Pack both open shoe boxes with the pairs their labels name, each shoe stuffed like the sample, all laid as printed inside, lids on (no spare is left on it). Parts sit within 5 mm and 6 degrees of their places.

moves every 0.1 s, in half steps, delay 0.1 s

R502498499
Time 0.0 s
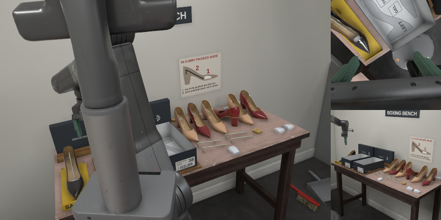C524 R421618462500600500599500487110e466515395

R517490499502496499500
R540476498504490500500
R569458498507484501500
R593442499510478502500
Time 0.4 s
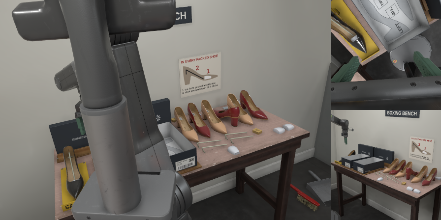C524 R427615462500600502600500492110e469514393

R606434498510474502500
R608432499512472502500
R608434499511472500500
R610434498511474500500
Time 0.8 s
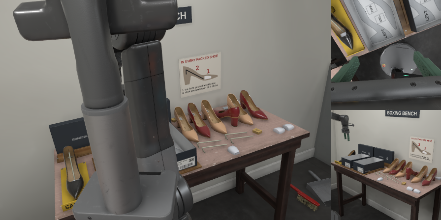C524 R449601462497599510599502512110e484510379

R608432499511474500500
R607432499511472500500
R591444500509476500500
R570458500506484499500
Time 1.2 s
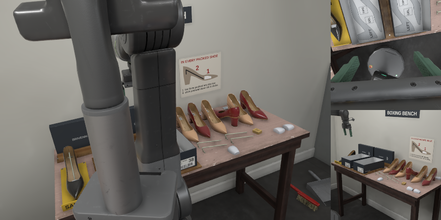C524 R473586462493598517595501532110e491510364

R542474501504490498500
hold
R503498501
hold
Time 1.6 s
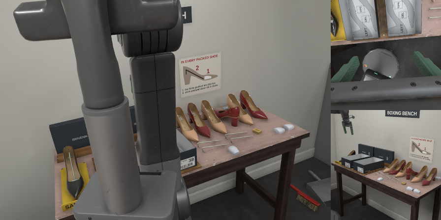C524 R480582461492598519592500538110e491511359

hold
B500499500
B502495502
B504490504
B505485505
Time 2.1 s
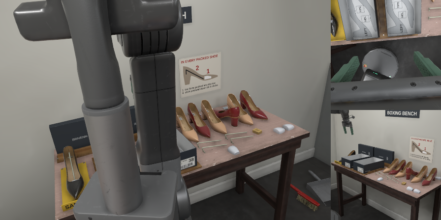C524 R480582462492598519592500538110e492511359

R503500501 B507480506
B509475508
B511471510
B512467511
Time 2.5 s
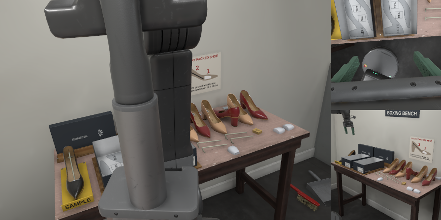C524 R487582463492598519592500540110e501511362

B513463513
B515459514
B517455516
B518451517
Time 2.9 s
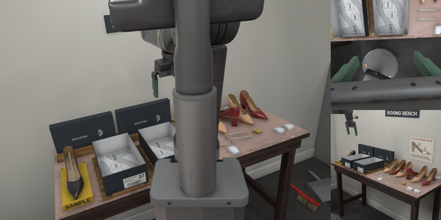C524 R502582468491598519590500544110e523511367

B519448518
B520445518
B521442520
B523440521
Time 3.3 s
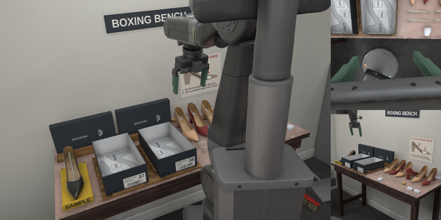C524 R518582473490598518588500548110e541511373

B524437522
B524435522
B524434522
B525433523
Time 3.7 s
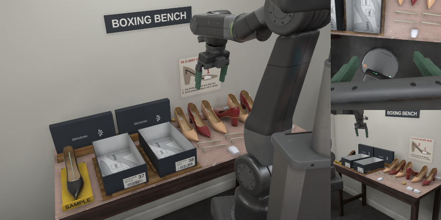C524 R538582482489598517584500554110e568511384

B526432524
B526432524
B526431523
B526431523
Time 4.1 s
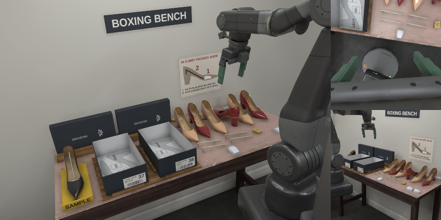C524 R561582493488598516580500560110e597511397

B525432523
B525433523
B525434523
B524435523
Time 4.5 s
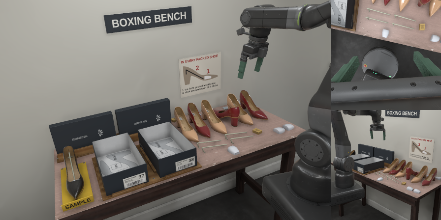C524 R582582506486598516576500565110e625511412

B523437522
B523439521
B522442520
B521445519
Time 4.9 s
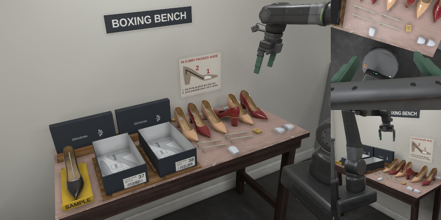C524 R601582519485598515571500570110e650511429

B519447518
B518450517
B516454515
B515459514
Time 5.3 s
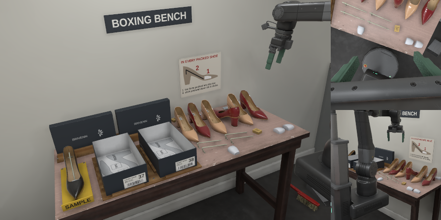C524 R616582531485598514567500574110e671511444

B514463513
B513466512
B511470510
B509475508
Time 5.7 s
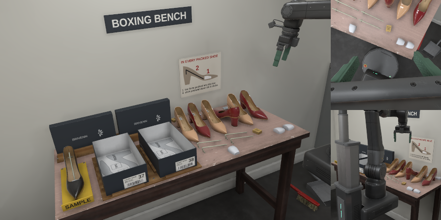C524 R627582540484598513564500577110e685511455

B507480507
B505485505
B504489504
B502494502
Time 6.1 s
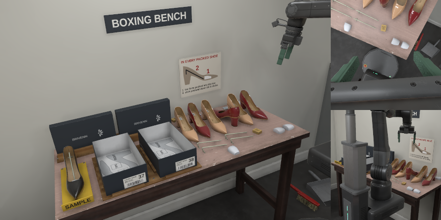C524 R632582545484598513562500578110e692511461

hold
hold
R505528502501494493460
R515562509504486483460
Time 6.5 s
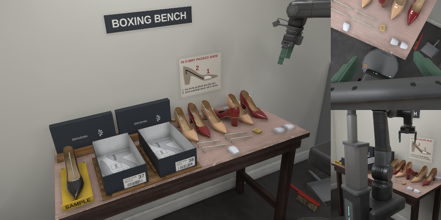C524 R633582546484598513562500579110e693511462

R522596516506478473460
R526618519506470469500
R527628521505466467461
R528628520505462465500
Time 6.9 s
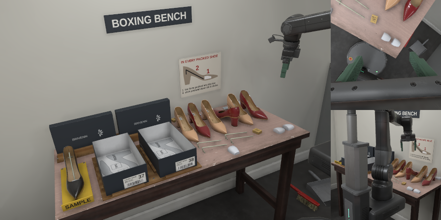C524 R637601549499599515547488587082e686510470

R528628519501458467500
R528628519495456469500
R528628519493452473500
R525626517488448477500
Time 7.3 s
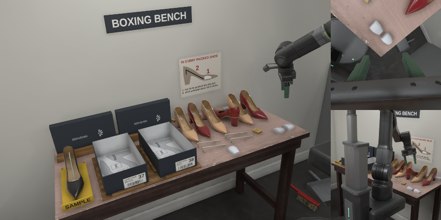C524 R643630553519597517514480597065e669512486

R525626517484446479500
R524622516480448480500
R521598513483458486500
R515568509489472490500
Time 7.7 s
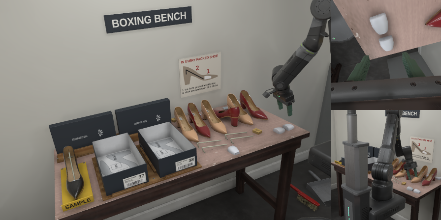C524 R649661558530594514468496595065e647525513

R508534503496486495500
hold
hold
hold
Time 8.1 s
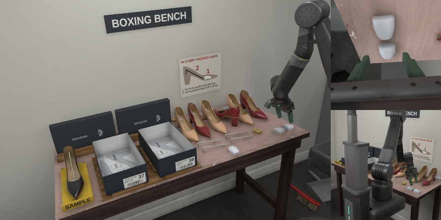C524 R650668559531594514459500591065e644528517

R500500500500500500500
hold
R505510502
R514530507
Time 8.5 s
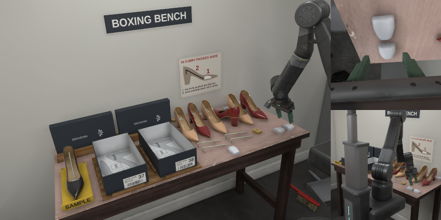C524 R650668559531594514459500591065e644528517

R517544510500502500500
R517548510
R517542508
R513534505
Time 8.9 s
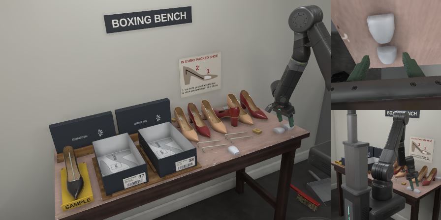C524 R653676561532594514460500592065e641534526

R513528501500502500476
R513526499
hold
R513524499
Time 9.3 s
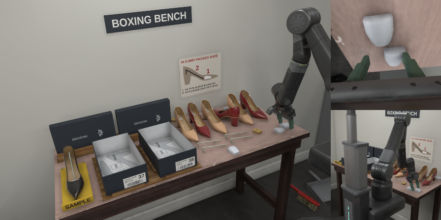C524 R654678562530594517460496591065e641536529

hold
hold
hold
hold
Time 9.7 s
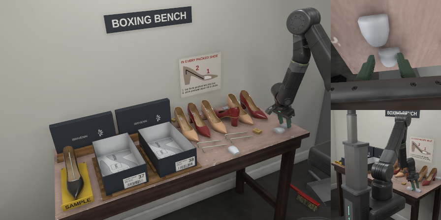C524 R653678563529594518460495591044e642536529

R510498489491504495500
R500470491493510499500
R473438514504532509500
R448414536516556517500
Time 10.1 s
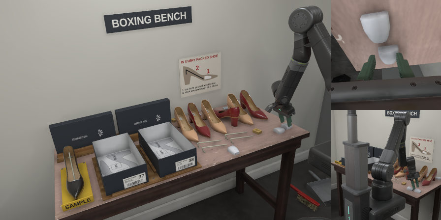C524 R653674563529594515466496594041e643534526

R436412548520570522500
R432422554522574525500
R422448562521574528500
R412474569518574531500
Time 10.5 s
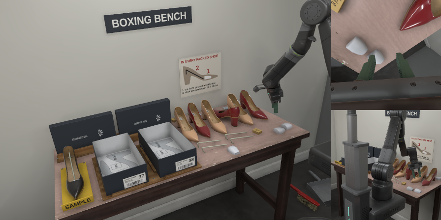C524 R638656574520596517520479596041e648526515

R406492576514574533500
R405498576511572535500
R406500574505570537500
R408498570503564538500
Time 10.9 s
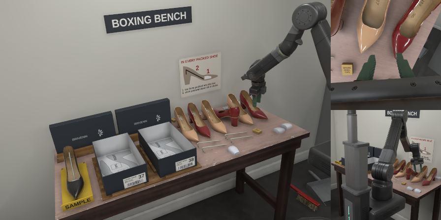C524 R617655591506598518572483567041e643530521

R427498558502550530500
R451498539502536521500
R478498519501518513500
hold
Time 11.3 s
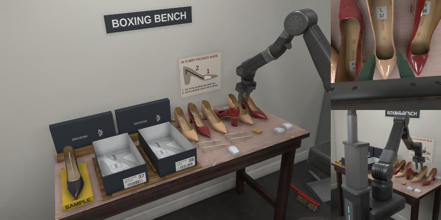C524 R603655602493598520593499538041e638537527

hold
R502500499
R503500497501498497524
R521504482500484491500
R541510465499464483500
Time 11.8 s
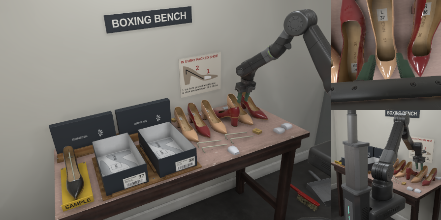C524 R603655602493598520593499538041e638537527

R566516445499444472500
R581522430496430465500
R589522424492422462500
R589522424490420463500
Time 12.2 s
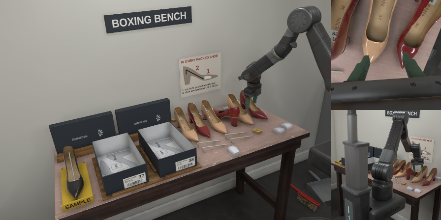C524 R616658591504598518569484571065e640533524

R587522425487420464500
R585522426481420467500
R584522428478420468500
R581520430476424471500
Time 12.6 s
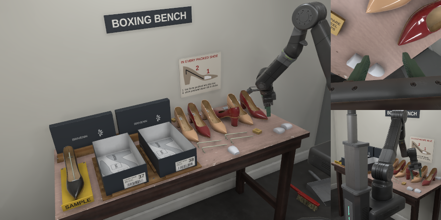C524 R635663575520597515510482598065e643530520

R565516443481438478500
R546510460487458484500
R524504479492478492500
hold
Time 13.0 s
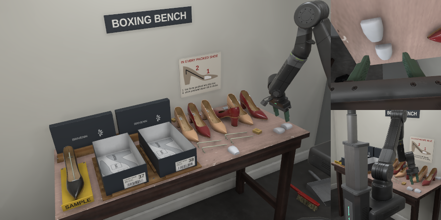C524 R649667562530594514462499593065e644529519

hold
hold
R509522505502502499500
R515542509
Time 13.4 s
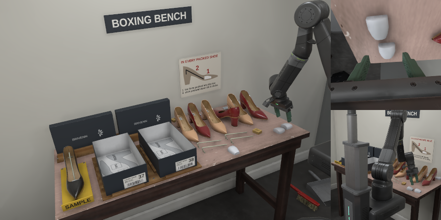C524 R650668562531594514460500591065e644529518

R517550510
R517546508500502500500
R516538506
R511530504
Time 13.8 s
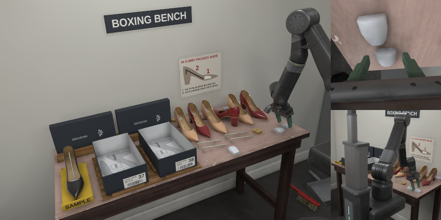C524 R653679564532594513461500592065e641536528

R507516501
hold
hold
R499498498500500500476
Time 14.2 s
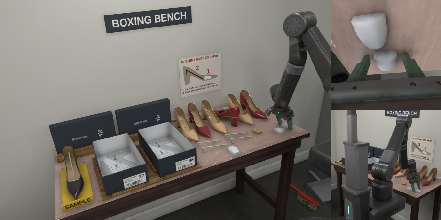C524 R654682565532594514461500592065e640539532

hold
hold
hold
hold
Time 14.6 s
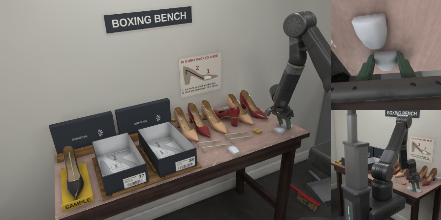C524 R654682565532594513461500592044e640539532

hold
R502500499500500500496
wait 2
R496476500503502501500
R484452503503508503500
R459446522511532510500
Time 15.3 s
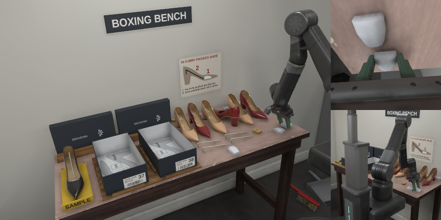C524 R653678565531594514462499593043e640538530

R435454546520558520500
R423462558524570525500
R420466561522572525500
R420468561519574529500
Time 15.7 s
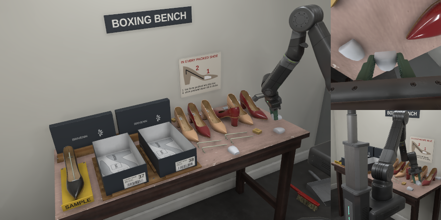C524 R636668577522596516513481597043e641533524

R418468562518574531500
R416466563514572533500
R416466563509572535500
R418466562505570537500
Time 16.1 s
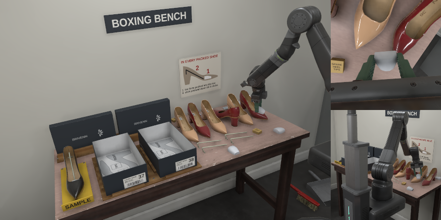C524 R620662589510598517562480576043e640534524

R421468558504566535500
R436472548502552530500
R455480533501536522500
R480490515500518511500
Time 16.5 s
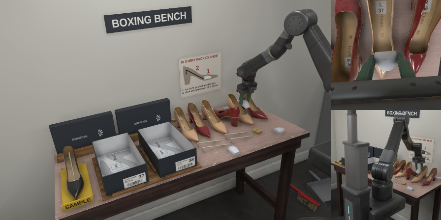C524 R604655601494598518591498541043e638537527

R495496504
hold
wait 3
R503498497
R505498496
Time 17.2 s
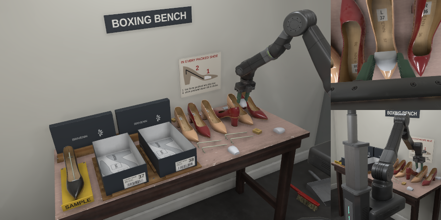C524 R603655602493598519593500537043e638537528

hold
hold
hold
R499524503511500504500
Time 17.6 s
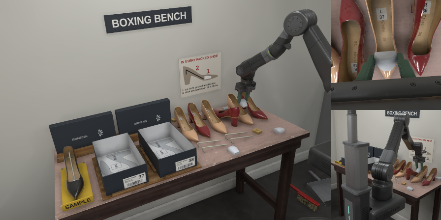C524 R603655602493598519593500537043e638537528

R496550506519500509500
R496558506518500507500
R500552500513500505500
R502542495509500505500
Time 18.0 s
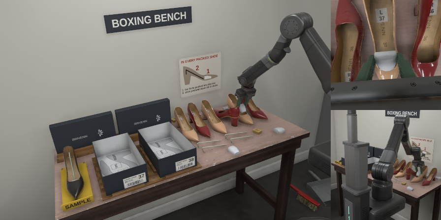C524 R602665603489595529593500536043e636540530

R503532492503500503510
R504516494501500502509
hold
hold
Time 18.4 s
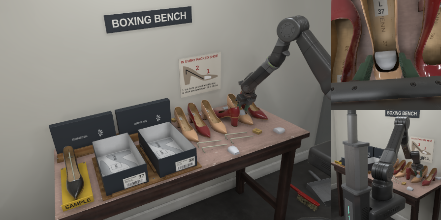C524 R602671602487594532593501536053e633543532

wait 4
R502500499500500500460
R502500499500500500460
R502498499500500500460
R502498499500500500460
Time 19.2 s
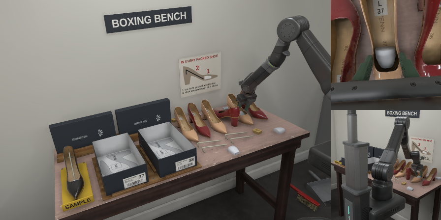C524 R603671602487594532593501536049e634543532

R502498499500500500473
hold
hold
hold
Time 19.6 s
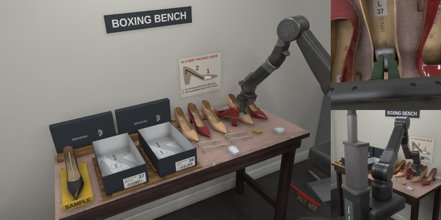C524 R603671602487594532593501536000e634543532

R498494505
R491488519502498499500
R487490530
R485496537
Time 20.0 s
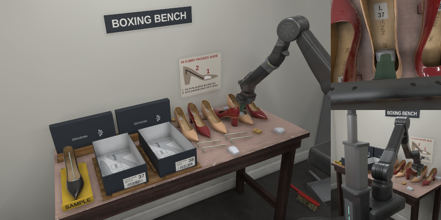C524 R602670604487594532593500537000e633544532

R489504531
R495516513
R503524492495500498500
R510524478486500493500
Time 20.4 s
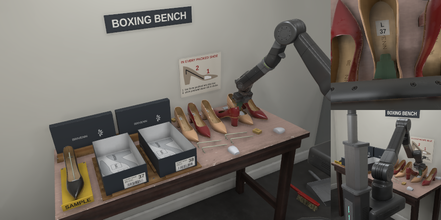C524 R599671610487594532593500537000e632547536

R513522470476500491500
R514520468471500489500
R513516470468500488500
R511510476471500489500
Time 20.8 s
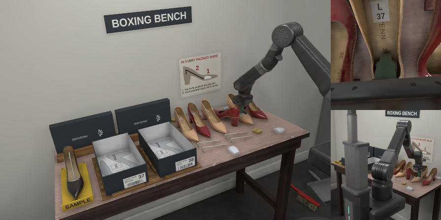C524 R601677605493598517593500537000e631551538

R508504483479500492500
R505500491489500496500
hold
hold
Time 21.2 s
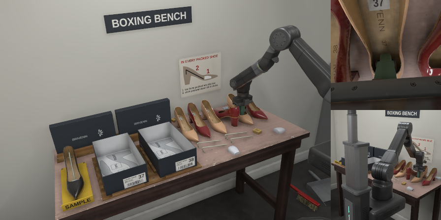C524 R603678601500600501593500537000e630554541

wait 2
R500488504503500503500
R497474508506500504500
R498440501508498503500
R500408489508492503500
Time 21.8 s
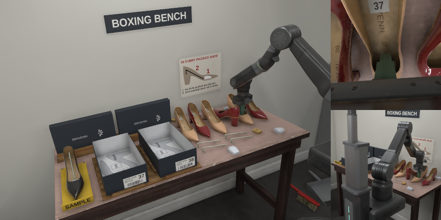C524 R602676602498600503593500537000e631552540

R496390471504474500500
R487392455501456497525
R472420431500436496500
R463454409498422494500
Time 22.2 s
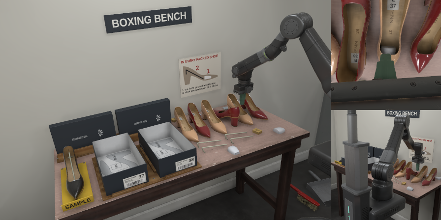C524 R601654597497600506584499554000e636539528

R458480394498414494500
R457494390498414494500
R458500389498414494500
R460508393496414495500
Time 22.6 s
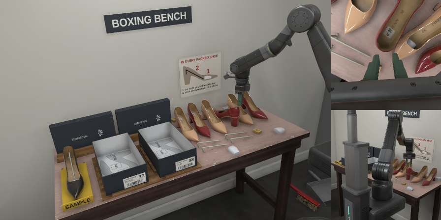C524 R591648575498600504536497593025e635531515

R465540409497420497500
R473574429497430497500
R484576453497450497500
R492556471498468501500
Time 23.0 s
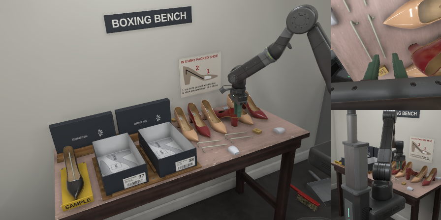C524 R583657555500600501476499597025e628532507

R499530487
R502508495500496500500
R502498499
hold
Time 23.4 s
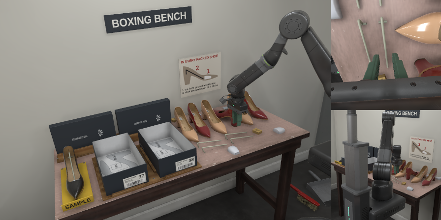C524 R582665551500600500462500593025e623536508

hold
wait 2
R503496501
hold
R502498499
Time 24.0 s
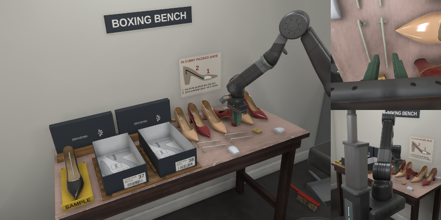C524 R582665552501600500462500593025e623536508

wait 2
R501522497
R500544496
R500552496
R500548496500498500500
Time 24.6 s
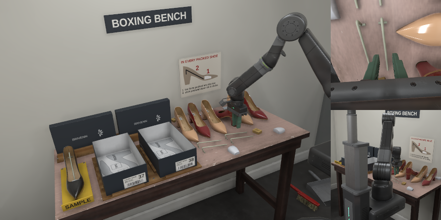C524 R582670551501600500462500593025e621539509

R501542497
R502532499
R502516499
hold
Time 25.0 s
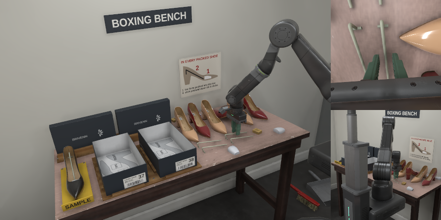C524 R581680551501600500461500592025e615544512

hold
R502498499500500500475
hold
hold
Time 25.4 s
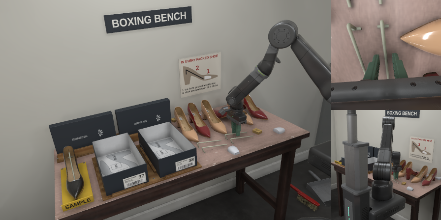C524 R581680551501600500461500592025e615545512

hold
hold
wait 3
R503470501501502502500
R505440507501510502500
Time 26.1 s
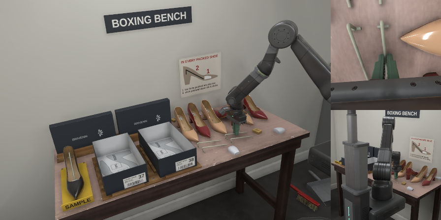C524 R581680551501600500461500592004e615545512

R515414524500532500500
R521400543499556498500
R523394553497570499500
R526398559497574499500
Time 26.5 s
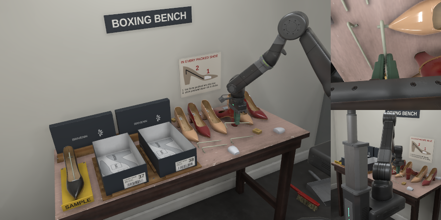C524 R584663556501600500484500599004e625536510

R534418573498576496500
R540442587498578496500
R542472602499578498500
R545498609501576497500
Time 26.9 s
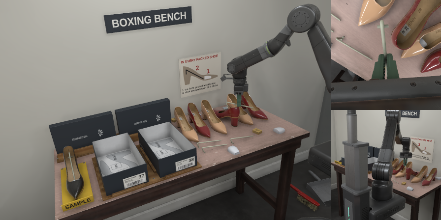C524 R590645572501600498541502591004e634531514

R546528606501574497500
R542544597499572498500
R532544573499558498500
R522532550502538499500
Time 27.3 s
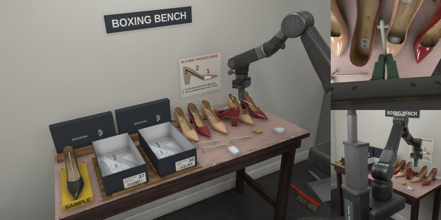C524 R600650595502600496584501554004e635540529

R512514523502520499500
hold
R502498499
hold
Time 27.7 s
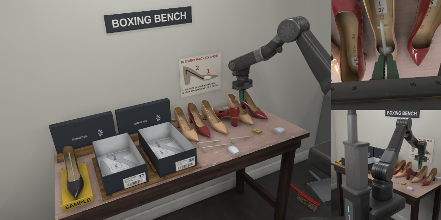C524 R603654602502600496593500537004e635544535

hold
hold
R499498498
R498498496
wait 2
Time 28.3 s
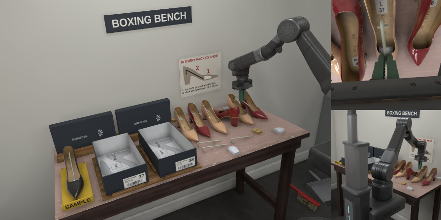C524 R602654602502600496593500537004e635544535

hold
R494512516517500508500
R487528536534500513500
R484538548546498519500
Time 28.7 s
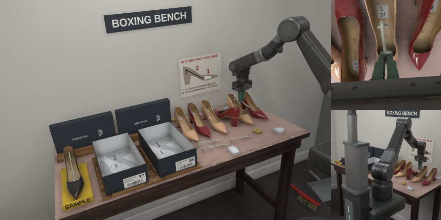C524 R601656605498600504593500537004e635544534

R481544552551498522500
R484542539540500517500
R490538522524500511500
R495532509513500505500
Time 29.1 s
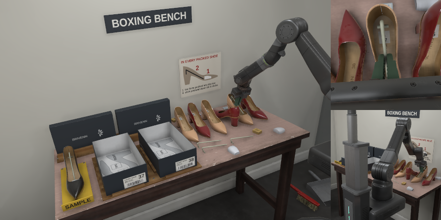C524 R598665614486593534593500538004e634545535

R499524503505500502510
R502512499501500502507
hold
hold
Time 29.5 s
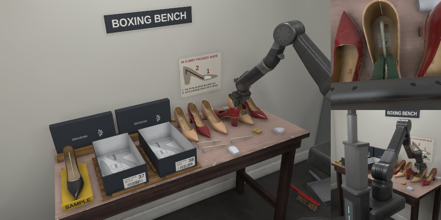C524 R597670615484592537593501538004e632548537

hold
hold
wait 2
R504482494
R506470489502500499489
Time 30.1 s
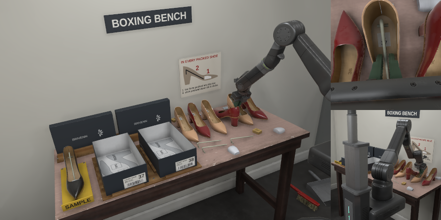C524 R597670615484592537593501538011e632548537

R504476489
hold
hold
hold
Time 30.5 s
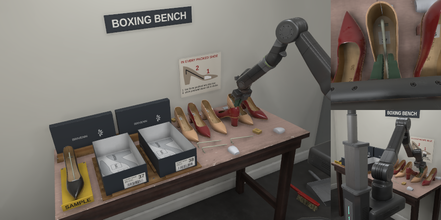C524 R598666614485591538592500538000e633545534

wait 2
R502504499
R501510502
R501514502
R500514500
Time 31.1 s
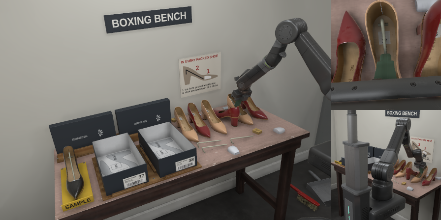C524 R598667614485591538592500538000e633546535

R502514499
R501518502
R501518502
hold
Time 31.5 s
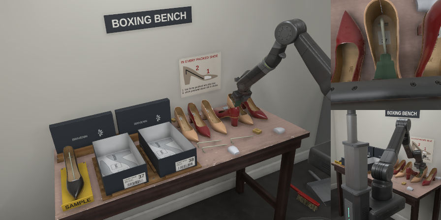C524 R598668614484591538593500538000e632547536

hold
R501500502
R502480499
R504446498497498499500
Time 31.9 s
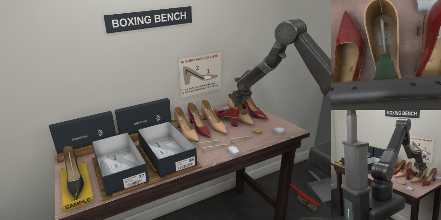C524 R598668614484591538593500538000e633547535

R509420500498496496500
R518412531498490486500
R526418569498482475540
R532442598494478470540
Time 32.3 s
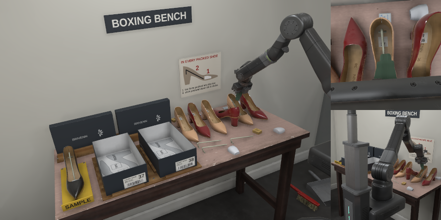C524 R599654617487592536591496542000e637541532

R534468609491476469540
R535488616490476472540
R534496609490478476540
R528498588490484482524
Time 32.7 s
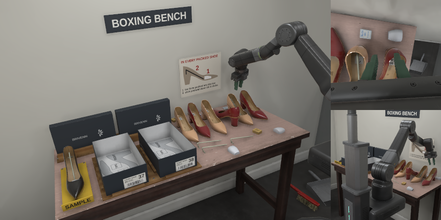C524 R606645640503596529579480558040e637553545

R518496562493488488500
R510496533
R504496509501498497500
hold
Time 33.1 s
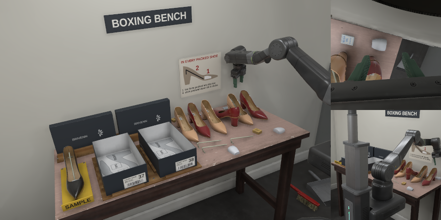C524 R611646655509597523571477567064e636569556

hold
R499532498496512500500
R497568497489526500500
R497602497485536500500
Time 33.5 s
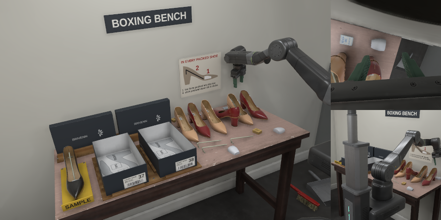C524 R611648655511597522573477564064e635572557

R498612496484538498500
R504604500488526498500
R510584502
R512558502
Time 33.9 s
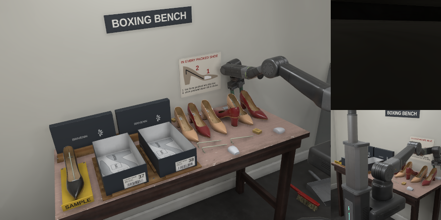C524 R610671655515598508586482547064e632596564

R509540500500500500484
R504520500
hold
hold
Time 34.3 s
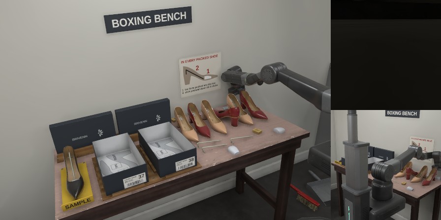C524 R612681656516598508587483546064e632602566

hold
hold
R502498499503500501495
hold
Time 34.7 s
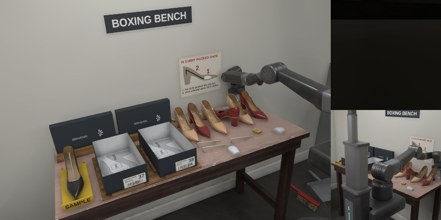C524 R612681656515598508587483546051e632602566

R501498497500500500500
hold
hold
R500472496
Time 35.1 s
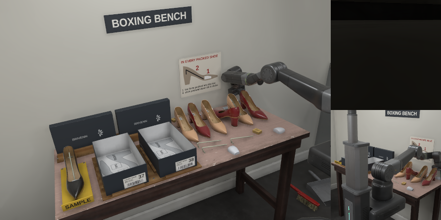C524 R612681656515598508587482546051e632601566

R499442494500502500500
R504408489501512502500
R509390485499524503500
R514378483499530503500
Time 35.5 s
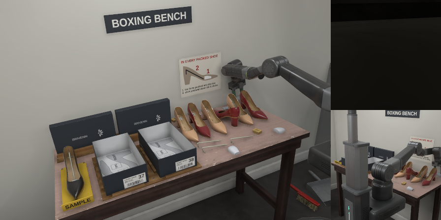C524 R612666654515599508590483541051e632593564

R517384479499532503500
R530412468500536504500
R542448451499538503500
R552476429499544503500
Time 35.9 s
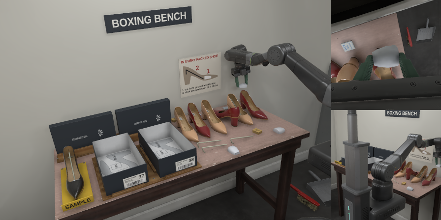C524 R617645649514599504598486516051e636577560

R557492410497550503500
R559496396497554503500
R561498389498556501500
R559500385497558499500
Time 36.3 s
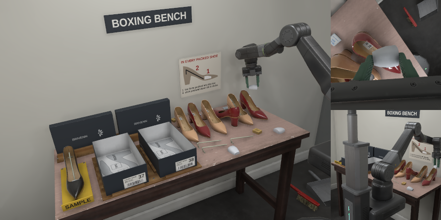C524 R629643629512599498597488478051e645553549

R557500386497560499500
R555502387497560497500
R556510388495558498500
R552530394497556497500
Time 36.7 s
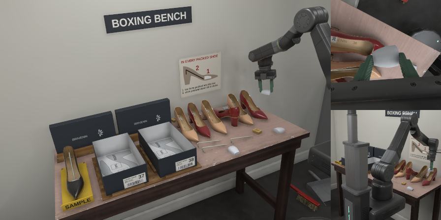C524 R641644604510599491577487438051e653536535

R548550400497552497500
R542570412497546497500
R538580427498540496500
R527570447498528496500
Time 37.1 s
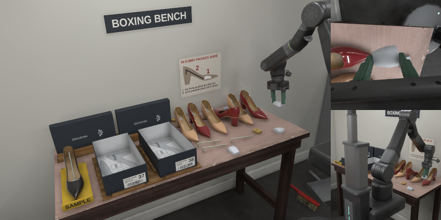C524 R651657583508599486548484414051e657530530

R519548463499518498500
R509524481499510498500
R503506492
hold
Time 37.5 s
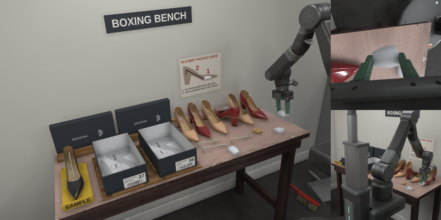C524 R655666577508598484537482409051e657533533

hold
R502524499500498504500
R502548499499498507500
R499556498501498506500
R499550498501498506500
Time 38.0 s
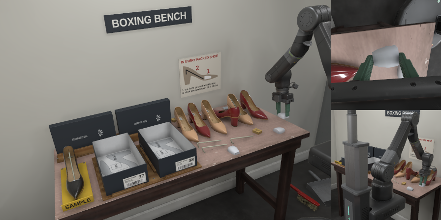C524 R655671577505598483538483409051e656536536

R501538497
R501526497501498502513
R499512498
hold
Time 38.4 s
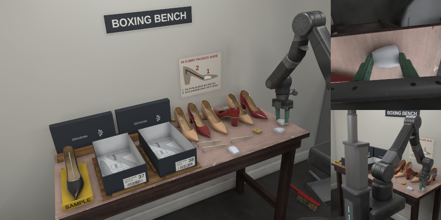C524 R655680577503599484540484410051e654541542

hold
hold
hold
R501470502499502503500
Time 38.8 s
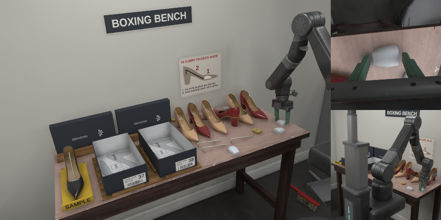C524 R654681577503599484540484410064e654541542

R499444503497506508500
R498452490488522527500
R496478476477538547500
R494490472473546558500
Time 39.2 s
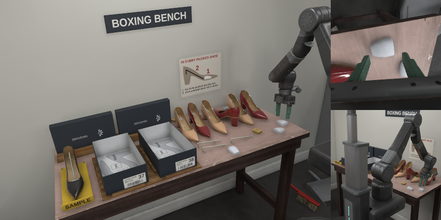C524 R654672575486597478532483407064e660536539

R492490471474550561500
R493490475486556558500
R496490480497564554500
R501492482506572543500
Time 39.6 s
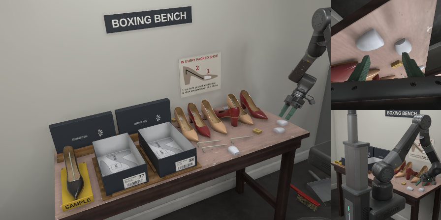C524 R652670570439577482502478402064e677538545

R505494487511578530500
R510496489515578513500
R514500487513576501500
R516500487509570492500
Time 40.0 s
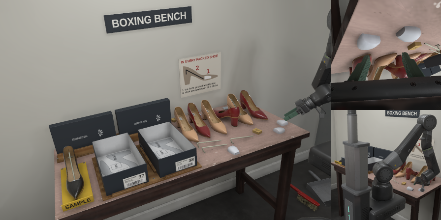C524 R654669568428564529451484414064e692538544

R517500488507562486500
R515500489504554485500
R516502491503548486500
R516500491503542488500
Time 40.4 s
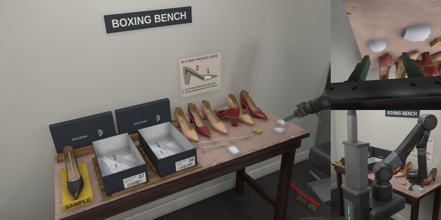C524 R657670565455568558417494444064e696537543

R514500492504534489500
R508500494501520493500
R502500499501506497500
R500498500
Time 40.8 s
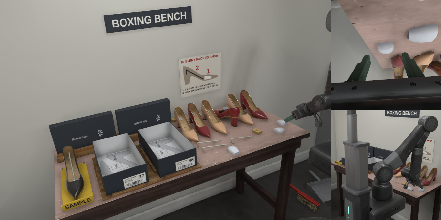C524 R660670564473570566408500462064e693540547

hold
R499500503
R493514514501498502500
R486530528501496502500
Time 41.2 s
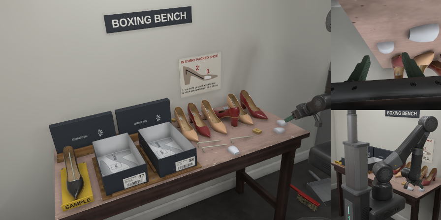C524 R660671565472569567408500461064e693540547

R485536537500496500500
R487534534
R488528527500498500500
R491522519
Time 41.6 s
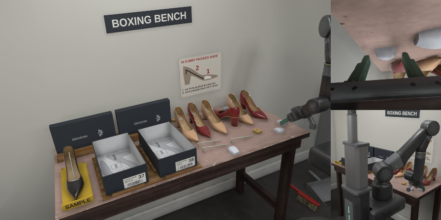C524 R657678572471569566409500459064e690547554

R495512509
hold
R499498498
R499498498500500500477
hold
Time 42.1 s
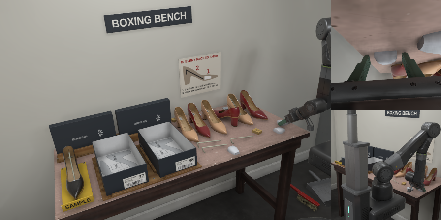C524 R656681574470569566409500459064e689550556

hold
hold
hold
hold
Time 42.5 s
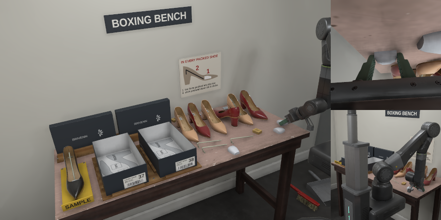C524 R656681574470569566409500459043e689550556

hold
R499498498500500500497
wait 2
R503476492502498499500
R503454486507492497500
R487448490520466487500
R467452504534440479500
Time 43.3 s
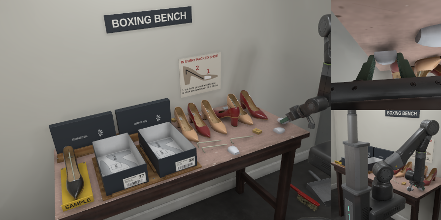C524 R656676573469568566410502456043e690545552

R458458514541428474500
R457464512543426473500
R456466510544426472500
R456466510544426472500
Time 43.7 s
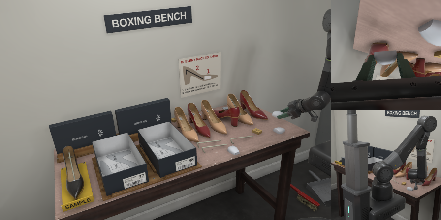C524 R648666575448557563445534424043e690540547

R458466509543426473500
R459468507543426473500
R459470507543426473500
R459470507543426473500
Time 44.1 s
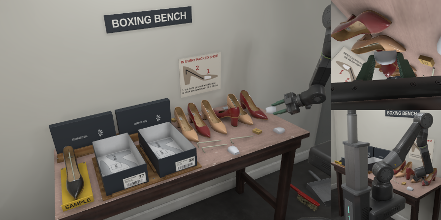C524 R639659577428552546501567425043e685535541

R461472506544426472500
R461476506545426474500
R461482506546428476500
R460488509548428479500
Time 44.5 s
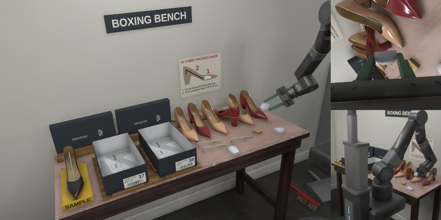C524 R629653580420558517553581474043e675530535

R458494509549426483500
R457500512548426486500
R458502514549428487500
R458502514550428489500
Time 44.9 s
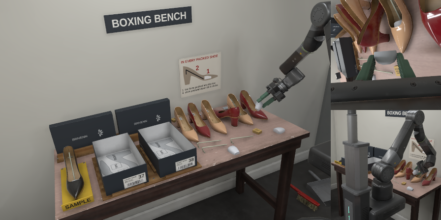C524 R621652582424565498562573529043e669532536

R460502513551426491500
R460502513549426492500
R459502516549426492500
R460502518549424492500
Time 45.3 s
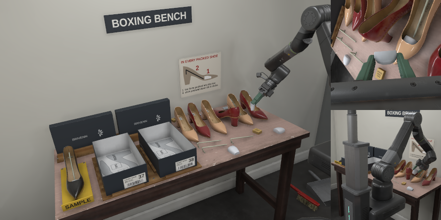C524 R612653586434574484534548581043e660535538

R461502517547424493500
R462504519546424491500
R461502521546424491500
R460502519544422490500
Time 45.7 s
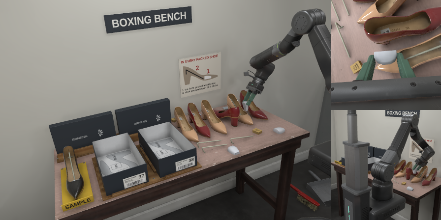C524 R603654590451585479481513597043e650539537

R461502521541422489500
R460502524540422487500
R460502524542422486500
R458500525542422486500
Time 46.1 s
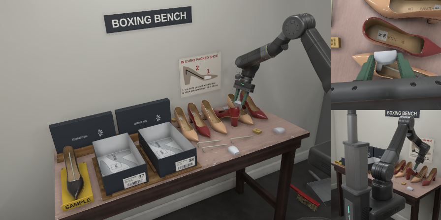C524 R594654595471594484429490569043e640542536

R459500526541422484500
R460500528541422484500
R458498529539422485500
R459498526537426486500
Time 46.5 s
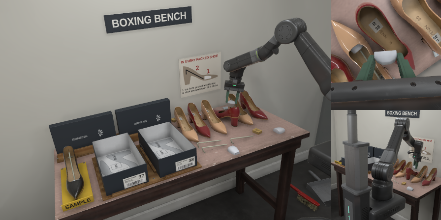C524 R585655602487599502402487512043e631546532

R466498521532440488500
R478496514523458492500
R490498507512478497500
R499498503
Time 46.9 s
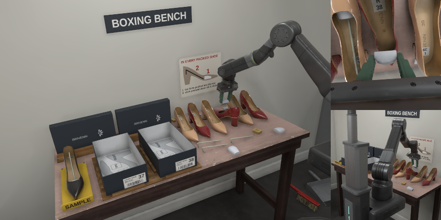C524 R577654607492598520406499465043e625547530

hold
R504498498501500502500
hold
R502498499
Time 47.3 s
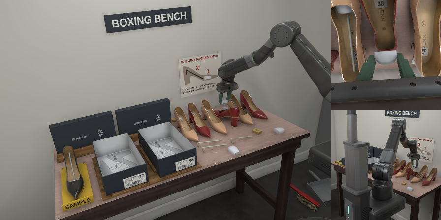C524 R576655607491597522408500462043e625547529

R502502499497500499500
R503526497487500495500
R503548497479498492500
R502556499479498492500
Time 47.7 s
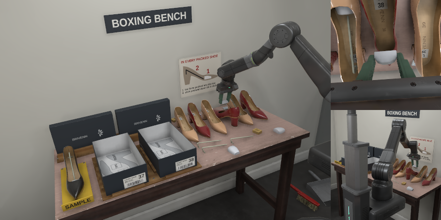C524 R577657607492598518408500462043e624550531

R500550500484498494500
R501540502491500495500
R500530504497500497509
R501514502
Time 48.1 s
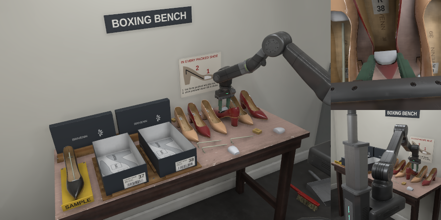C524 R576669607498600506408500461043e619561538

hold
R502498499
hold
hold
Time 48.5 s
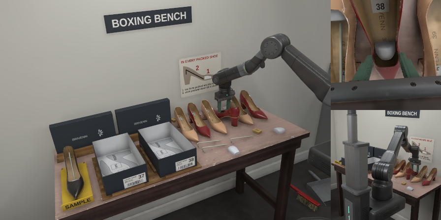C524 R576670607498600506408500460052e619562538

hold
R502498499501500502460
R502498499500500500460
R504498498500500500460
hold
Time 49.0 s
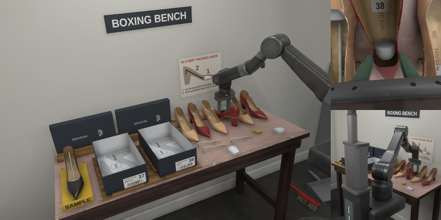C524 R576670608498600506408500460052e619562538

R502496499500500500462
hold
hold
hold
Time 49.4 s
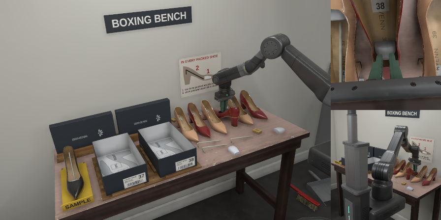C524 R576670608498600506408500460012e619562538

hold
hold
R507494491492500497500
R514488472479500492500
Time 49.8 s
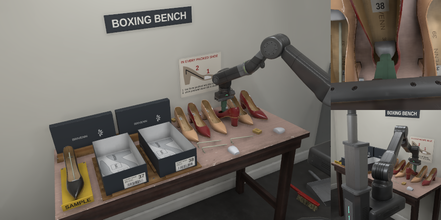C524 R576670607498600505408500460000e619562538

R518488462476502491500
R519498459484502494500
R517508469
R509516485
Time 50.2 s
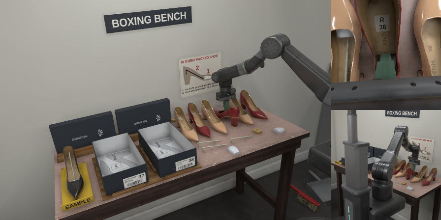C524 R579669600504600491408500461000e619562538

R500520504
R492524521503500501500
R489526529508500503500
R489522529509500505500
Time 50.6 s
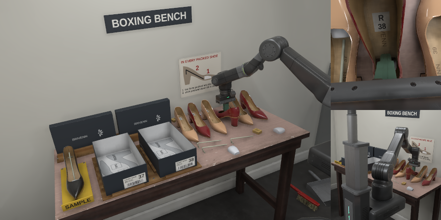C524 R579675602503600493408500461000e618565540

R490516526508500503500
R493510523508500503500
R496506515
R500500504503500501500
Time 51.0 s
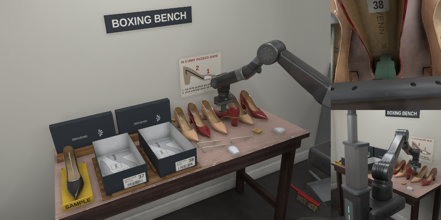C524 R576678607501600498408500461000e617569542

hold
hold
R502498499
R503494497
R505484491496500500500
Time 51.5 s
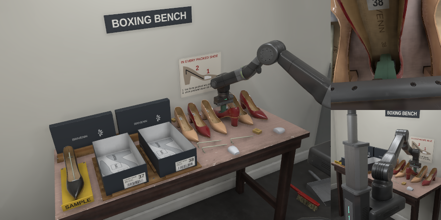C524 R576678608501600499408500461000e617569542

R506460489493502499500
R506426493492504497500
R507406475493520499500
R511404441496546500500
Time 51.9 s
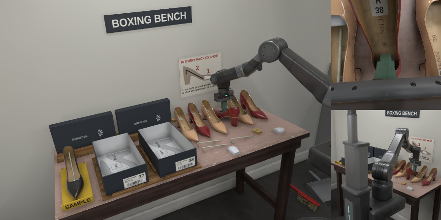C524 R577670606502600495407500462000e619565541

R517414410499564503525
R522426395500572504500
R525448387497574503500
R526476380494574502500
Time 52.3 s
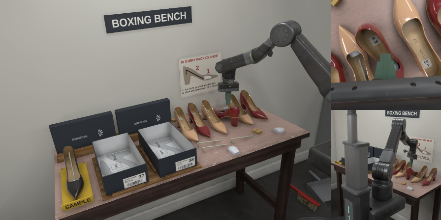C524 R580651589497600493400497505003e627544527

R525502376494574502500
R525522378494576502500
R524542385492576501500
R524560394492576501500
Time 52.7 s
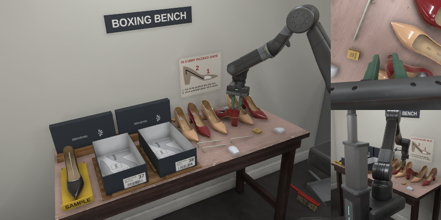C524 R585650562491599494419496559025e634531512

R521564412494566501500
R515550435494550501500
R509530461496532502500
R506512484498514501500
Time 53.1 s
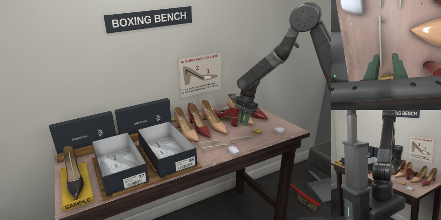C524 R588663543487599494456500590025e631529505

hold
hold
hold
hold
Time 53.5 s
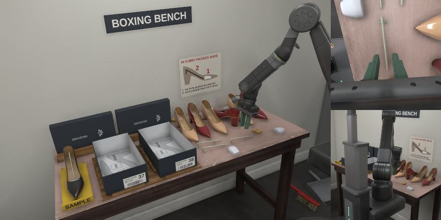C524 R589665541486599494462500592025e631530505

R496522495
R491544493
R490552491500498500500
R492548492
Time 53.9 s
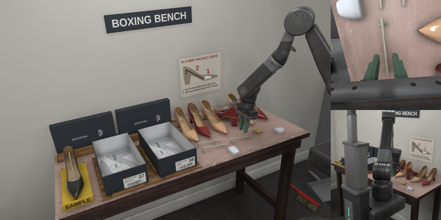C524 R587671540487599494462500592025e627533506

R493540494
R497530497
R499516498
hold
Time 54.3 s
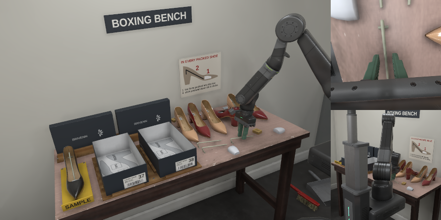C524 R586680539487599494461500592025e620539509

hold
R502498499501500502475
hold
R504498498500500500500
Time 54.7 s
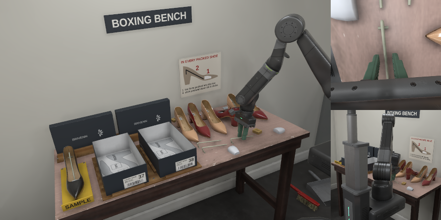C524 R586680539486599494461500592025e620539509

hold
hold
hold
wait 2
R503472503500498500500
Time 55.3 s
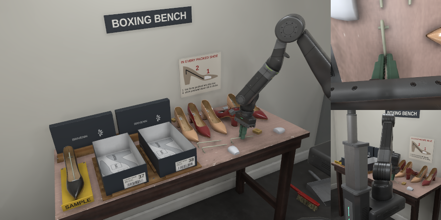C524 R586680539486599494461500592004e620539509

R502442510500492500500
R497416534502472499500
R491404559504452498500
R488398573504442498500
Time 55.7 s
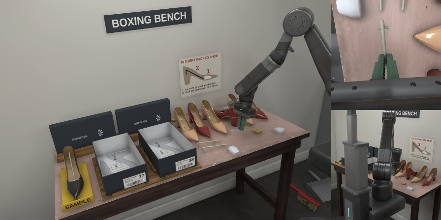C524 R585666544488599493448499585004e626533507

R485398576504438498500
R484402579504434500500
R482410584504434500500
R480436598504434498500
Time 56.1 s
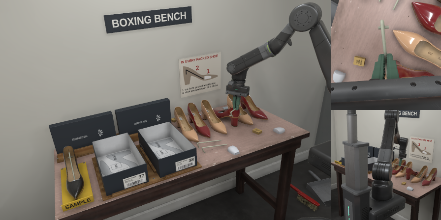C524 R582644562492599491414498551004e634530510

R479466612502434499500
R481490622502436499500
R487508621501438497500
R494544607499438498500
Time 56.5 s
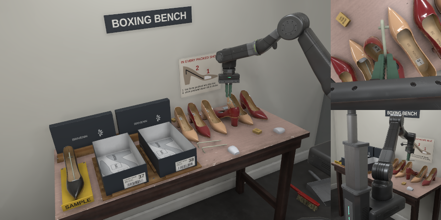C524 R577638587498599490400499504004e629539522

R500572590500440500500
R502572565500452500500
R500552541500468500500
R501526522502484499500
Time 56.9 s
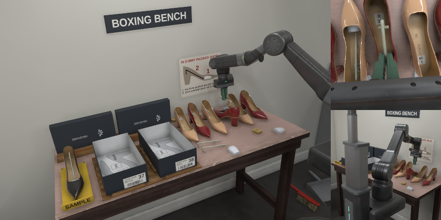C524 R577652605504599489406500465004e622558537

hold
R501498497501498502500
hold
hold
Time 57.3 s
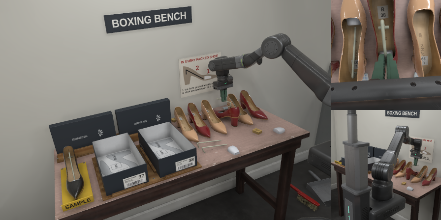C524 R576654607504599490408500460004e620562539

R510512483484502494500
R517526464468502486500
R522540451454502479500
R526544445448502477500
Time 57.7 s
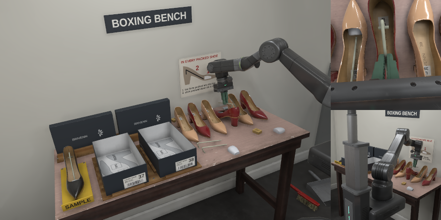C524 R579658602511596474408500461004e619567542

R521544458461500484500
R514536477478500490500
R508528488491500495500
R502522495497500499510
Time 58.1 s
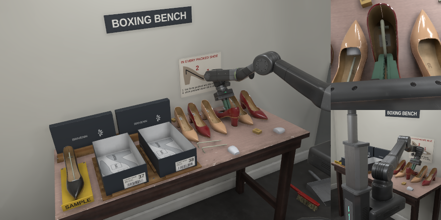C524 R582667594521585451408501461004e615583548

R501512497498500501507
hold
hold
hold
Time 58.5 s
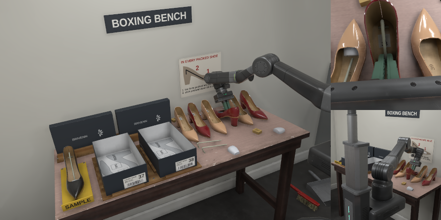C524 R582669594521584450408500461012e615586549

hold
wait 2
R501486506
R498478512500500500489
R499484507
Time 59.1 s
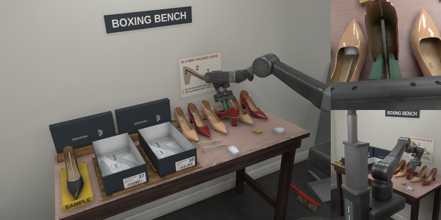C524 R582668595521584450408500461011e615586549

R501494502
hold
hold
R503504497
R503510497
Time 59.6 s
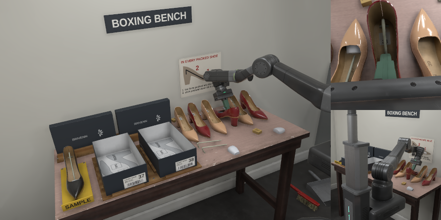C524 R581667596521584450408500461000e615587550

R503514497
R503514497
R502514495
R504518494
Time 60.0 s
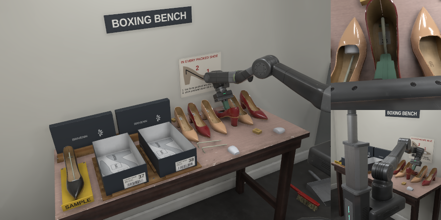C524 R581669595521584450408500461000e615588550

hold
R504518494
hold
hold
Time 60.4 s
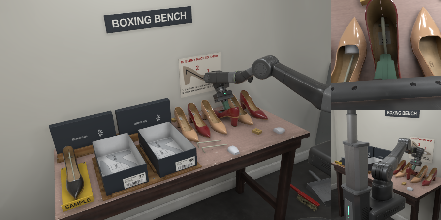C524 R581669595521584450408500461000e615589550

R504502494
R503480497
R503448501504502500500
R508422508507508497500
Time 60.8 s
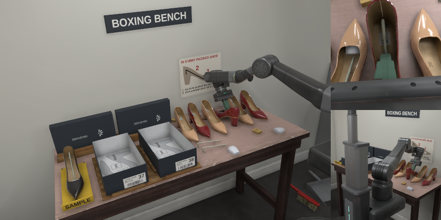C524 R581666595522584450408501461000e615587550

R534418507520528480500
R564426503534548463540
R587446489543556459540
R594472475547556462540
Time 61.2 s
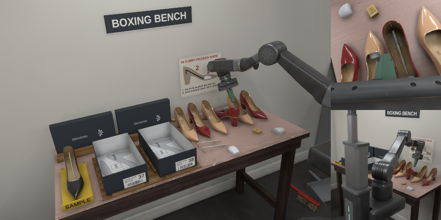C524 R591650596526588460403523488000e620571545

R587490449551556467540
R578498424553554471540
R577512412550552480540
R576526410548550490524
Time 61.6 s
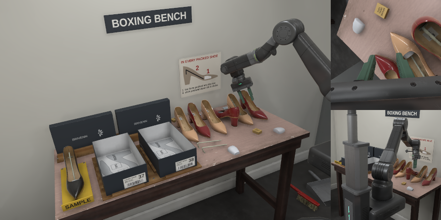C524 R609648583535592482417539540051e629546531

R575542411544548496500
R571552412542546501500
R568558416542544506500
R565556419538540507500
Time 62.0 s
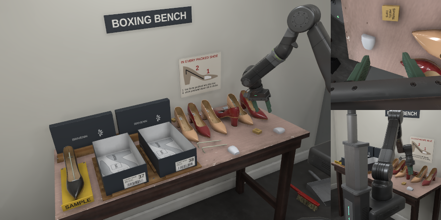C524 R625658564533594502439520577065e636532516

R554544433529532507500
R538530453521524504500
R520516476512514502500
hold
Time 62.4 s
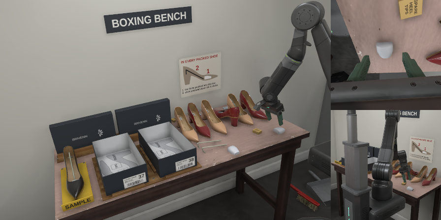C524 R635667552531594514457500590065e636529510

hold
hold
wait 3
R503500501
hold
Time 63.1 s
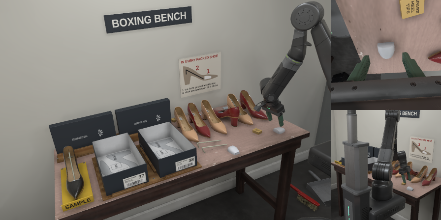C524 R635667552531594514458500591065e636529510

hold
hold
R507520501
R515542504
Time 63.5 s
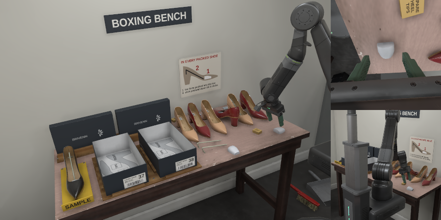C524 R635668552531594514458500591065e636529510

R518550507
R518544507
R516538506
R512530503
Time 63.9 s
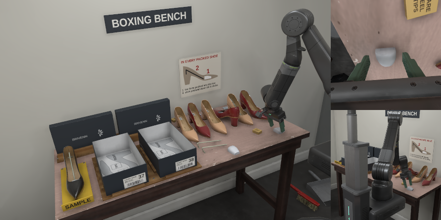C524 R638678554531594514458500591065e631536518

R507516501
hold
hold
R501498497500500500476
hold
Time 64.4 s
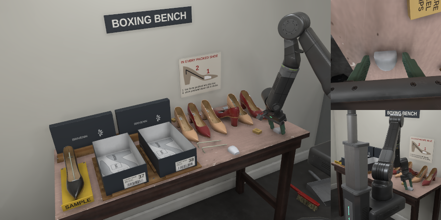C524 R640681554531594514458500591065e629539522

hold
hold
hold
hold
hold
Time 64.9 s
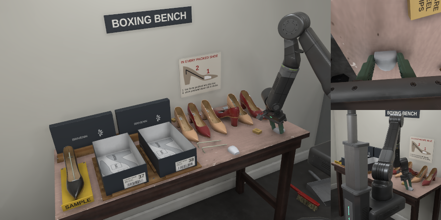C524 R639681554531594514458500591044e629539522

hold
R493476499503502501496
R479452496503508503500
R439448496510524509500
R399458498517542514500
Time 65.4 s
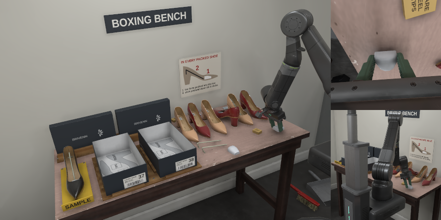C524 R637676554530594515460498592043e631535517

R379468498521552519500
R376472500522554521500
R374472500520554522500
R374472500517556525500
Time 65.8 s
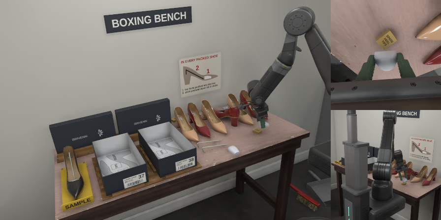C524 R612669554524595519497481598043e627533508

R376474515514556527500
R378476531512554528500
R380478541509552526500
R382478545506552528500
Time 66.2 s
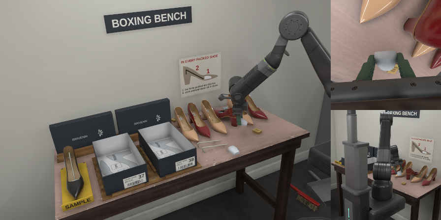C524 R584663557515596522542474587043e620537505

R381478547504552529500
R381478547502550530500
R383478547499550529500
R388478544497548528500
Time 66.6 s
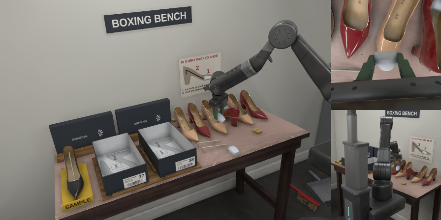C524 R557659567504598521576484562043e612546509

R411482536499538522500
R437486525501526517500
R468490512500512511500
hold
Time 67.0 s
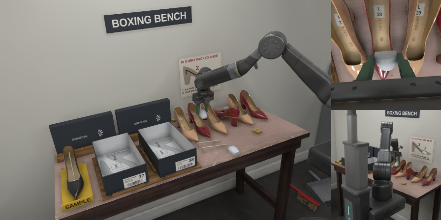C524 R537655576494598520593498537043e606555513

hold
R504498500500500500500
R503502501502500499500
R501526502510500502500
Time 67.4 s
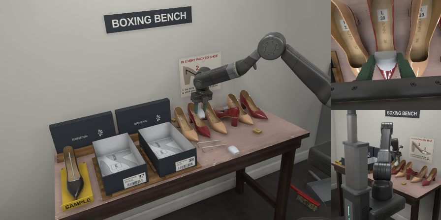C524 R536655576492598520593500536043e605556513

R499550503518500505500
R500556500516498506500
R501552497513498505500
R505542496
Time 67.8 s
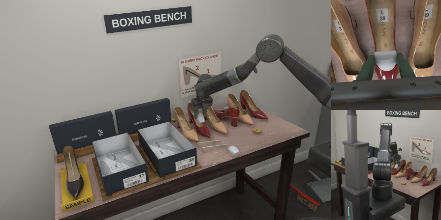C524 R535664577490595529593499536043e603558512

R506532493503500501510
R505516496502500499509
hold
hold
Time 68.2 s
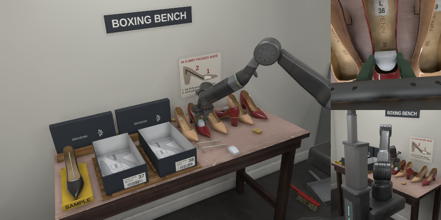C524 R536671576489594533593498536043e601561512

hold
hold
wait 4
R504496498
hold
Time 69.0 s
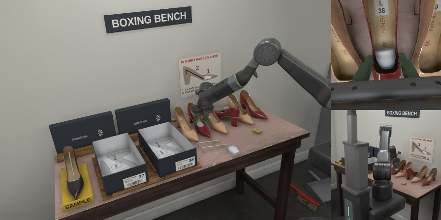C524 R536671576489594533593498536052e601561512

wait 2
R502498499501500502460
R502498499501500502460
R502496499500500500460
R502496499500500500460
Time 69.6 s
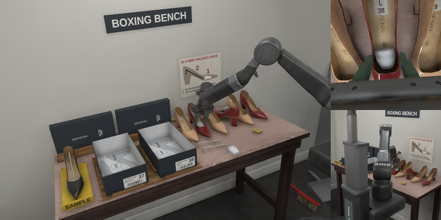C524 R536671576489594533593499536044e601561512

R502498499500500500477
hold
hold
hold
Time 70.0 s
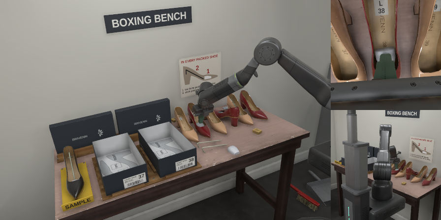C524 R536671576489594533593498536000e601561512

R499494507
R494488520499500503500
R491488530
R488494538
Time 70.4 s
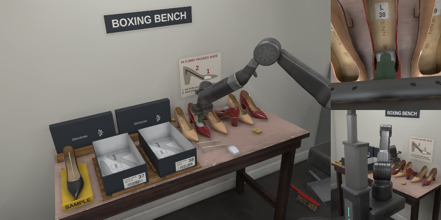C524 R535670578488594533593499537000e601561513

R489504531
R497518512
R504524494496502500500
R512526477485502496500
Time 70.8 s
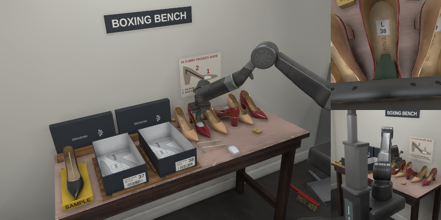C524 R533671584488594532593499536000e600566516

R515520469476500491500
R514518468471500489500
R513516470468500488500
R511510476469500489500
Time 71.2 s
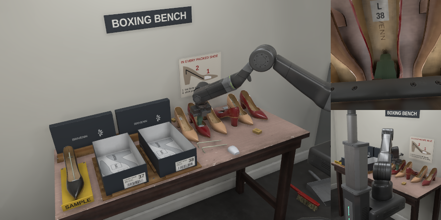C524 R535677578494598517593500536000e599570518

R508502483477500493500
R505498491
hold
hold
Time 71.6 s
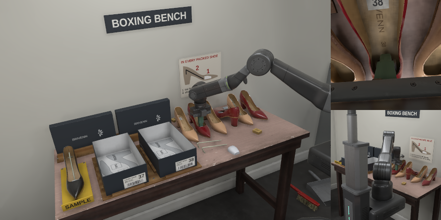C524 R536678575500600501593500536000e598574521

hold
R500490504503500501500
R500474509505498502500
R501446502508496503500
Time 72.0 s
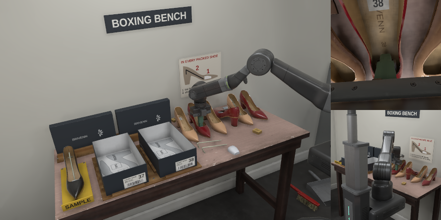C524 R536677575499600502593500536000e598574521

R506424484509486505500
R511440456504456505500
R516472432499426503525
R518492422499412503500
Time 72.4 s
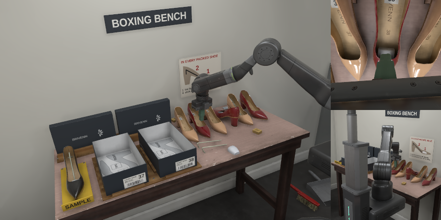C524 R537665569495600505582501557000e602562516

R518496422500408504500
R520498421500408504500
R521500423500408504500
R518500422501408506500
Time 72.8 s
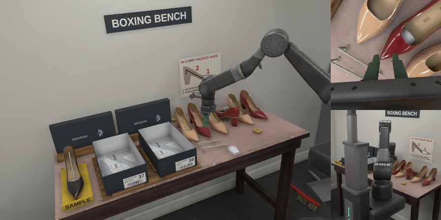C524 R541665552490600500526503596025e606552508

R519498424503412507500
R517498438503430507500
R511498456502452506500
R506498478501474502500
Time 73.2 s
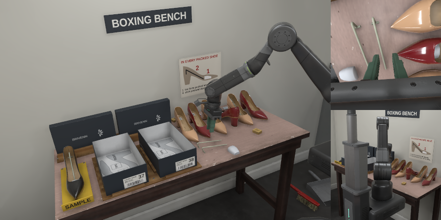C524 R544665538486599495468500595025e609545502

R503498492
hold
hold
R498520496
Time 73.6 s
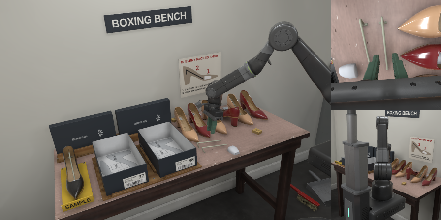C524 R545665536486599494462500592025e610544500

R495542493
R492550492
R493546494
R496540495
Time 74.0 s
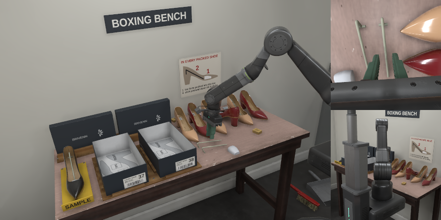C524 R543674535487599494462500592025e606549501

R497530497
R499516498
R501504497
hold
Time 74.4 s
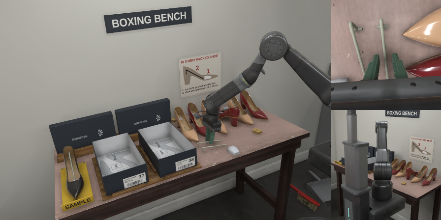C524 R542680534487599494462500592025e602553502

R502498499500498500475
hold
hold
hold
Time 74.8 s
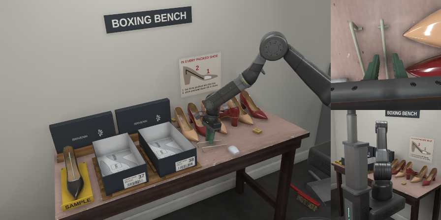C524 R542680534487599494461500592025e602554502

hold
hold
hold
hold
R505472502500504500500
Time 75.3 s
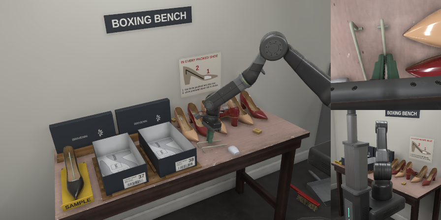C524 R542680534487599494461500592004e602554502

R506446508500512500500
R509426531499542498500
R511424554498572494500
R501438574497586493500
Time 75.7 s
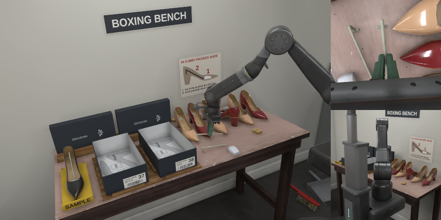C524 R543668539487599497483501599004e607548502

R488456582498592494500
R482470589500594496500
R482472589501594497500
R481472587502592499500
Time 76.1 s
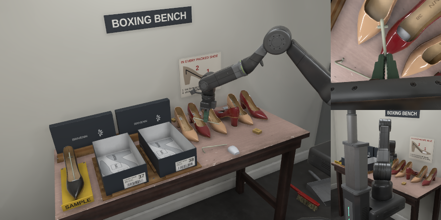C524 R541659558491600503550502586004e608549507

R481472582504588500500
R486478567504572500500
R490486548503552501500
R497492523503528501500
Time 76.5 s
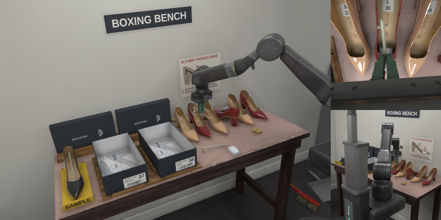C524 R537654574495599509590500543004e605557514

R501496506
hold
hold
R496512515516500506500
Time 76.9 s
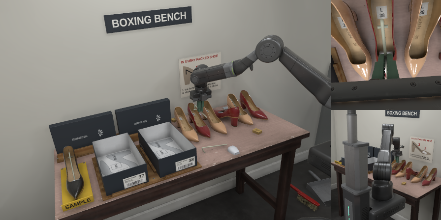C524 R536653576496599510593500536004e604559516

R488526533534500513500
R481540547547500519500
R479544553551500522500
R484544538540498517500
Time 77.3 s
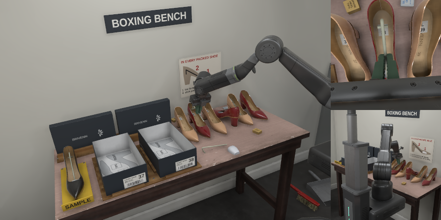C524 R533660585487592536593499535004e603559514

R490538517524498511500
R496530506511498506500
R501524502503498503510
R503512501501500502507
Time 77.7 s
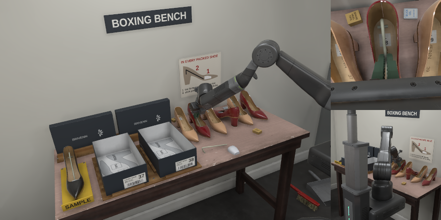C524 R531668589480584550593500537004e601564515

hold
hold
hold
hold
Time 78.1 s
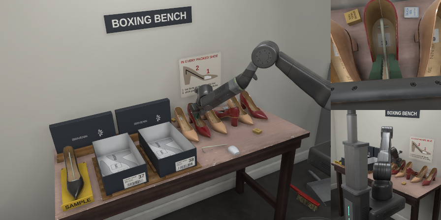C524 R531670589480584550593501536011e600565515

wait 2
R505486491
R507478486500500500489
R507482491
R503492497
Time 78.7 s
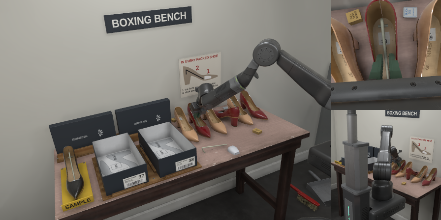C524 R531667587480584550593501536011e601562514

R502498499
hold
R502504499
R501510502
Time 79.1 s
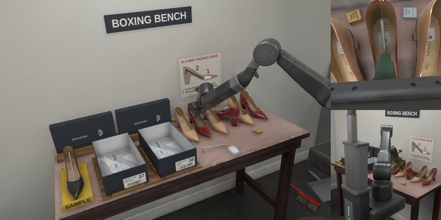C524 R531667587480584550593501536000e601562514

R501512502
R501512502
R503514501
R501520502
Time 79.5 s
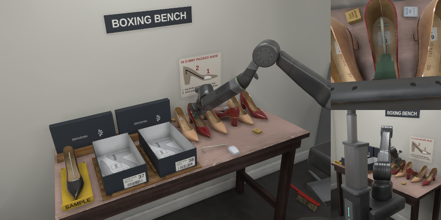C524 R531669588480584550593501536000e601563515

hold
hold
R501502502
R503482501
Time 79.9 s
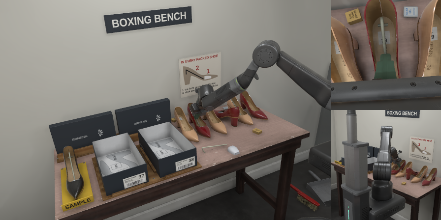C524 R531669587480584551593501536000e600564515

R506452493497500499500
R517432473495502498500
R540456430480504489500
R562494392465508480540
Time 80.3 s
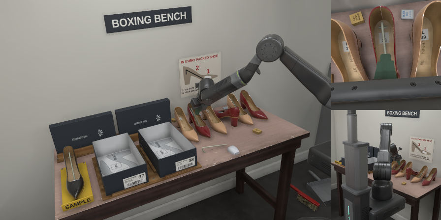C524 R533659583482586547593500535000e604558512

R572514375457510477540
R576520369455508476540
R576522369451504478540
R575520367446502480540
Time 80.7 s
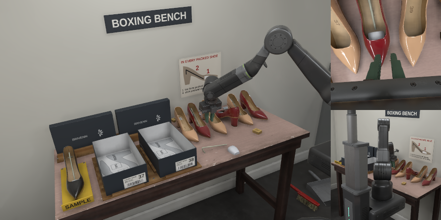C524 R548663556499598519595495531029e608548504

R573518366443500483526
R570516369444498487500
R557510395455498491500
R542506425465498495500
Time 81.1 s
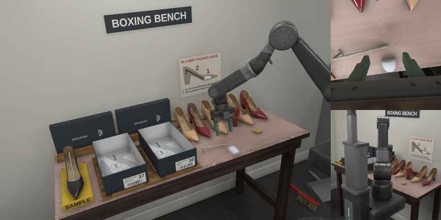C524 R563667528509597479594498533065e611544502

R524504459479500496500
hold
hold
hold
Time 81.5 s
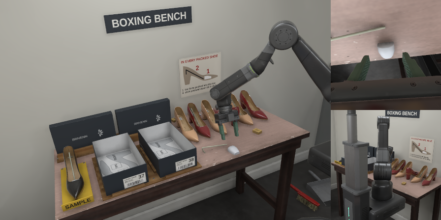C524 R567667521511594467594500534065e611544502

hold
hold
R505520491500496500500
R508540483502494499500
R508548479502494499500
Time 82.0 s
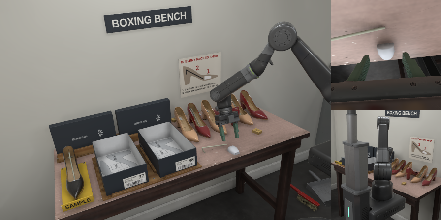C524 R567671520512594468593500535065e610545502

R509546481501496502500
R509538485
R508528488500498500500
R504516494
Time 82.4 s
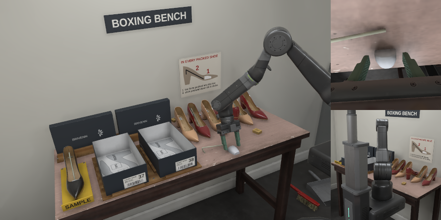C524 R568680517513594468593500538065e606549502

hold
hold
R502498499500500500476
hold
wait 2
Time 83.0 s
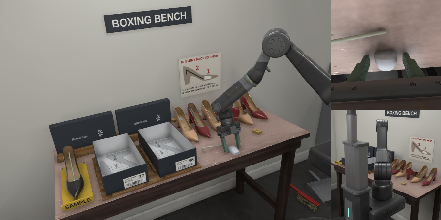C524 R568682516513594468592500538065e604551502

hold
hold
hold
R502498499501500502496
hold
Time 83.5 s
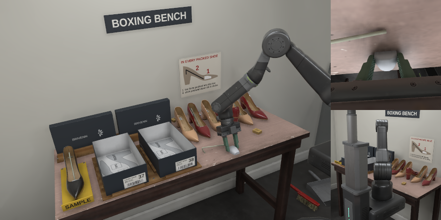C524 R568682516513594468592500538043e604551502

hold
R498474505
R487450516503500501500
R461446541511498504500
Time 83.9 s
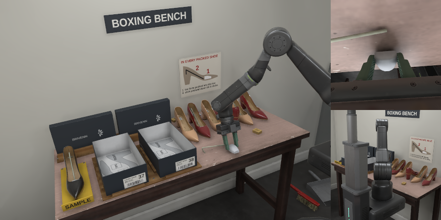C524 R568678517513594469592500539043e605550502

R436456563518498507500
R421462574524498509500
R416466578524496511500
R414466579524496511500
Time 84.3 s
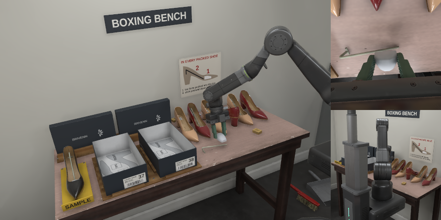C524 R553669531508598483592499540043e606549502

R414466579527500512500
R414466579527502512500
R414466579527500512500
R416468578527502512500
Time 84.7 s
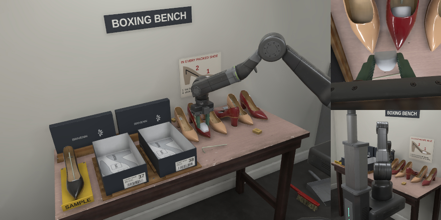C524 R534661549500600502592499540043e602555504

R421468574525502513500
R438472558520502511500
R457480541515502509500
R478490520
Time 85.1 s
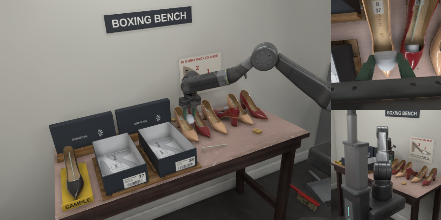C524 R518655564493598518592499539043e596564507

R495496504503500501500
hold
hold
R500526500509498505500
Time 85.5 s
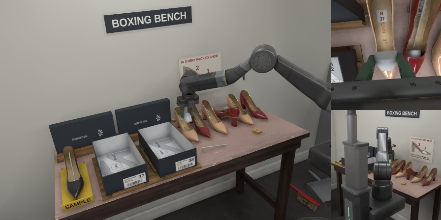C524 R516655565492598520592500538043e595567507

R499552503518498507500
R499560498518498507500
R501552497514500507500
R505542496
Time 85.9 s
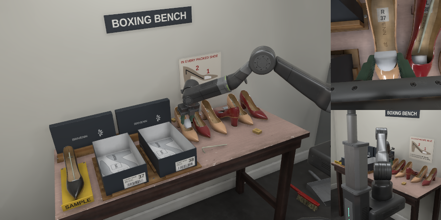C524 R516665565488594531592499539043e594568505

R506532493503500501510
R504516494500500500509
R503504497500500500500
R502496499
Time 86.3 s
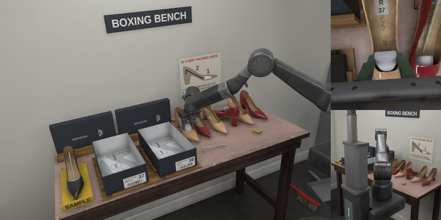C524 R516671565487594533592499539052e593570505

hold
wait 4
R502498499500500500460
R502498499500500500460
R504498498500500500460
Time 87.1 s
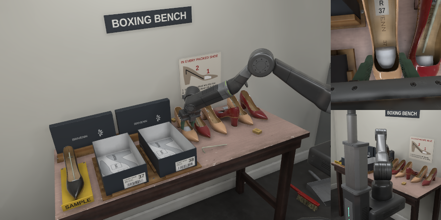C524 R516671565487594533592499539052e593570505

R504498498500500500460
R502496499501500502473
hold
hold
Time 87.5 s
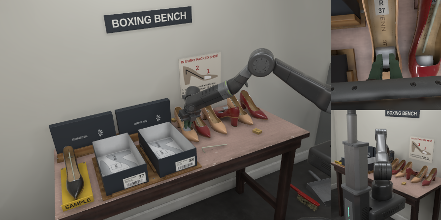C524 R516671565486593533592500539012e593570505

hold
hold
hold
R501494506
R494488520
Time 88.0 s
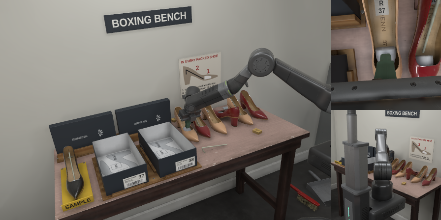C524 R516671565486593533592500539000e593570505

R488488532498500501500
R486494539
R491506530
R497518512
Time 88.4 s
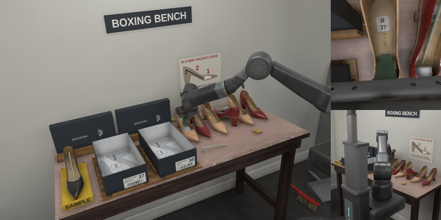C524 R513670572486594532592500539000e592574508

R506524493495500498500
R512522477487500495500
R515522469476500491500
R514520468470500487500
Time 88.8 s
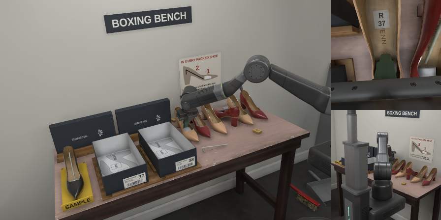C524 R514675570489596525592500539000e591578510

R514514472468500486500
R514508477470500487500
R510502483479500492500
hold
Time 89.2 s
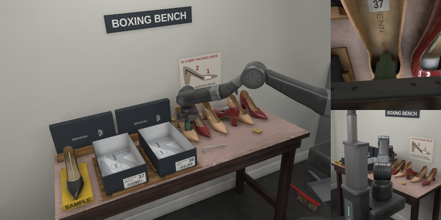C524 R517678564499600503592500539000e589585513

R503498497497500499500
hold
hold
R500488504503500503500
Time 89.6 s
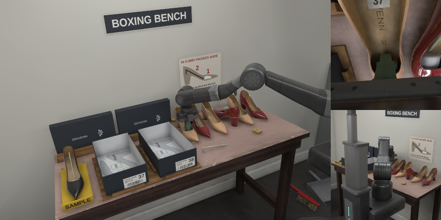C524 R517679563500600501592500539000e589587514

R500474509506500504500
R503444501508496503500
R513424485508486503500
R534440457504458505500
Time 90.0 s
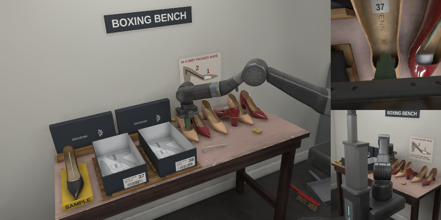C524 R517670564497600505591500542000e590582513

R556472432500428504525
R567490423497412503500
R567496423497410503500
R568500420500410504500
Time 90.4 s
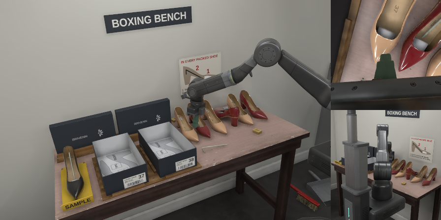C524 R528665550492600502556503583000e599560506

R569500418501410506500
R570498420502410506500
R567498423503414507500
R554498437502432506500
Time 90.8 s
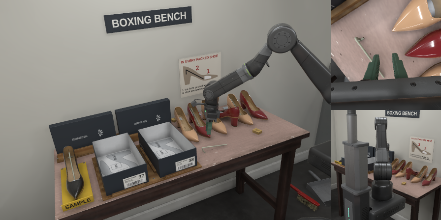C524 R543665532487599497491502600025e608546498

R540498456503452503500
R521500478501474502500
R508498492
R503498501500500500500
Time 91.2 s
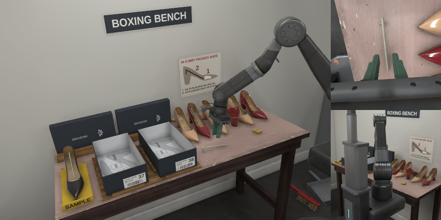C524 R549665524486599494461500592025e612540494

hold
R502502499
R497520497
R493540494
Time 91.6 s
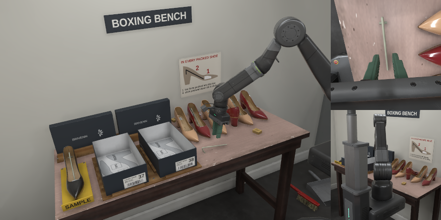C524 R549666524486599494462500592025e612540494

R491550493
R491548495
R496540495
R497530497
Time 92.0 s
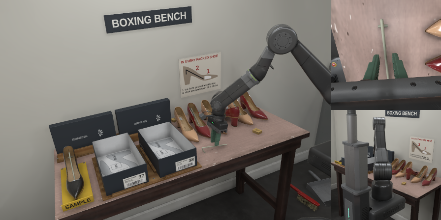C524 R547677523486599494462500592025e606546495

R499516498
hold
hold
R502498499502500499475
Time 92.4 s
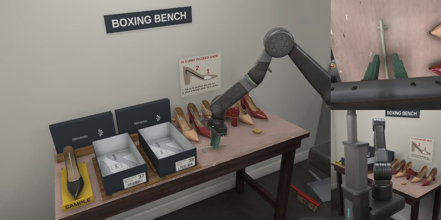C524 R547680523486599494462500592025e604549496

hold
hold
hold
hold
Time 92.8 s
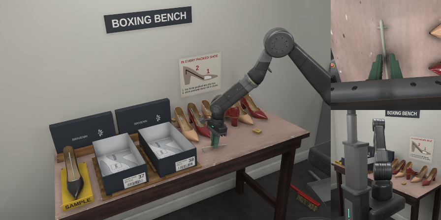C524 R547680523487599495462500592005e604549495

hold
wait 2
R501474502500502500500
R496450511498510501500
R476442539497540497500
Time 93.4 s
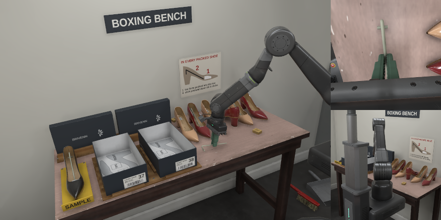C524 R546676523487599495463500593004e605548495

R452446569497572493500
R440454583497586493500
R437458586499590494500
R439462585500592496500
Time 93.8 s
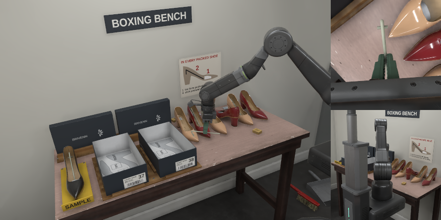C524 R535665538490599499516503599004e605549499

R440462583503592497500
R441462580504592498500
R446464576504588500500
R457470562505570502500
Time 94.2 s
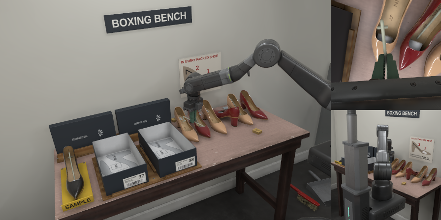C524 R522657557494600506576500565004e598561506

R471478543505550502500
R485488522503526501500
hold
hold
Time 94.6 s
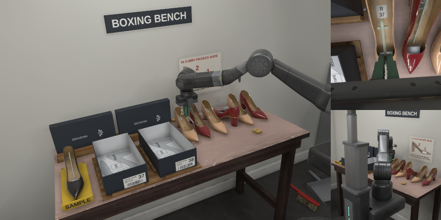C524 R516654565497599510592499539004e594572510

hold
R496510515517500508500
R487524534532502514500
R481536547546502519500
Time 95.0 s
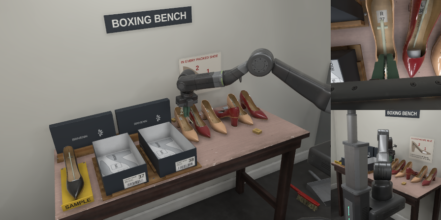C524 R515657569492597521593499538004e594571509

R479544553552500523500
R485542535539498520500
R490538517523498512500
R497530508511500506500
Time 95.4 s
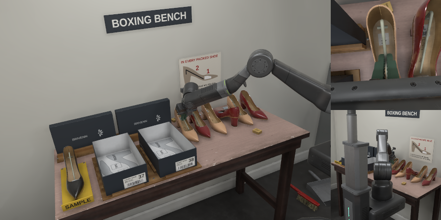C524 R511665577481587546593500538004e593571508

R501524502505500502510
R504510498501500502507
hold
R502498499
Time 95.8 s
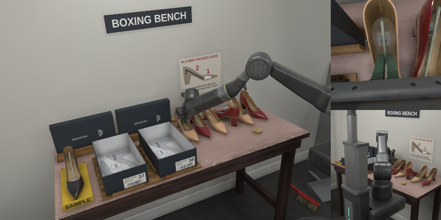C524 R511670577479585549593501538004e592574508

R502498499
hold
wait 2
R506486493
R508476488500500500489
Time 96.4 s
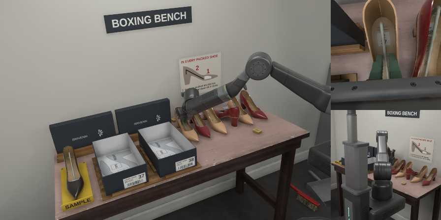C524 R511669577479585549593501538011e592574508

R506480489
hold
R502498499
hold
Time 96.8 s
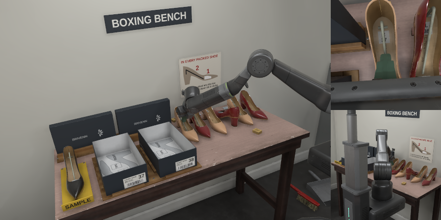C524 R512667576479585549593501538000e593571507

hold
R502498499
R503504501
R503510501
R501512502
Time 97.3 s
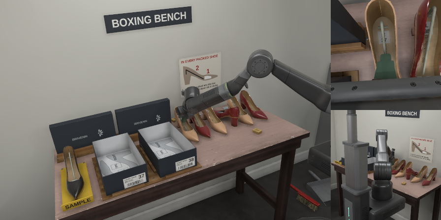C524 R512667576479585549593501538000e592572507

R501512502
R501510502
R501514502
R501516502
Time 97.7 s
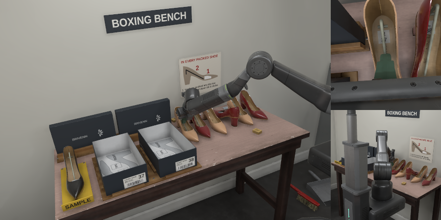C524 R511669576479584549593501538000e592573507

hold
hold
R503520503
R503524503
hold
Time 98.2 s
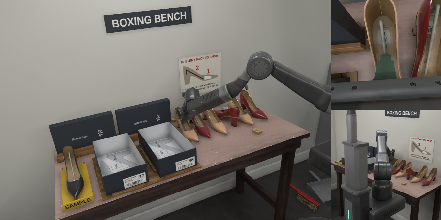C524 R511669576479584550593501538000e592574507

hold
R503530501
R503534501
hold
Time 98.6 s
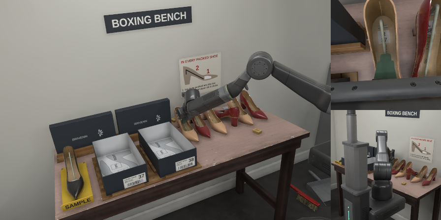C524 R511669576478583551593501538000e592574507

hold
R503538503
R503542503
hold
hold
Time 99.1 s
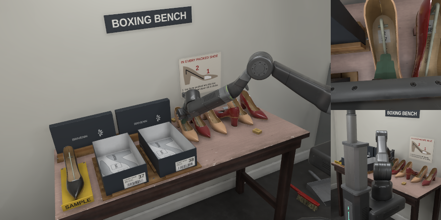C524 R511669576478583551593502538000e591574507

hold
R504546505
R504550505
hold
R504552505
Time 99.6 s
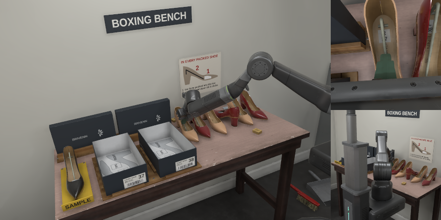C524 R511669576477583552593502538000e591574507

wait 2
R504534505
R504518505
R504502505
R502484506
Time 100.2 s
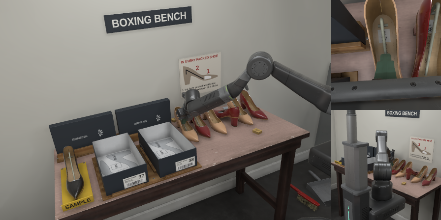C524 R511669576479584550593501538000e591574507

R502466504
R504454500
R506452498
R506456493497500497500
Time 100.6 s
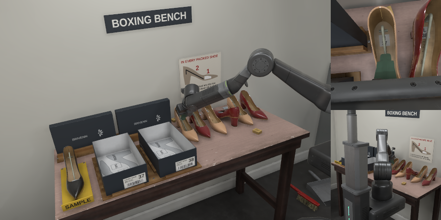C524 R511661577479585549593501538000e594569507

R512450477483502492500
R519446459471504484540
R519448454467500484540
R517462460468494488540
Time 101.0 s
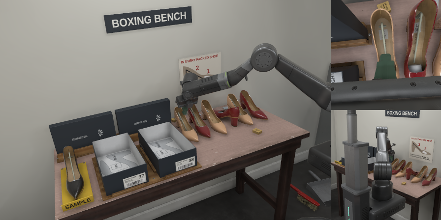C524 R514652571486592536593499537000e596565506

R511478476480496494540
R507492491493498499537
R503500497
hold
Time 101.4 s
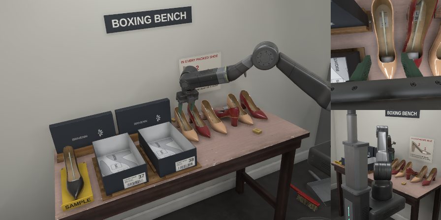C524 R515648567489596525592500539060e597563506

R502498499
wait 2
R498522510516502506460
R495544519530502513460
R494552522535500515460
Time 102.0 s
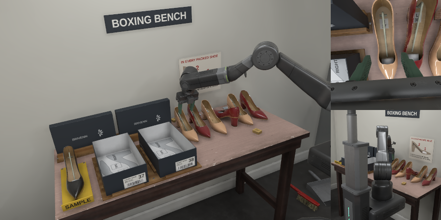C524 R515650568488595529592500539060e597563505

R494544520532500514467
R495528509521500508500
hold
hold
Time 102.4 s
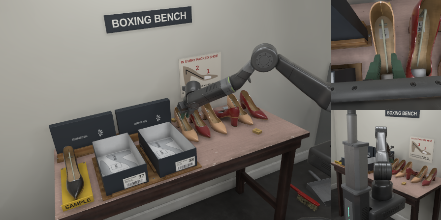C524 R513659572480585549592500538020e595565504

hold
hold
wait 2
R501512506501498502500
R497524514
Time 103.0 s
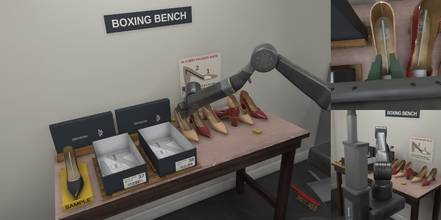C524 R513660572480585549592500539015e595565504

R495530518
R492526517
R497526514
R499520513501500502500
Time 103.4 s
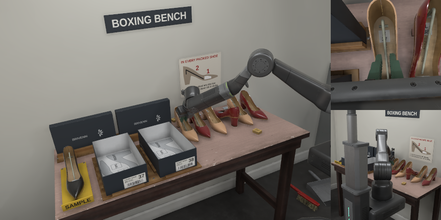C524 R511666576479584549592500539015e593571506

R498516510
R499510507
R500504504
R503500501
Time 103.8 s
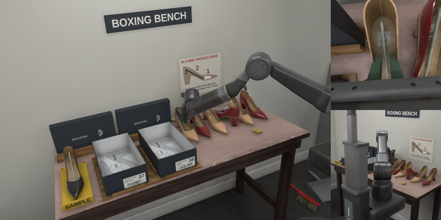C524 R511670578479584550592500539015e592574508

hold
R502498499500500500485
R502498499
hold
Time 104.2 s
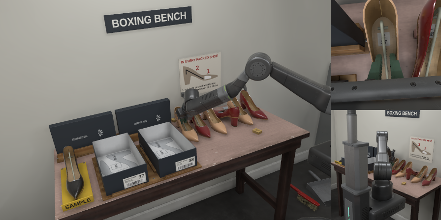C524 R511670578479584549592500539015e591575508

hold
hold
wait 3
R502486499
R503474497498500501500
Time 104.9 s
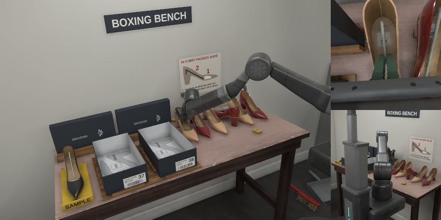C524 R511670578479584549592500539004e591575508

R506462493492500497500
R510452487485502491500
R514436477469506485500
R518432462456506478500
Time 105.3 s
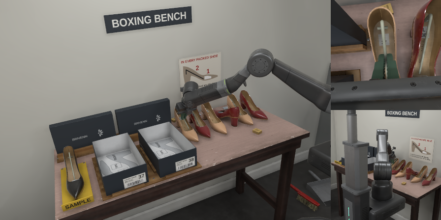C524 R512661576483589542593500538004e593571508

R523454448452500480500
R524484444457494486500
R516498462475494493500
hold
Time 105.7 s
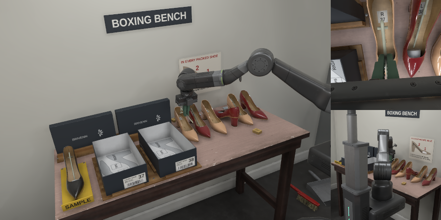C524 R516654566494599512592501539004e594571510

hold
R503498501
hold
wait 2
R504500500
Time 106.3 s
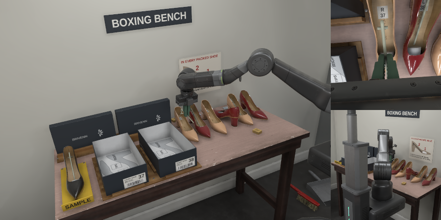C524 R516654565495599511592501539004e594571510

hold
hold
hold
R494510516514502507500
R487524534532502514500
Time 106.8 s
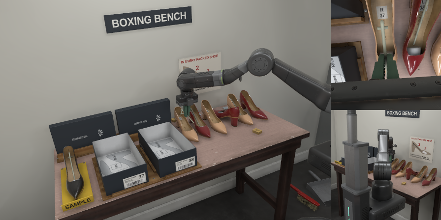C524 R516654565495599511592501539004e594571510

R481538547546502519500
R478542551551502522500
R483542536540500517500
R490536517524498511500
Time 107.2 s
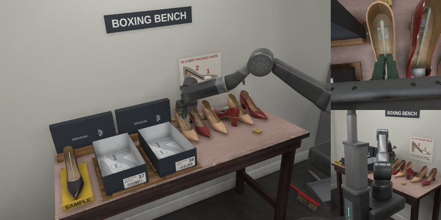C524 R512662575484590540593500538004e593571508

R497528508
R501522502503500503510
R502510499501500502507
R504502498
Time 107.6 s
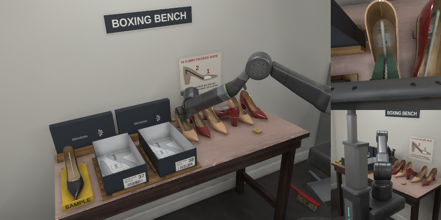C524 R511669578479585549592501538004e592574508

hold
hold
R502498499
hold
hold
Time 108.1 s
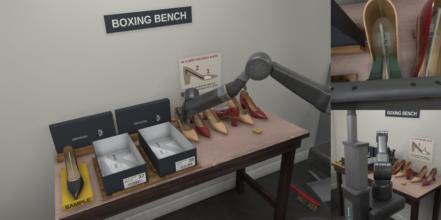C524 R511670578479585549592501538011e592574508

hold
hold
R501496497
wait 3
R506486493
R508476488500500500489
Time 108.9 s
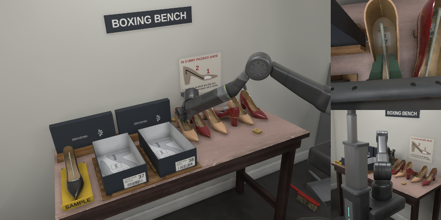C524 R510669578479585549592501538011e591574508

R506480489
hold
hold
hold
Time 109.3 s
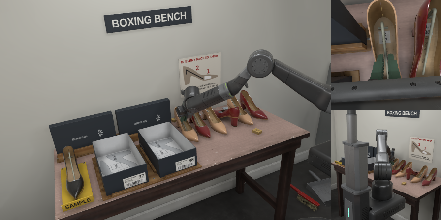C524 R511666576479585549592501538000e592572507

hold
R503498501
R503504501
R501510502
R501512502
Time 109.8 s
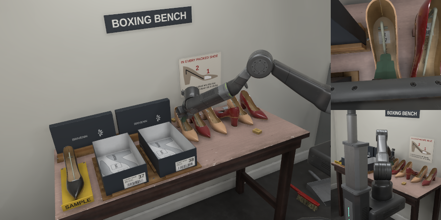C524 R511667576479585549592501538000e592572507

R501510502
R503512501
R503516501
R503516501
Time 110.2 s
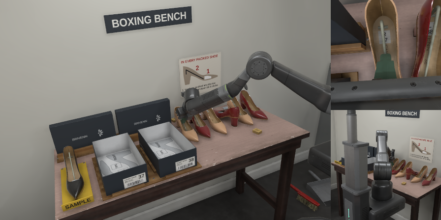C524 R511669576478584550592501538000e592574507

hold
R503516501
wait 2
R503520501
R503524501
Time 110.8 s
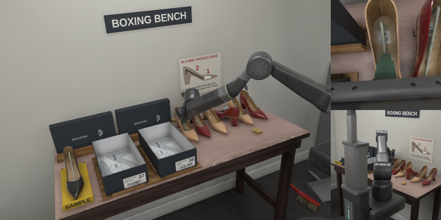C524 R511669576478584550592501538000e592574507

R503526501
hold
hold
R503530503
R503534503
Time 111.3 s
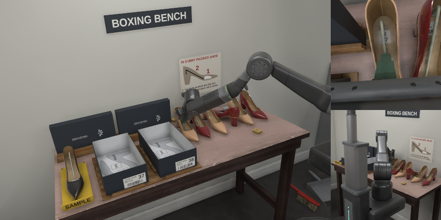C524 R511669576478583551592501538000e591574507

hold
hold
R503538503
R503542503
R503544503
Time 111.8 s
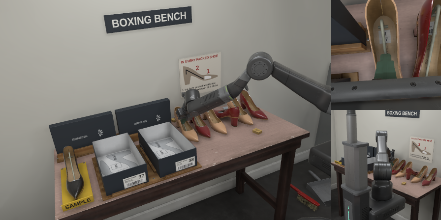C524 R511669576477583551592501538000e591574507

hold
hold
R504548505
R504552505
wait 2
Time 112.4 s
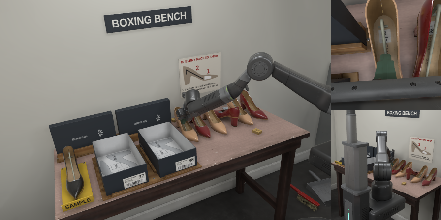C524 R511669576477582552592502539000e591575507

R504536505
R504520505
R504502505
R504484505
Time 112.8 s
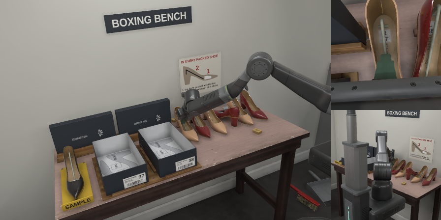C524 R511669576478583551592501538000e591574507

R503468503
R504454498
R503454497
R506456493497502497500
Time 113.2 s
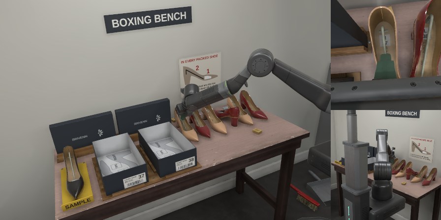C524 R511662577479584549592501538000e593571507

R512450477483504490500
R520446461469504485540
R521450454465500485540
R517460460468496488540
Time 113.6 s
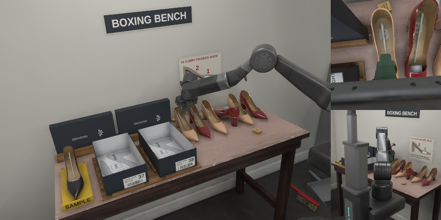C524 R513652571486592536593500536000e595566506

R511478476480496494540
R507492491493498499540
R504498498499500498522
R502498499500500500500
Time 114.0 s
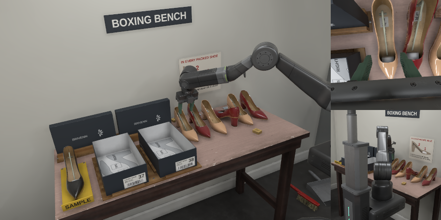C524 R515648567490596524592500539060e597564506

hold
hold
R501522508516500506460
R496546517532500512460
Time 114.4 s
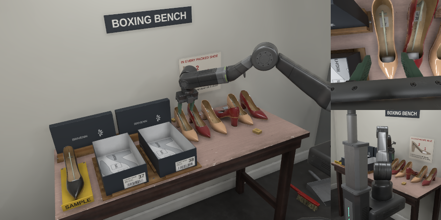C524 R515648567489596526592500539060e596564506

R495552518537500515460
R494546516534500513461
R497528508522498510500
R500508500
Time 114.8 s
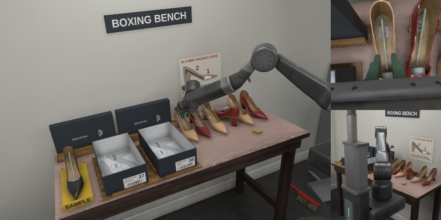C524 R513659571481585548592499538020e595565504

R502498499501500502500
hold
hold
hold
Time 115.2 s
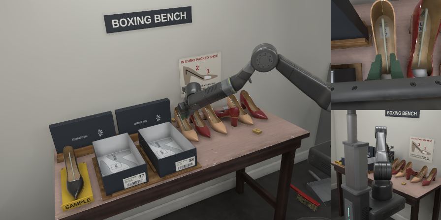C524 R513660571480585549592500539015e595565503

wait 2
R501510506
R497522512
R495528518
R494526516
R496524515
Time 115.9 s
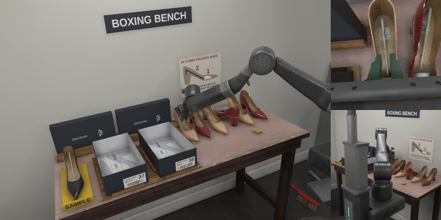C524 R512664574480585549592500539015e593569505

R497518512501500502500
R498516510
R499512507
R500506504
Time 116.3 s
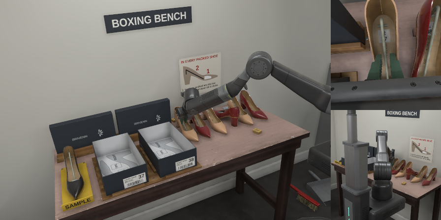C524 R511669577479584549592500539015e592574507

hold
hold
R504498498500500500485
hold
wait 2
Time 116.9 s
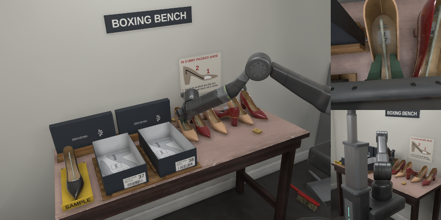C524 R511670577479584549592500539015e591575508

hold
hold
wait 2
R503486501
R503474501498500501500
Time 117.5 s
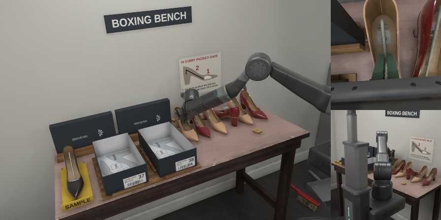C524 R511670577479584549592500539004e591575508

R506462498492500497500
R507452491485502491500
R512436477469506485500
R518430462456506478500
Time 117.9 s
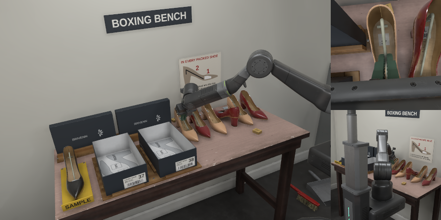C524 R511663577482588545592500538004e593572508

R523452447452500480500
R523484442457494486500
R517498464475494493500
R510500487
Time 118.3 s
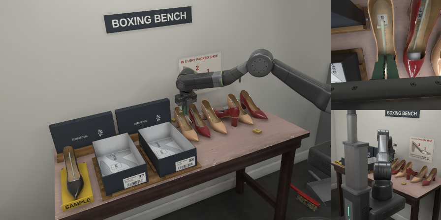C524 R515653567495599514592500538004e594572510

hold
hold
hold
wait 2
R504500500
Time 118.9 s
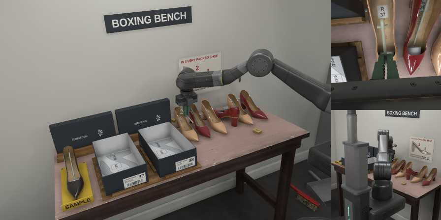C524 R516654565495599511592500539004e594572510

hold
hold
hold
R495512518517502508500
R484528539535502515500
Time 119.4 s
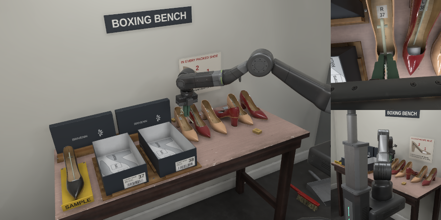C524 R516654565495599511592500539004e594572510

R479540553548502520500
R478546555552500523500
R485542535538498518500
R491534515520498511500
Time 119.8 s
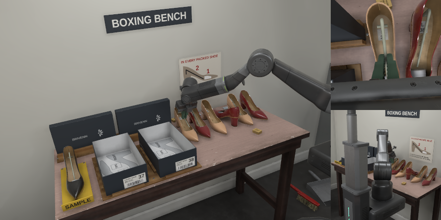C524 R512662576483590541593500538004e593571508

R497526503509500505500
R503520501
R502510499
hold
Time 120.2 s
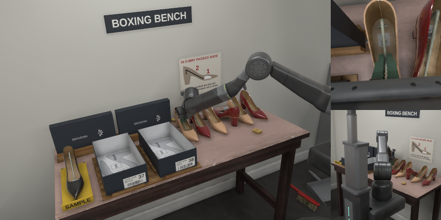C524 R511669578479585549592501538004e592574508

hold
R502500499
R504502498500500500510
R504502498500500500507
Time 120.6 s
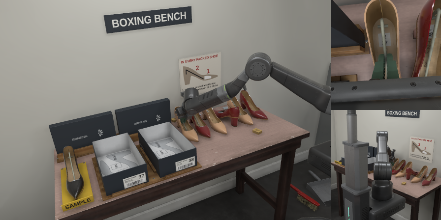C524 R511669578479585549592501538004e591575508

R502500499
hold
hold
hold
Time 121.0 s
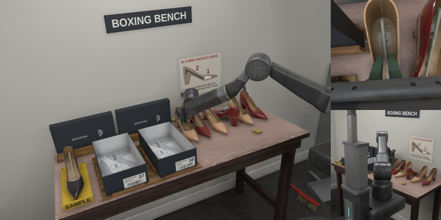C524 R511670578479585549592500538011e591575508

hold
hold
hold
R502496499
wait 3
R506484493
R508474488500500500489
R506480489
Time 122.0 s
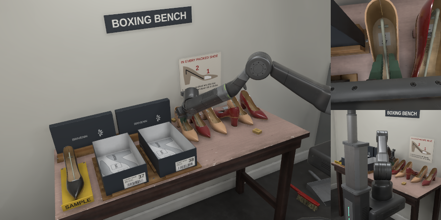C524 R511668577479585549592501538011e592574508

hold
R503498501
hold
hold
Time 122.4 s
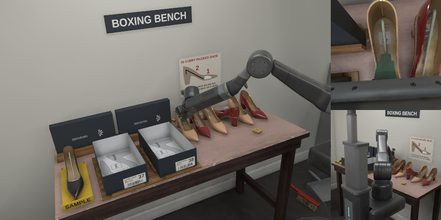C524 R511666577479585549592500538000e592572507

hold
R502504499
R502510499
R501512502
R501510502
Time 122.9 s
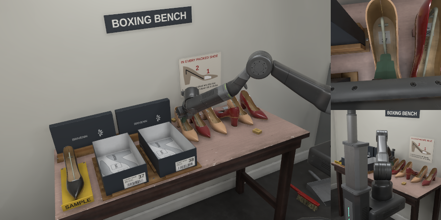C524 R511668577480585549592500538000e592573507

R501512502
R503516501
R503516501
hold
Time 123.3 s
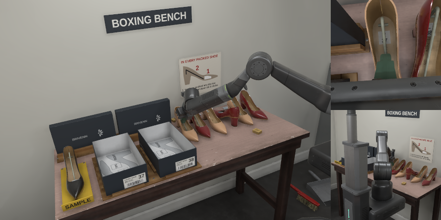C524 R511669577479584550592501538000e592574508

hold
R503498501
R504478500
R508446494498502501500
R522424490497506503500
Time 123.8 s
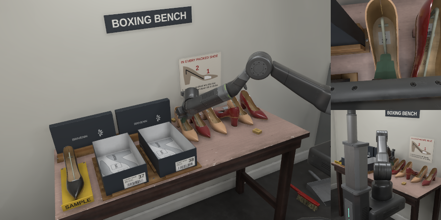C524 R511666577480585549593500538000e593570507

R564428496488526507500
R606442508479546511540
R626450515473556514540
R629454516471560515540
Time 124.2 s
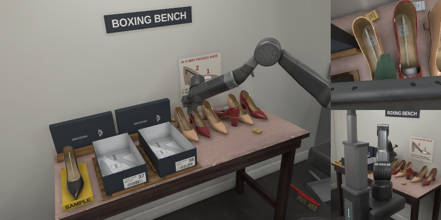C524 R524653577484588545598508520000e601557507

R628456514471560515540
R630456513471560515540
R630460513474560516535
R631466515474562516500
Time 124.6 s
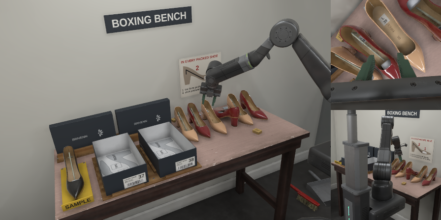C524 R551644580490594532594519473052e618541510

R631478515472562516500
R633488516475560517500
R633494516478560519500
R632496517478560519500
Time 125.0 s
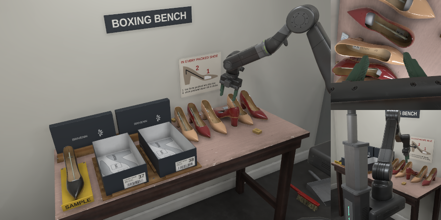C524 R580639584488598518569521430069e635531513

R630498518476560521500
R630498518479560522500
R630498518481558521500
R628498518481558521500
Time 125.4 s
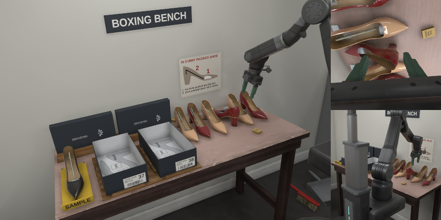C524 R609638588478597509527515405069e652524516

R627498521480558524500
R627498521483558525500
R627496521485556526500
R627496521486556528500
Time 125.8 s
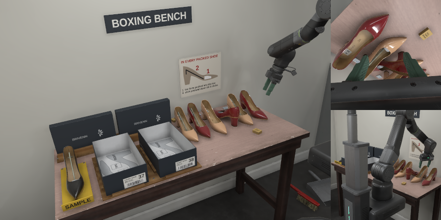C524 R637638593463593508481501402069e667522518

R626496524486556528500
R626496524486556528500
R628496523486556528500
R623496523488554527500
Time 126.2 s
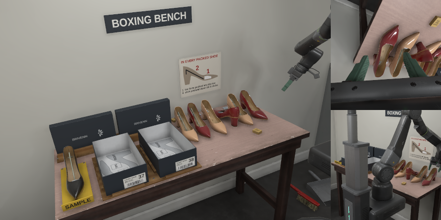C524 R665637598449584518443482420069e683522522

R599496518490544522500
R568498512491530515500
R534498507496516506500
R509498500
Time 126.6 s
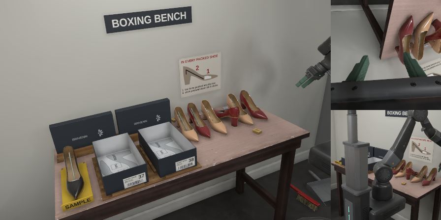C524 R687637602443577529425465444069e696524524

R498498496500500500500
hold
hold
hold
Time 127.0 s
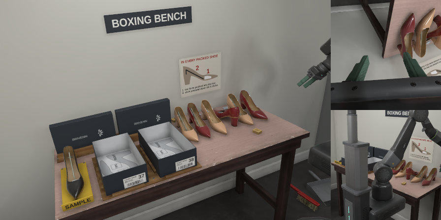C524 R688637602442576530424464446069e696524525

hold
R497500497
R495500498
hold
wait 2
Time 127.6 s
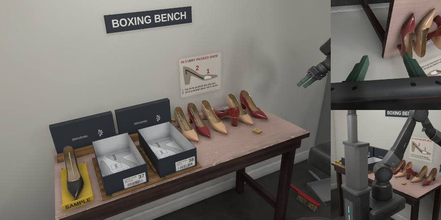C524 R688637602443576530424464446069e696524525

B502504500
B506512500
B511523501
B515533501
B519542501
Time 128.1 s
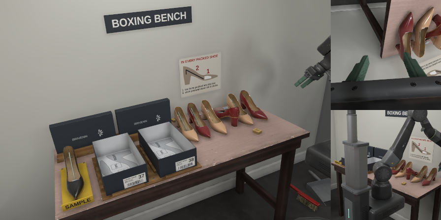C524 R683637603442576530424464446069e690524525

B522549501
R499500498 B525554501
B526557501
B527559502
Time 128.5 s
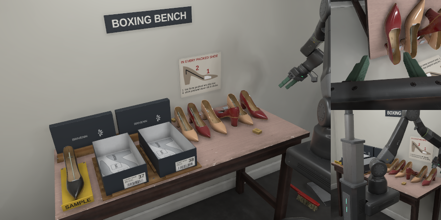C524 R659637604442576530424464446069e667524526

B526558502
B525556501
B523551501
B521545501
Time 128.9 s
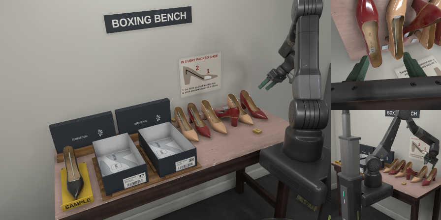C524 R630637605442576529425464445069e639524527

B518537501
B513529501
B508519501
B504509500
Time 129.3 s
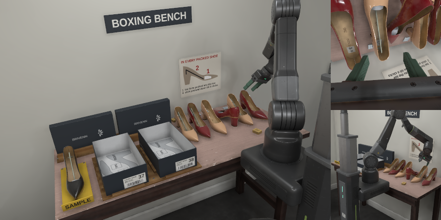C524 R610637606442576529425464445069e620524528

hold
hold
hold
hold
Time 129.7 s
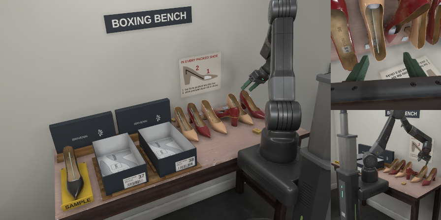C524 R609637606442576529425464445069e618524528

hold
hold
R497524497
R497552497
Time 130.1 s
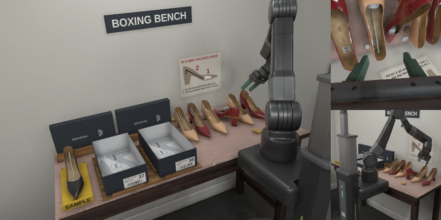C524 R608638606442576529425464445069e618524528

R495582498
R495598498
R494586496502498499500
R496560495
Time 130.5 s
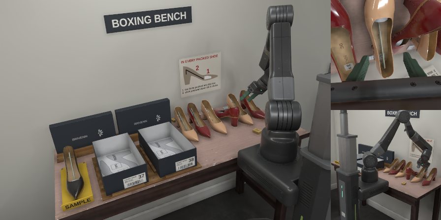C524 R607656606442576529425464445069e620532539

R497530497
hold
hold
hold
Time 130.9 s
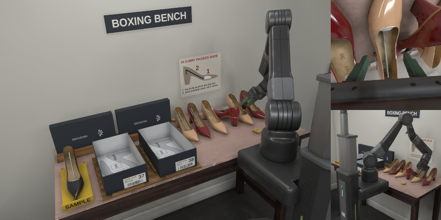C524 R607662606442576529425464444069e621536545

R486518504499502498500
R472536510
R467544514
R469540514500502500500
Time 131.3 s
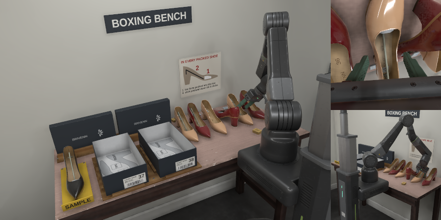C524 R603668607443577529425465445069e620539548

R474532511
R479524507
R490512502
hold
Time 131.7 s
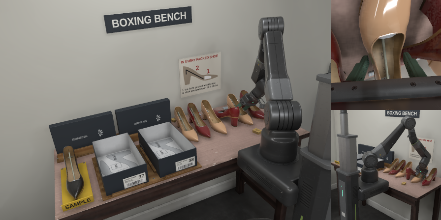C524 R598675610443577529424464445069e618544554

R499498498
R499498498500500500478
hold
hold
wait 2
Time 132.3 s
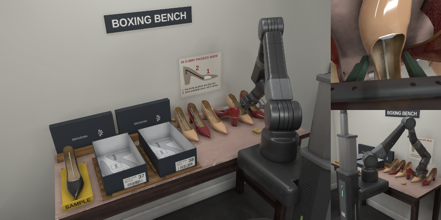C524 R598675610443577529424464446065e618545554

hold
hold
hold
hold
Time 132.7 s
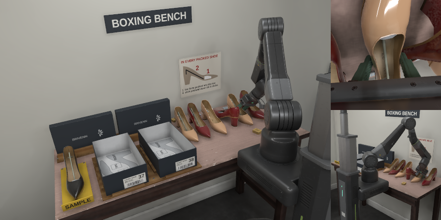C524 R598675610443577529424464445054e618545554

hold
R499498498500500500490
R504478494
R513444490
R517410488500496500500
R511384491500490500500
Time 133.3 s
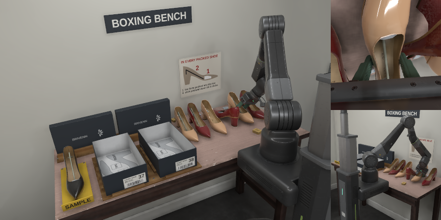C524 R599670609443577529424464446052e618541550

R491378484501480497500
R463386470502468495500
R435414452502458495504
R410452432504450494500
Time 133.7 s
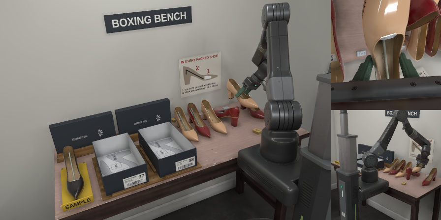C524 R597645605441578521432466435051e613528534

R396482421504446494500
R392494418505446491500
R392500418505446491500
R392500418506444493500
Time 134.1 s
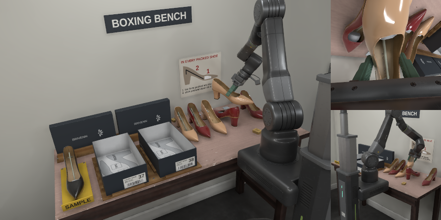C524 R576639590442582499461472412051e602522526

R395498419508444494500
R397498418511444495500
R398500420512444497500
R397500423513444499500
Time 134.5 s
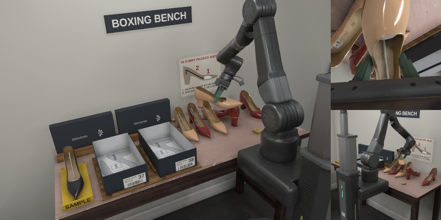C524 R553639572451585481500479402052e590520519

R397498425515444500500
R397498425517444499500
R397498425516444502500
R397498425515446504500
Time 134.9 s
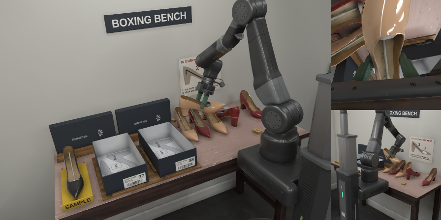C524 R529639556464589473542489410052e578520512

R396498427516446506500
R396498427516444511500
R396498425513444514500
R396498425512446517500
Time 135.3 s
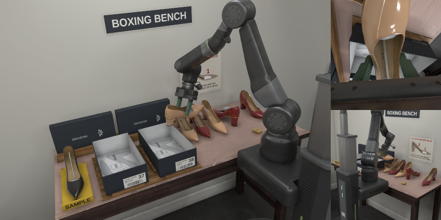C524 R506640539473591470576502435052e567522505

R395496428512446519500
R395496428512444519500
R395496428511444519500
R394496426508446523500
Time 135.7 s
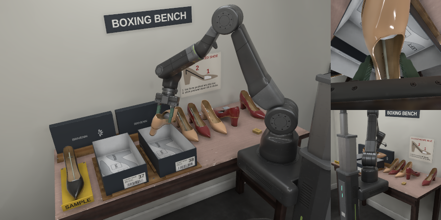C524 R482640523475591468595517473052e555526499

R394496426504448524500
R394496426502448525500
R394496426499448527500
R394494426497448528500
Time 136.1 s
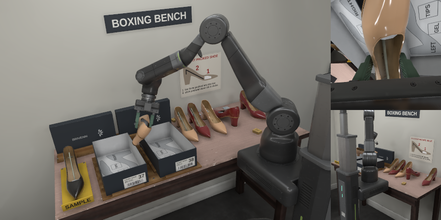C524 R458639506475589462593533514052e542533494

R394496426497448528500
R396500425497448528500
R413510440497454523500
R441522460497468519500
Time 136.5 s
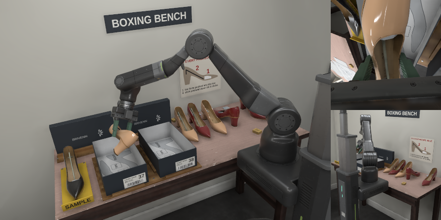C524 R432640488476583449569551551052e523549490

R470522480497482512500
R491508495
R501498502
hold
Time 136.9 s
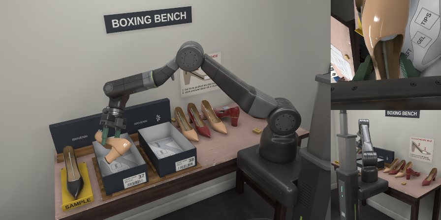C524 R426644483477581445558556559052e520554490

hold
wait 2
R505496502
hold
R504496500
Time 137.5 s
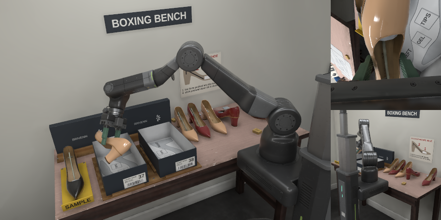C524 R426644484477580445559556558052e520554490

hold
hold
R500518496499498503500
R498540490
R494560487497500503500
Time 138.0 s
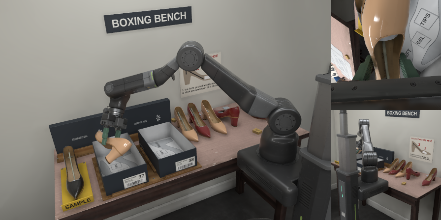C524 R426645484477580445558557558052e519555490

R495568489497500503500
R499574494
R501570497
R502554499
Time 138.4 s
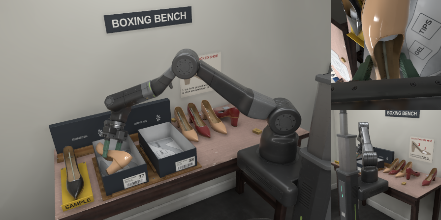C524 R425661482475579444557559558052e514562490

R502536499
R504524500
R504516498500500500510
R502508499500500500509
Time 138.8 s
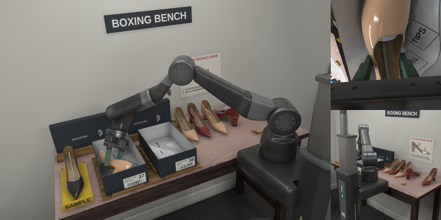C524 R425671481475579444557559558052e511568491

hold
hold
hold
hold
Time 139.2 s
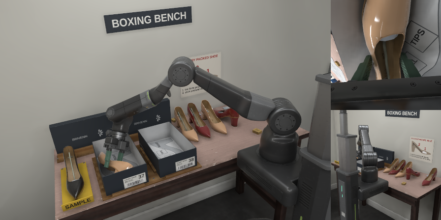C524 R425672481476579444557559558061e511569491

R504498498503500501500
R507500497511496500500
R512504497518490496500
R514508496523488497500
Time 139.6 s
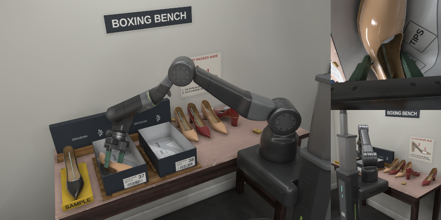C524 R425672481476581446556557560061e511568490

R514508496524488496500
R514508496526488495500
R514508496524488496500
R514508496524488496500
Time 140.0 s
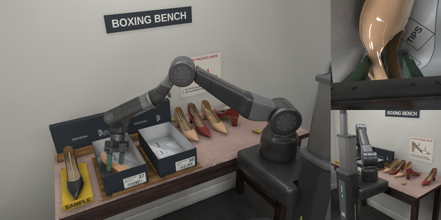C524 R428674481484590460551543574061e511567484

R514506498524488496500
R514506498524490496500
R513506499523490497500
hold
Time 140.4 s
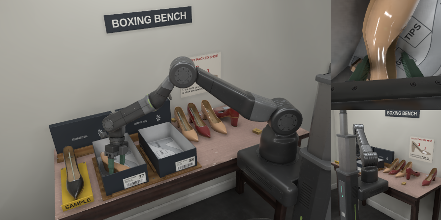C524 R430676480490596476546526585061e511566478

R504500498504498500500
hold
R502498499
hold
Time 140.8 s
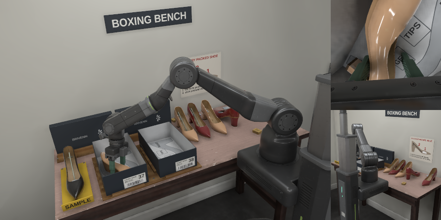C524 R431677480491598481543521588061e511566475

R495500493
R490500487
R488502483
R486500482
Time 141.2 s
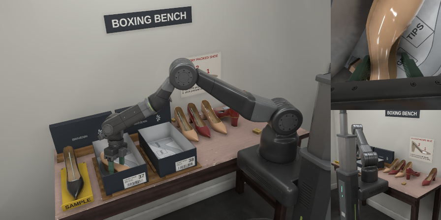C524 R430677479491598481543521588061e511567475

R484498483
R485498485
R488500488
R492498491
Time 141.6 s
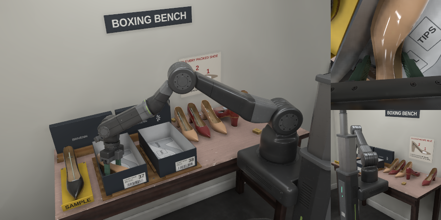C524 R426678475491598481543521588061e509570473

R496498495
R499498498
hold
hold
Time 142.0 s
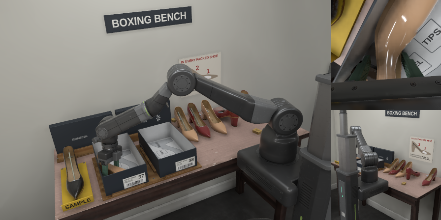C524 R425678474491598481543521588061e508571472

R503498503
R505490507
R507460510
R507430510
R506418508
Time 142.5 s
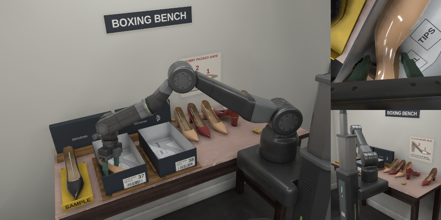C524 R425672475491598481543521588061e510569473

R508426508
R504456505
R503484501
hold
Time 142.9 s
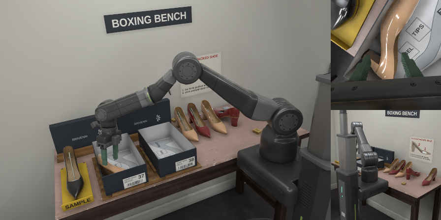C524 R426660477491598481543521588061e514561474

hold
R505518496
R506540493
R503554492
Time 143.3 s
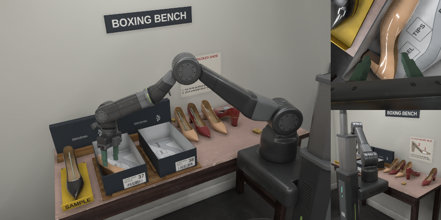C524 R426663476491598481543521588061e514561473

R501554493
R499552494
R498548494
R493530494
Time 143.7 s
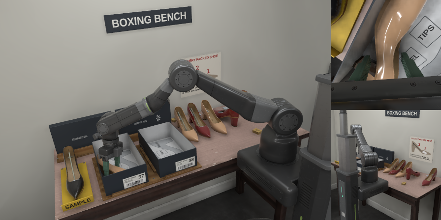C524 R426675475491598481543521588061e510568473

R491510493
R494500496
hold
R502498499
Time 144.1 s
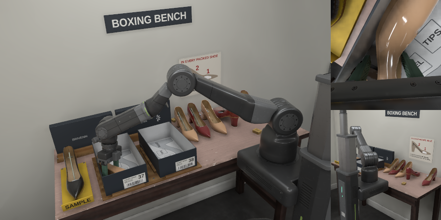C524 R424678474491598481543521588061e508571472

hold
hold
R503498503
R505490507
R507460510
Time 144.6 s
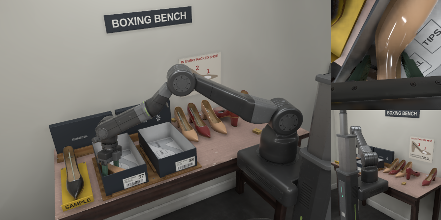C524 R424678474491598481543521588061e508571472

R507430510
R506418508
R507426506
R504456505
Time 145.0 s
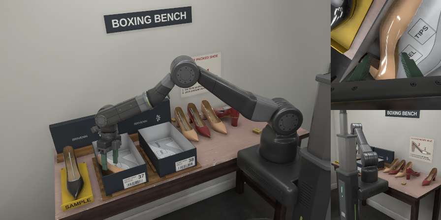C524 R425663476491598481543521588061e512564473

hold
R502498499
R502498499
R505494502500502500508
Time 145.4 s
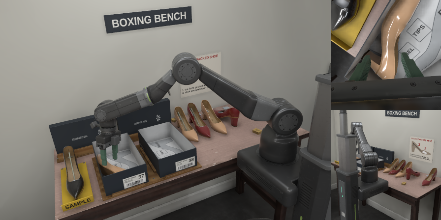C524 R426660476491598481543521588061e514561474

R521482513502502499500
R542464527504504498500
R567446543505506496500
R587438554507508495500
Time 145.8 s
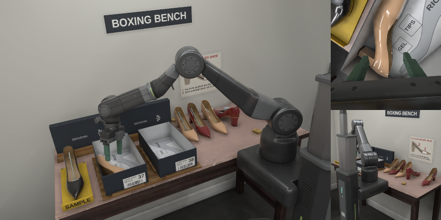C524 R432655481492598483546519587069e517556475

R600446564508510494500
R607460567509510492500
R612476567510510489500
R615488568510512489500
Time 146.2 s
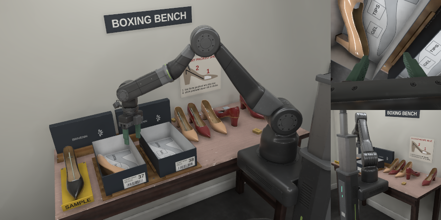C524 R454644494495599490553511584069e532539479

R615496570510512489500
R614498572510512489500
R613500575510512487500
R611500576510512487500
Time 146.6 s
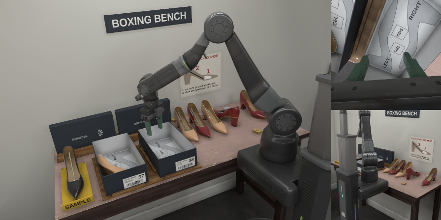C524 R479643510503600497561501579069e544529484

R609500579509512485500
R606498583507512486500
R603498586507510486500
R604500588507510486500
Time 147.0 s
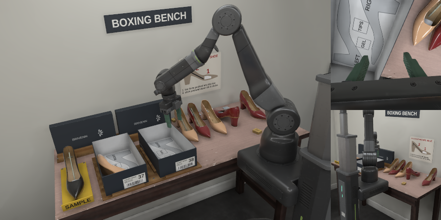C524 R502643527512599502567490574069e554524490

R600500590504510485500
R598498590504510485500
R595498594504510485500
R594498596503510486500
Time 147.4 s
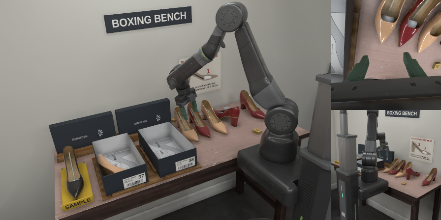C524 R524643547523597504571481568069e560523499

R591500598501510487500
R589500599501510487500
R589502599502508484500
R587510600500508485500
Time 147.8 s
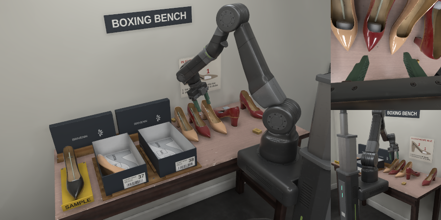C524 R543643568532595502574474562069e564525510

R586524598499508487500
R585538594500508489500
R579554586500506489500
R573564577500504491500
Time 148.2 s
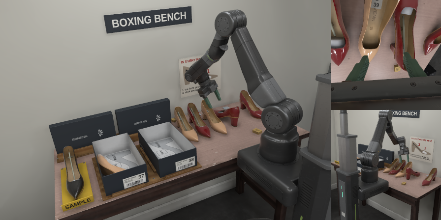C524 R562650588541591498575468558069e565532526

R557556560501504493500
R540542542500502496500
R520522522
hold
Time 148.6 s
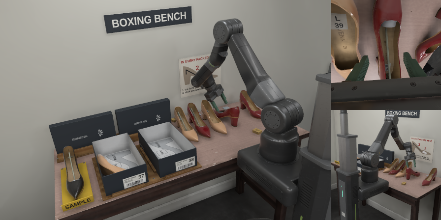C524 R573661600545589496575465557069e566541541

R500500500
hold
hold
hold
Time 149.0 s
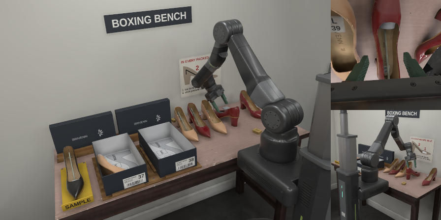C524 R573661600545589497574465557069e566542542

hold
R499498498
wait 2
R501500497
hold
R507510497
R519530498500502500500
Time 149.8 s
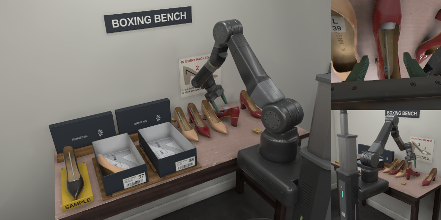C524 R573661600545589497574465557069e566542542

R528546499
R530550498
R525544498502500499500
R520536496
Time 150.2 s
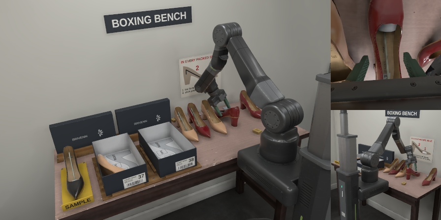C524 R578670600545589496575465556069e566546546

R513524499
hold
hold
R501498497501500502478
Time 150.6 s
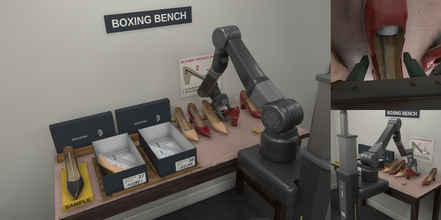C524 R581676600545589497575464556069e566549549

hold
hold
hold
hold
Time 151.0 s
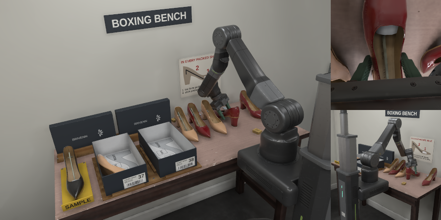C524 R581676600545589497575464556056e566549549

hold
hold
R493470499
R489440500500498500490
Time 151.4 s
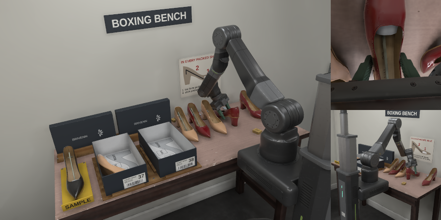C524 R581676600545589497575464556053e566549549

R489406500500492500500
R491384500500484500500
R489372496501474502500
R484376489500464504500
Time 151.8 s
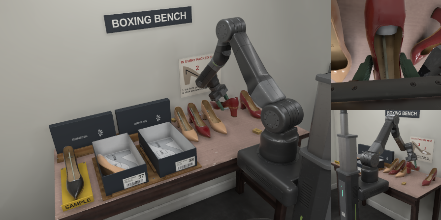C524 R578657600545590500571465561052e570538539

R461402471497446508500
R436434449493430509504
R418466433491424510500
R412488429490422511500
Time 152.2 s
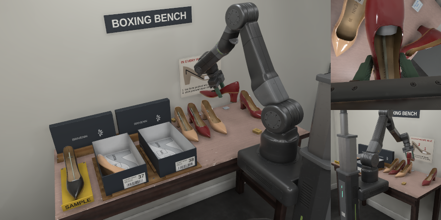C524 R570636594536592515543469585051e576524520

R413498426487422510500
R415500424483422507500
R415502424480422504500
R417502425479424502500
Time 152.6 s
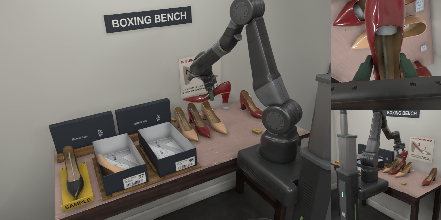C524 R550634578519596522488480597051e576519506

R419500424478424501500
R421498423477424497500
R422500425476424491500
R422500425478424485500
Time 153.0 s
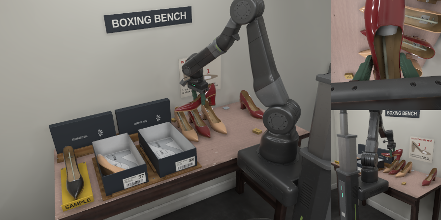C524 R532635562508599514436494576051e573518500

R424500426481424482500
R427500427484424479500
R427498427485426476500
R430498428488426472500
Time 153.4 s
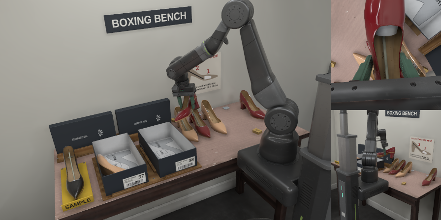C524 R515635546516598507405514527051e563521496

R428498431494426470500
R428500431498428470500
R430510434500428470500
R439522444502432469500
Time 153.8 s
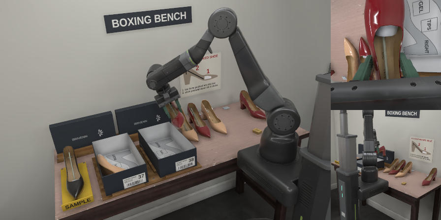C524 R499635530533593515411536472052e548528489

R458538464503450477500
R481546482503470486500
R496530495500486496500
R502508499500496500500
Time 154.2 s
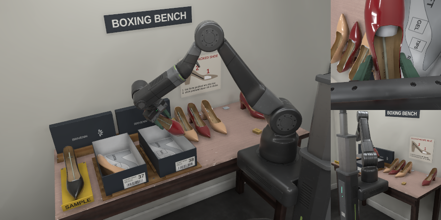C524 R489643521540586531437551442052e535537482

hold
hold
R507518501502500499500
R515540504502498499500
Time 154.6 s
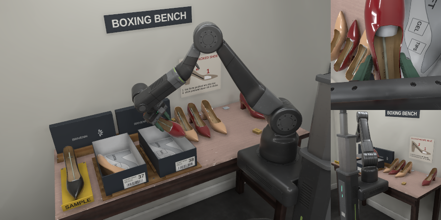C524 R489644521540586532438551440052e535537482

R519558505
R519568503502498499500
R512574502
R506570499
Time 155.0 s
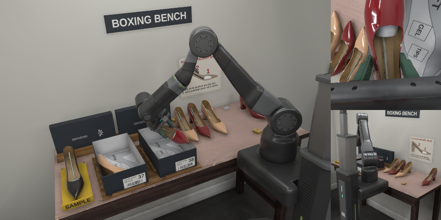C524 R492656522540585533439552440052e530541482

R504554500
R502538499
R502526499
R502518499500500500510
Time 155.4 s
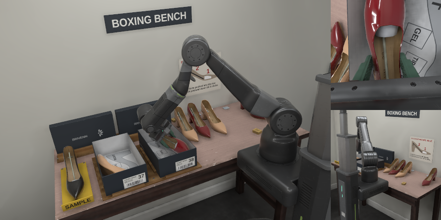C524 R492669522540585534439552440052e523548483

R502508499500500500509
R502500499
hold
R502498499499498503500
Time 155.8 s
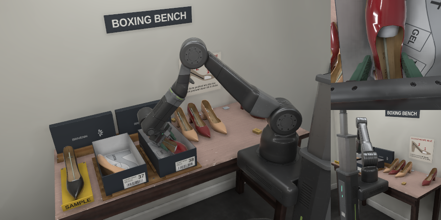C524 R492672522541585534439553440061e522550483

R496502502494494507500
R493504503491488508500
R488506503488484512500
R488508503486482513500
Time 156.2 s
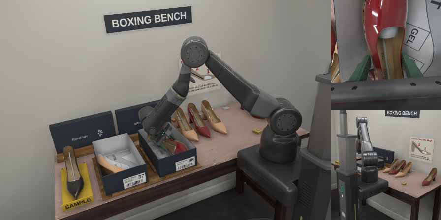C524 R491673523536588532441548435061e523549484

R488508503486482513500
R486508502487482515500
R486508502487482515500
R488508503486484513500
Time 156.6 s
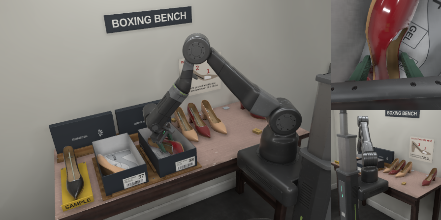C524 R488675523522594527446535423061e525546486

R488506503488484512500
R489506500490486511500
R496502500492492508500
R500500500
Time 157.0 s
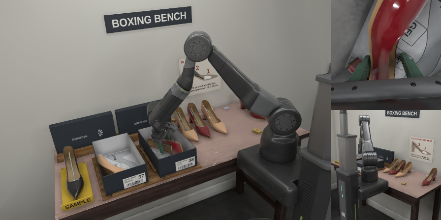C524 R485677524511597520453523414061e527545489

hold
hold
hold
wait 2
R504498500
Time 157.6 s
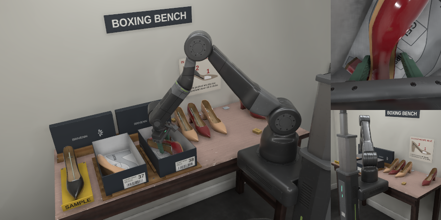C524 R485677524510598518454521414061e527545489

hold
hold
hold
R508500508
R512502517
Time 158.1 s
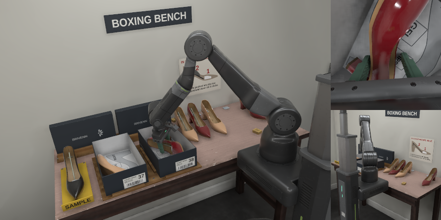C524 R485677524510598518454521414061e527545489

R515502520
R519502518
R523500518
R523498518500498500500
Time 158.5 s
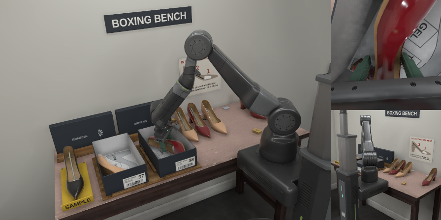C524 R488678528510598518454521414061e528545492

R519498514
R515498509
R509498505
hold
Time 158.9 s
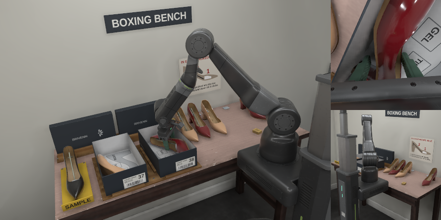C524 R492678531509598518455521413061e530544494

hold
R500498496
R499492492
R498468490
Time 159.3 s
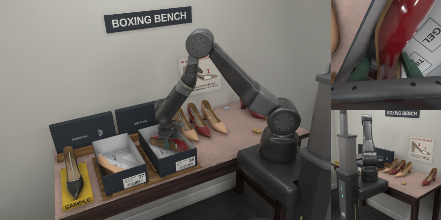C524 R492678531510598518455521413061e530543494

R498438490500502500500
R498404490499512503500
R499386492498526505508
R506404499495552509500
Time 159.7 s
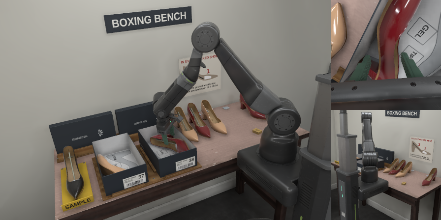C524 R491665529510598518451520415061e537536491

R517440508491576510500
R522470516489588509500
R526488519488588507500
R527496521491588508500
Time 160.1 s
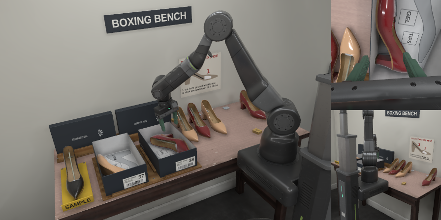C524 R494650530509599507414511450069e547529492

R528500520491588508500
R528500520490588507500
R527498523490590507500
R527498523490590507500
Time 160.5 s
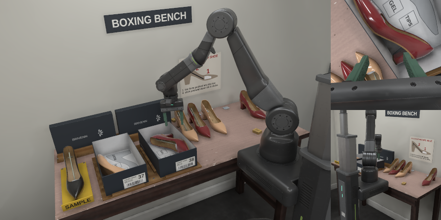C524 R499650535503600495401504514069e551527498

R527498521487588506500
R525498522486588502500
R526498524483588501500
R527498523483586501500
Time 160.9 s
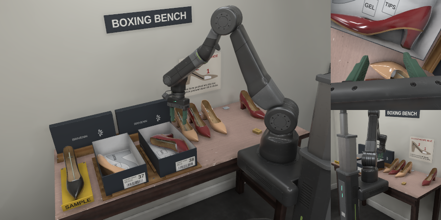C524 R504650540493599486432505573069e556526503

R527498521480586500500
R525496522480588500500
R526496524480588500500
R526498524480586498500
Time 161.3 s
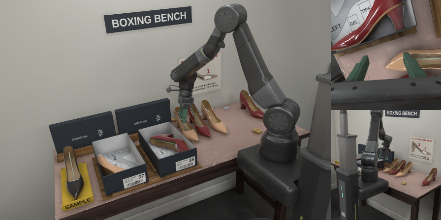C524 R510650546479596481501520598069e563524509

R526498524478586499500
R524498525478586499500
R526498526476586500500
R526498526471584499500
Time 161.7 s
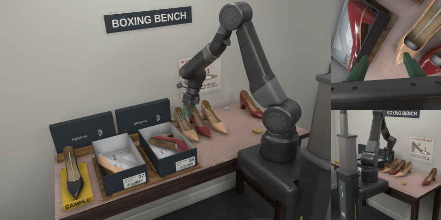C524 R515649551469593481553533578069e567523511

R526496524468584501500
R524496525468584501500
R525496526470584502500
R526498526470582502500
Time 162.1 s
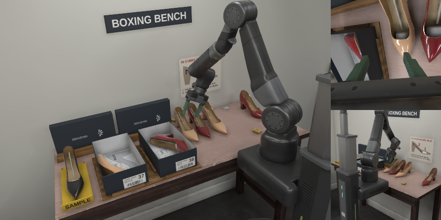C524 R520649556457589484587545521069e572523514

R527498527468582501500
R525498528466582502500
R525498526465582504500
R526496526464582507500
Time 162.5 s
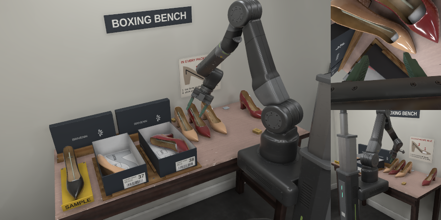C524 R526649563449585493578543455069e577522516

R527496527463582510500
R527498527462580512500
R527498527462578512500
R527498527462578512500
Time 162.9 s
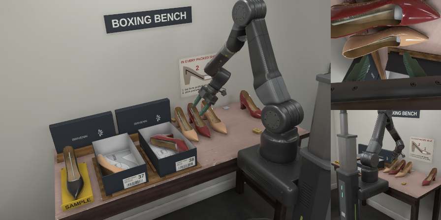C524 R531649569441581503531527409069e582522519

R526498526462580512500
R526504526460580513500
R524512525461580515500
R520532522461578517500
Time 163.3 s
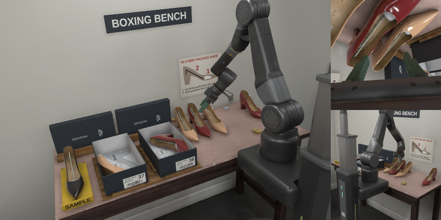C524 R537649575439578516471497404069e585521520

R515550515463574516500
R510556509471560513500
R506550504481542511500
R503528501492522506500
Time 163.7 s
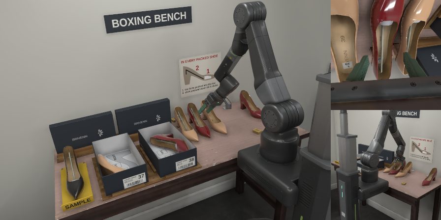C524 R541658579442577528428469438069e584526528

R501508497
hold
R501498497500498500500
hold
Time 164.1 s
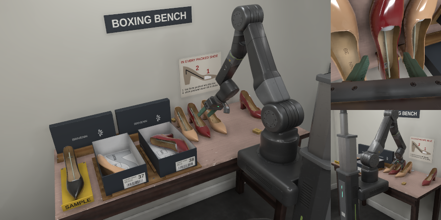C524 R541662579443576531423465446069e584528531

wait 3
R499498498
R497498497
hold
hold
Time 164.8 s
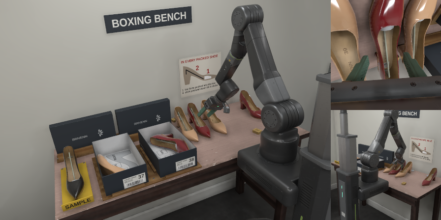C524 R541662579443577530424465446069e583528531

R502500499
hold
R494510501
R479526507
R471540513
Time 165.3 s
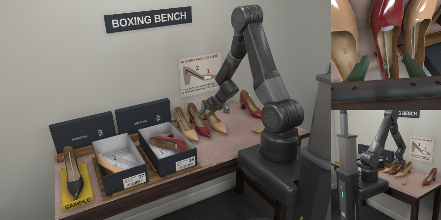C524 R540663579443577530424465446069e583529532

R470544515
R473538514
R476528510
R485518505
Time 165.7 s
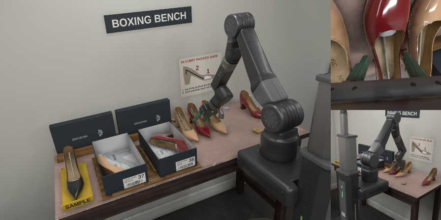C524 R533672583443577530424465446069e577536541

hold
R500500500
hold
R502500499500500500478
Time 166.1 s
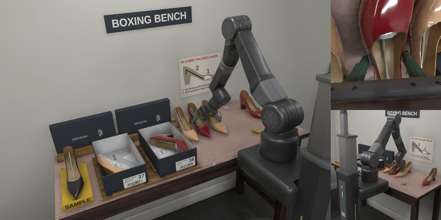C524 R531675584443577530424465446069e576539543

hold
R501498497
hold
hold
hold
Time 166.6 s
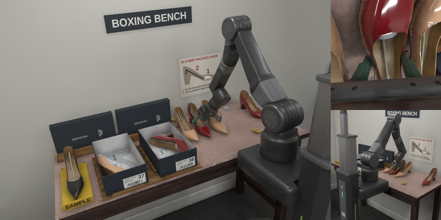C524 R531675584443577530424465446056e576539543

hold
hold
hold
R510464493
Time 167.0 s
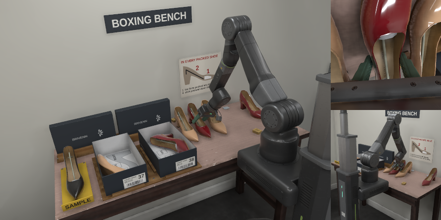C524 R531675584443577530424465446053e576539543

R519424489500496500490
R516390487500484500500
R503376488499470498500
R488380477502450495500
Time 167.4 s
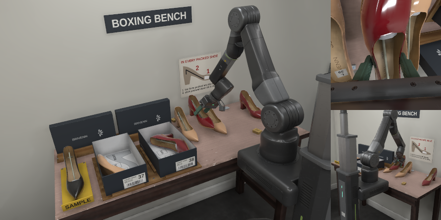C524 R534657581441577524429464440052e580529531

R476398460505434491500
R466436443508426488500
R456470430510420487504
R452490425513418490500
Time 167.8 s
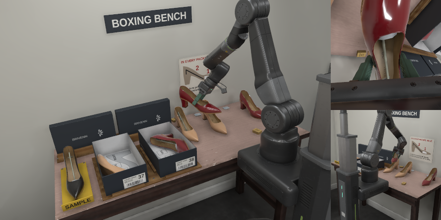C524 R528640572442581497465472411051e583520516

R453498427514418492500
R456500428517418493500
R456498430520420496500
R457498431522420501500
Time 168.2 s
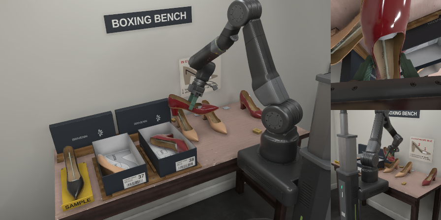C524 R518640556457587475524484404051e575521513

R458500433522420506500
R456500434521422508500
R454498435521422513500
R454496435521422519500
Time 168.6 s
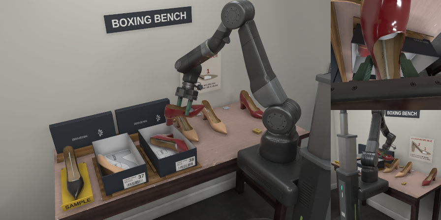C524 R507640541472591469575501434052e568522508

R454496435519424522500
R454496435516424526500
R453496433511424530500
R453496433506424534500
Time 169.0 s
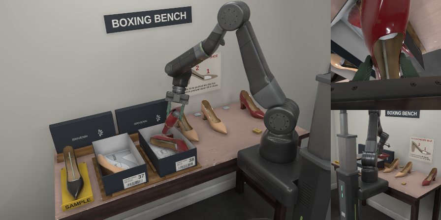C524 R497640527475591466597522489052e563522502

R453496433503424536500
R453500433500426535500
R457504436498430536500
R468516451496442530500
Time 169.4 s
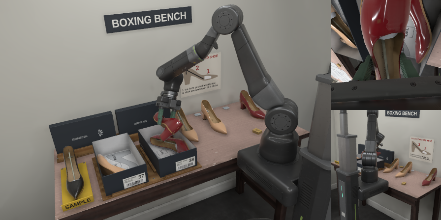C524 R486640512476585453578546542052e556525499

R482524469496458521500
R494516485496478511500
hold
hold
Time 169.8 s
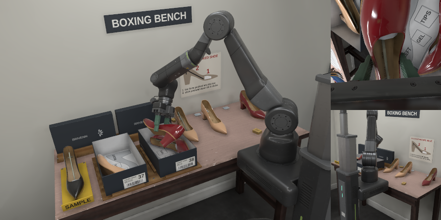C524 R481644506478580445558556559052e549530501

hold
R502498499
hold
R501510497501500502500
R496528495
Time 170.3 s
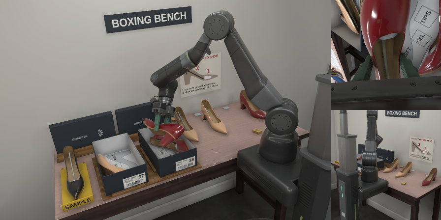C524 R481644506478580445558556559052e549530501

R491548495499502503500
R491564495
R494572496
R497572497
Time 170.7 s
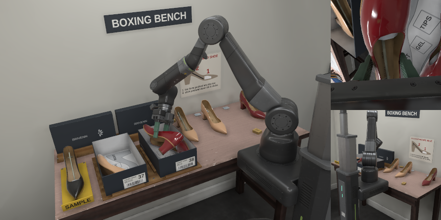C524 R480654505477580445558557558052e543535503

R501562497
R504546498
R503530501
R503520501
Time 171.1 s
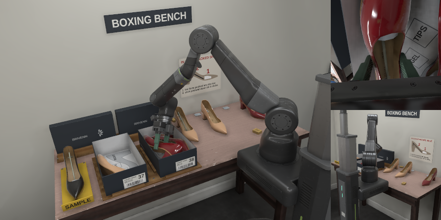C524 R479669505476580445558557558052e535543507

R502512499501500502510
R502504499501500502509
hold
hold
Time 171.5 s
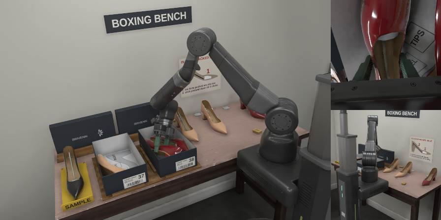C524 R479672505476580445557558558057e533545508

R506500498506498499500
R509502496514494498500
R513504494520490496500
R514506496523488497500
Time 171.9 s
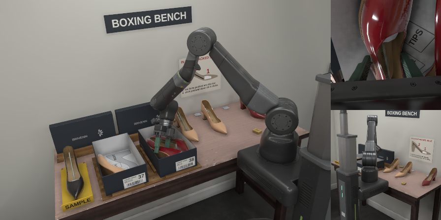C524 R480673505477583449557554562061e533544506

R514508498524488496500
R514508498524490496500
R515508495524490496500
R515508495524488496500
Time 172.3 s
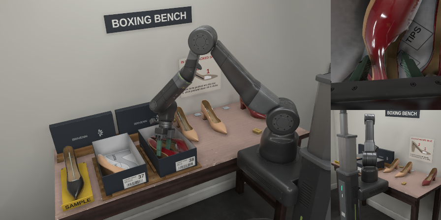C524 R482675504484591462552540575061e533541499

R514508498524488496500
R513506499523490499500
R512506497517494499500
R506502498508498499500
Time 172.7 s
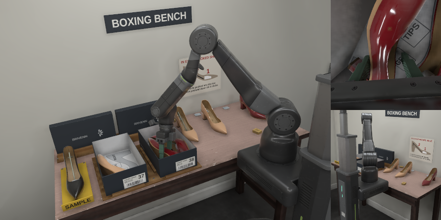C524 R485677504489597478546524585061e533540492

hold
hold
hold
hold
R503498501
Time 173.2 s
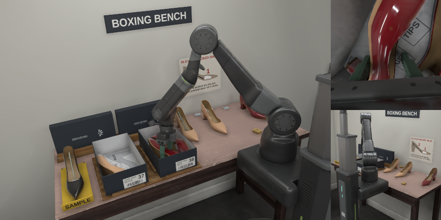C524 R485677503490598482546521587061e533540490

R503500503
hold
hold
hold
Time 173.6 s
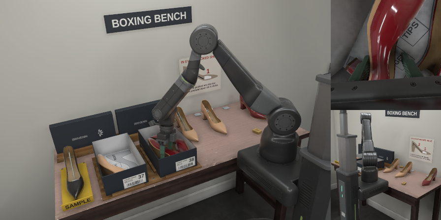C524 R486677504490598482546521586061e533540490

R499500492
R494500485
R488500481
R484500483
R482500484
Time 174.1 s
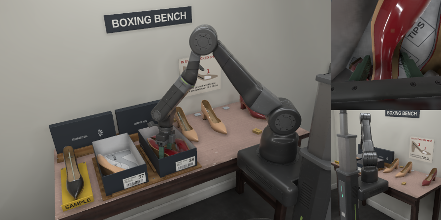C524 R484677501490598482546521587061e532540489

R482500484
R487500486
R492498491
R496498495
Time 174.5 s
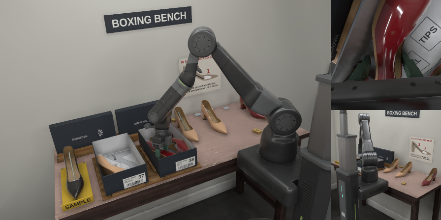C524 R480678498490598482546521586061e530541487

hold
hold
R503498503
R505494507
R508476508
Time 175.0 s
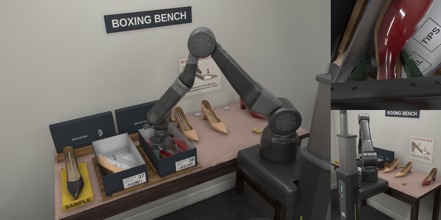C524 R479678498490598482546521586061e530542486

R508454508
R508426509
R512408519499502503500
R525406543495506513500
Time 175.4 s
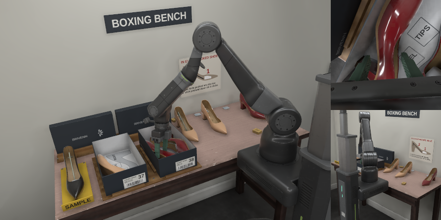C524 R480668499490598482546521586061e537536487

R540414568489512524508
R548424581487516530500
R552434589488518532500
R555454596495520533500
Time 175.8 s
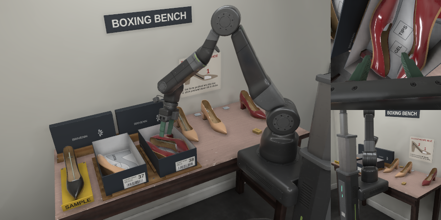C524 R488649513473593477548534581061e556524493

R561476604502522530500
R564490607509526526500
R563500610515530524500
R561524606519532518500
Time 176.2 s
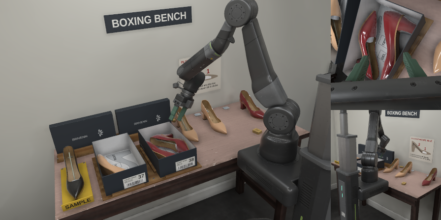C524 R501643535449584484552546572069e570519502

R559552601522534510500
R557570595522536506500
R553574586521536504500
R545562568518528501500
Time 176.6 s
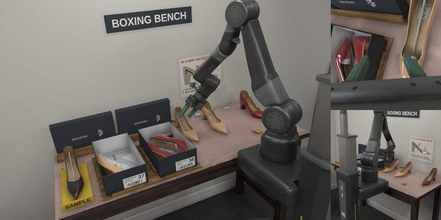C524 R514652558440579511565541564069e572523514

R532542547513520501500
R517520523509510500500
hold
R501498497500500500500
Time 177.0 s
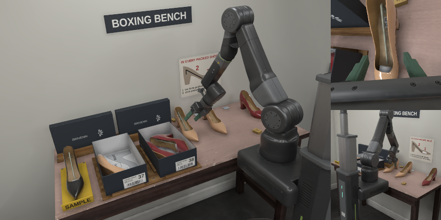C524 R521662569442576528574535557069e572528526

hold
hold
hold
hold
R498498496
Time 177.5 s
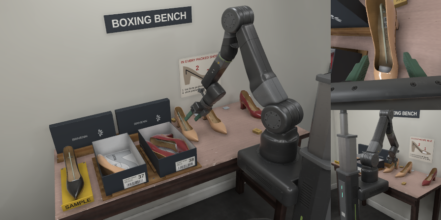C524 R521662569442577528574535557069e572528526

hold
hold
R501498497
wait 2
R487518506
R472536512500502500500
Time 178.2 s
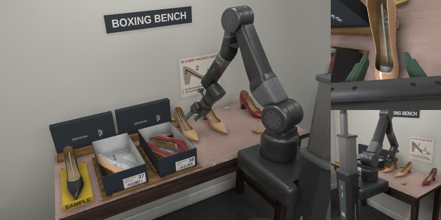C524 R521662569442577528574535557069e572528525

R468544516
R470540515
R474532511
R482524508
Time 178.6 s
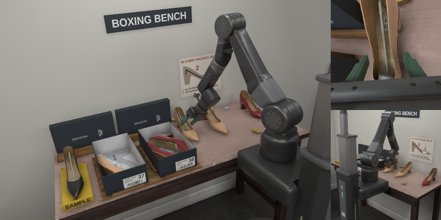C524 R514671572443577529575535556069e565536533

R493512503
R498502501
hold
R502498499500500500478
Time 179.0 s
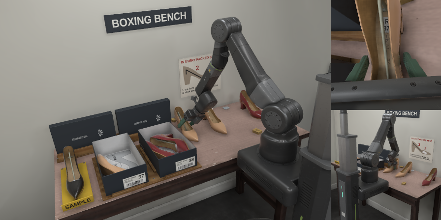C524 R511675573442577529575535556069e563539536

hold
hold
hold
hold
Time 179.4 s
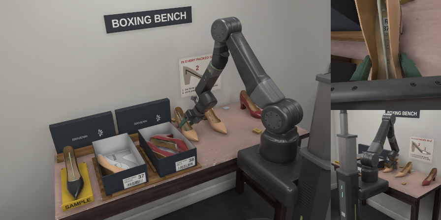C524 R511675573443577529575535556056e563539536

hold
hold
hold
hold
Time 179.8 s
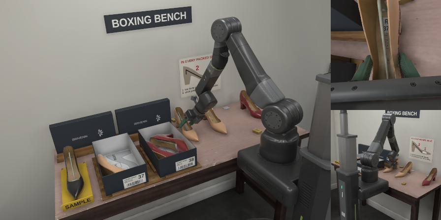C524 R511675573443577529575535556053e563539536

R501498497500500500490
R505484496
R514458492
R518428490501498502500
R514400492500494500500
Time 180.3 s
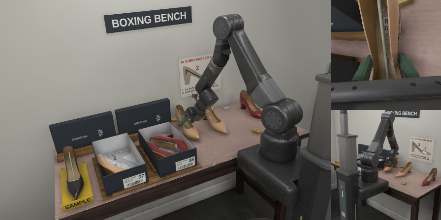C524 R513669572442577528575536556052e564536532

R508384494499490498500
R502374495501486497504
R495374483503482497500
R486382458504474494500
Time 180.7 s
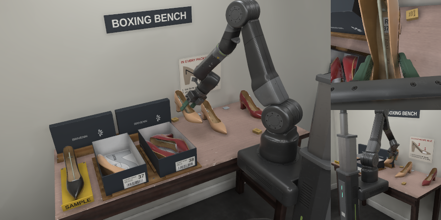C524 R514644571441578522570535562051e574522514

R474410426504466489500
R466450397507460486500
R459480380509458485500
R453494377508460483500
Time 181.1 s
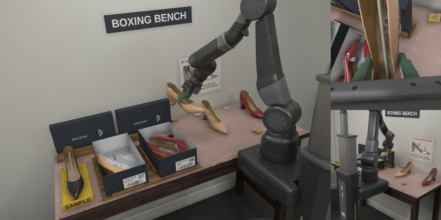C524 R508628553444582510553526580052e583514496

R450500380508466483500
R444500387513472484500
R436500393515478485500
R426500401517486484500
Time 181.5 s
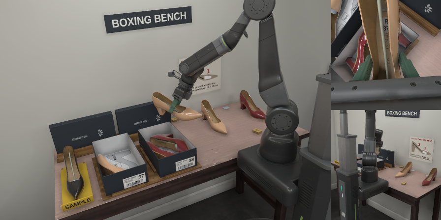C524 R496628527455589505535512593052e581513486

R418498411521498482500
R412498418523508483500
R405498428523516483500
R400498441524526481500
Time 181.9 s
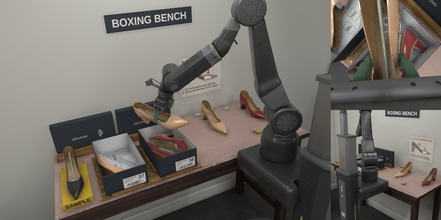C524 R477628508468593520536492593052e568517478

R396498456525532478500
R392498468525534478500
R395498485523532477500
R403500497520528476500
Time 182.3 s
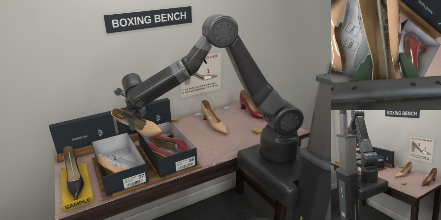C524 R453628499492590542553468578052e543530469

R416518502518524477500
R429546502518520477500
R451564504514516481500
R479564502508510488500
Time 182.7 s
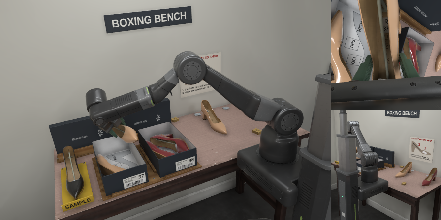C524 R435636498518583553558448562052e516559465

R498542501505504496500
R503516501
hold
hold
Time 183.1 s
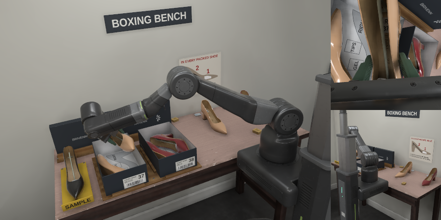C524 R434644499522581555558444559052e509571464

R502496499
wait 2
R504496500
hold
R503496501
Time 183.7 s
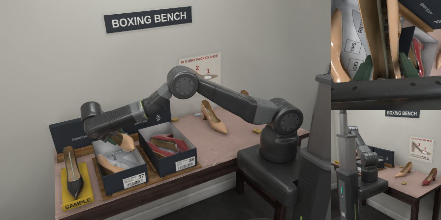C524 R434644499522581555558444559052e509571464

hold
hold
R508518503
R511542506
R512560508500498500500
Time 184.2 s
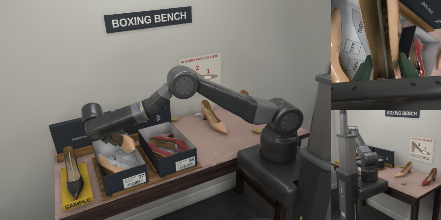C524 R435647499522581555558444559052e509571464

R511568506
R511572504
R505570502
R504556500
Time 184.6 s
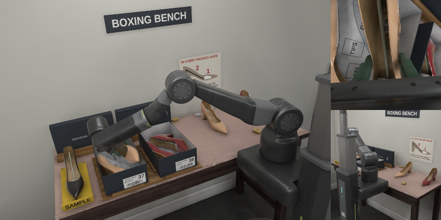C524 R437663501522581555557444560052e507575464

R502538499
R502524499
R502518499500500500510
R502508499500500500509
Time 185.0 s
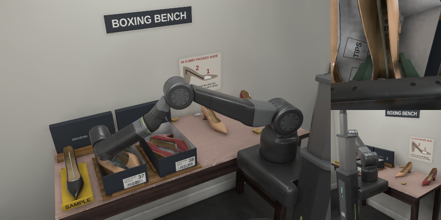C524 R437671501522581555557444560052e505581464

hold
hold
R503500501498498501500
R499502503490496502500
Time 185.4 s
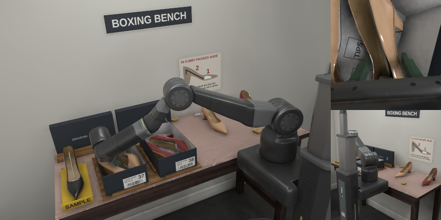C524 R437672501522581555557444560061e505582464

R494504502482492504500
R492508501477490503500
R492508501477488501500
R490508502477488501500
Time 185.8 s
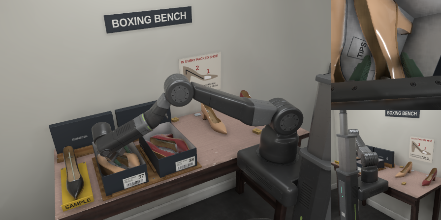C524 R435674501517588545554453570061e505579467

R490508502476490504500
R490510502476490504500
R492508501477490501500
R492506501477488501500
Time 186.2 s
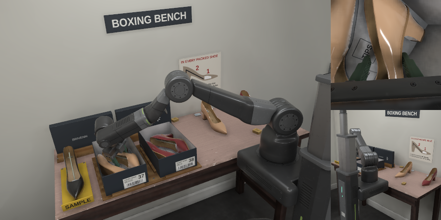C524 R432676502512595530548468582061e506577471

R494506501479490502500
R498502501488494503500
hold
R502498499
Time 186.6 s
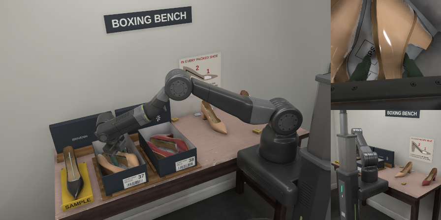C524 R431677502509598519543479588061e506577475

hold
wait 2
R509498507
R516500513
R520500515
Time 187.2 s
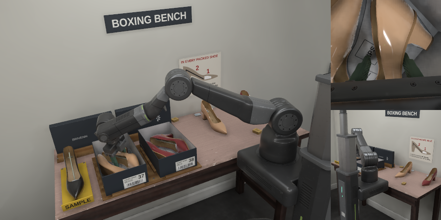C524 R432677502509598519544479588061e506576476

R519500518
R519498518
R519498518
R515498515
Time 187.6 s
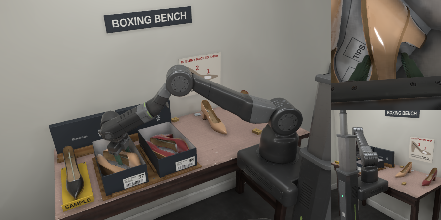C524 R435678506509598519544479588061e508573478

R511498510
R507498506
R505498502
hold
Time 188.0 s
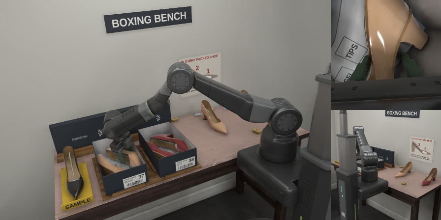C524 R437678508509598519544479588061e508571479

hold
R501498497
R499492492
R498462490
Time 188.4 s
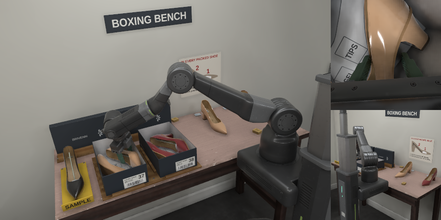C524 R437678508509598519544479587061e508571479

R498430490
R498416490
R499426492
R498454494
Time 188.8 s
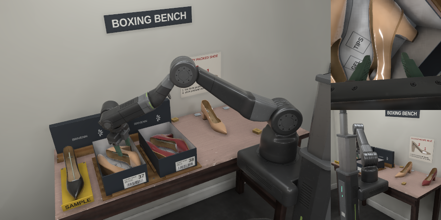C524 R436663506509598519544479587061e511565478

hold
R502498499
hold
R504494500
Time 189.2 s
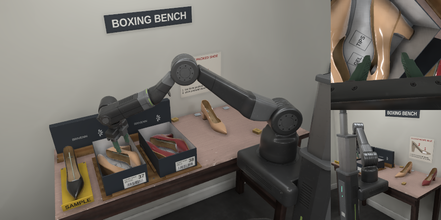C524 R436660506509598519544479588061e513563477

R511474504500502500500
R523454512498504501500
R556452533496508502500
R590462550496510502500
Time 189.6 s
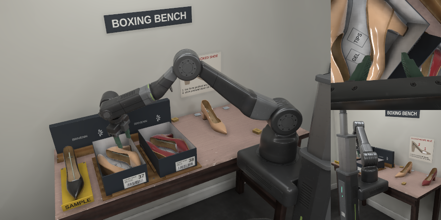C524 R440654508509598518545480587061e515559478

R608478562496512502500
R610492563496512502500
R609498564496512502500
R609498566496512502500
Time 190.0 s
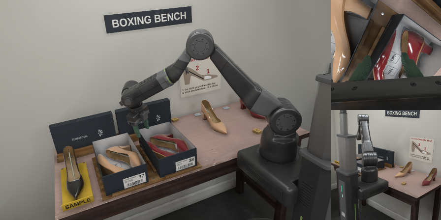C524 R463650521509599514553483583061e528543486

R608498568496512502500
R605498570496512502500
R602498574497512503500
R601498576497512503500
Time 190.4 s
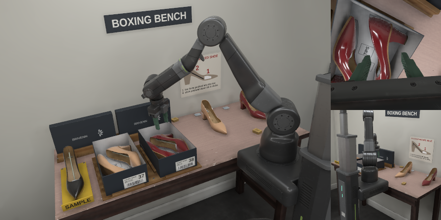C524 R486650536508599510561487578061e541533494

R600498579499512503500
R598498580499512503500
R598500580499512503500
R596500580499512503500
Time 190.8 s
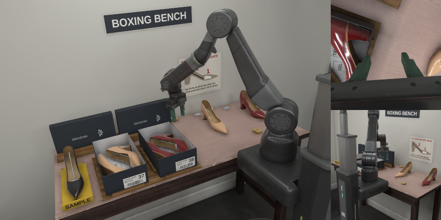C524 R507650554506600508568490572061e552528503

R595498583499512503500
R594496586500512504500
R592498586500514504500
R592498586502514504500
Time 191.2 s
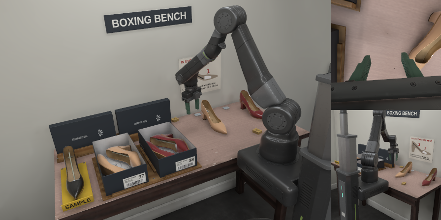C524 R528650573503600506575494566061e562527513

R591498589502512504500
R589498590501512502500
R587500591501512502500
R586500591502512504500
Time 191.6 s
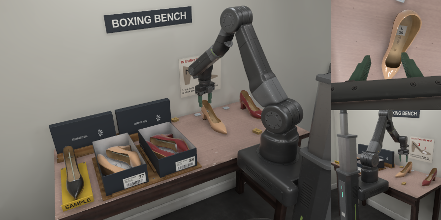C524 R548650593501600506581496558061e570528524

R584498592502512504500
R583498595503514503500
R579498596503514503500
R577500597503512503500
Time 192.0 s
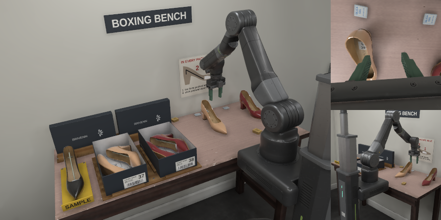C524 R566650614499600507587498549061e579533537

R578504599503512503500
R575512596503514503500
R564542581503514503500
R549570564503510503500
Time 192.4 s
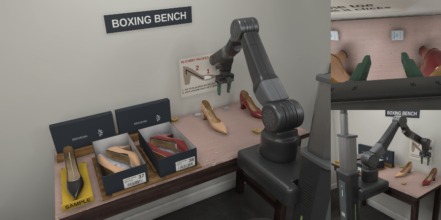C524 R585654637497600509592500539061e588546554

R529574536503506501500
R511560510502504499500
R499532498
R499508498
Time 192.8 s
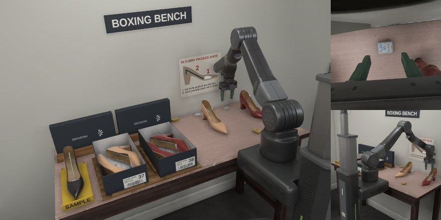C524 R589667642497600509593500536061e589554561

hold
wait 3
R497498497
R496500495
hold
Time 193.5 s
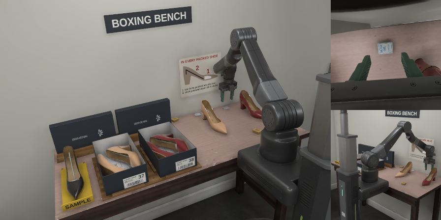C524 R588668642497599510593499536061e589554561

R499498498
hold
hold
R500520500
R499542503501500502500
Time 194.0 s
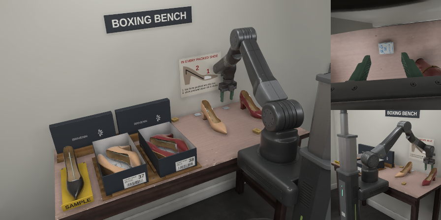C524 R588668642497599510593499536061e589554561

R500552504
R499548503
R499538503500502500500
R498530501
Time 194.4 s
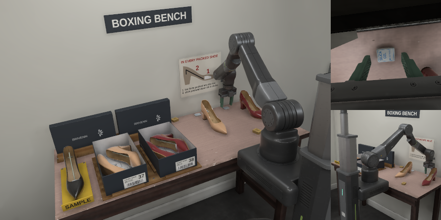C524 R588679643496599510593500536061e588561565

R500516500
hold
hold
R499498498500500500474
R499498498
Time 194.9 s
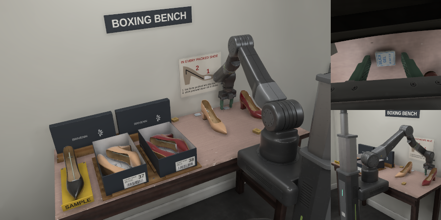C524 R588682643496599510593500536061e588564567

hold
hold
hold
hold
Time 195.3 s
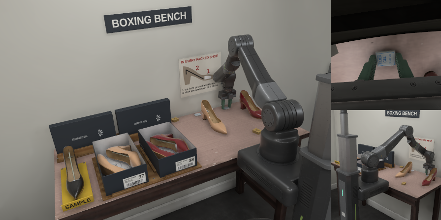C524 R588682643496599509593500536038e588564567

hold
hold
R499474494
R500450480
R499446442500498500500
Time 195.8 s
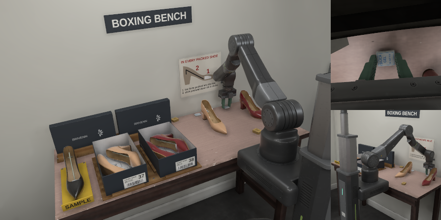C524 R588679643496599510593500536036e588562566

R496456401
R495464382500498500500
R495470382500498500500
R495478404
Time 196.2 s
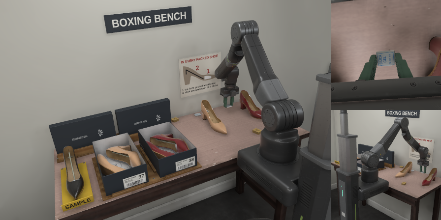C524 R587670622496599510593500537036e588546554

R496484432498498501500
R500492465
hold
R499498498
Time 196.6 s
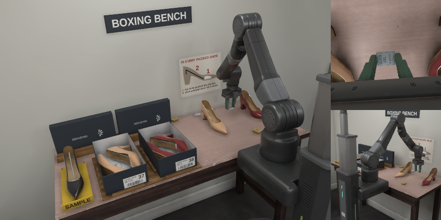C524 R587667610495599509592501538036e588537545

R499498498
R499502498
R499524498
R499546498499500498500
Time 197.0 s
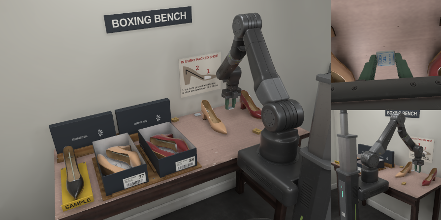C524 R586668610495599509592501538036e588537545

R499554498
R499550498499500498500
R501538497
R501526497500498500525
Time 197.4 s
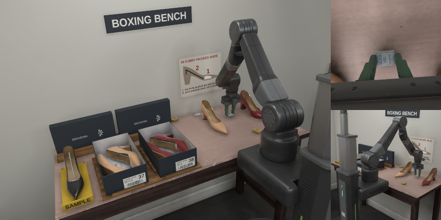C524 R586679610497600508593500538036e586544552

R501512497
R499502498500500500500
hold
hold
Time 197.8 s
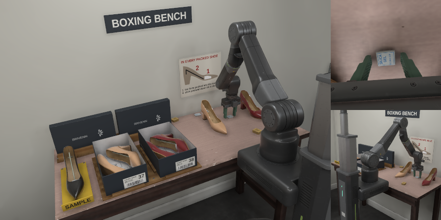C524 R586682610497600508592500538061e585546554

hold
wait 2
R501472497
R502446495500492500500
R504448494498462496500
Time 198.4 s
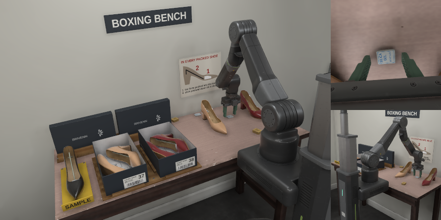C524 R586678609497600508592500539061e585545552

R504468498499432494492
R501480502499414492500
R503484501497408493500
R502486499498408494500
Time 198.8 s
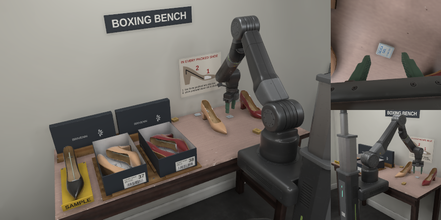C524 R587671609498600505559497580061e587540548

R503488501498408494500
R503488501498408494500
R500488500497410497500
R500488500497428497500
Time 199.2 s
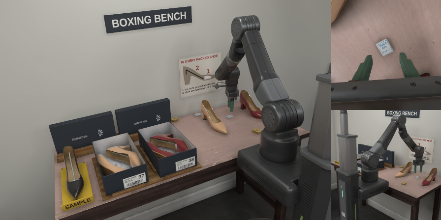C524 R587669610499600502493498600053e587540548

R502492499497450499500
R502496499500472500500
hold
R499498498
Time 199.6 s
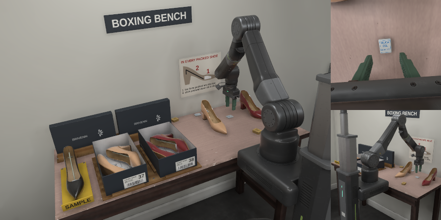C524 R588668610500600500461500592053e587540548

hold
R499502498
R501522497
R500542496499500498500
R499550498
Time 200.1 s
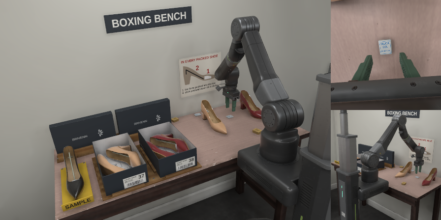C524 R588671610500600500462500592053e587541549

R499548498
R501542497
R501532497
R499516498
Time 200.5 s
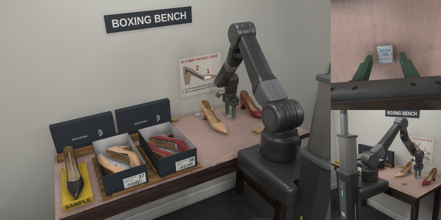C524 R587681610501600500462500592053e585547555

R499504498
hold
R501498497500500500473
hold
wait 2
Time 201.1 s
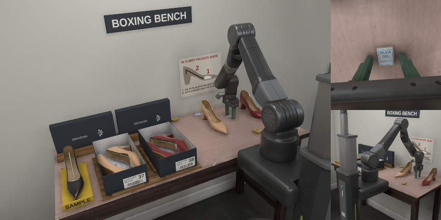C524 R587683610501600500462500592053e585549556

hold
hold
hold
hold
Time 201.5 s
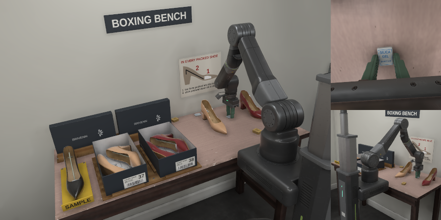C524 R587683610501600500462500592029e585549556

R497474497500500500497
R491446489
R469430463
R445426439
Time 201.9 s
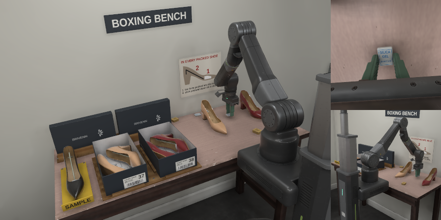C524 R586677609501600500462500592029e585545552

R431426426
R426428421
R426432421
R427436418
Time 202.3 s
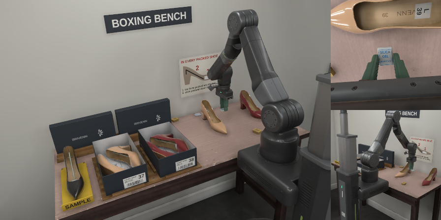C524 R572661594501600500462500592028e580531535

R424446415
R419456413
R415476410
R415492406
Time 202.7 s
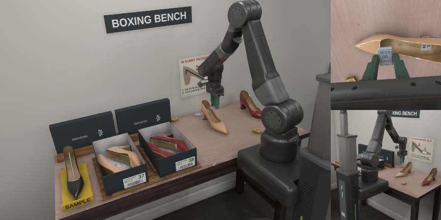C524 R555649576501600500462500592028e577522517

R414500407
R414500407
R414500407
R414500407
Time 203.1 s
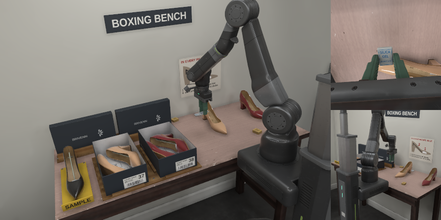C524 R536648556501600500462500592028e571520505

R414500407
R412500407
R412500407
R414500407
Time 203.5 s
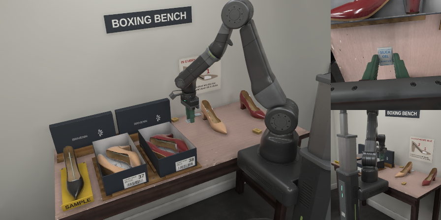C524 R517648535501600500462500592028e563521495

R414500407
R418500411
R432500429
R452500451
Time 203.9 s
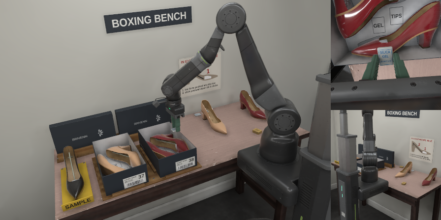C524 R498648515501600500462500592028e555523486

R476500475
hold
R500500500
hold
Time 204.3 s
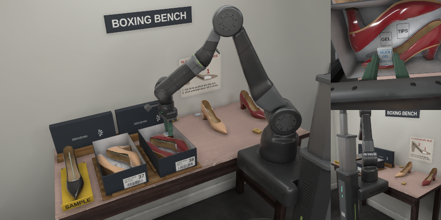C524 R492648509501600500462500592028e552524483

hold
hold
R503500501
R503500503
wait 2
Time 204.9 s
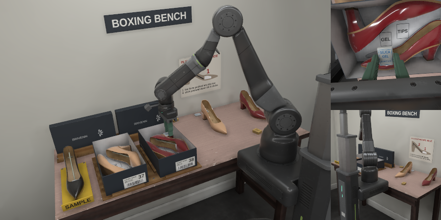C524 R492649509501600500462500592028e552525484

hold
R504528498
R504560498
R502588499500502500500
R502602499
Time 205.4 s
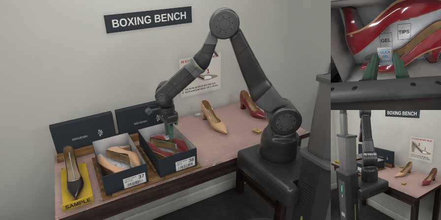C524 R492655509501600500462500592028e548527484

R504594500
R504572500500500500500
R504550500
R502532499500500500509
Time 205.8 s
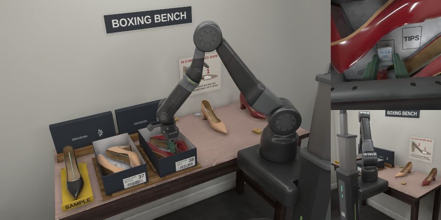C524 R492675509501600500463501593028e534538486

R502516499
hold
hold
hold
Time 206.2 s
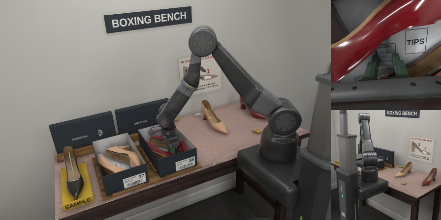C524 R492680509501600500463501593028e531541487

hold
hold
hold
R502476499
R503450501
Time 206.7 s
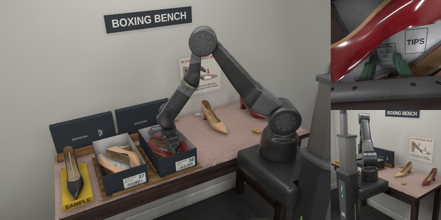C524 R492679509502600500463501593037e531541487

R502422506501502502500
R503404516501508502500
R509404551500522500500
R515414585500536500524
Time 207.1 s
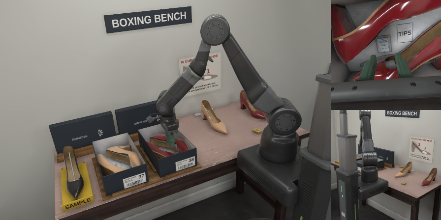C524 R492661512500600500467500594037e542531486

R517424604501544502500
R517428610503546503500
R518432612503548501500
R520432611503548501500
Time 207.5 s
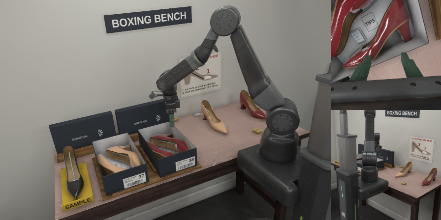C524 R496645535499600501500499600061e553525494

R519438614503548501500
R521446618503548503500
R521466624503548503500
R523482628503548501500
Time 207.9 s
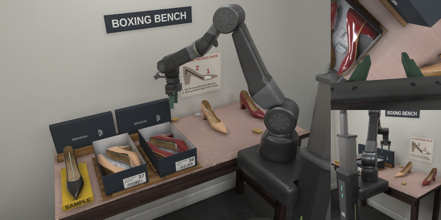C524 R500632560498600503536498593061e559525503

R524494629503548501500
R529498627503548503500
R550498616503548503500
R571502604503548503500
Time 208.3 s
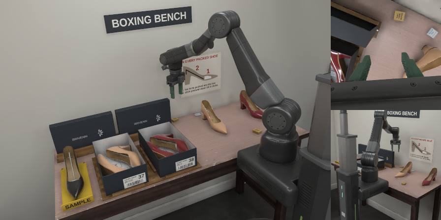C524 R506631589498600505568498573061e557531518

R577528591503548503500
R574560579503550503500
R567586569503550503500
R559596561503548503500
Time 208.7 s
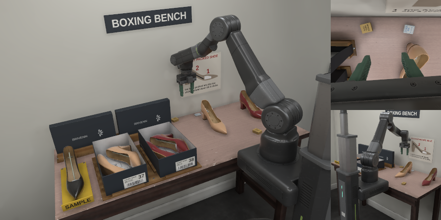C524 R522640608498600507590498543061e560536530

R555600557503546503500
R554598555503544503500
R545578544503536501500
R532554530503526501500
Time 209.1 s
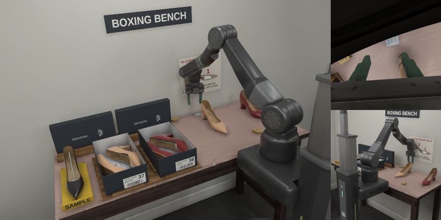C524 R534662621499600509600500510061e561548544

R517526514503514501500
hold
R499498498
hold
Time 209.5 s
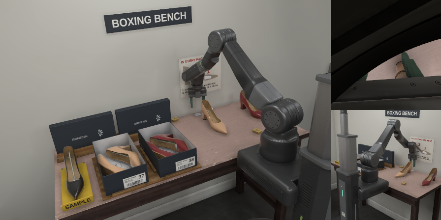C524 R537668624500600510600500500061e561552549

hold
hold
R501496497
hold
hold
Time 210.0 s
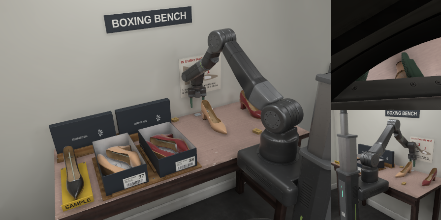C524 R537667624500600510600500501061e561552549

hold
R501512497500480500500
R502528499502462499500
R503546501502466499500
R502558504500478500500
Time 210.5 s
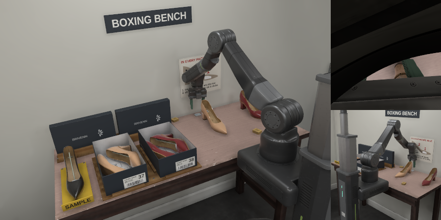C524 R537670624499599510599500515061e561554550

R500554504
R499538503501498502473
R500518500
hold
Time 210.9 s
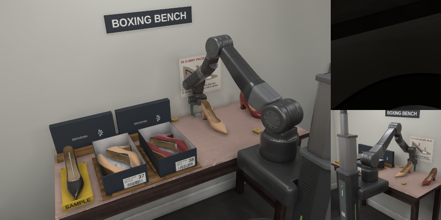C524 R537682625497599510597500525061e559560554

R502498499
hold
hold
hold
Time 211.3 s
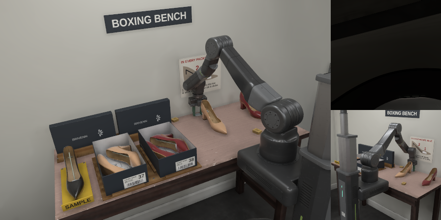C524 R537682625497599510597500525037e559561554

hold
R500470496
R493442490500498500500
R470428472500494500500
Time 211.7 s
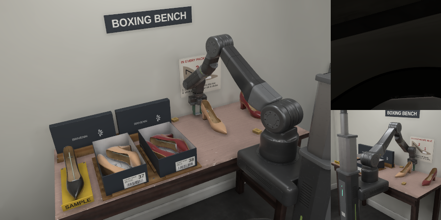C524 R537678625497599510597500525036e559559553

R448434446500492500500
R454458409500490500500
R472484379500490500500
R492496366500490500500
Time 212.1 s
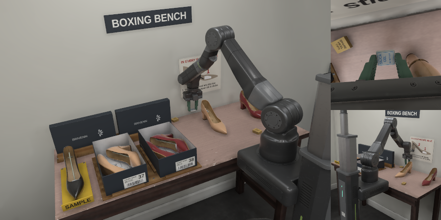C524 R528667609496599510595500531036e557548542

R502500368500490500500
R506500393500492500500
R504498424498494501500
R503498462
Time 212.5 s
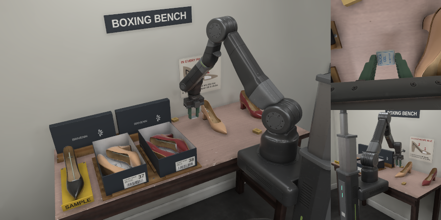C524 R527667584496599511593500537036e557537528

R502500488
hold
R502498499
R504502498
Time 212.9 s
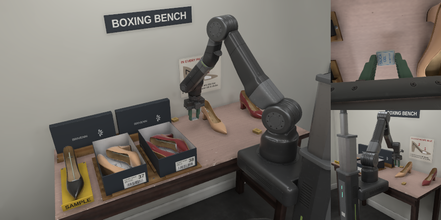C524 R527667581496599510592500538036e557536525

R502524499
R502546499497500499500
R502554499
R502550499
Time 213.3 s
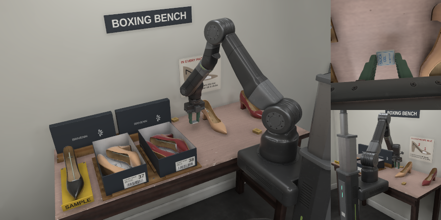C524 R527674581496600508592500538036e554539528

R504538498500500500500
R502524499499500498526
R502512499
hold
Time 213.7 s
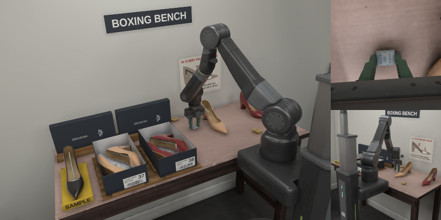C524 R528682581497600508592500538036e550545532

hold
hold
hold
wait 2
R503470497501502502500
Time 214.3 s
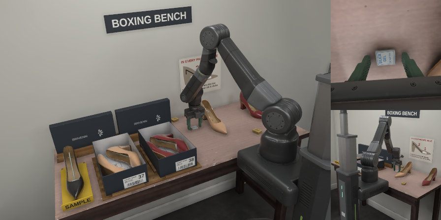C524 R528682581497600508592500538062e550545532

R502444495501508502500
R505448496496536502500
R504468500494568502492
R503480503493586503500
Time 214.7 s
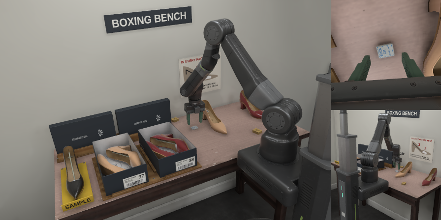C524 R528673580497600507598501519062e554540529

R504484500493592503500
R505486502494594502500
R503488503494592502500
R503488501494592501500
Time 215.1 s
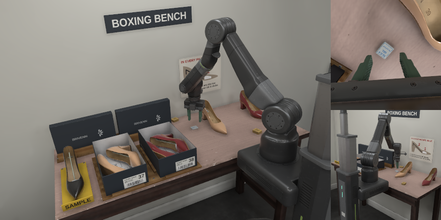C524 R529670581499600504587503452054e555538528

R503488501496590500500
R503488501497572499500
R503492501497550499500
R503496501498526501500
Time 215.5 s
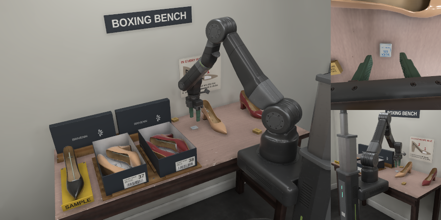C524 R529668582500600500545500411054e556538529

R502498499
R502498499500502500500
hold
hold
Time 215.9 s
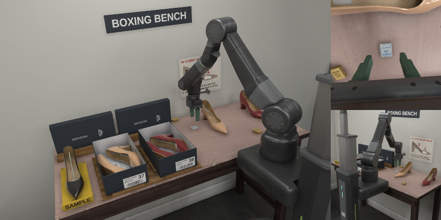C524 R529668582500600500538500407054e556538529

R501520497
R501544497501498502500
R499554498
R499548498
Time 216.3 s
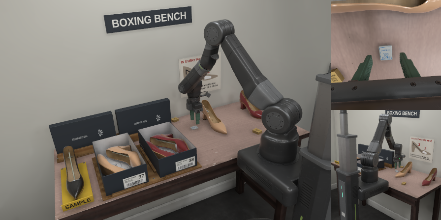C524 R529674582500600500538500408054e554541531

R501540497
R502532499
R502516499
R502504499
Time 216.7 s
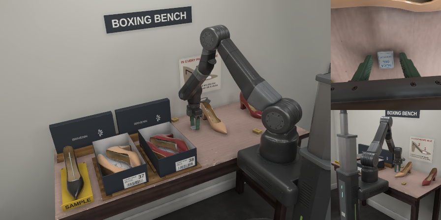C524 R529683582500600500539500408054e551546535

hold
R502498499500500500472
hold
hold
hold
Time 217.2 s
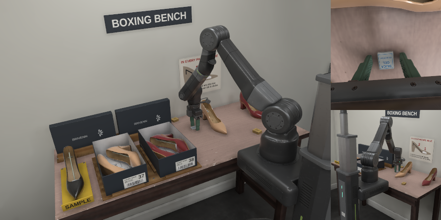C524 R529683582500600500539500408044e550547535

hold
hold
hold
hold
R498472496
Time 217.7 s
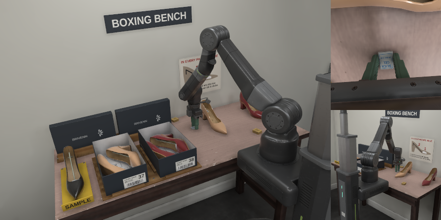C524 R529683582500600500539500408029e550547535

R493446488
R469428463
R444422437
R429420422
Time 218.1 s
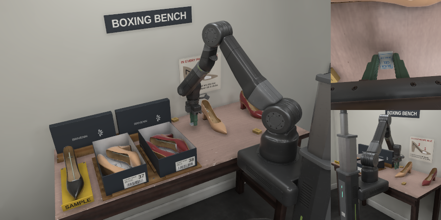C524 R525673578500600500539500408028e552540529

R426424419
R425428417
R424434415
R420450411
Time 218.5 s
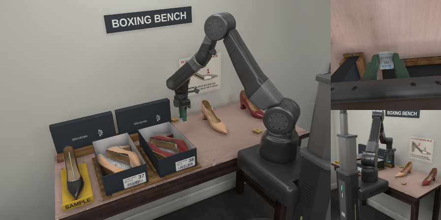C524 R509656561500600500539500408028e552532512

R414468409
R411484406
R412496403
R411500401
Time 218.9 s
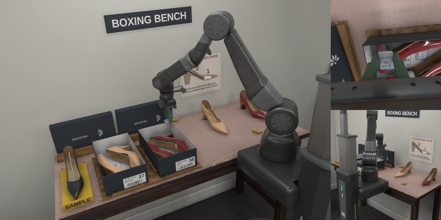C524 R490648541500600500539500408028e547530499

R411498401499498503500
R412498403
R412498403
R410500404500500500500
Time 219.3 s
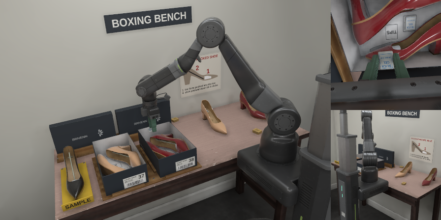C524 R469648519500600500539500408028e538535489

R410500404
R412500403
R415498406
R432498425
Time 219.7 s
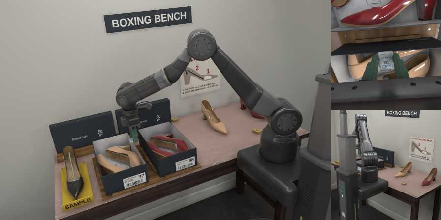C524 R449649498500600501539500408028e527544479

R452498449
R475498474
hold
hold
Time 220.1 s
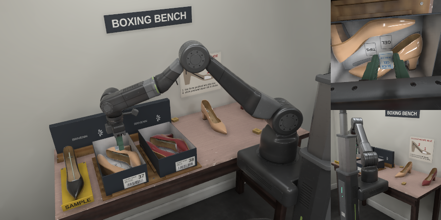C524 R437649486500600500539500408028e521551472

hold
hold
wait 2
R503498503
hold
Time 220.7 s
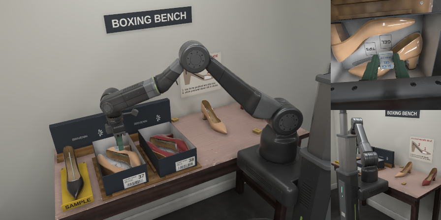C524 R437649486500600500539500408028e521551472

hold
hold
R502528499
R502562499
R502590499
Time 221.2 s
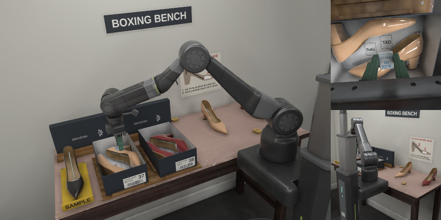C524 R438651486500600500539500408028e520552473

R502600499
R504592498
R502572499
R502550499
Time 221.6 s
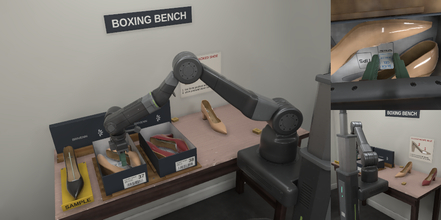C524 R438672486500600500539500408028e514561472

R503534501498500501509
R503514501
hold
R502498499
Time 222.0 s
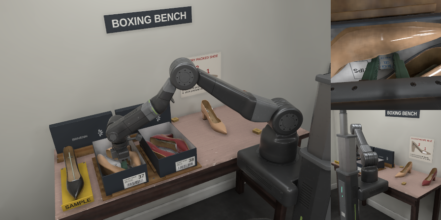C524 R438680486500600499539499408029e511566472

hold
hold
R500476500
R503450501
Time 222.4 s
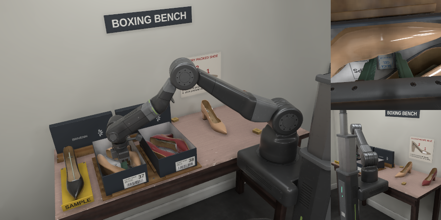C524 R438680486500600499539499408037e511566472

R508420503
R515402509500502500500
R541400524500506500500
R570412540500512500516
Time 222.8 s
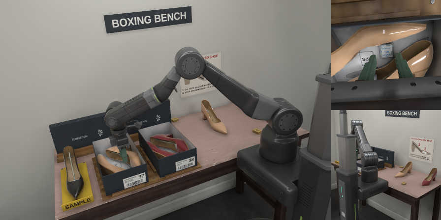C524 R440662487499600499538500408037e517557473

R588426551500516500500
R596442556502520499500
R601460563501522497500
R605476566499524498500
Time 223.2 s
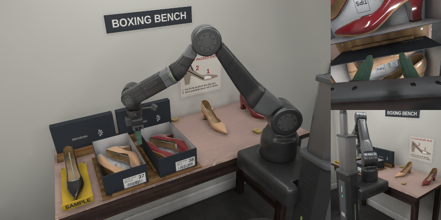C524 R459647499499600500526500403054e533539478

R606488567500526500500
R606494569500528500500
R607498567499528498500
R610500563501528497500
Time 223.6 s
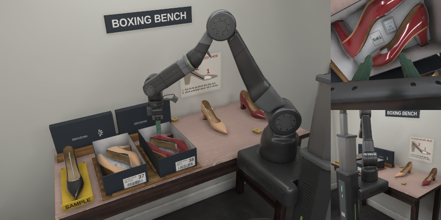C524 R482645514499600499506499400053e547528485

R611500561502526499500
R612498558502526499500
R613498555500528500500
R616498552500528500500
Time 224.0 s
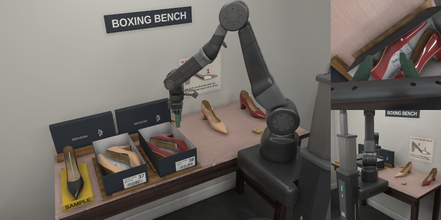C524 R507645527499600500485500401053e560521490

R617498549502526499500
R618498547501526497500
R619498544501528497500
R620500541500528500500
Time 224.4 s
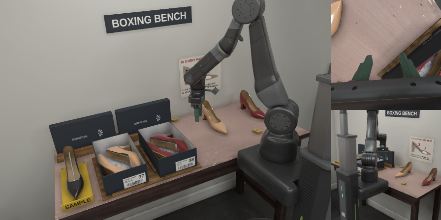C524 R533645537499600500465499406053e573516494

R622500539500526500500
R622498534501526497500
R621498532501526497500
R622500530502528499500
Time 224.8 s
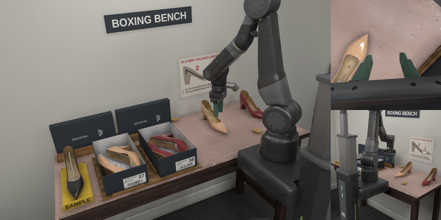C524 R559645545499600500446499416053e585514495

R624508529502528499500
R621518528501526497500
R615534529501524497500
R610552526499522498500
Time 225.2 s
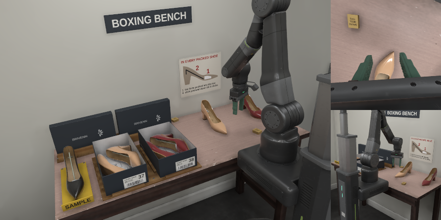C524 R586648551499600500430499429053e594513498

R601568526499518498500
R587576525501516497500
R567566519501512497500
R548548514501508497500
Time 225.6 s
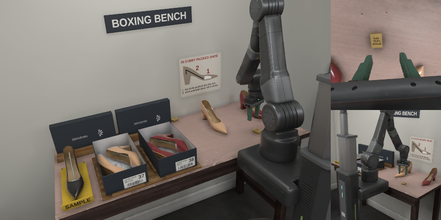C524 R607662556499600500421499439053e597518517

R525524507
R507508501
hold
hold
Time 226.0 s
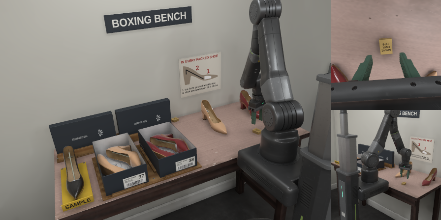C524 R611667557500600500419500441053e599522526

hold
hold
R497498499
hold
hold
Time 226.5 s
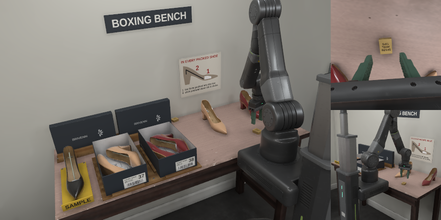C524 R611667558500600500419500441053e599522526

R499500498
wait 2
R501522497
R501544497
R499554498501502502500
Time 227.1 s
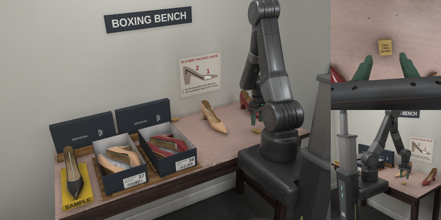C524 R611670557500600500419500441053e599524528

R499550498
R501540497500500500500
R502530499
R499518498
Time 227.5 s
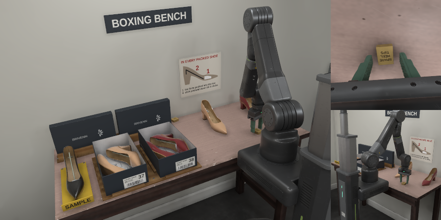C524 R611681557500600500419500442053e597531540

hold
hold
R501498497500500500475
hold
R500498500
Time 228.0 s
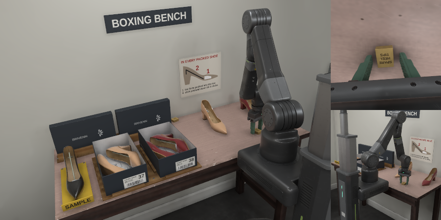C524 R611682557500600500419500442053e597533542

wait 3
R499500498500500500496
hold
hold
R497474497
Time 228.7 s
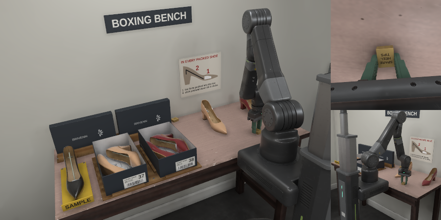C524 R611682557500600500419500442031e597533542

R487446495500496500500
R456430484500484500500
R423428474500474500500
R404428470500470500500
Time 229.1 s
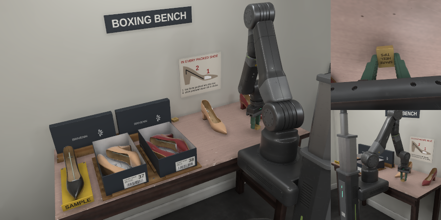C524 R607673556500600500422500437031e595526531

R400430470500468500500
R399434468499466503500
R397438469499466503500
R392446468498466501500
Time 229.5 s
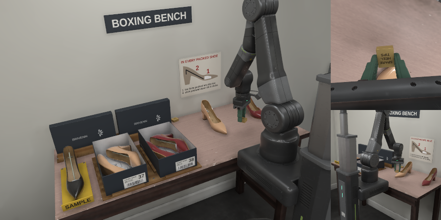C524 R585657550500600500440500420031e589516508

R385458467498466501500
R382476464499466503500
R380492465499466503500
R378500466498466501500
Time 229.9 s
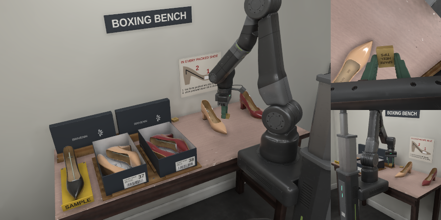C524 R561648542500600500462500407031e585514496

R376502465498466501500
R377502464499466503500
R377502464499466503500
R377502464499468503500
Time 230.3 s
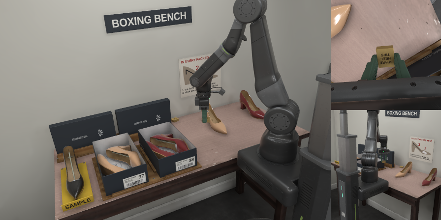C524 R534648535500600500487500401031e573516494

R378502466498468501500
R380502465498466501500
R380502465499466503500
R382500464499466503500
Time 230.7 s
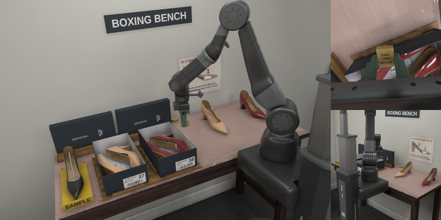C524 R507648527501600500513499401031e559522492

R387500466498468501500
R410500474500476500500
R437500481501482502500
R470498491
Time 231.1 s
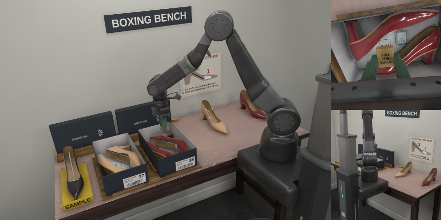C524 R483648520501600499535499406031e546529489

hold
R502498499
hold
hold
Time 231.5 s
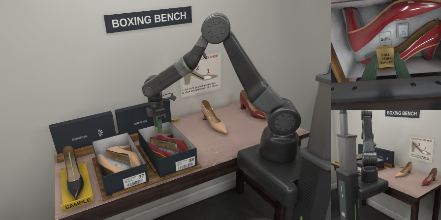C524 R479648519500600499539500408031e544531489

hold
R504498500
R505498502
hold
hold
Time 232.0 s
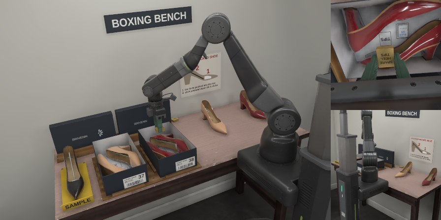C524 R479648519500600499538500408031e544530489

hold
R502528499
R502562499
R502588499
R502600499500500500500
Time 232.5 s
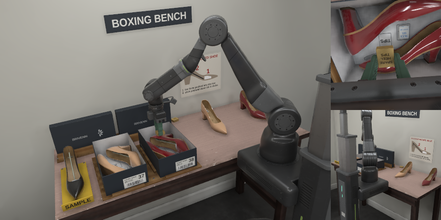C524 R479655519500600499538499408031e540533490

R502592499
R502574499
R502550499
R502532499500500500510
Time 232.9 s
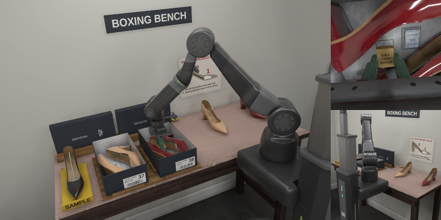C524 R479675519501600499538499408031e529543492

R502514499500500500509
hold
hold
hold
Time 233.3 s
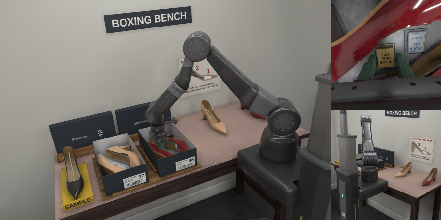C524 R479680519501600499538499408041e527546493

hold
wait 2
R502476499
R503450501
R504422505501496502500
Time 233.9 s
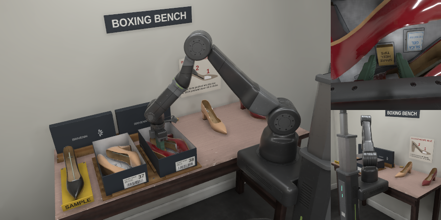C524 R479676519501600499538499408040e528545492

R509402511501488502500
R524396531503468501500
R538402553504446505522
R547408567505432507500
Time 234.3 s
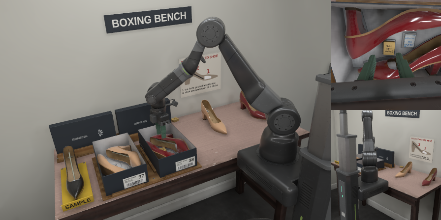C524 R482656524499600501554501416040e540534492

R551416572507426506500
R555434581508424503500
R561452589510422502500
R566474596512422502500
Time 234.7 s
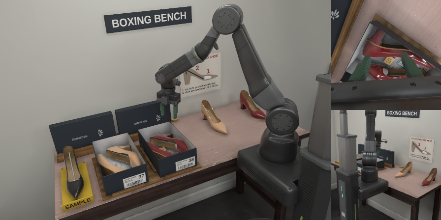C524 R494639541493600504590507458062e556524495

R569492599515424500500
R570500600517426499500
R571498602516426497500
R571498602517426495500
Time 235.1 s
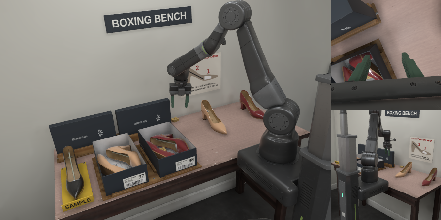C524 R509637563489599509598509515062e564522503

R567500595518430492500
R554498575515444494500
R538498551511460495500
R520498526507478497500
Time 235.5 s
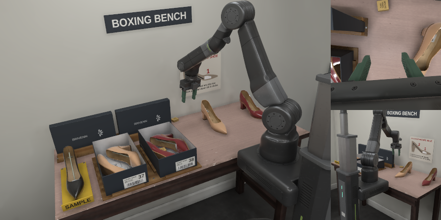C524 R522637582488598515581501558062e569523511

hold
hold
hold
hold
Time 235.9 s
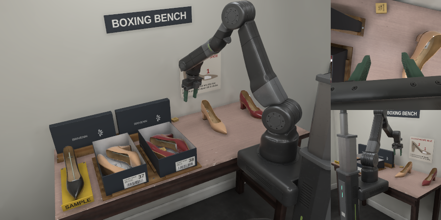C524 R523637584488598516577499563062e569523512

hold
hold
R499500498
hold
R501498497
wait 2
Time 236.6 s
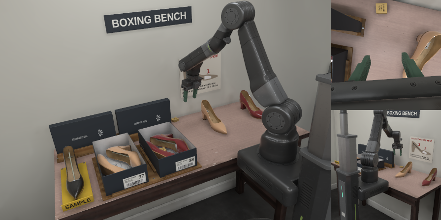C524 R523637584488598516577499563062e569523512

B500502500
B499510500
B497522500
B495534500
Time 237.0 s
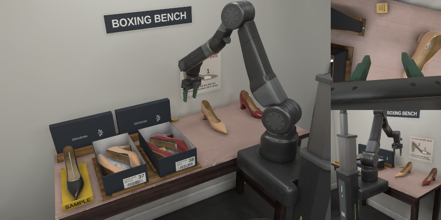C524 R522637583488598516577499563062e568523511

R497498497500500500500 B494544499
B494552499
R499500498 B493558499
B492562500
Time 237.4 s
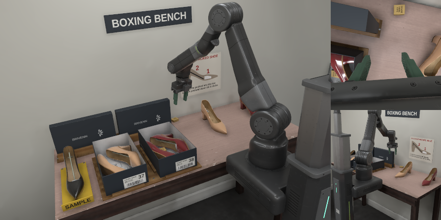C524 R506637574487598516577500563062e552523502

B492563499
B492563499
B492561499
B492557500
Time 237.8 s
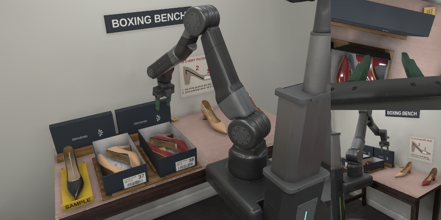C524 R482637560488598516578499563062e528523489

B493551500
B495543500
B496533499
B497522499
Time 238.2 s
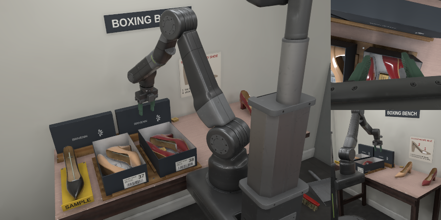C524 R461637549488598516578499563062e508523477

B499510500
hold
hold
hold
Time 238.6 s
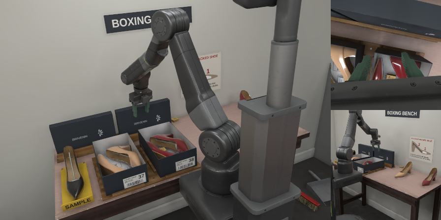C524 R457637546488598516578499563062e503523475

hold
hold
hold
R510480518
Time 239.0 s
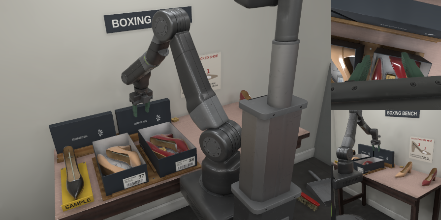C524 R457637546488598516578499563062e503523475

R518462542
R529454572
R536456598
R542472612
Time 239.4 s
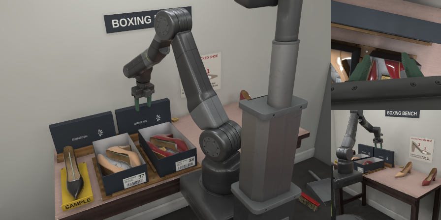C524 R460631555488598516578499563062e505523478

R547490617
R552498615500500500500
R561498611
R574498601
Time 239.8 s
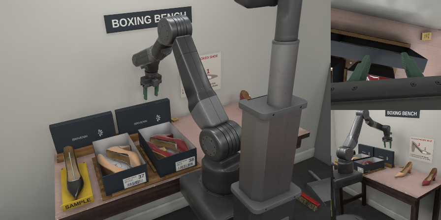C524 R470627581488598515578500563062e506531493

R587502589
R591522569
R586548552
R561582535
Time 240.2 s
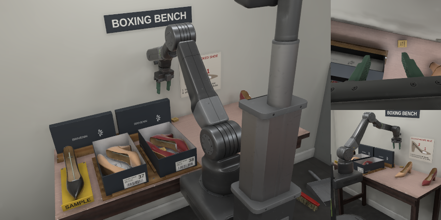C524 R488629601487598515578500563062e512539506

R538608523
R524620516
R520616511
R517594508
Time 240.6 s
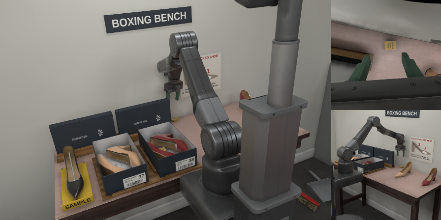C524 R498651607487598515578500563062e514549517

R511566506501498502500
R505532502
hold
hold
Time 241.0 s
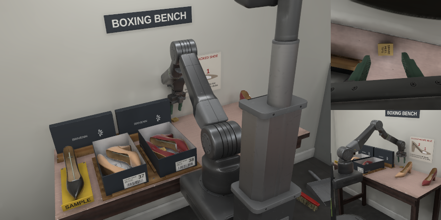C524 R501667609486598515577501564062e514557523

hold
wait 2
R498498496
R497498497
hold
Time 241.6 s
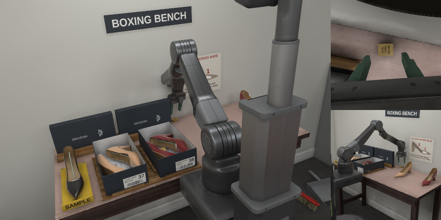C524 R501667609487598516577500564062e514557523

hold
hold
R500522500502506499500
R498544501502508499500
R496552502500508500500
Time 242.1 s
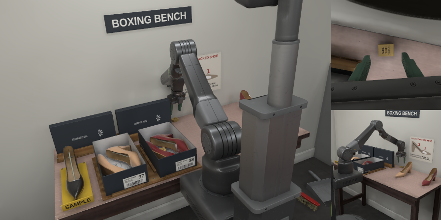C524 R501669609487598516578500562062e514558524

R497546503500506500500
R497538503500504500500
R497530503
R498516501
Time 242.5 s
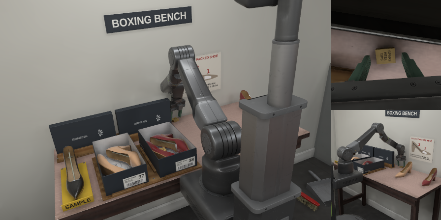C524 R500679610488598517581500559062e512564528

hold
hold
R501498497500500500475
hold
hold
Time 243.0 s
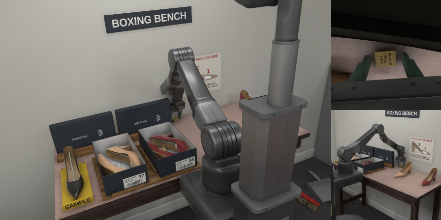C524 R500682610488598517581500559062e512566528

hold
hold
R499498498502500499496
hold
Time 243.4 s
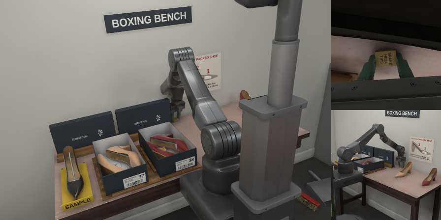C524 R500682610488598517581500559039e512566528

hold
hold
R503470497500498500500
R508440488500494500500
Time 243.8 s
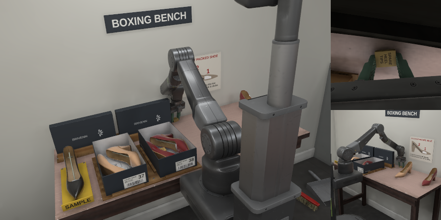C524 R499682610488598517581499558039e511566528

R518428462497476499500
R528434433496454495500
R538458407496440495500
R548486385496430495500
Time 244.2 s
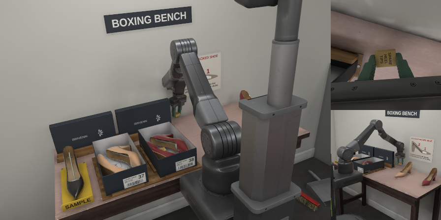C524 R503668603487598514569499573039e515553521

R551498377497428497500
R551498376498428501500
R551500376499428503500
R552500375499430503500
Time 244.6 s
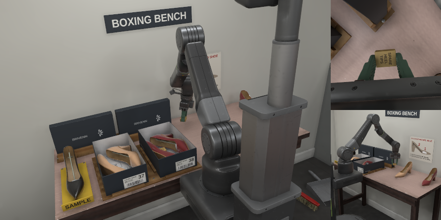C524 R514666577483599504522499598039e522540511

R551500376497436503500
R548498381498444505500
R539498404500458504500
R527500432501474502500
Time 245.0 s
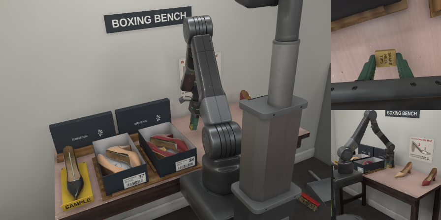C524 R525666550480598495474499597039e529531502

R515500463500488500500
hold
hold
hold
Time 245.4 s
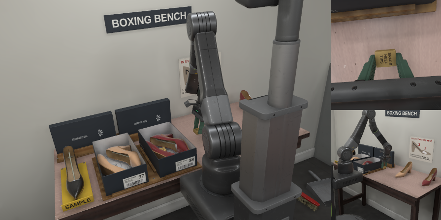C524 R528666541480598493462499593039e531529498

hold
hold
R500524500501498497500
R500550500
R501558497500500496500
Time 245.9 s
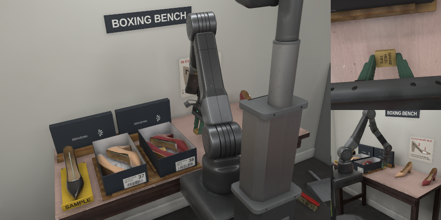C524 R528668541481598493462499592039e530530500

R501552497
R501538497
R502526499502498499523
R499512498
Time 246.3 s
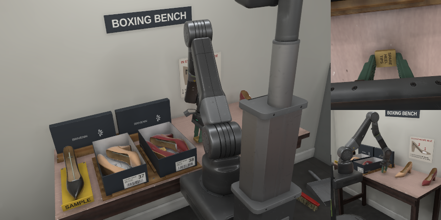C524 R528680541483598493462500592039e528537509

R499502498500500500500
hold
hold
hold
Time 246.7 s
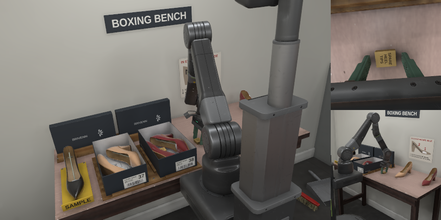C524 R528682541483598493461499592062e528538510

R504472500500502500500
R507446501499508498500
R504448500497536493500
R500468500493568488492
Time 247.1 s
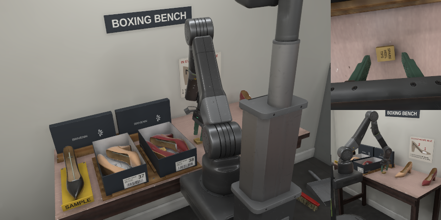C524 R530674542484598494467500595062e529534506

R498480501489584485500
R496486500491590484500
R495488498494592485500
R495486498496594486500
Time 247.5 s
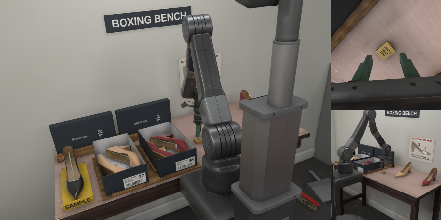C524 R529671542491600495531507595054e527531501

R496486500501594487500
R496488500502588488500
R497490499503572492500
R498492501502552495500
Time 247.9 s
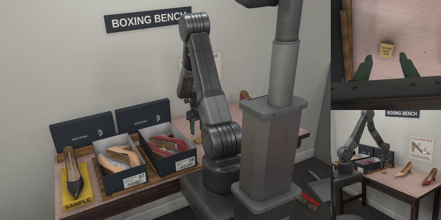C524 R528668542498600498584502555054e524529498

R499494498501528497500
R499498498
hold
hold
R501522497
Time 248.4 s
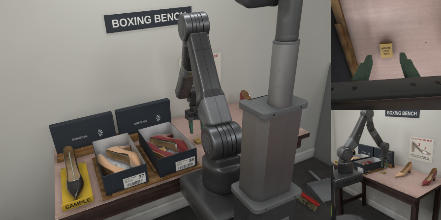C524 R528667543500600499592500539054e523529496

R501544497
R501552497
R501548497
R501540497
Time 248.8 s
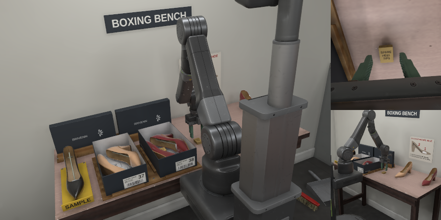C524 R528675542500600499592500539054e522533503

R501530497
R501516497
hold
hold
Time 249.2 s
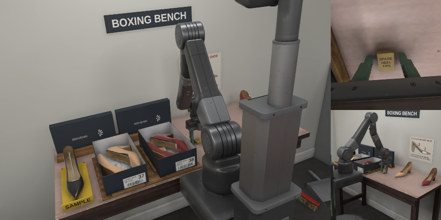C524 R528682542500600499592500539054e520538508

R500498500502500499475
hold
hold
hold
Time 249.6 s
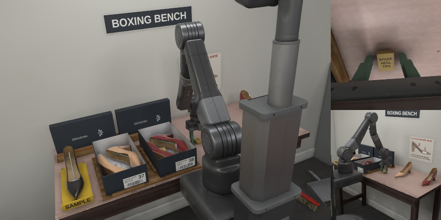C524 R528682542500600500592500539054e520538508

hold
hold
R499498498500500500496
hold
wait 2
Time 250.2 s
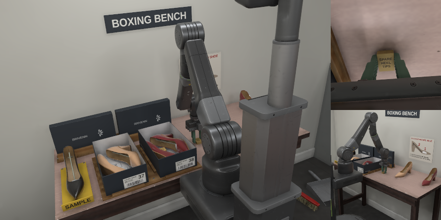C524 R528682542500600500592500539031e520538508

R499472498
R496442495501498502500
R479414487500488500500
R461400480500478500500
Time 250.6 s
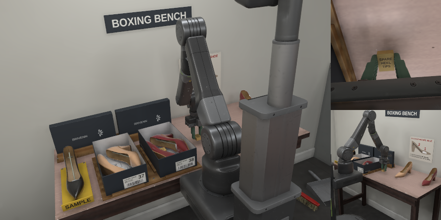C524 R527674542500600500591500541031e521533503

R447394473500470500500
R436402469498466501500
R420428463498460501500
R404456455500454500500
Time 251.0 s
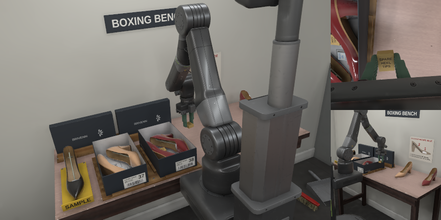C524 R514652536500600500579500561031e521521482

R393478450500452500500
R391492449498450501500
R390500448498450501500
R388502448501450502500
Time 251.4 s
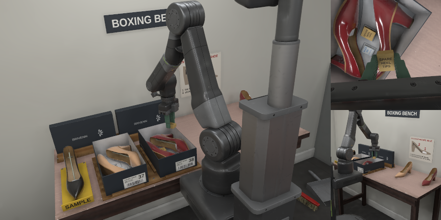C524 R491648525501600500551500586031e514518471

R388502448501450502500
R388502448498450501500
R388502448498450501500
R389500450499450503500
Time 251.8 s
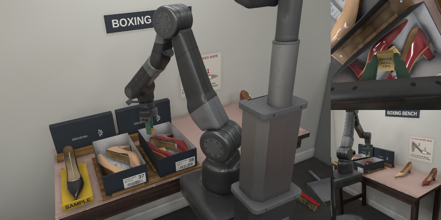C524 R466648514501600500515500599031e504520466

R391500449499450503500
R391502449499452503500
R391502449500456500500
R394500452500462500500
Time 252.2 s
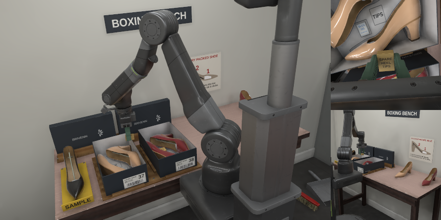C524 R441648503500600500478500598031e493523461

R415500461499472503500
R444500472499484503500
R475498487501492502500
R494498496
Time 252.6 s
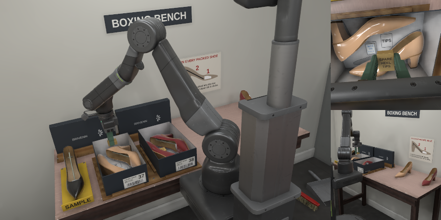C524 R425648496500600500461500592031e483528458

hold
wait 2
R503500501
R505500502
hold
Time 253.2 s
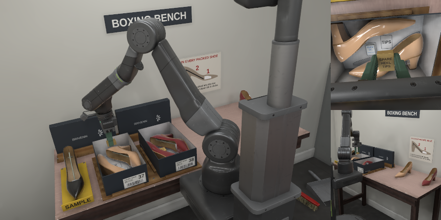C524 R424648496500600501460499592031e483528458

hold
hold
R503528501
R503560501
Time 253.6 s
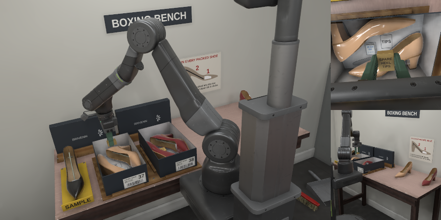C524 R425649496500600501460499592031e483528458

R501588502497502499500
R501600502
R502592504
R503572501
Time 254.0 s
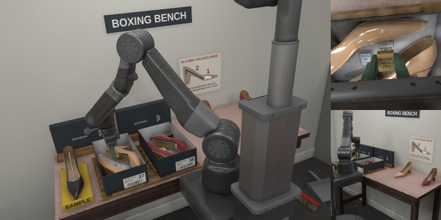C524 R425669496501600499461501592031e472536462

R504550500
R502532499501500502510
R502514499501500502509
hold
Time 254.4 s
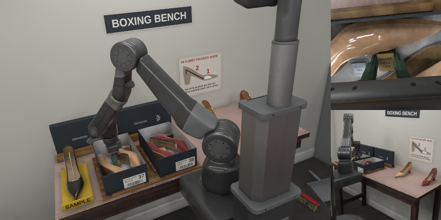C524 R425679496500600499461500592031e466543465

hold
R502498499
hold
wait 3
R502476499
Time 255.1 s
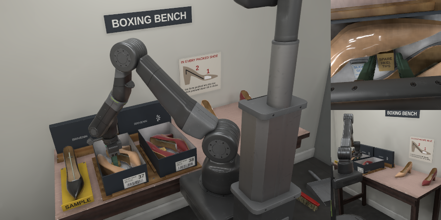C524 R425679496500600500461500592040e465544465

R502450499
R499420503
R491402510500502500500
R470400532499504503500
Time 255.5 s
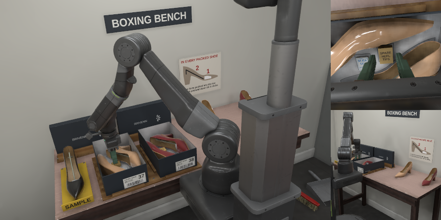C524 R424666497500600500461500592040e474535462

R450406555496504506514
R438414568494504507500
R433418573495504509500
R433420573496502511500
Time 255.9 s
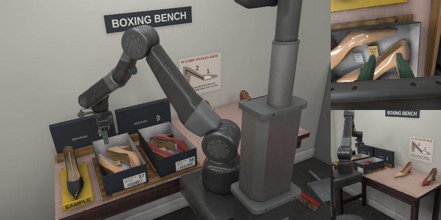C524 R414648507496600497464501593050e477534465

R433420573496500511500
R433418573498500510500
R433420573498498510500
R433420573496496511500
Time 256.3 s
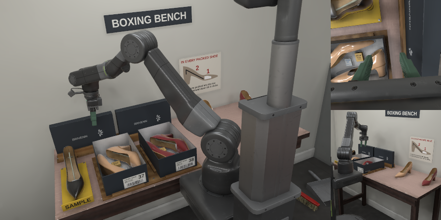C524 R399631524489599494464502593054e474539473

R436422569498496510500
R450438555500498509500
R464456537499498507500
R482476519
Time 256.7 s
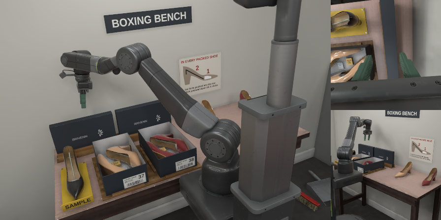C524 R386615538483598492462501592054e466552482

hold
hold
R504498498501500502500
hold
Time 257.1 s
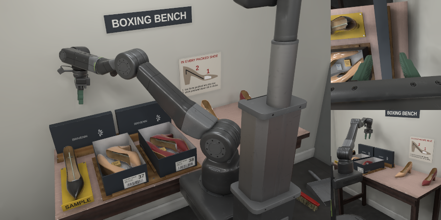C524 R383612541482598491461501592054e464556484

hold
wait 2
R501496497
hold
R503496497
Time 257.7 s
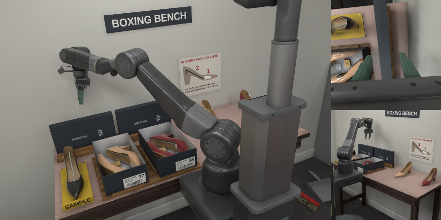C524 R383612541481598491461501592054e464555484

hold
hold
hold
R503522501500496500500
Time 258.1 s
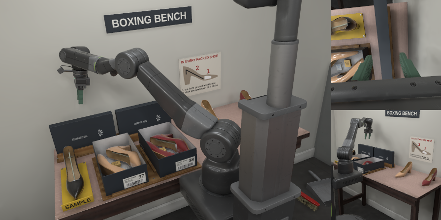C524 R383612541481598491461501592054e464555484

R503548501500492500500
R497568499
R493576494503496501500
R491570493
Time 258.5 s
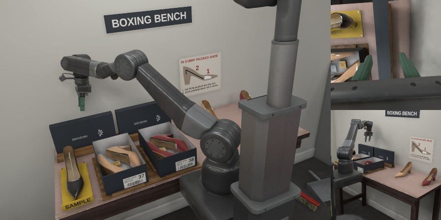C524 R382624541482598491458501591054e463557485

R493552494
R496538495
R496530495
R498516496
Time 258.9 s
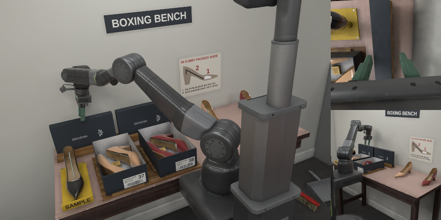C524 R380635540481598491457500590054e461560485

hold
hold
R502496499500500500475
R502498499
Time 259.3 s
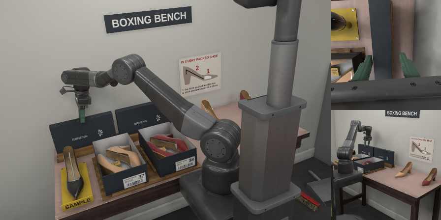C524 R380637540482598491457500590054e460561485

hold
hold
hold
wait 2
R503496501500500500490
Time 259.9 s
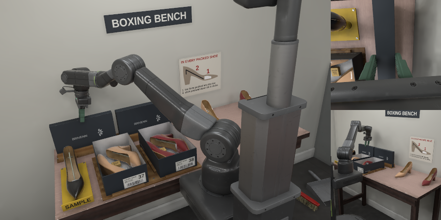C524 R380637540482598491457500590036e460561485

hold
R502498499
hold
R504494498
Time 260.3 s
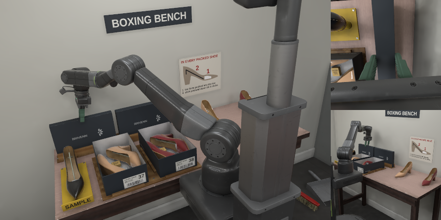C524 R380637540482598491458501591035e460562485

R504472500
R507444501
R512414502
R516398497501500502500
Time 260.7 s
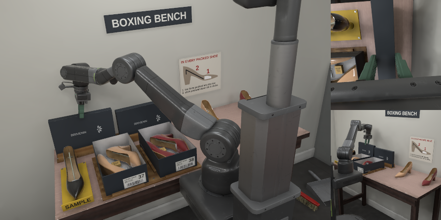C524 R381629540482598491458500591036e461560485

R527392482498506501500
R541398463492516501500
R566428452475532502500
R593462449458546503500
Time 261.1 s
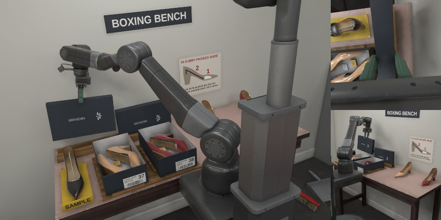C524 R387607534479597488466504594035e468549481

R604486453451552504500
R603494455450554504500
R601498456448554505500
R599500457448552505500
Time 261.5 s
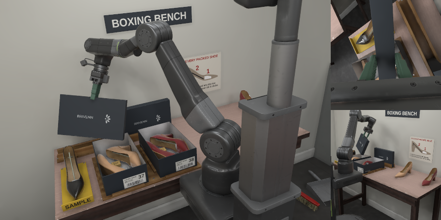C524 R409604524466587465503538592035e487532478

R597506458449552507500
R591516458450552511500
R579536457451552517500
R568556455453550523500
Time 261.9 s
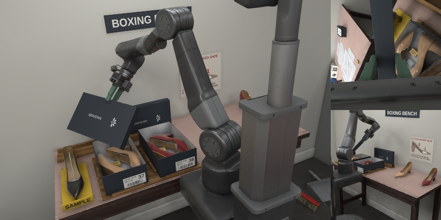C524 R429607515443567453531571564035e506522474

R560574457456548528500
R553582457457548532500
R552586458460546533500
R550582461462544532500
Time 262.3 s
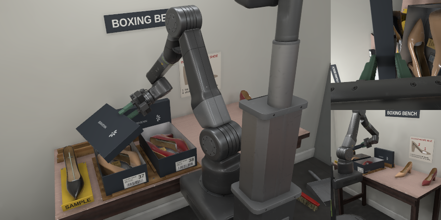C524 R441624506414536463528593524035e513522480

R542564471469536524500
R529544481479526518500
R515522489489514509500
hold
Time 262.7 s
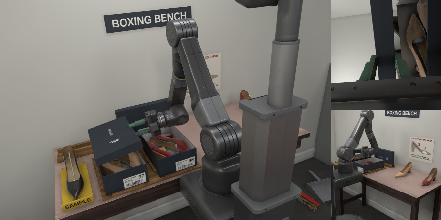C524 R449637500403514481515599499035e513534500

R501498497
hold
hold
hold
R499500498
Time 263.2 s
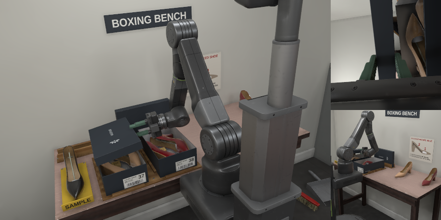C524 R449637500403514481515599498035e512535501

hold
R499500498499500503500
R501498497
hold
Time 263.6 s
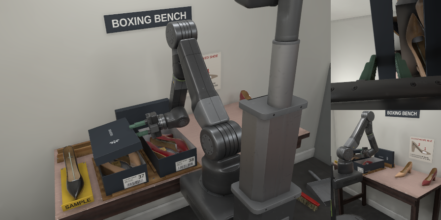C524 R449637500403513481514599498035e512535502

hold
R501500497502496499500
R501506497502494499500
R501524497500494500500
R501540497
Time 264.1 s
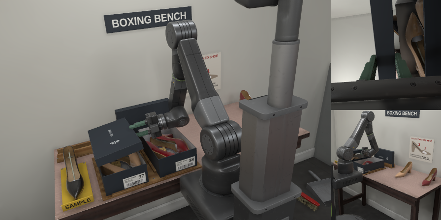C524 R449639500403514478515599499035e511537504

R501546497
R503540497
R505524491502500499500
R505510487504500500500
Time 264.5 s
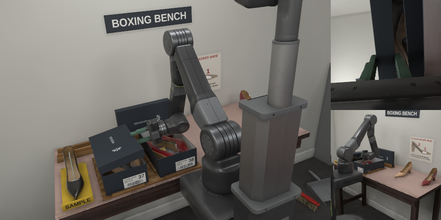C524 R449647500404514477515599499035e508544511

R506504489509498500500
R506502493511498500510
R505500496509498500507
hold
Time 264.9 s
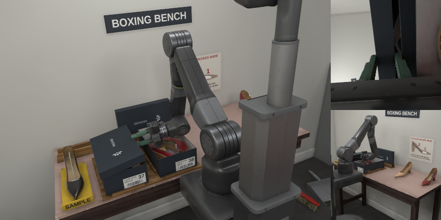C524 R449649498404516479515599505035e508545512

hold
hold
hold
R507498501
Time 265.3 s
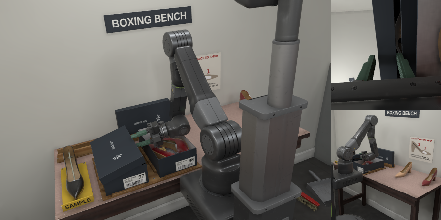C524 R450649498404516478515599507042e508545512

R515496504
R518494505
R517492504500500496500
R511480504503504477500
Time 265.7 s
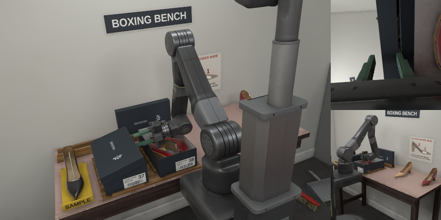C524 R452649499404516478515599506042e510545512

R503464503506508458460
R499454498507510447460
R496454500507512445460
R483468496506510463500
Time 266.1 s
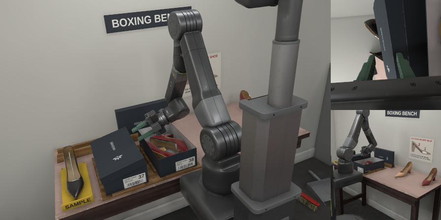C524 R453641500413547485546588508042e515526489

R469488489504504483461
R463504485
R463510485
R473524488
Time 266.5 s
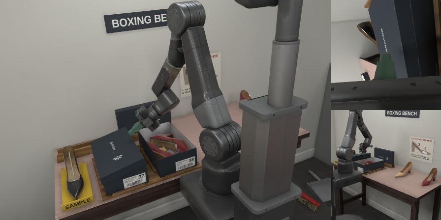C524 R446639498419558488557582508000e515518472

R486538493
R497538497
R502528499
R507514501
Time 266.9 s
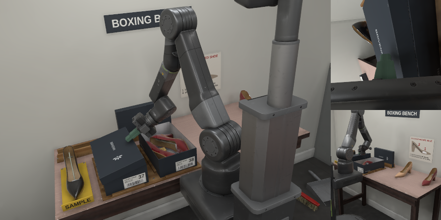C524 R443646496419558488557582508000e509522478

R512504503
R518502505
R518500505
hold
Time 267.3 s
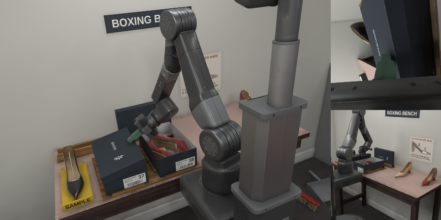C524 R445647497419557488557582508000e509524481

hold
hold
hold
R502504499
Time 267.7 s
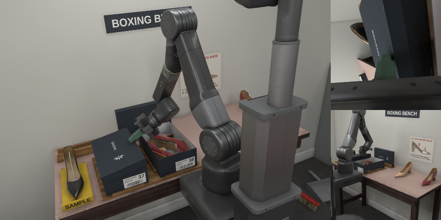C524 R446647498419557488557582508000e509523481

R504508500
R504510500
R504510500
R504510500
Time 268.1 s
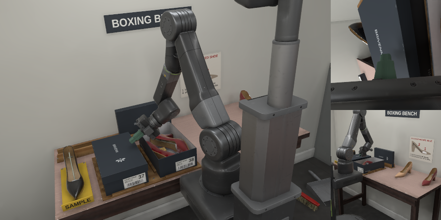C524 R447649498419557488557582508000e509524483

R504510500
R504510500
R504510500
R504510498
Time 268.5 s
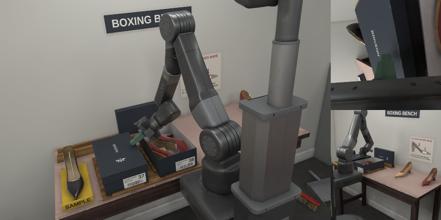C524 R448652498419557488557582508000e508526485

R504510498
R503508501
R503508501
R504510500
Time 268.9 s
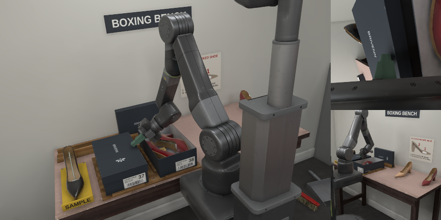C524 R448654499419557488557582508000e507528488

R504508498
hold
hold
R503478501501498497500
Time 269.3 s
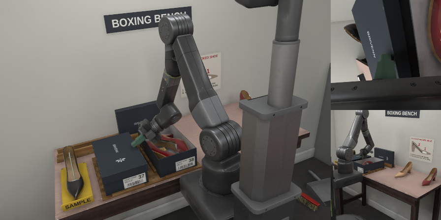C524 R448655499418557488556582508000e507529490

R502452510506492498500
R499440542525468502500
R499444577545440504540
R499450598554428503540
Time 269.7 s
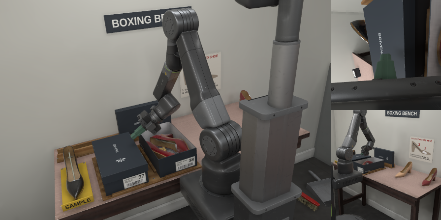C524 R448645505421558482552580529000e511524483

R501454602555426502540
R502456604557426497540
R501456608558426492540
R502454615559428485537
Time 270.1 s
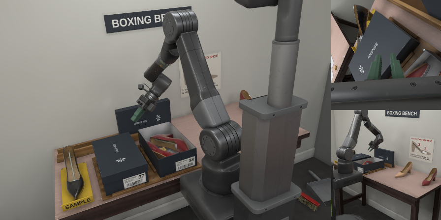C524 R449635528437570468521556581027e511525486

R504454618558430479500
R503452623558436473500
R505454622557442471500
R503460601548454475500
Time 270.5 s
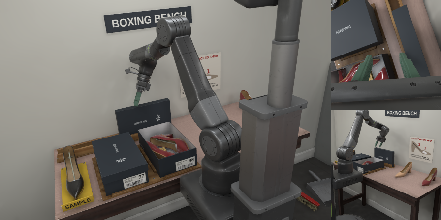C524 R450624555466591478480516597053e505530490

R501470574533468481500
R501486537517484488500
R500496511507494497500
hold
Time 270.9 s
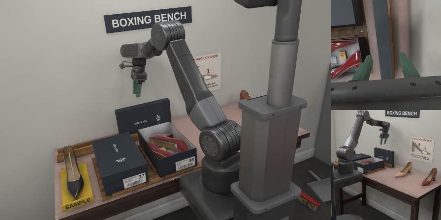C524 R450619569481598492461500592053e499534493

hold
R538506507500502500500
R566516517
R548538510
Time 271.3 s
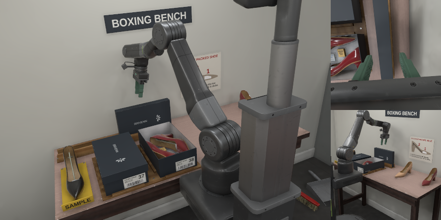C524 R455620570481598493461500592053e501534493

R510560498498500501500
R491560493
R491546493
R493532494
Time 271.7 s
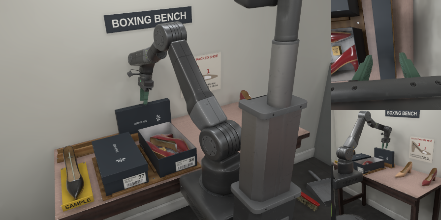C524 R458632571481598492461500592053e501536497

R496526495
R498516496
hold
R502498499
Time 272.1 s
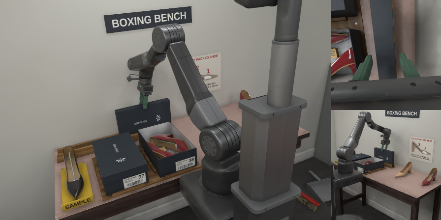C524 R457637570481598492461500592053e500537498

R502498499500500500476
hold
hold
hold
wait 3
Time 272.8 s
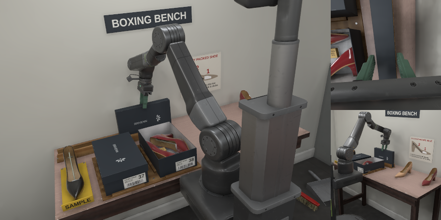C524 R457637570481598491461500592035e500537498

hold
hold
R502498499500500500491
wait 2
R502472499
R506444499
R511416500
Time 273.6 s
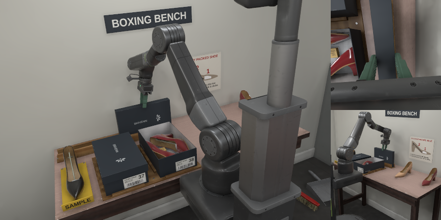C524 R457635570481598491461501592035e500537498

R514402496500502500500
R524394479498508501500
R535400461492518501500
R550430445475534502500
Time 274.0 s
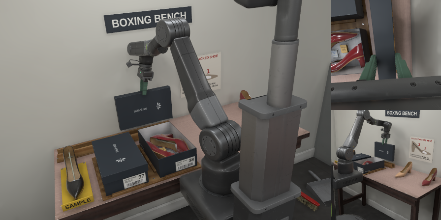C524 R460615569481598492464501593035e505530491

R563464440458546503500
R569488442451552504500
R567498443450552504500
R565500443450552504500
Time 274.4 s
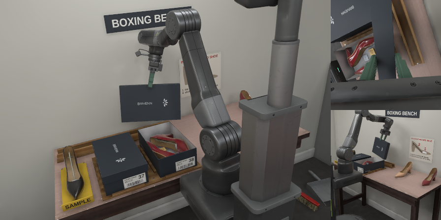C524 R472605557473593474494525597035e515524486

R564500446450552506500
R561506445449552509500
R557516445450552511500
R549534448451550517500
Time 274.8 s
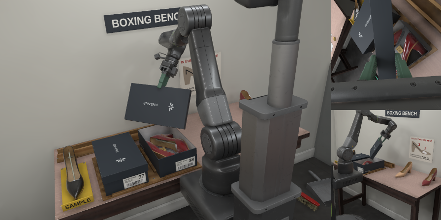C524 R486605545454577456527560576035e525522486

R542554447454548524500
R536572447457548532500
R534582448461548535500
R533586451462546534500
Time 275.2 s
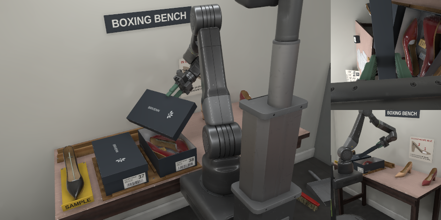C524 R495617533425549456535586537035e535524490

R532582453464544533500
R525566463471536528500
R519546474479524518500
R509522485491512508500
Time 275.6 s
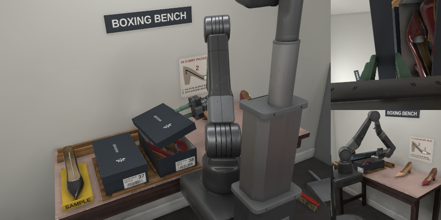C524 R502634524404518477518598503035e548535507

hold
hold
R498498496500498500500
R498502496
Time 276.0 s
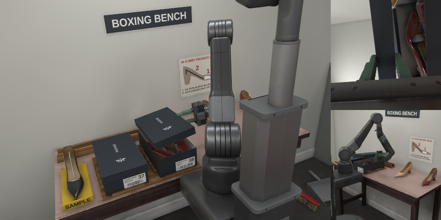C524 R503637523403514481514599498035e551538510

R499520498
R499540498
R499548498
R498546496
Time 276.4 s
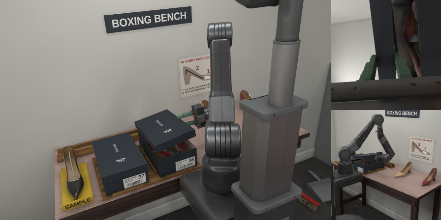C524 R503642522403513481514599498035e551542514

R500530491501498502500
R503510486504498500500
R503502488509500500500
R503502492511498500510
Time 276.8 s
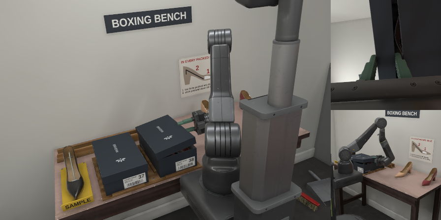C524 R503649521403513481513599500035e552548519

R505500496509498500507
R503498497
hold
hold
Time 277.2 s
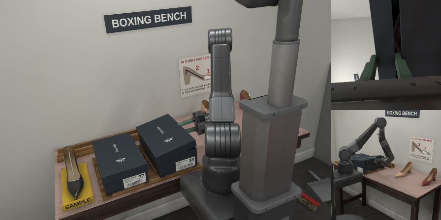C524 R504649521403514481514599506042e552548519

hold
hold
hold
R505498502
R513496505
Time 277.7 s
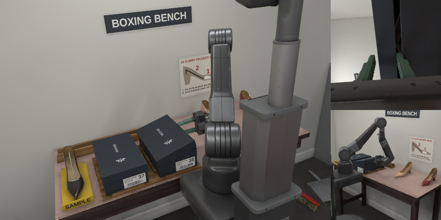C524 R504649521403514481513599506041e553548519

R518496505
R517494504500498496500
R510480502506490478500
R501464502510482458460
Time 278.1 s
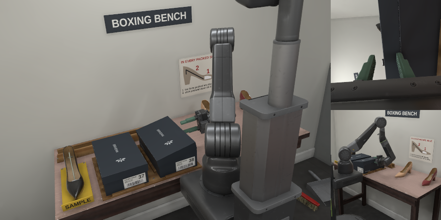C524 R508648522404518480517598506042e554547518

R497452499514476446460
R496452500515476443460
R482470495509484461500
R468490486504494483479
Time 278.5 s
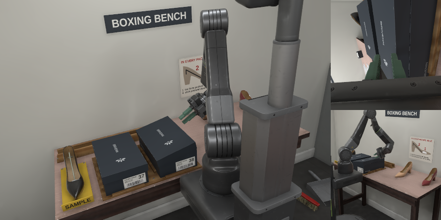C524 R507639523422554469550584521010e542527497

R462502484
R464508483
R474526485
R485540491
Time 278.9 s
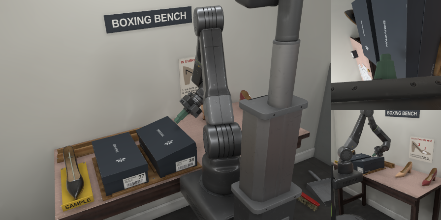C524 R499640519425557468553582522000e536524492

R492536497500500500500
R499526498
R506514499
R512506503
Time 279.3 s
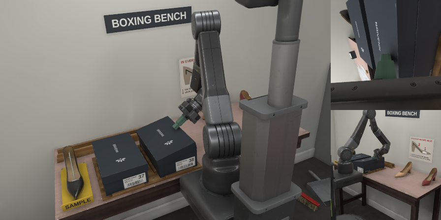C524 R498647519425557468553582521000e535528498

R516502506
R516500506
R510500502
hold
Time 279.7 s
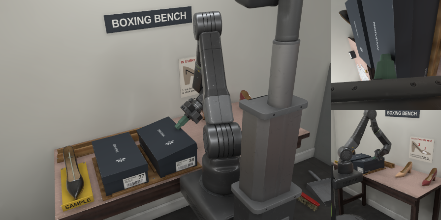C524 R501648520425557467553582522000e536529499

hold
R501500497
R502504499
R502508499
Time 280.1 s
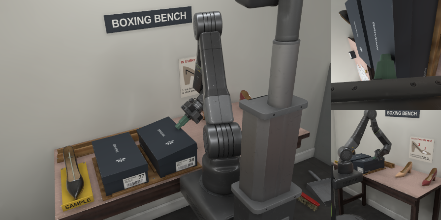C524 R501648520424557468553582522000e537529499

R502510499
R504510498
R504510498
R502510499
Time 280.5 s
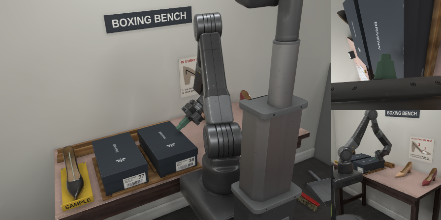C524 R502650521425557468553582522000e537531501

R502508499
R502508499
R504510498
R504510498
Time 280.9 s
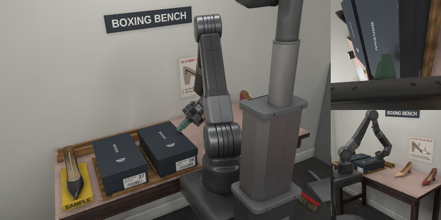C524 R502652521425557468553582522000e537532503

R502510499
R502510499
R502510499
R502508499
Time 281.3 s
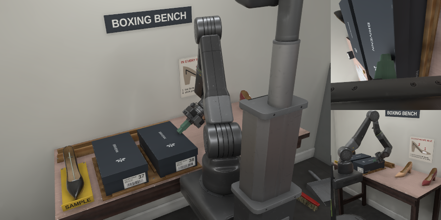C524 R503654521424557468553582522000e538534506

hold
R502506499
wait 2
R504488498
R504460500
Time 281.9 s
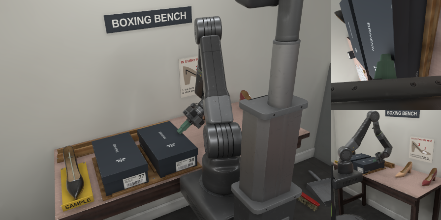C524 R503655521424556467552583521000e538534506

R515432504
R533416512502500499540
R545414518500500500540
R547416519500500500540
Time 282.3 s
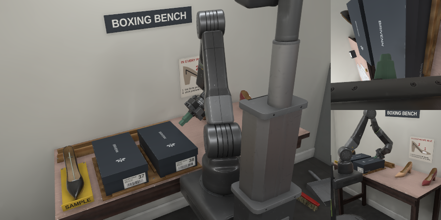C524 R507642523425557468553582522000e540527496

R539430516500498500540
R528450510500498500540
R515472504498500501540
R504488500500500500540
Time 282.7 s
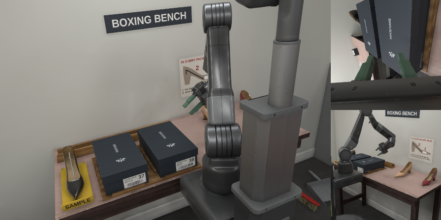C524 R515627527425558468553582522054e543522487

R500498500500500500535
hold
R499500498
hold
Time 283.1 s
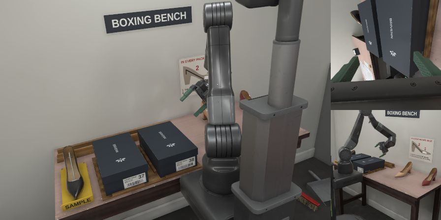C524 R516626527425557467553582522109e544521486

hold
R497500497
hold
hold
hold
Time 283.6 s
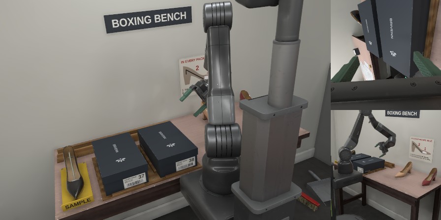C524 R516626527425557467553582522109e543521486

hold
hold
hold
hold
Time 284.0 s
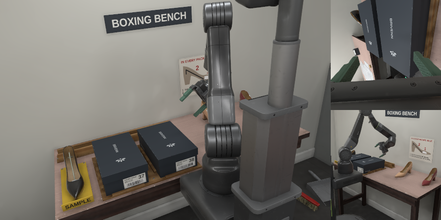C524 R516626527425557467553582522109e543521486

hold
hold
hold
hold
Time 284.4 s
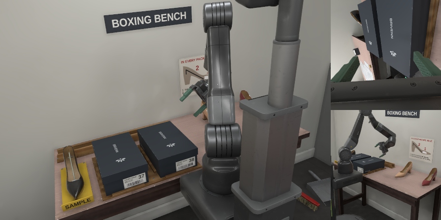C524 R516626527425557467553582522109e543521486

done
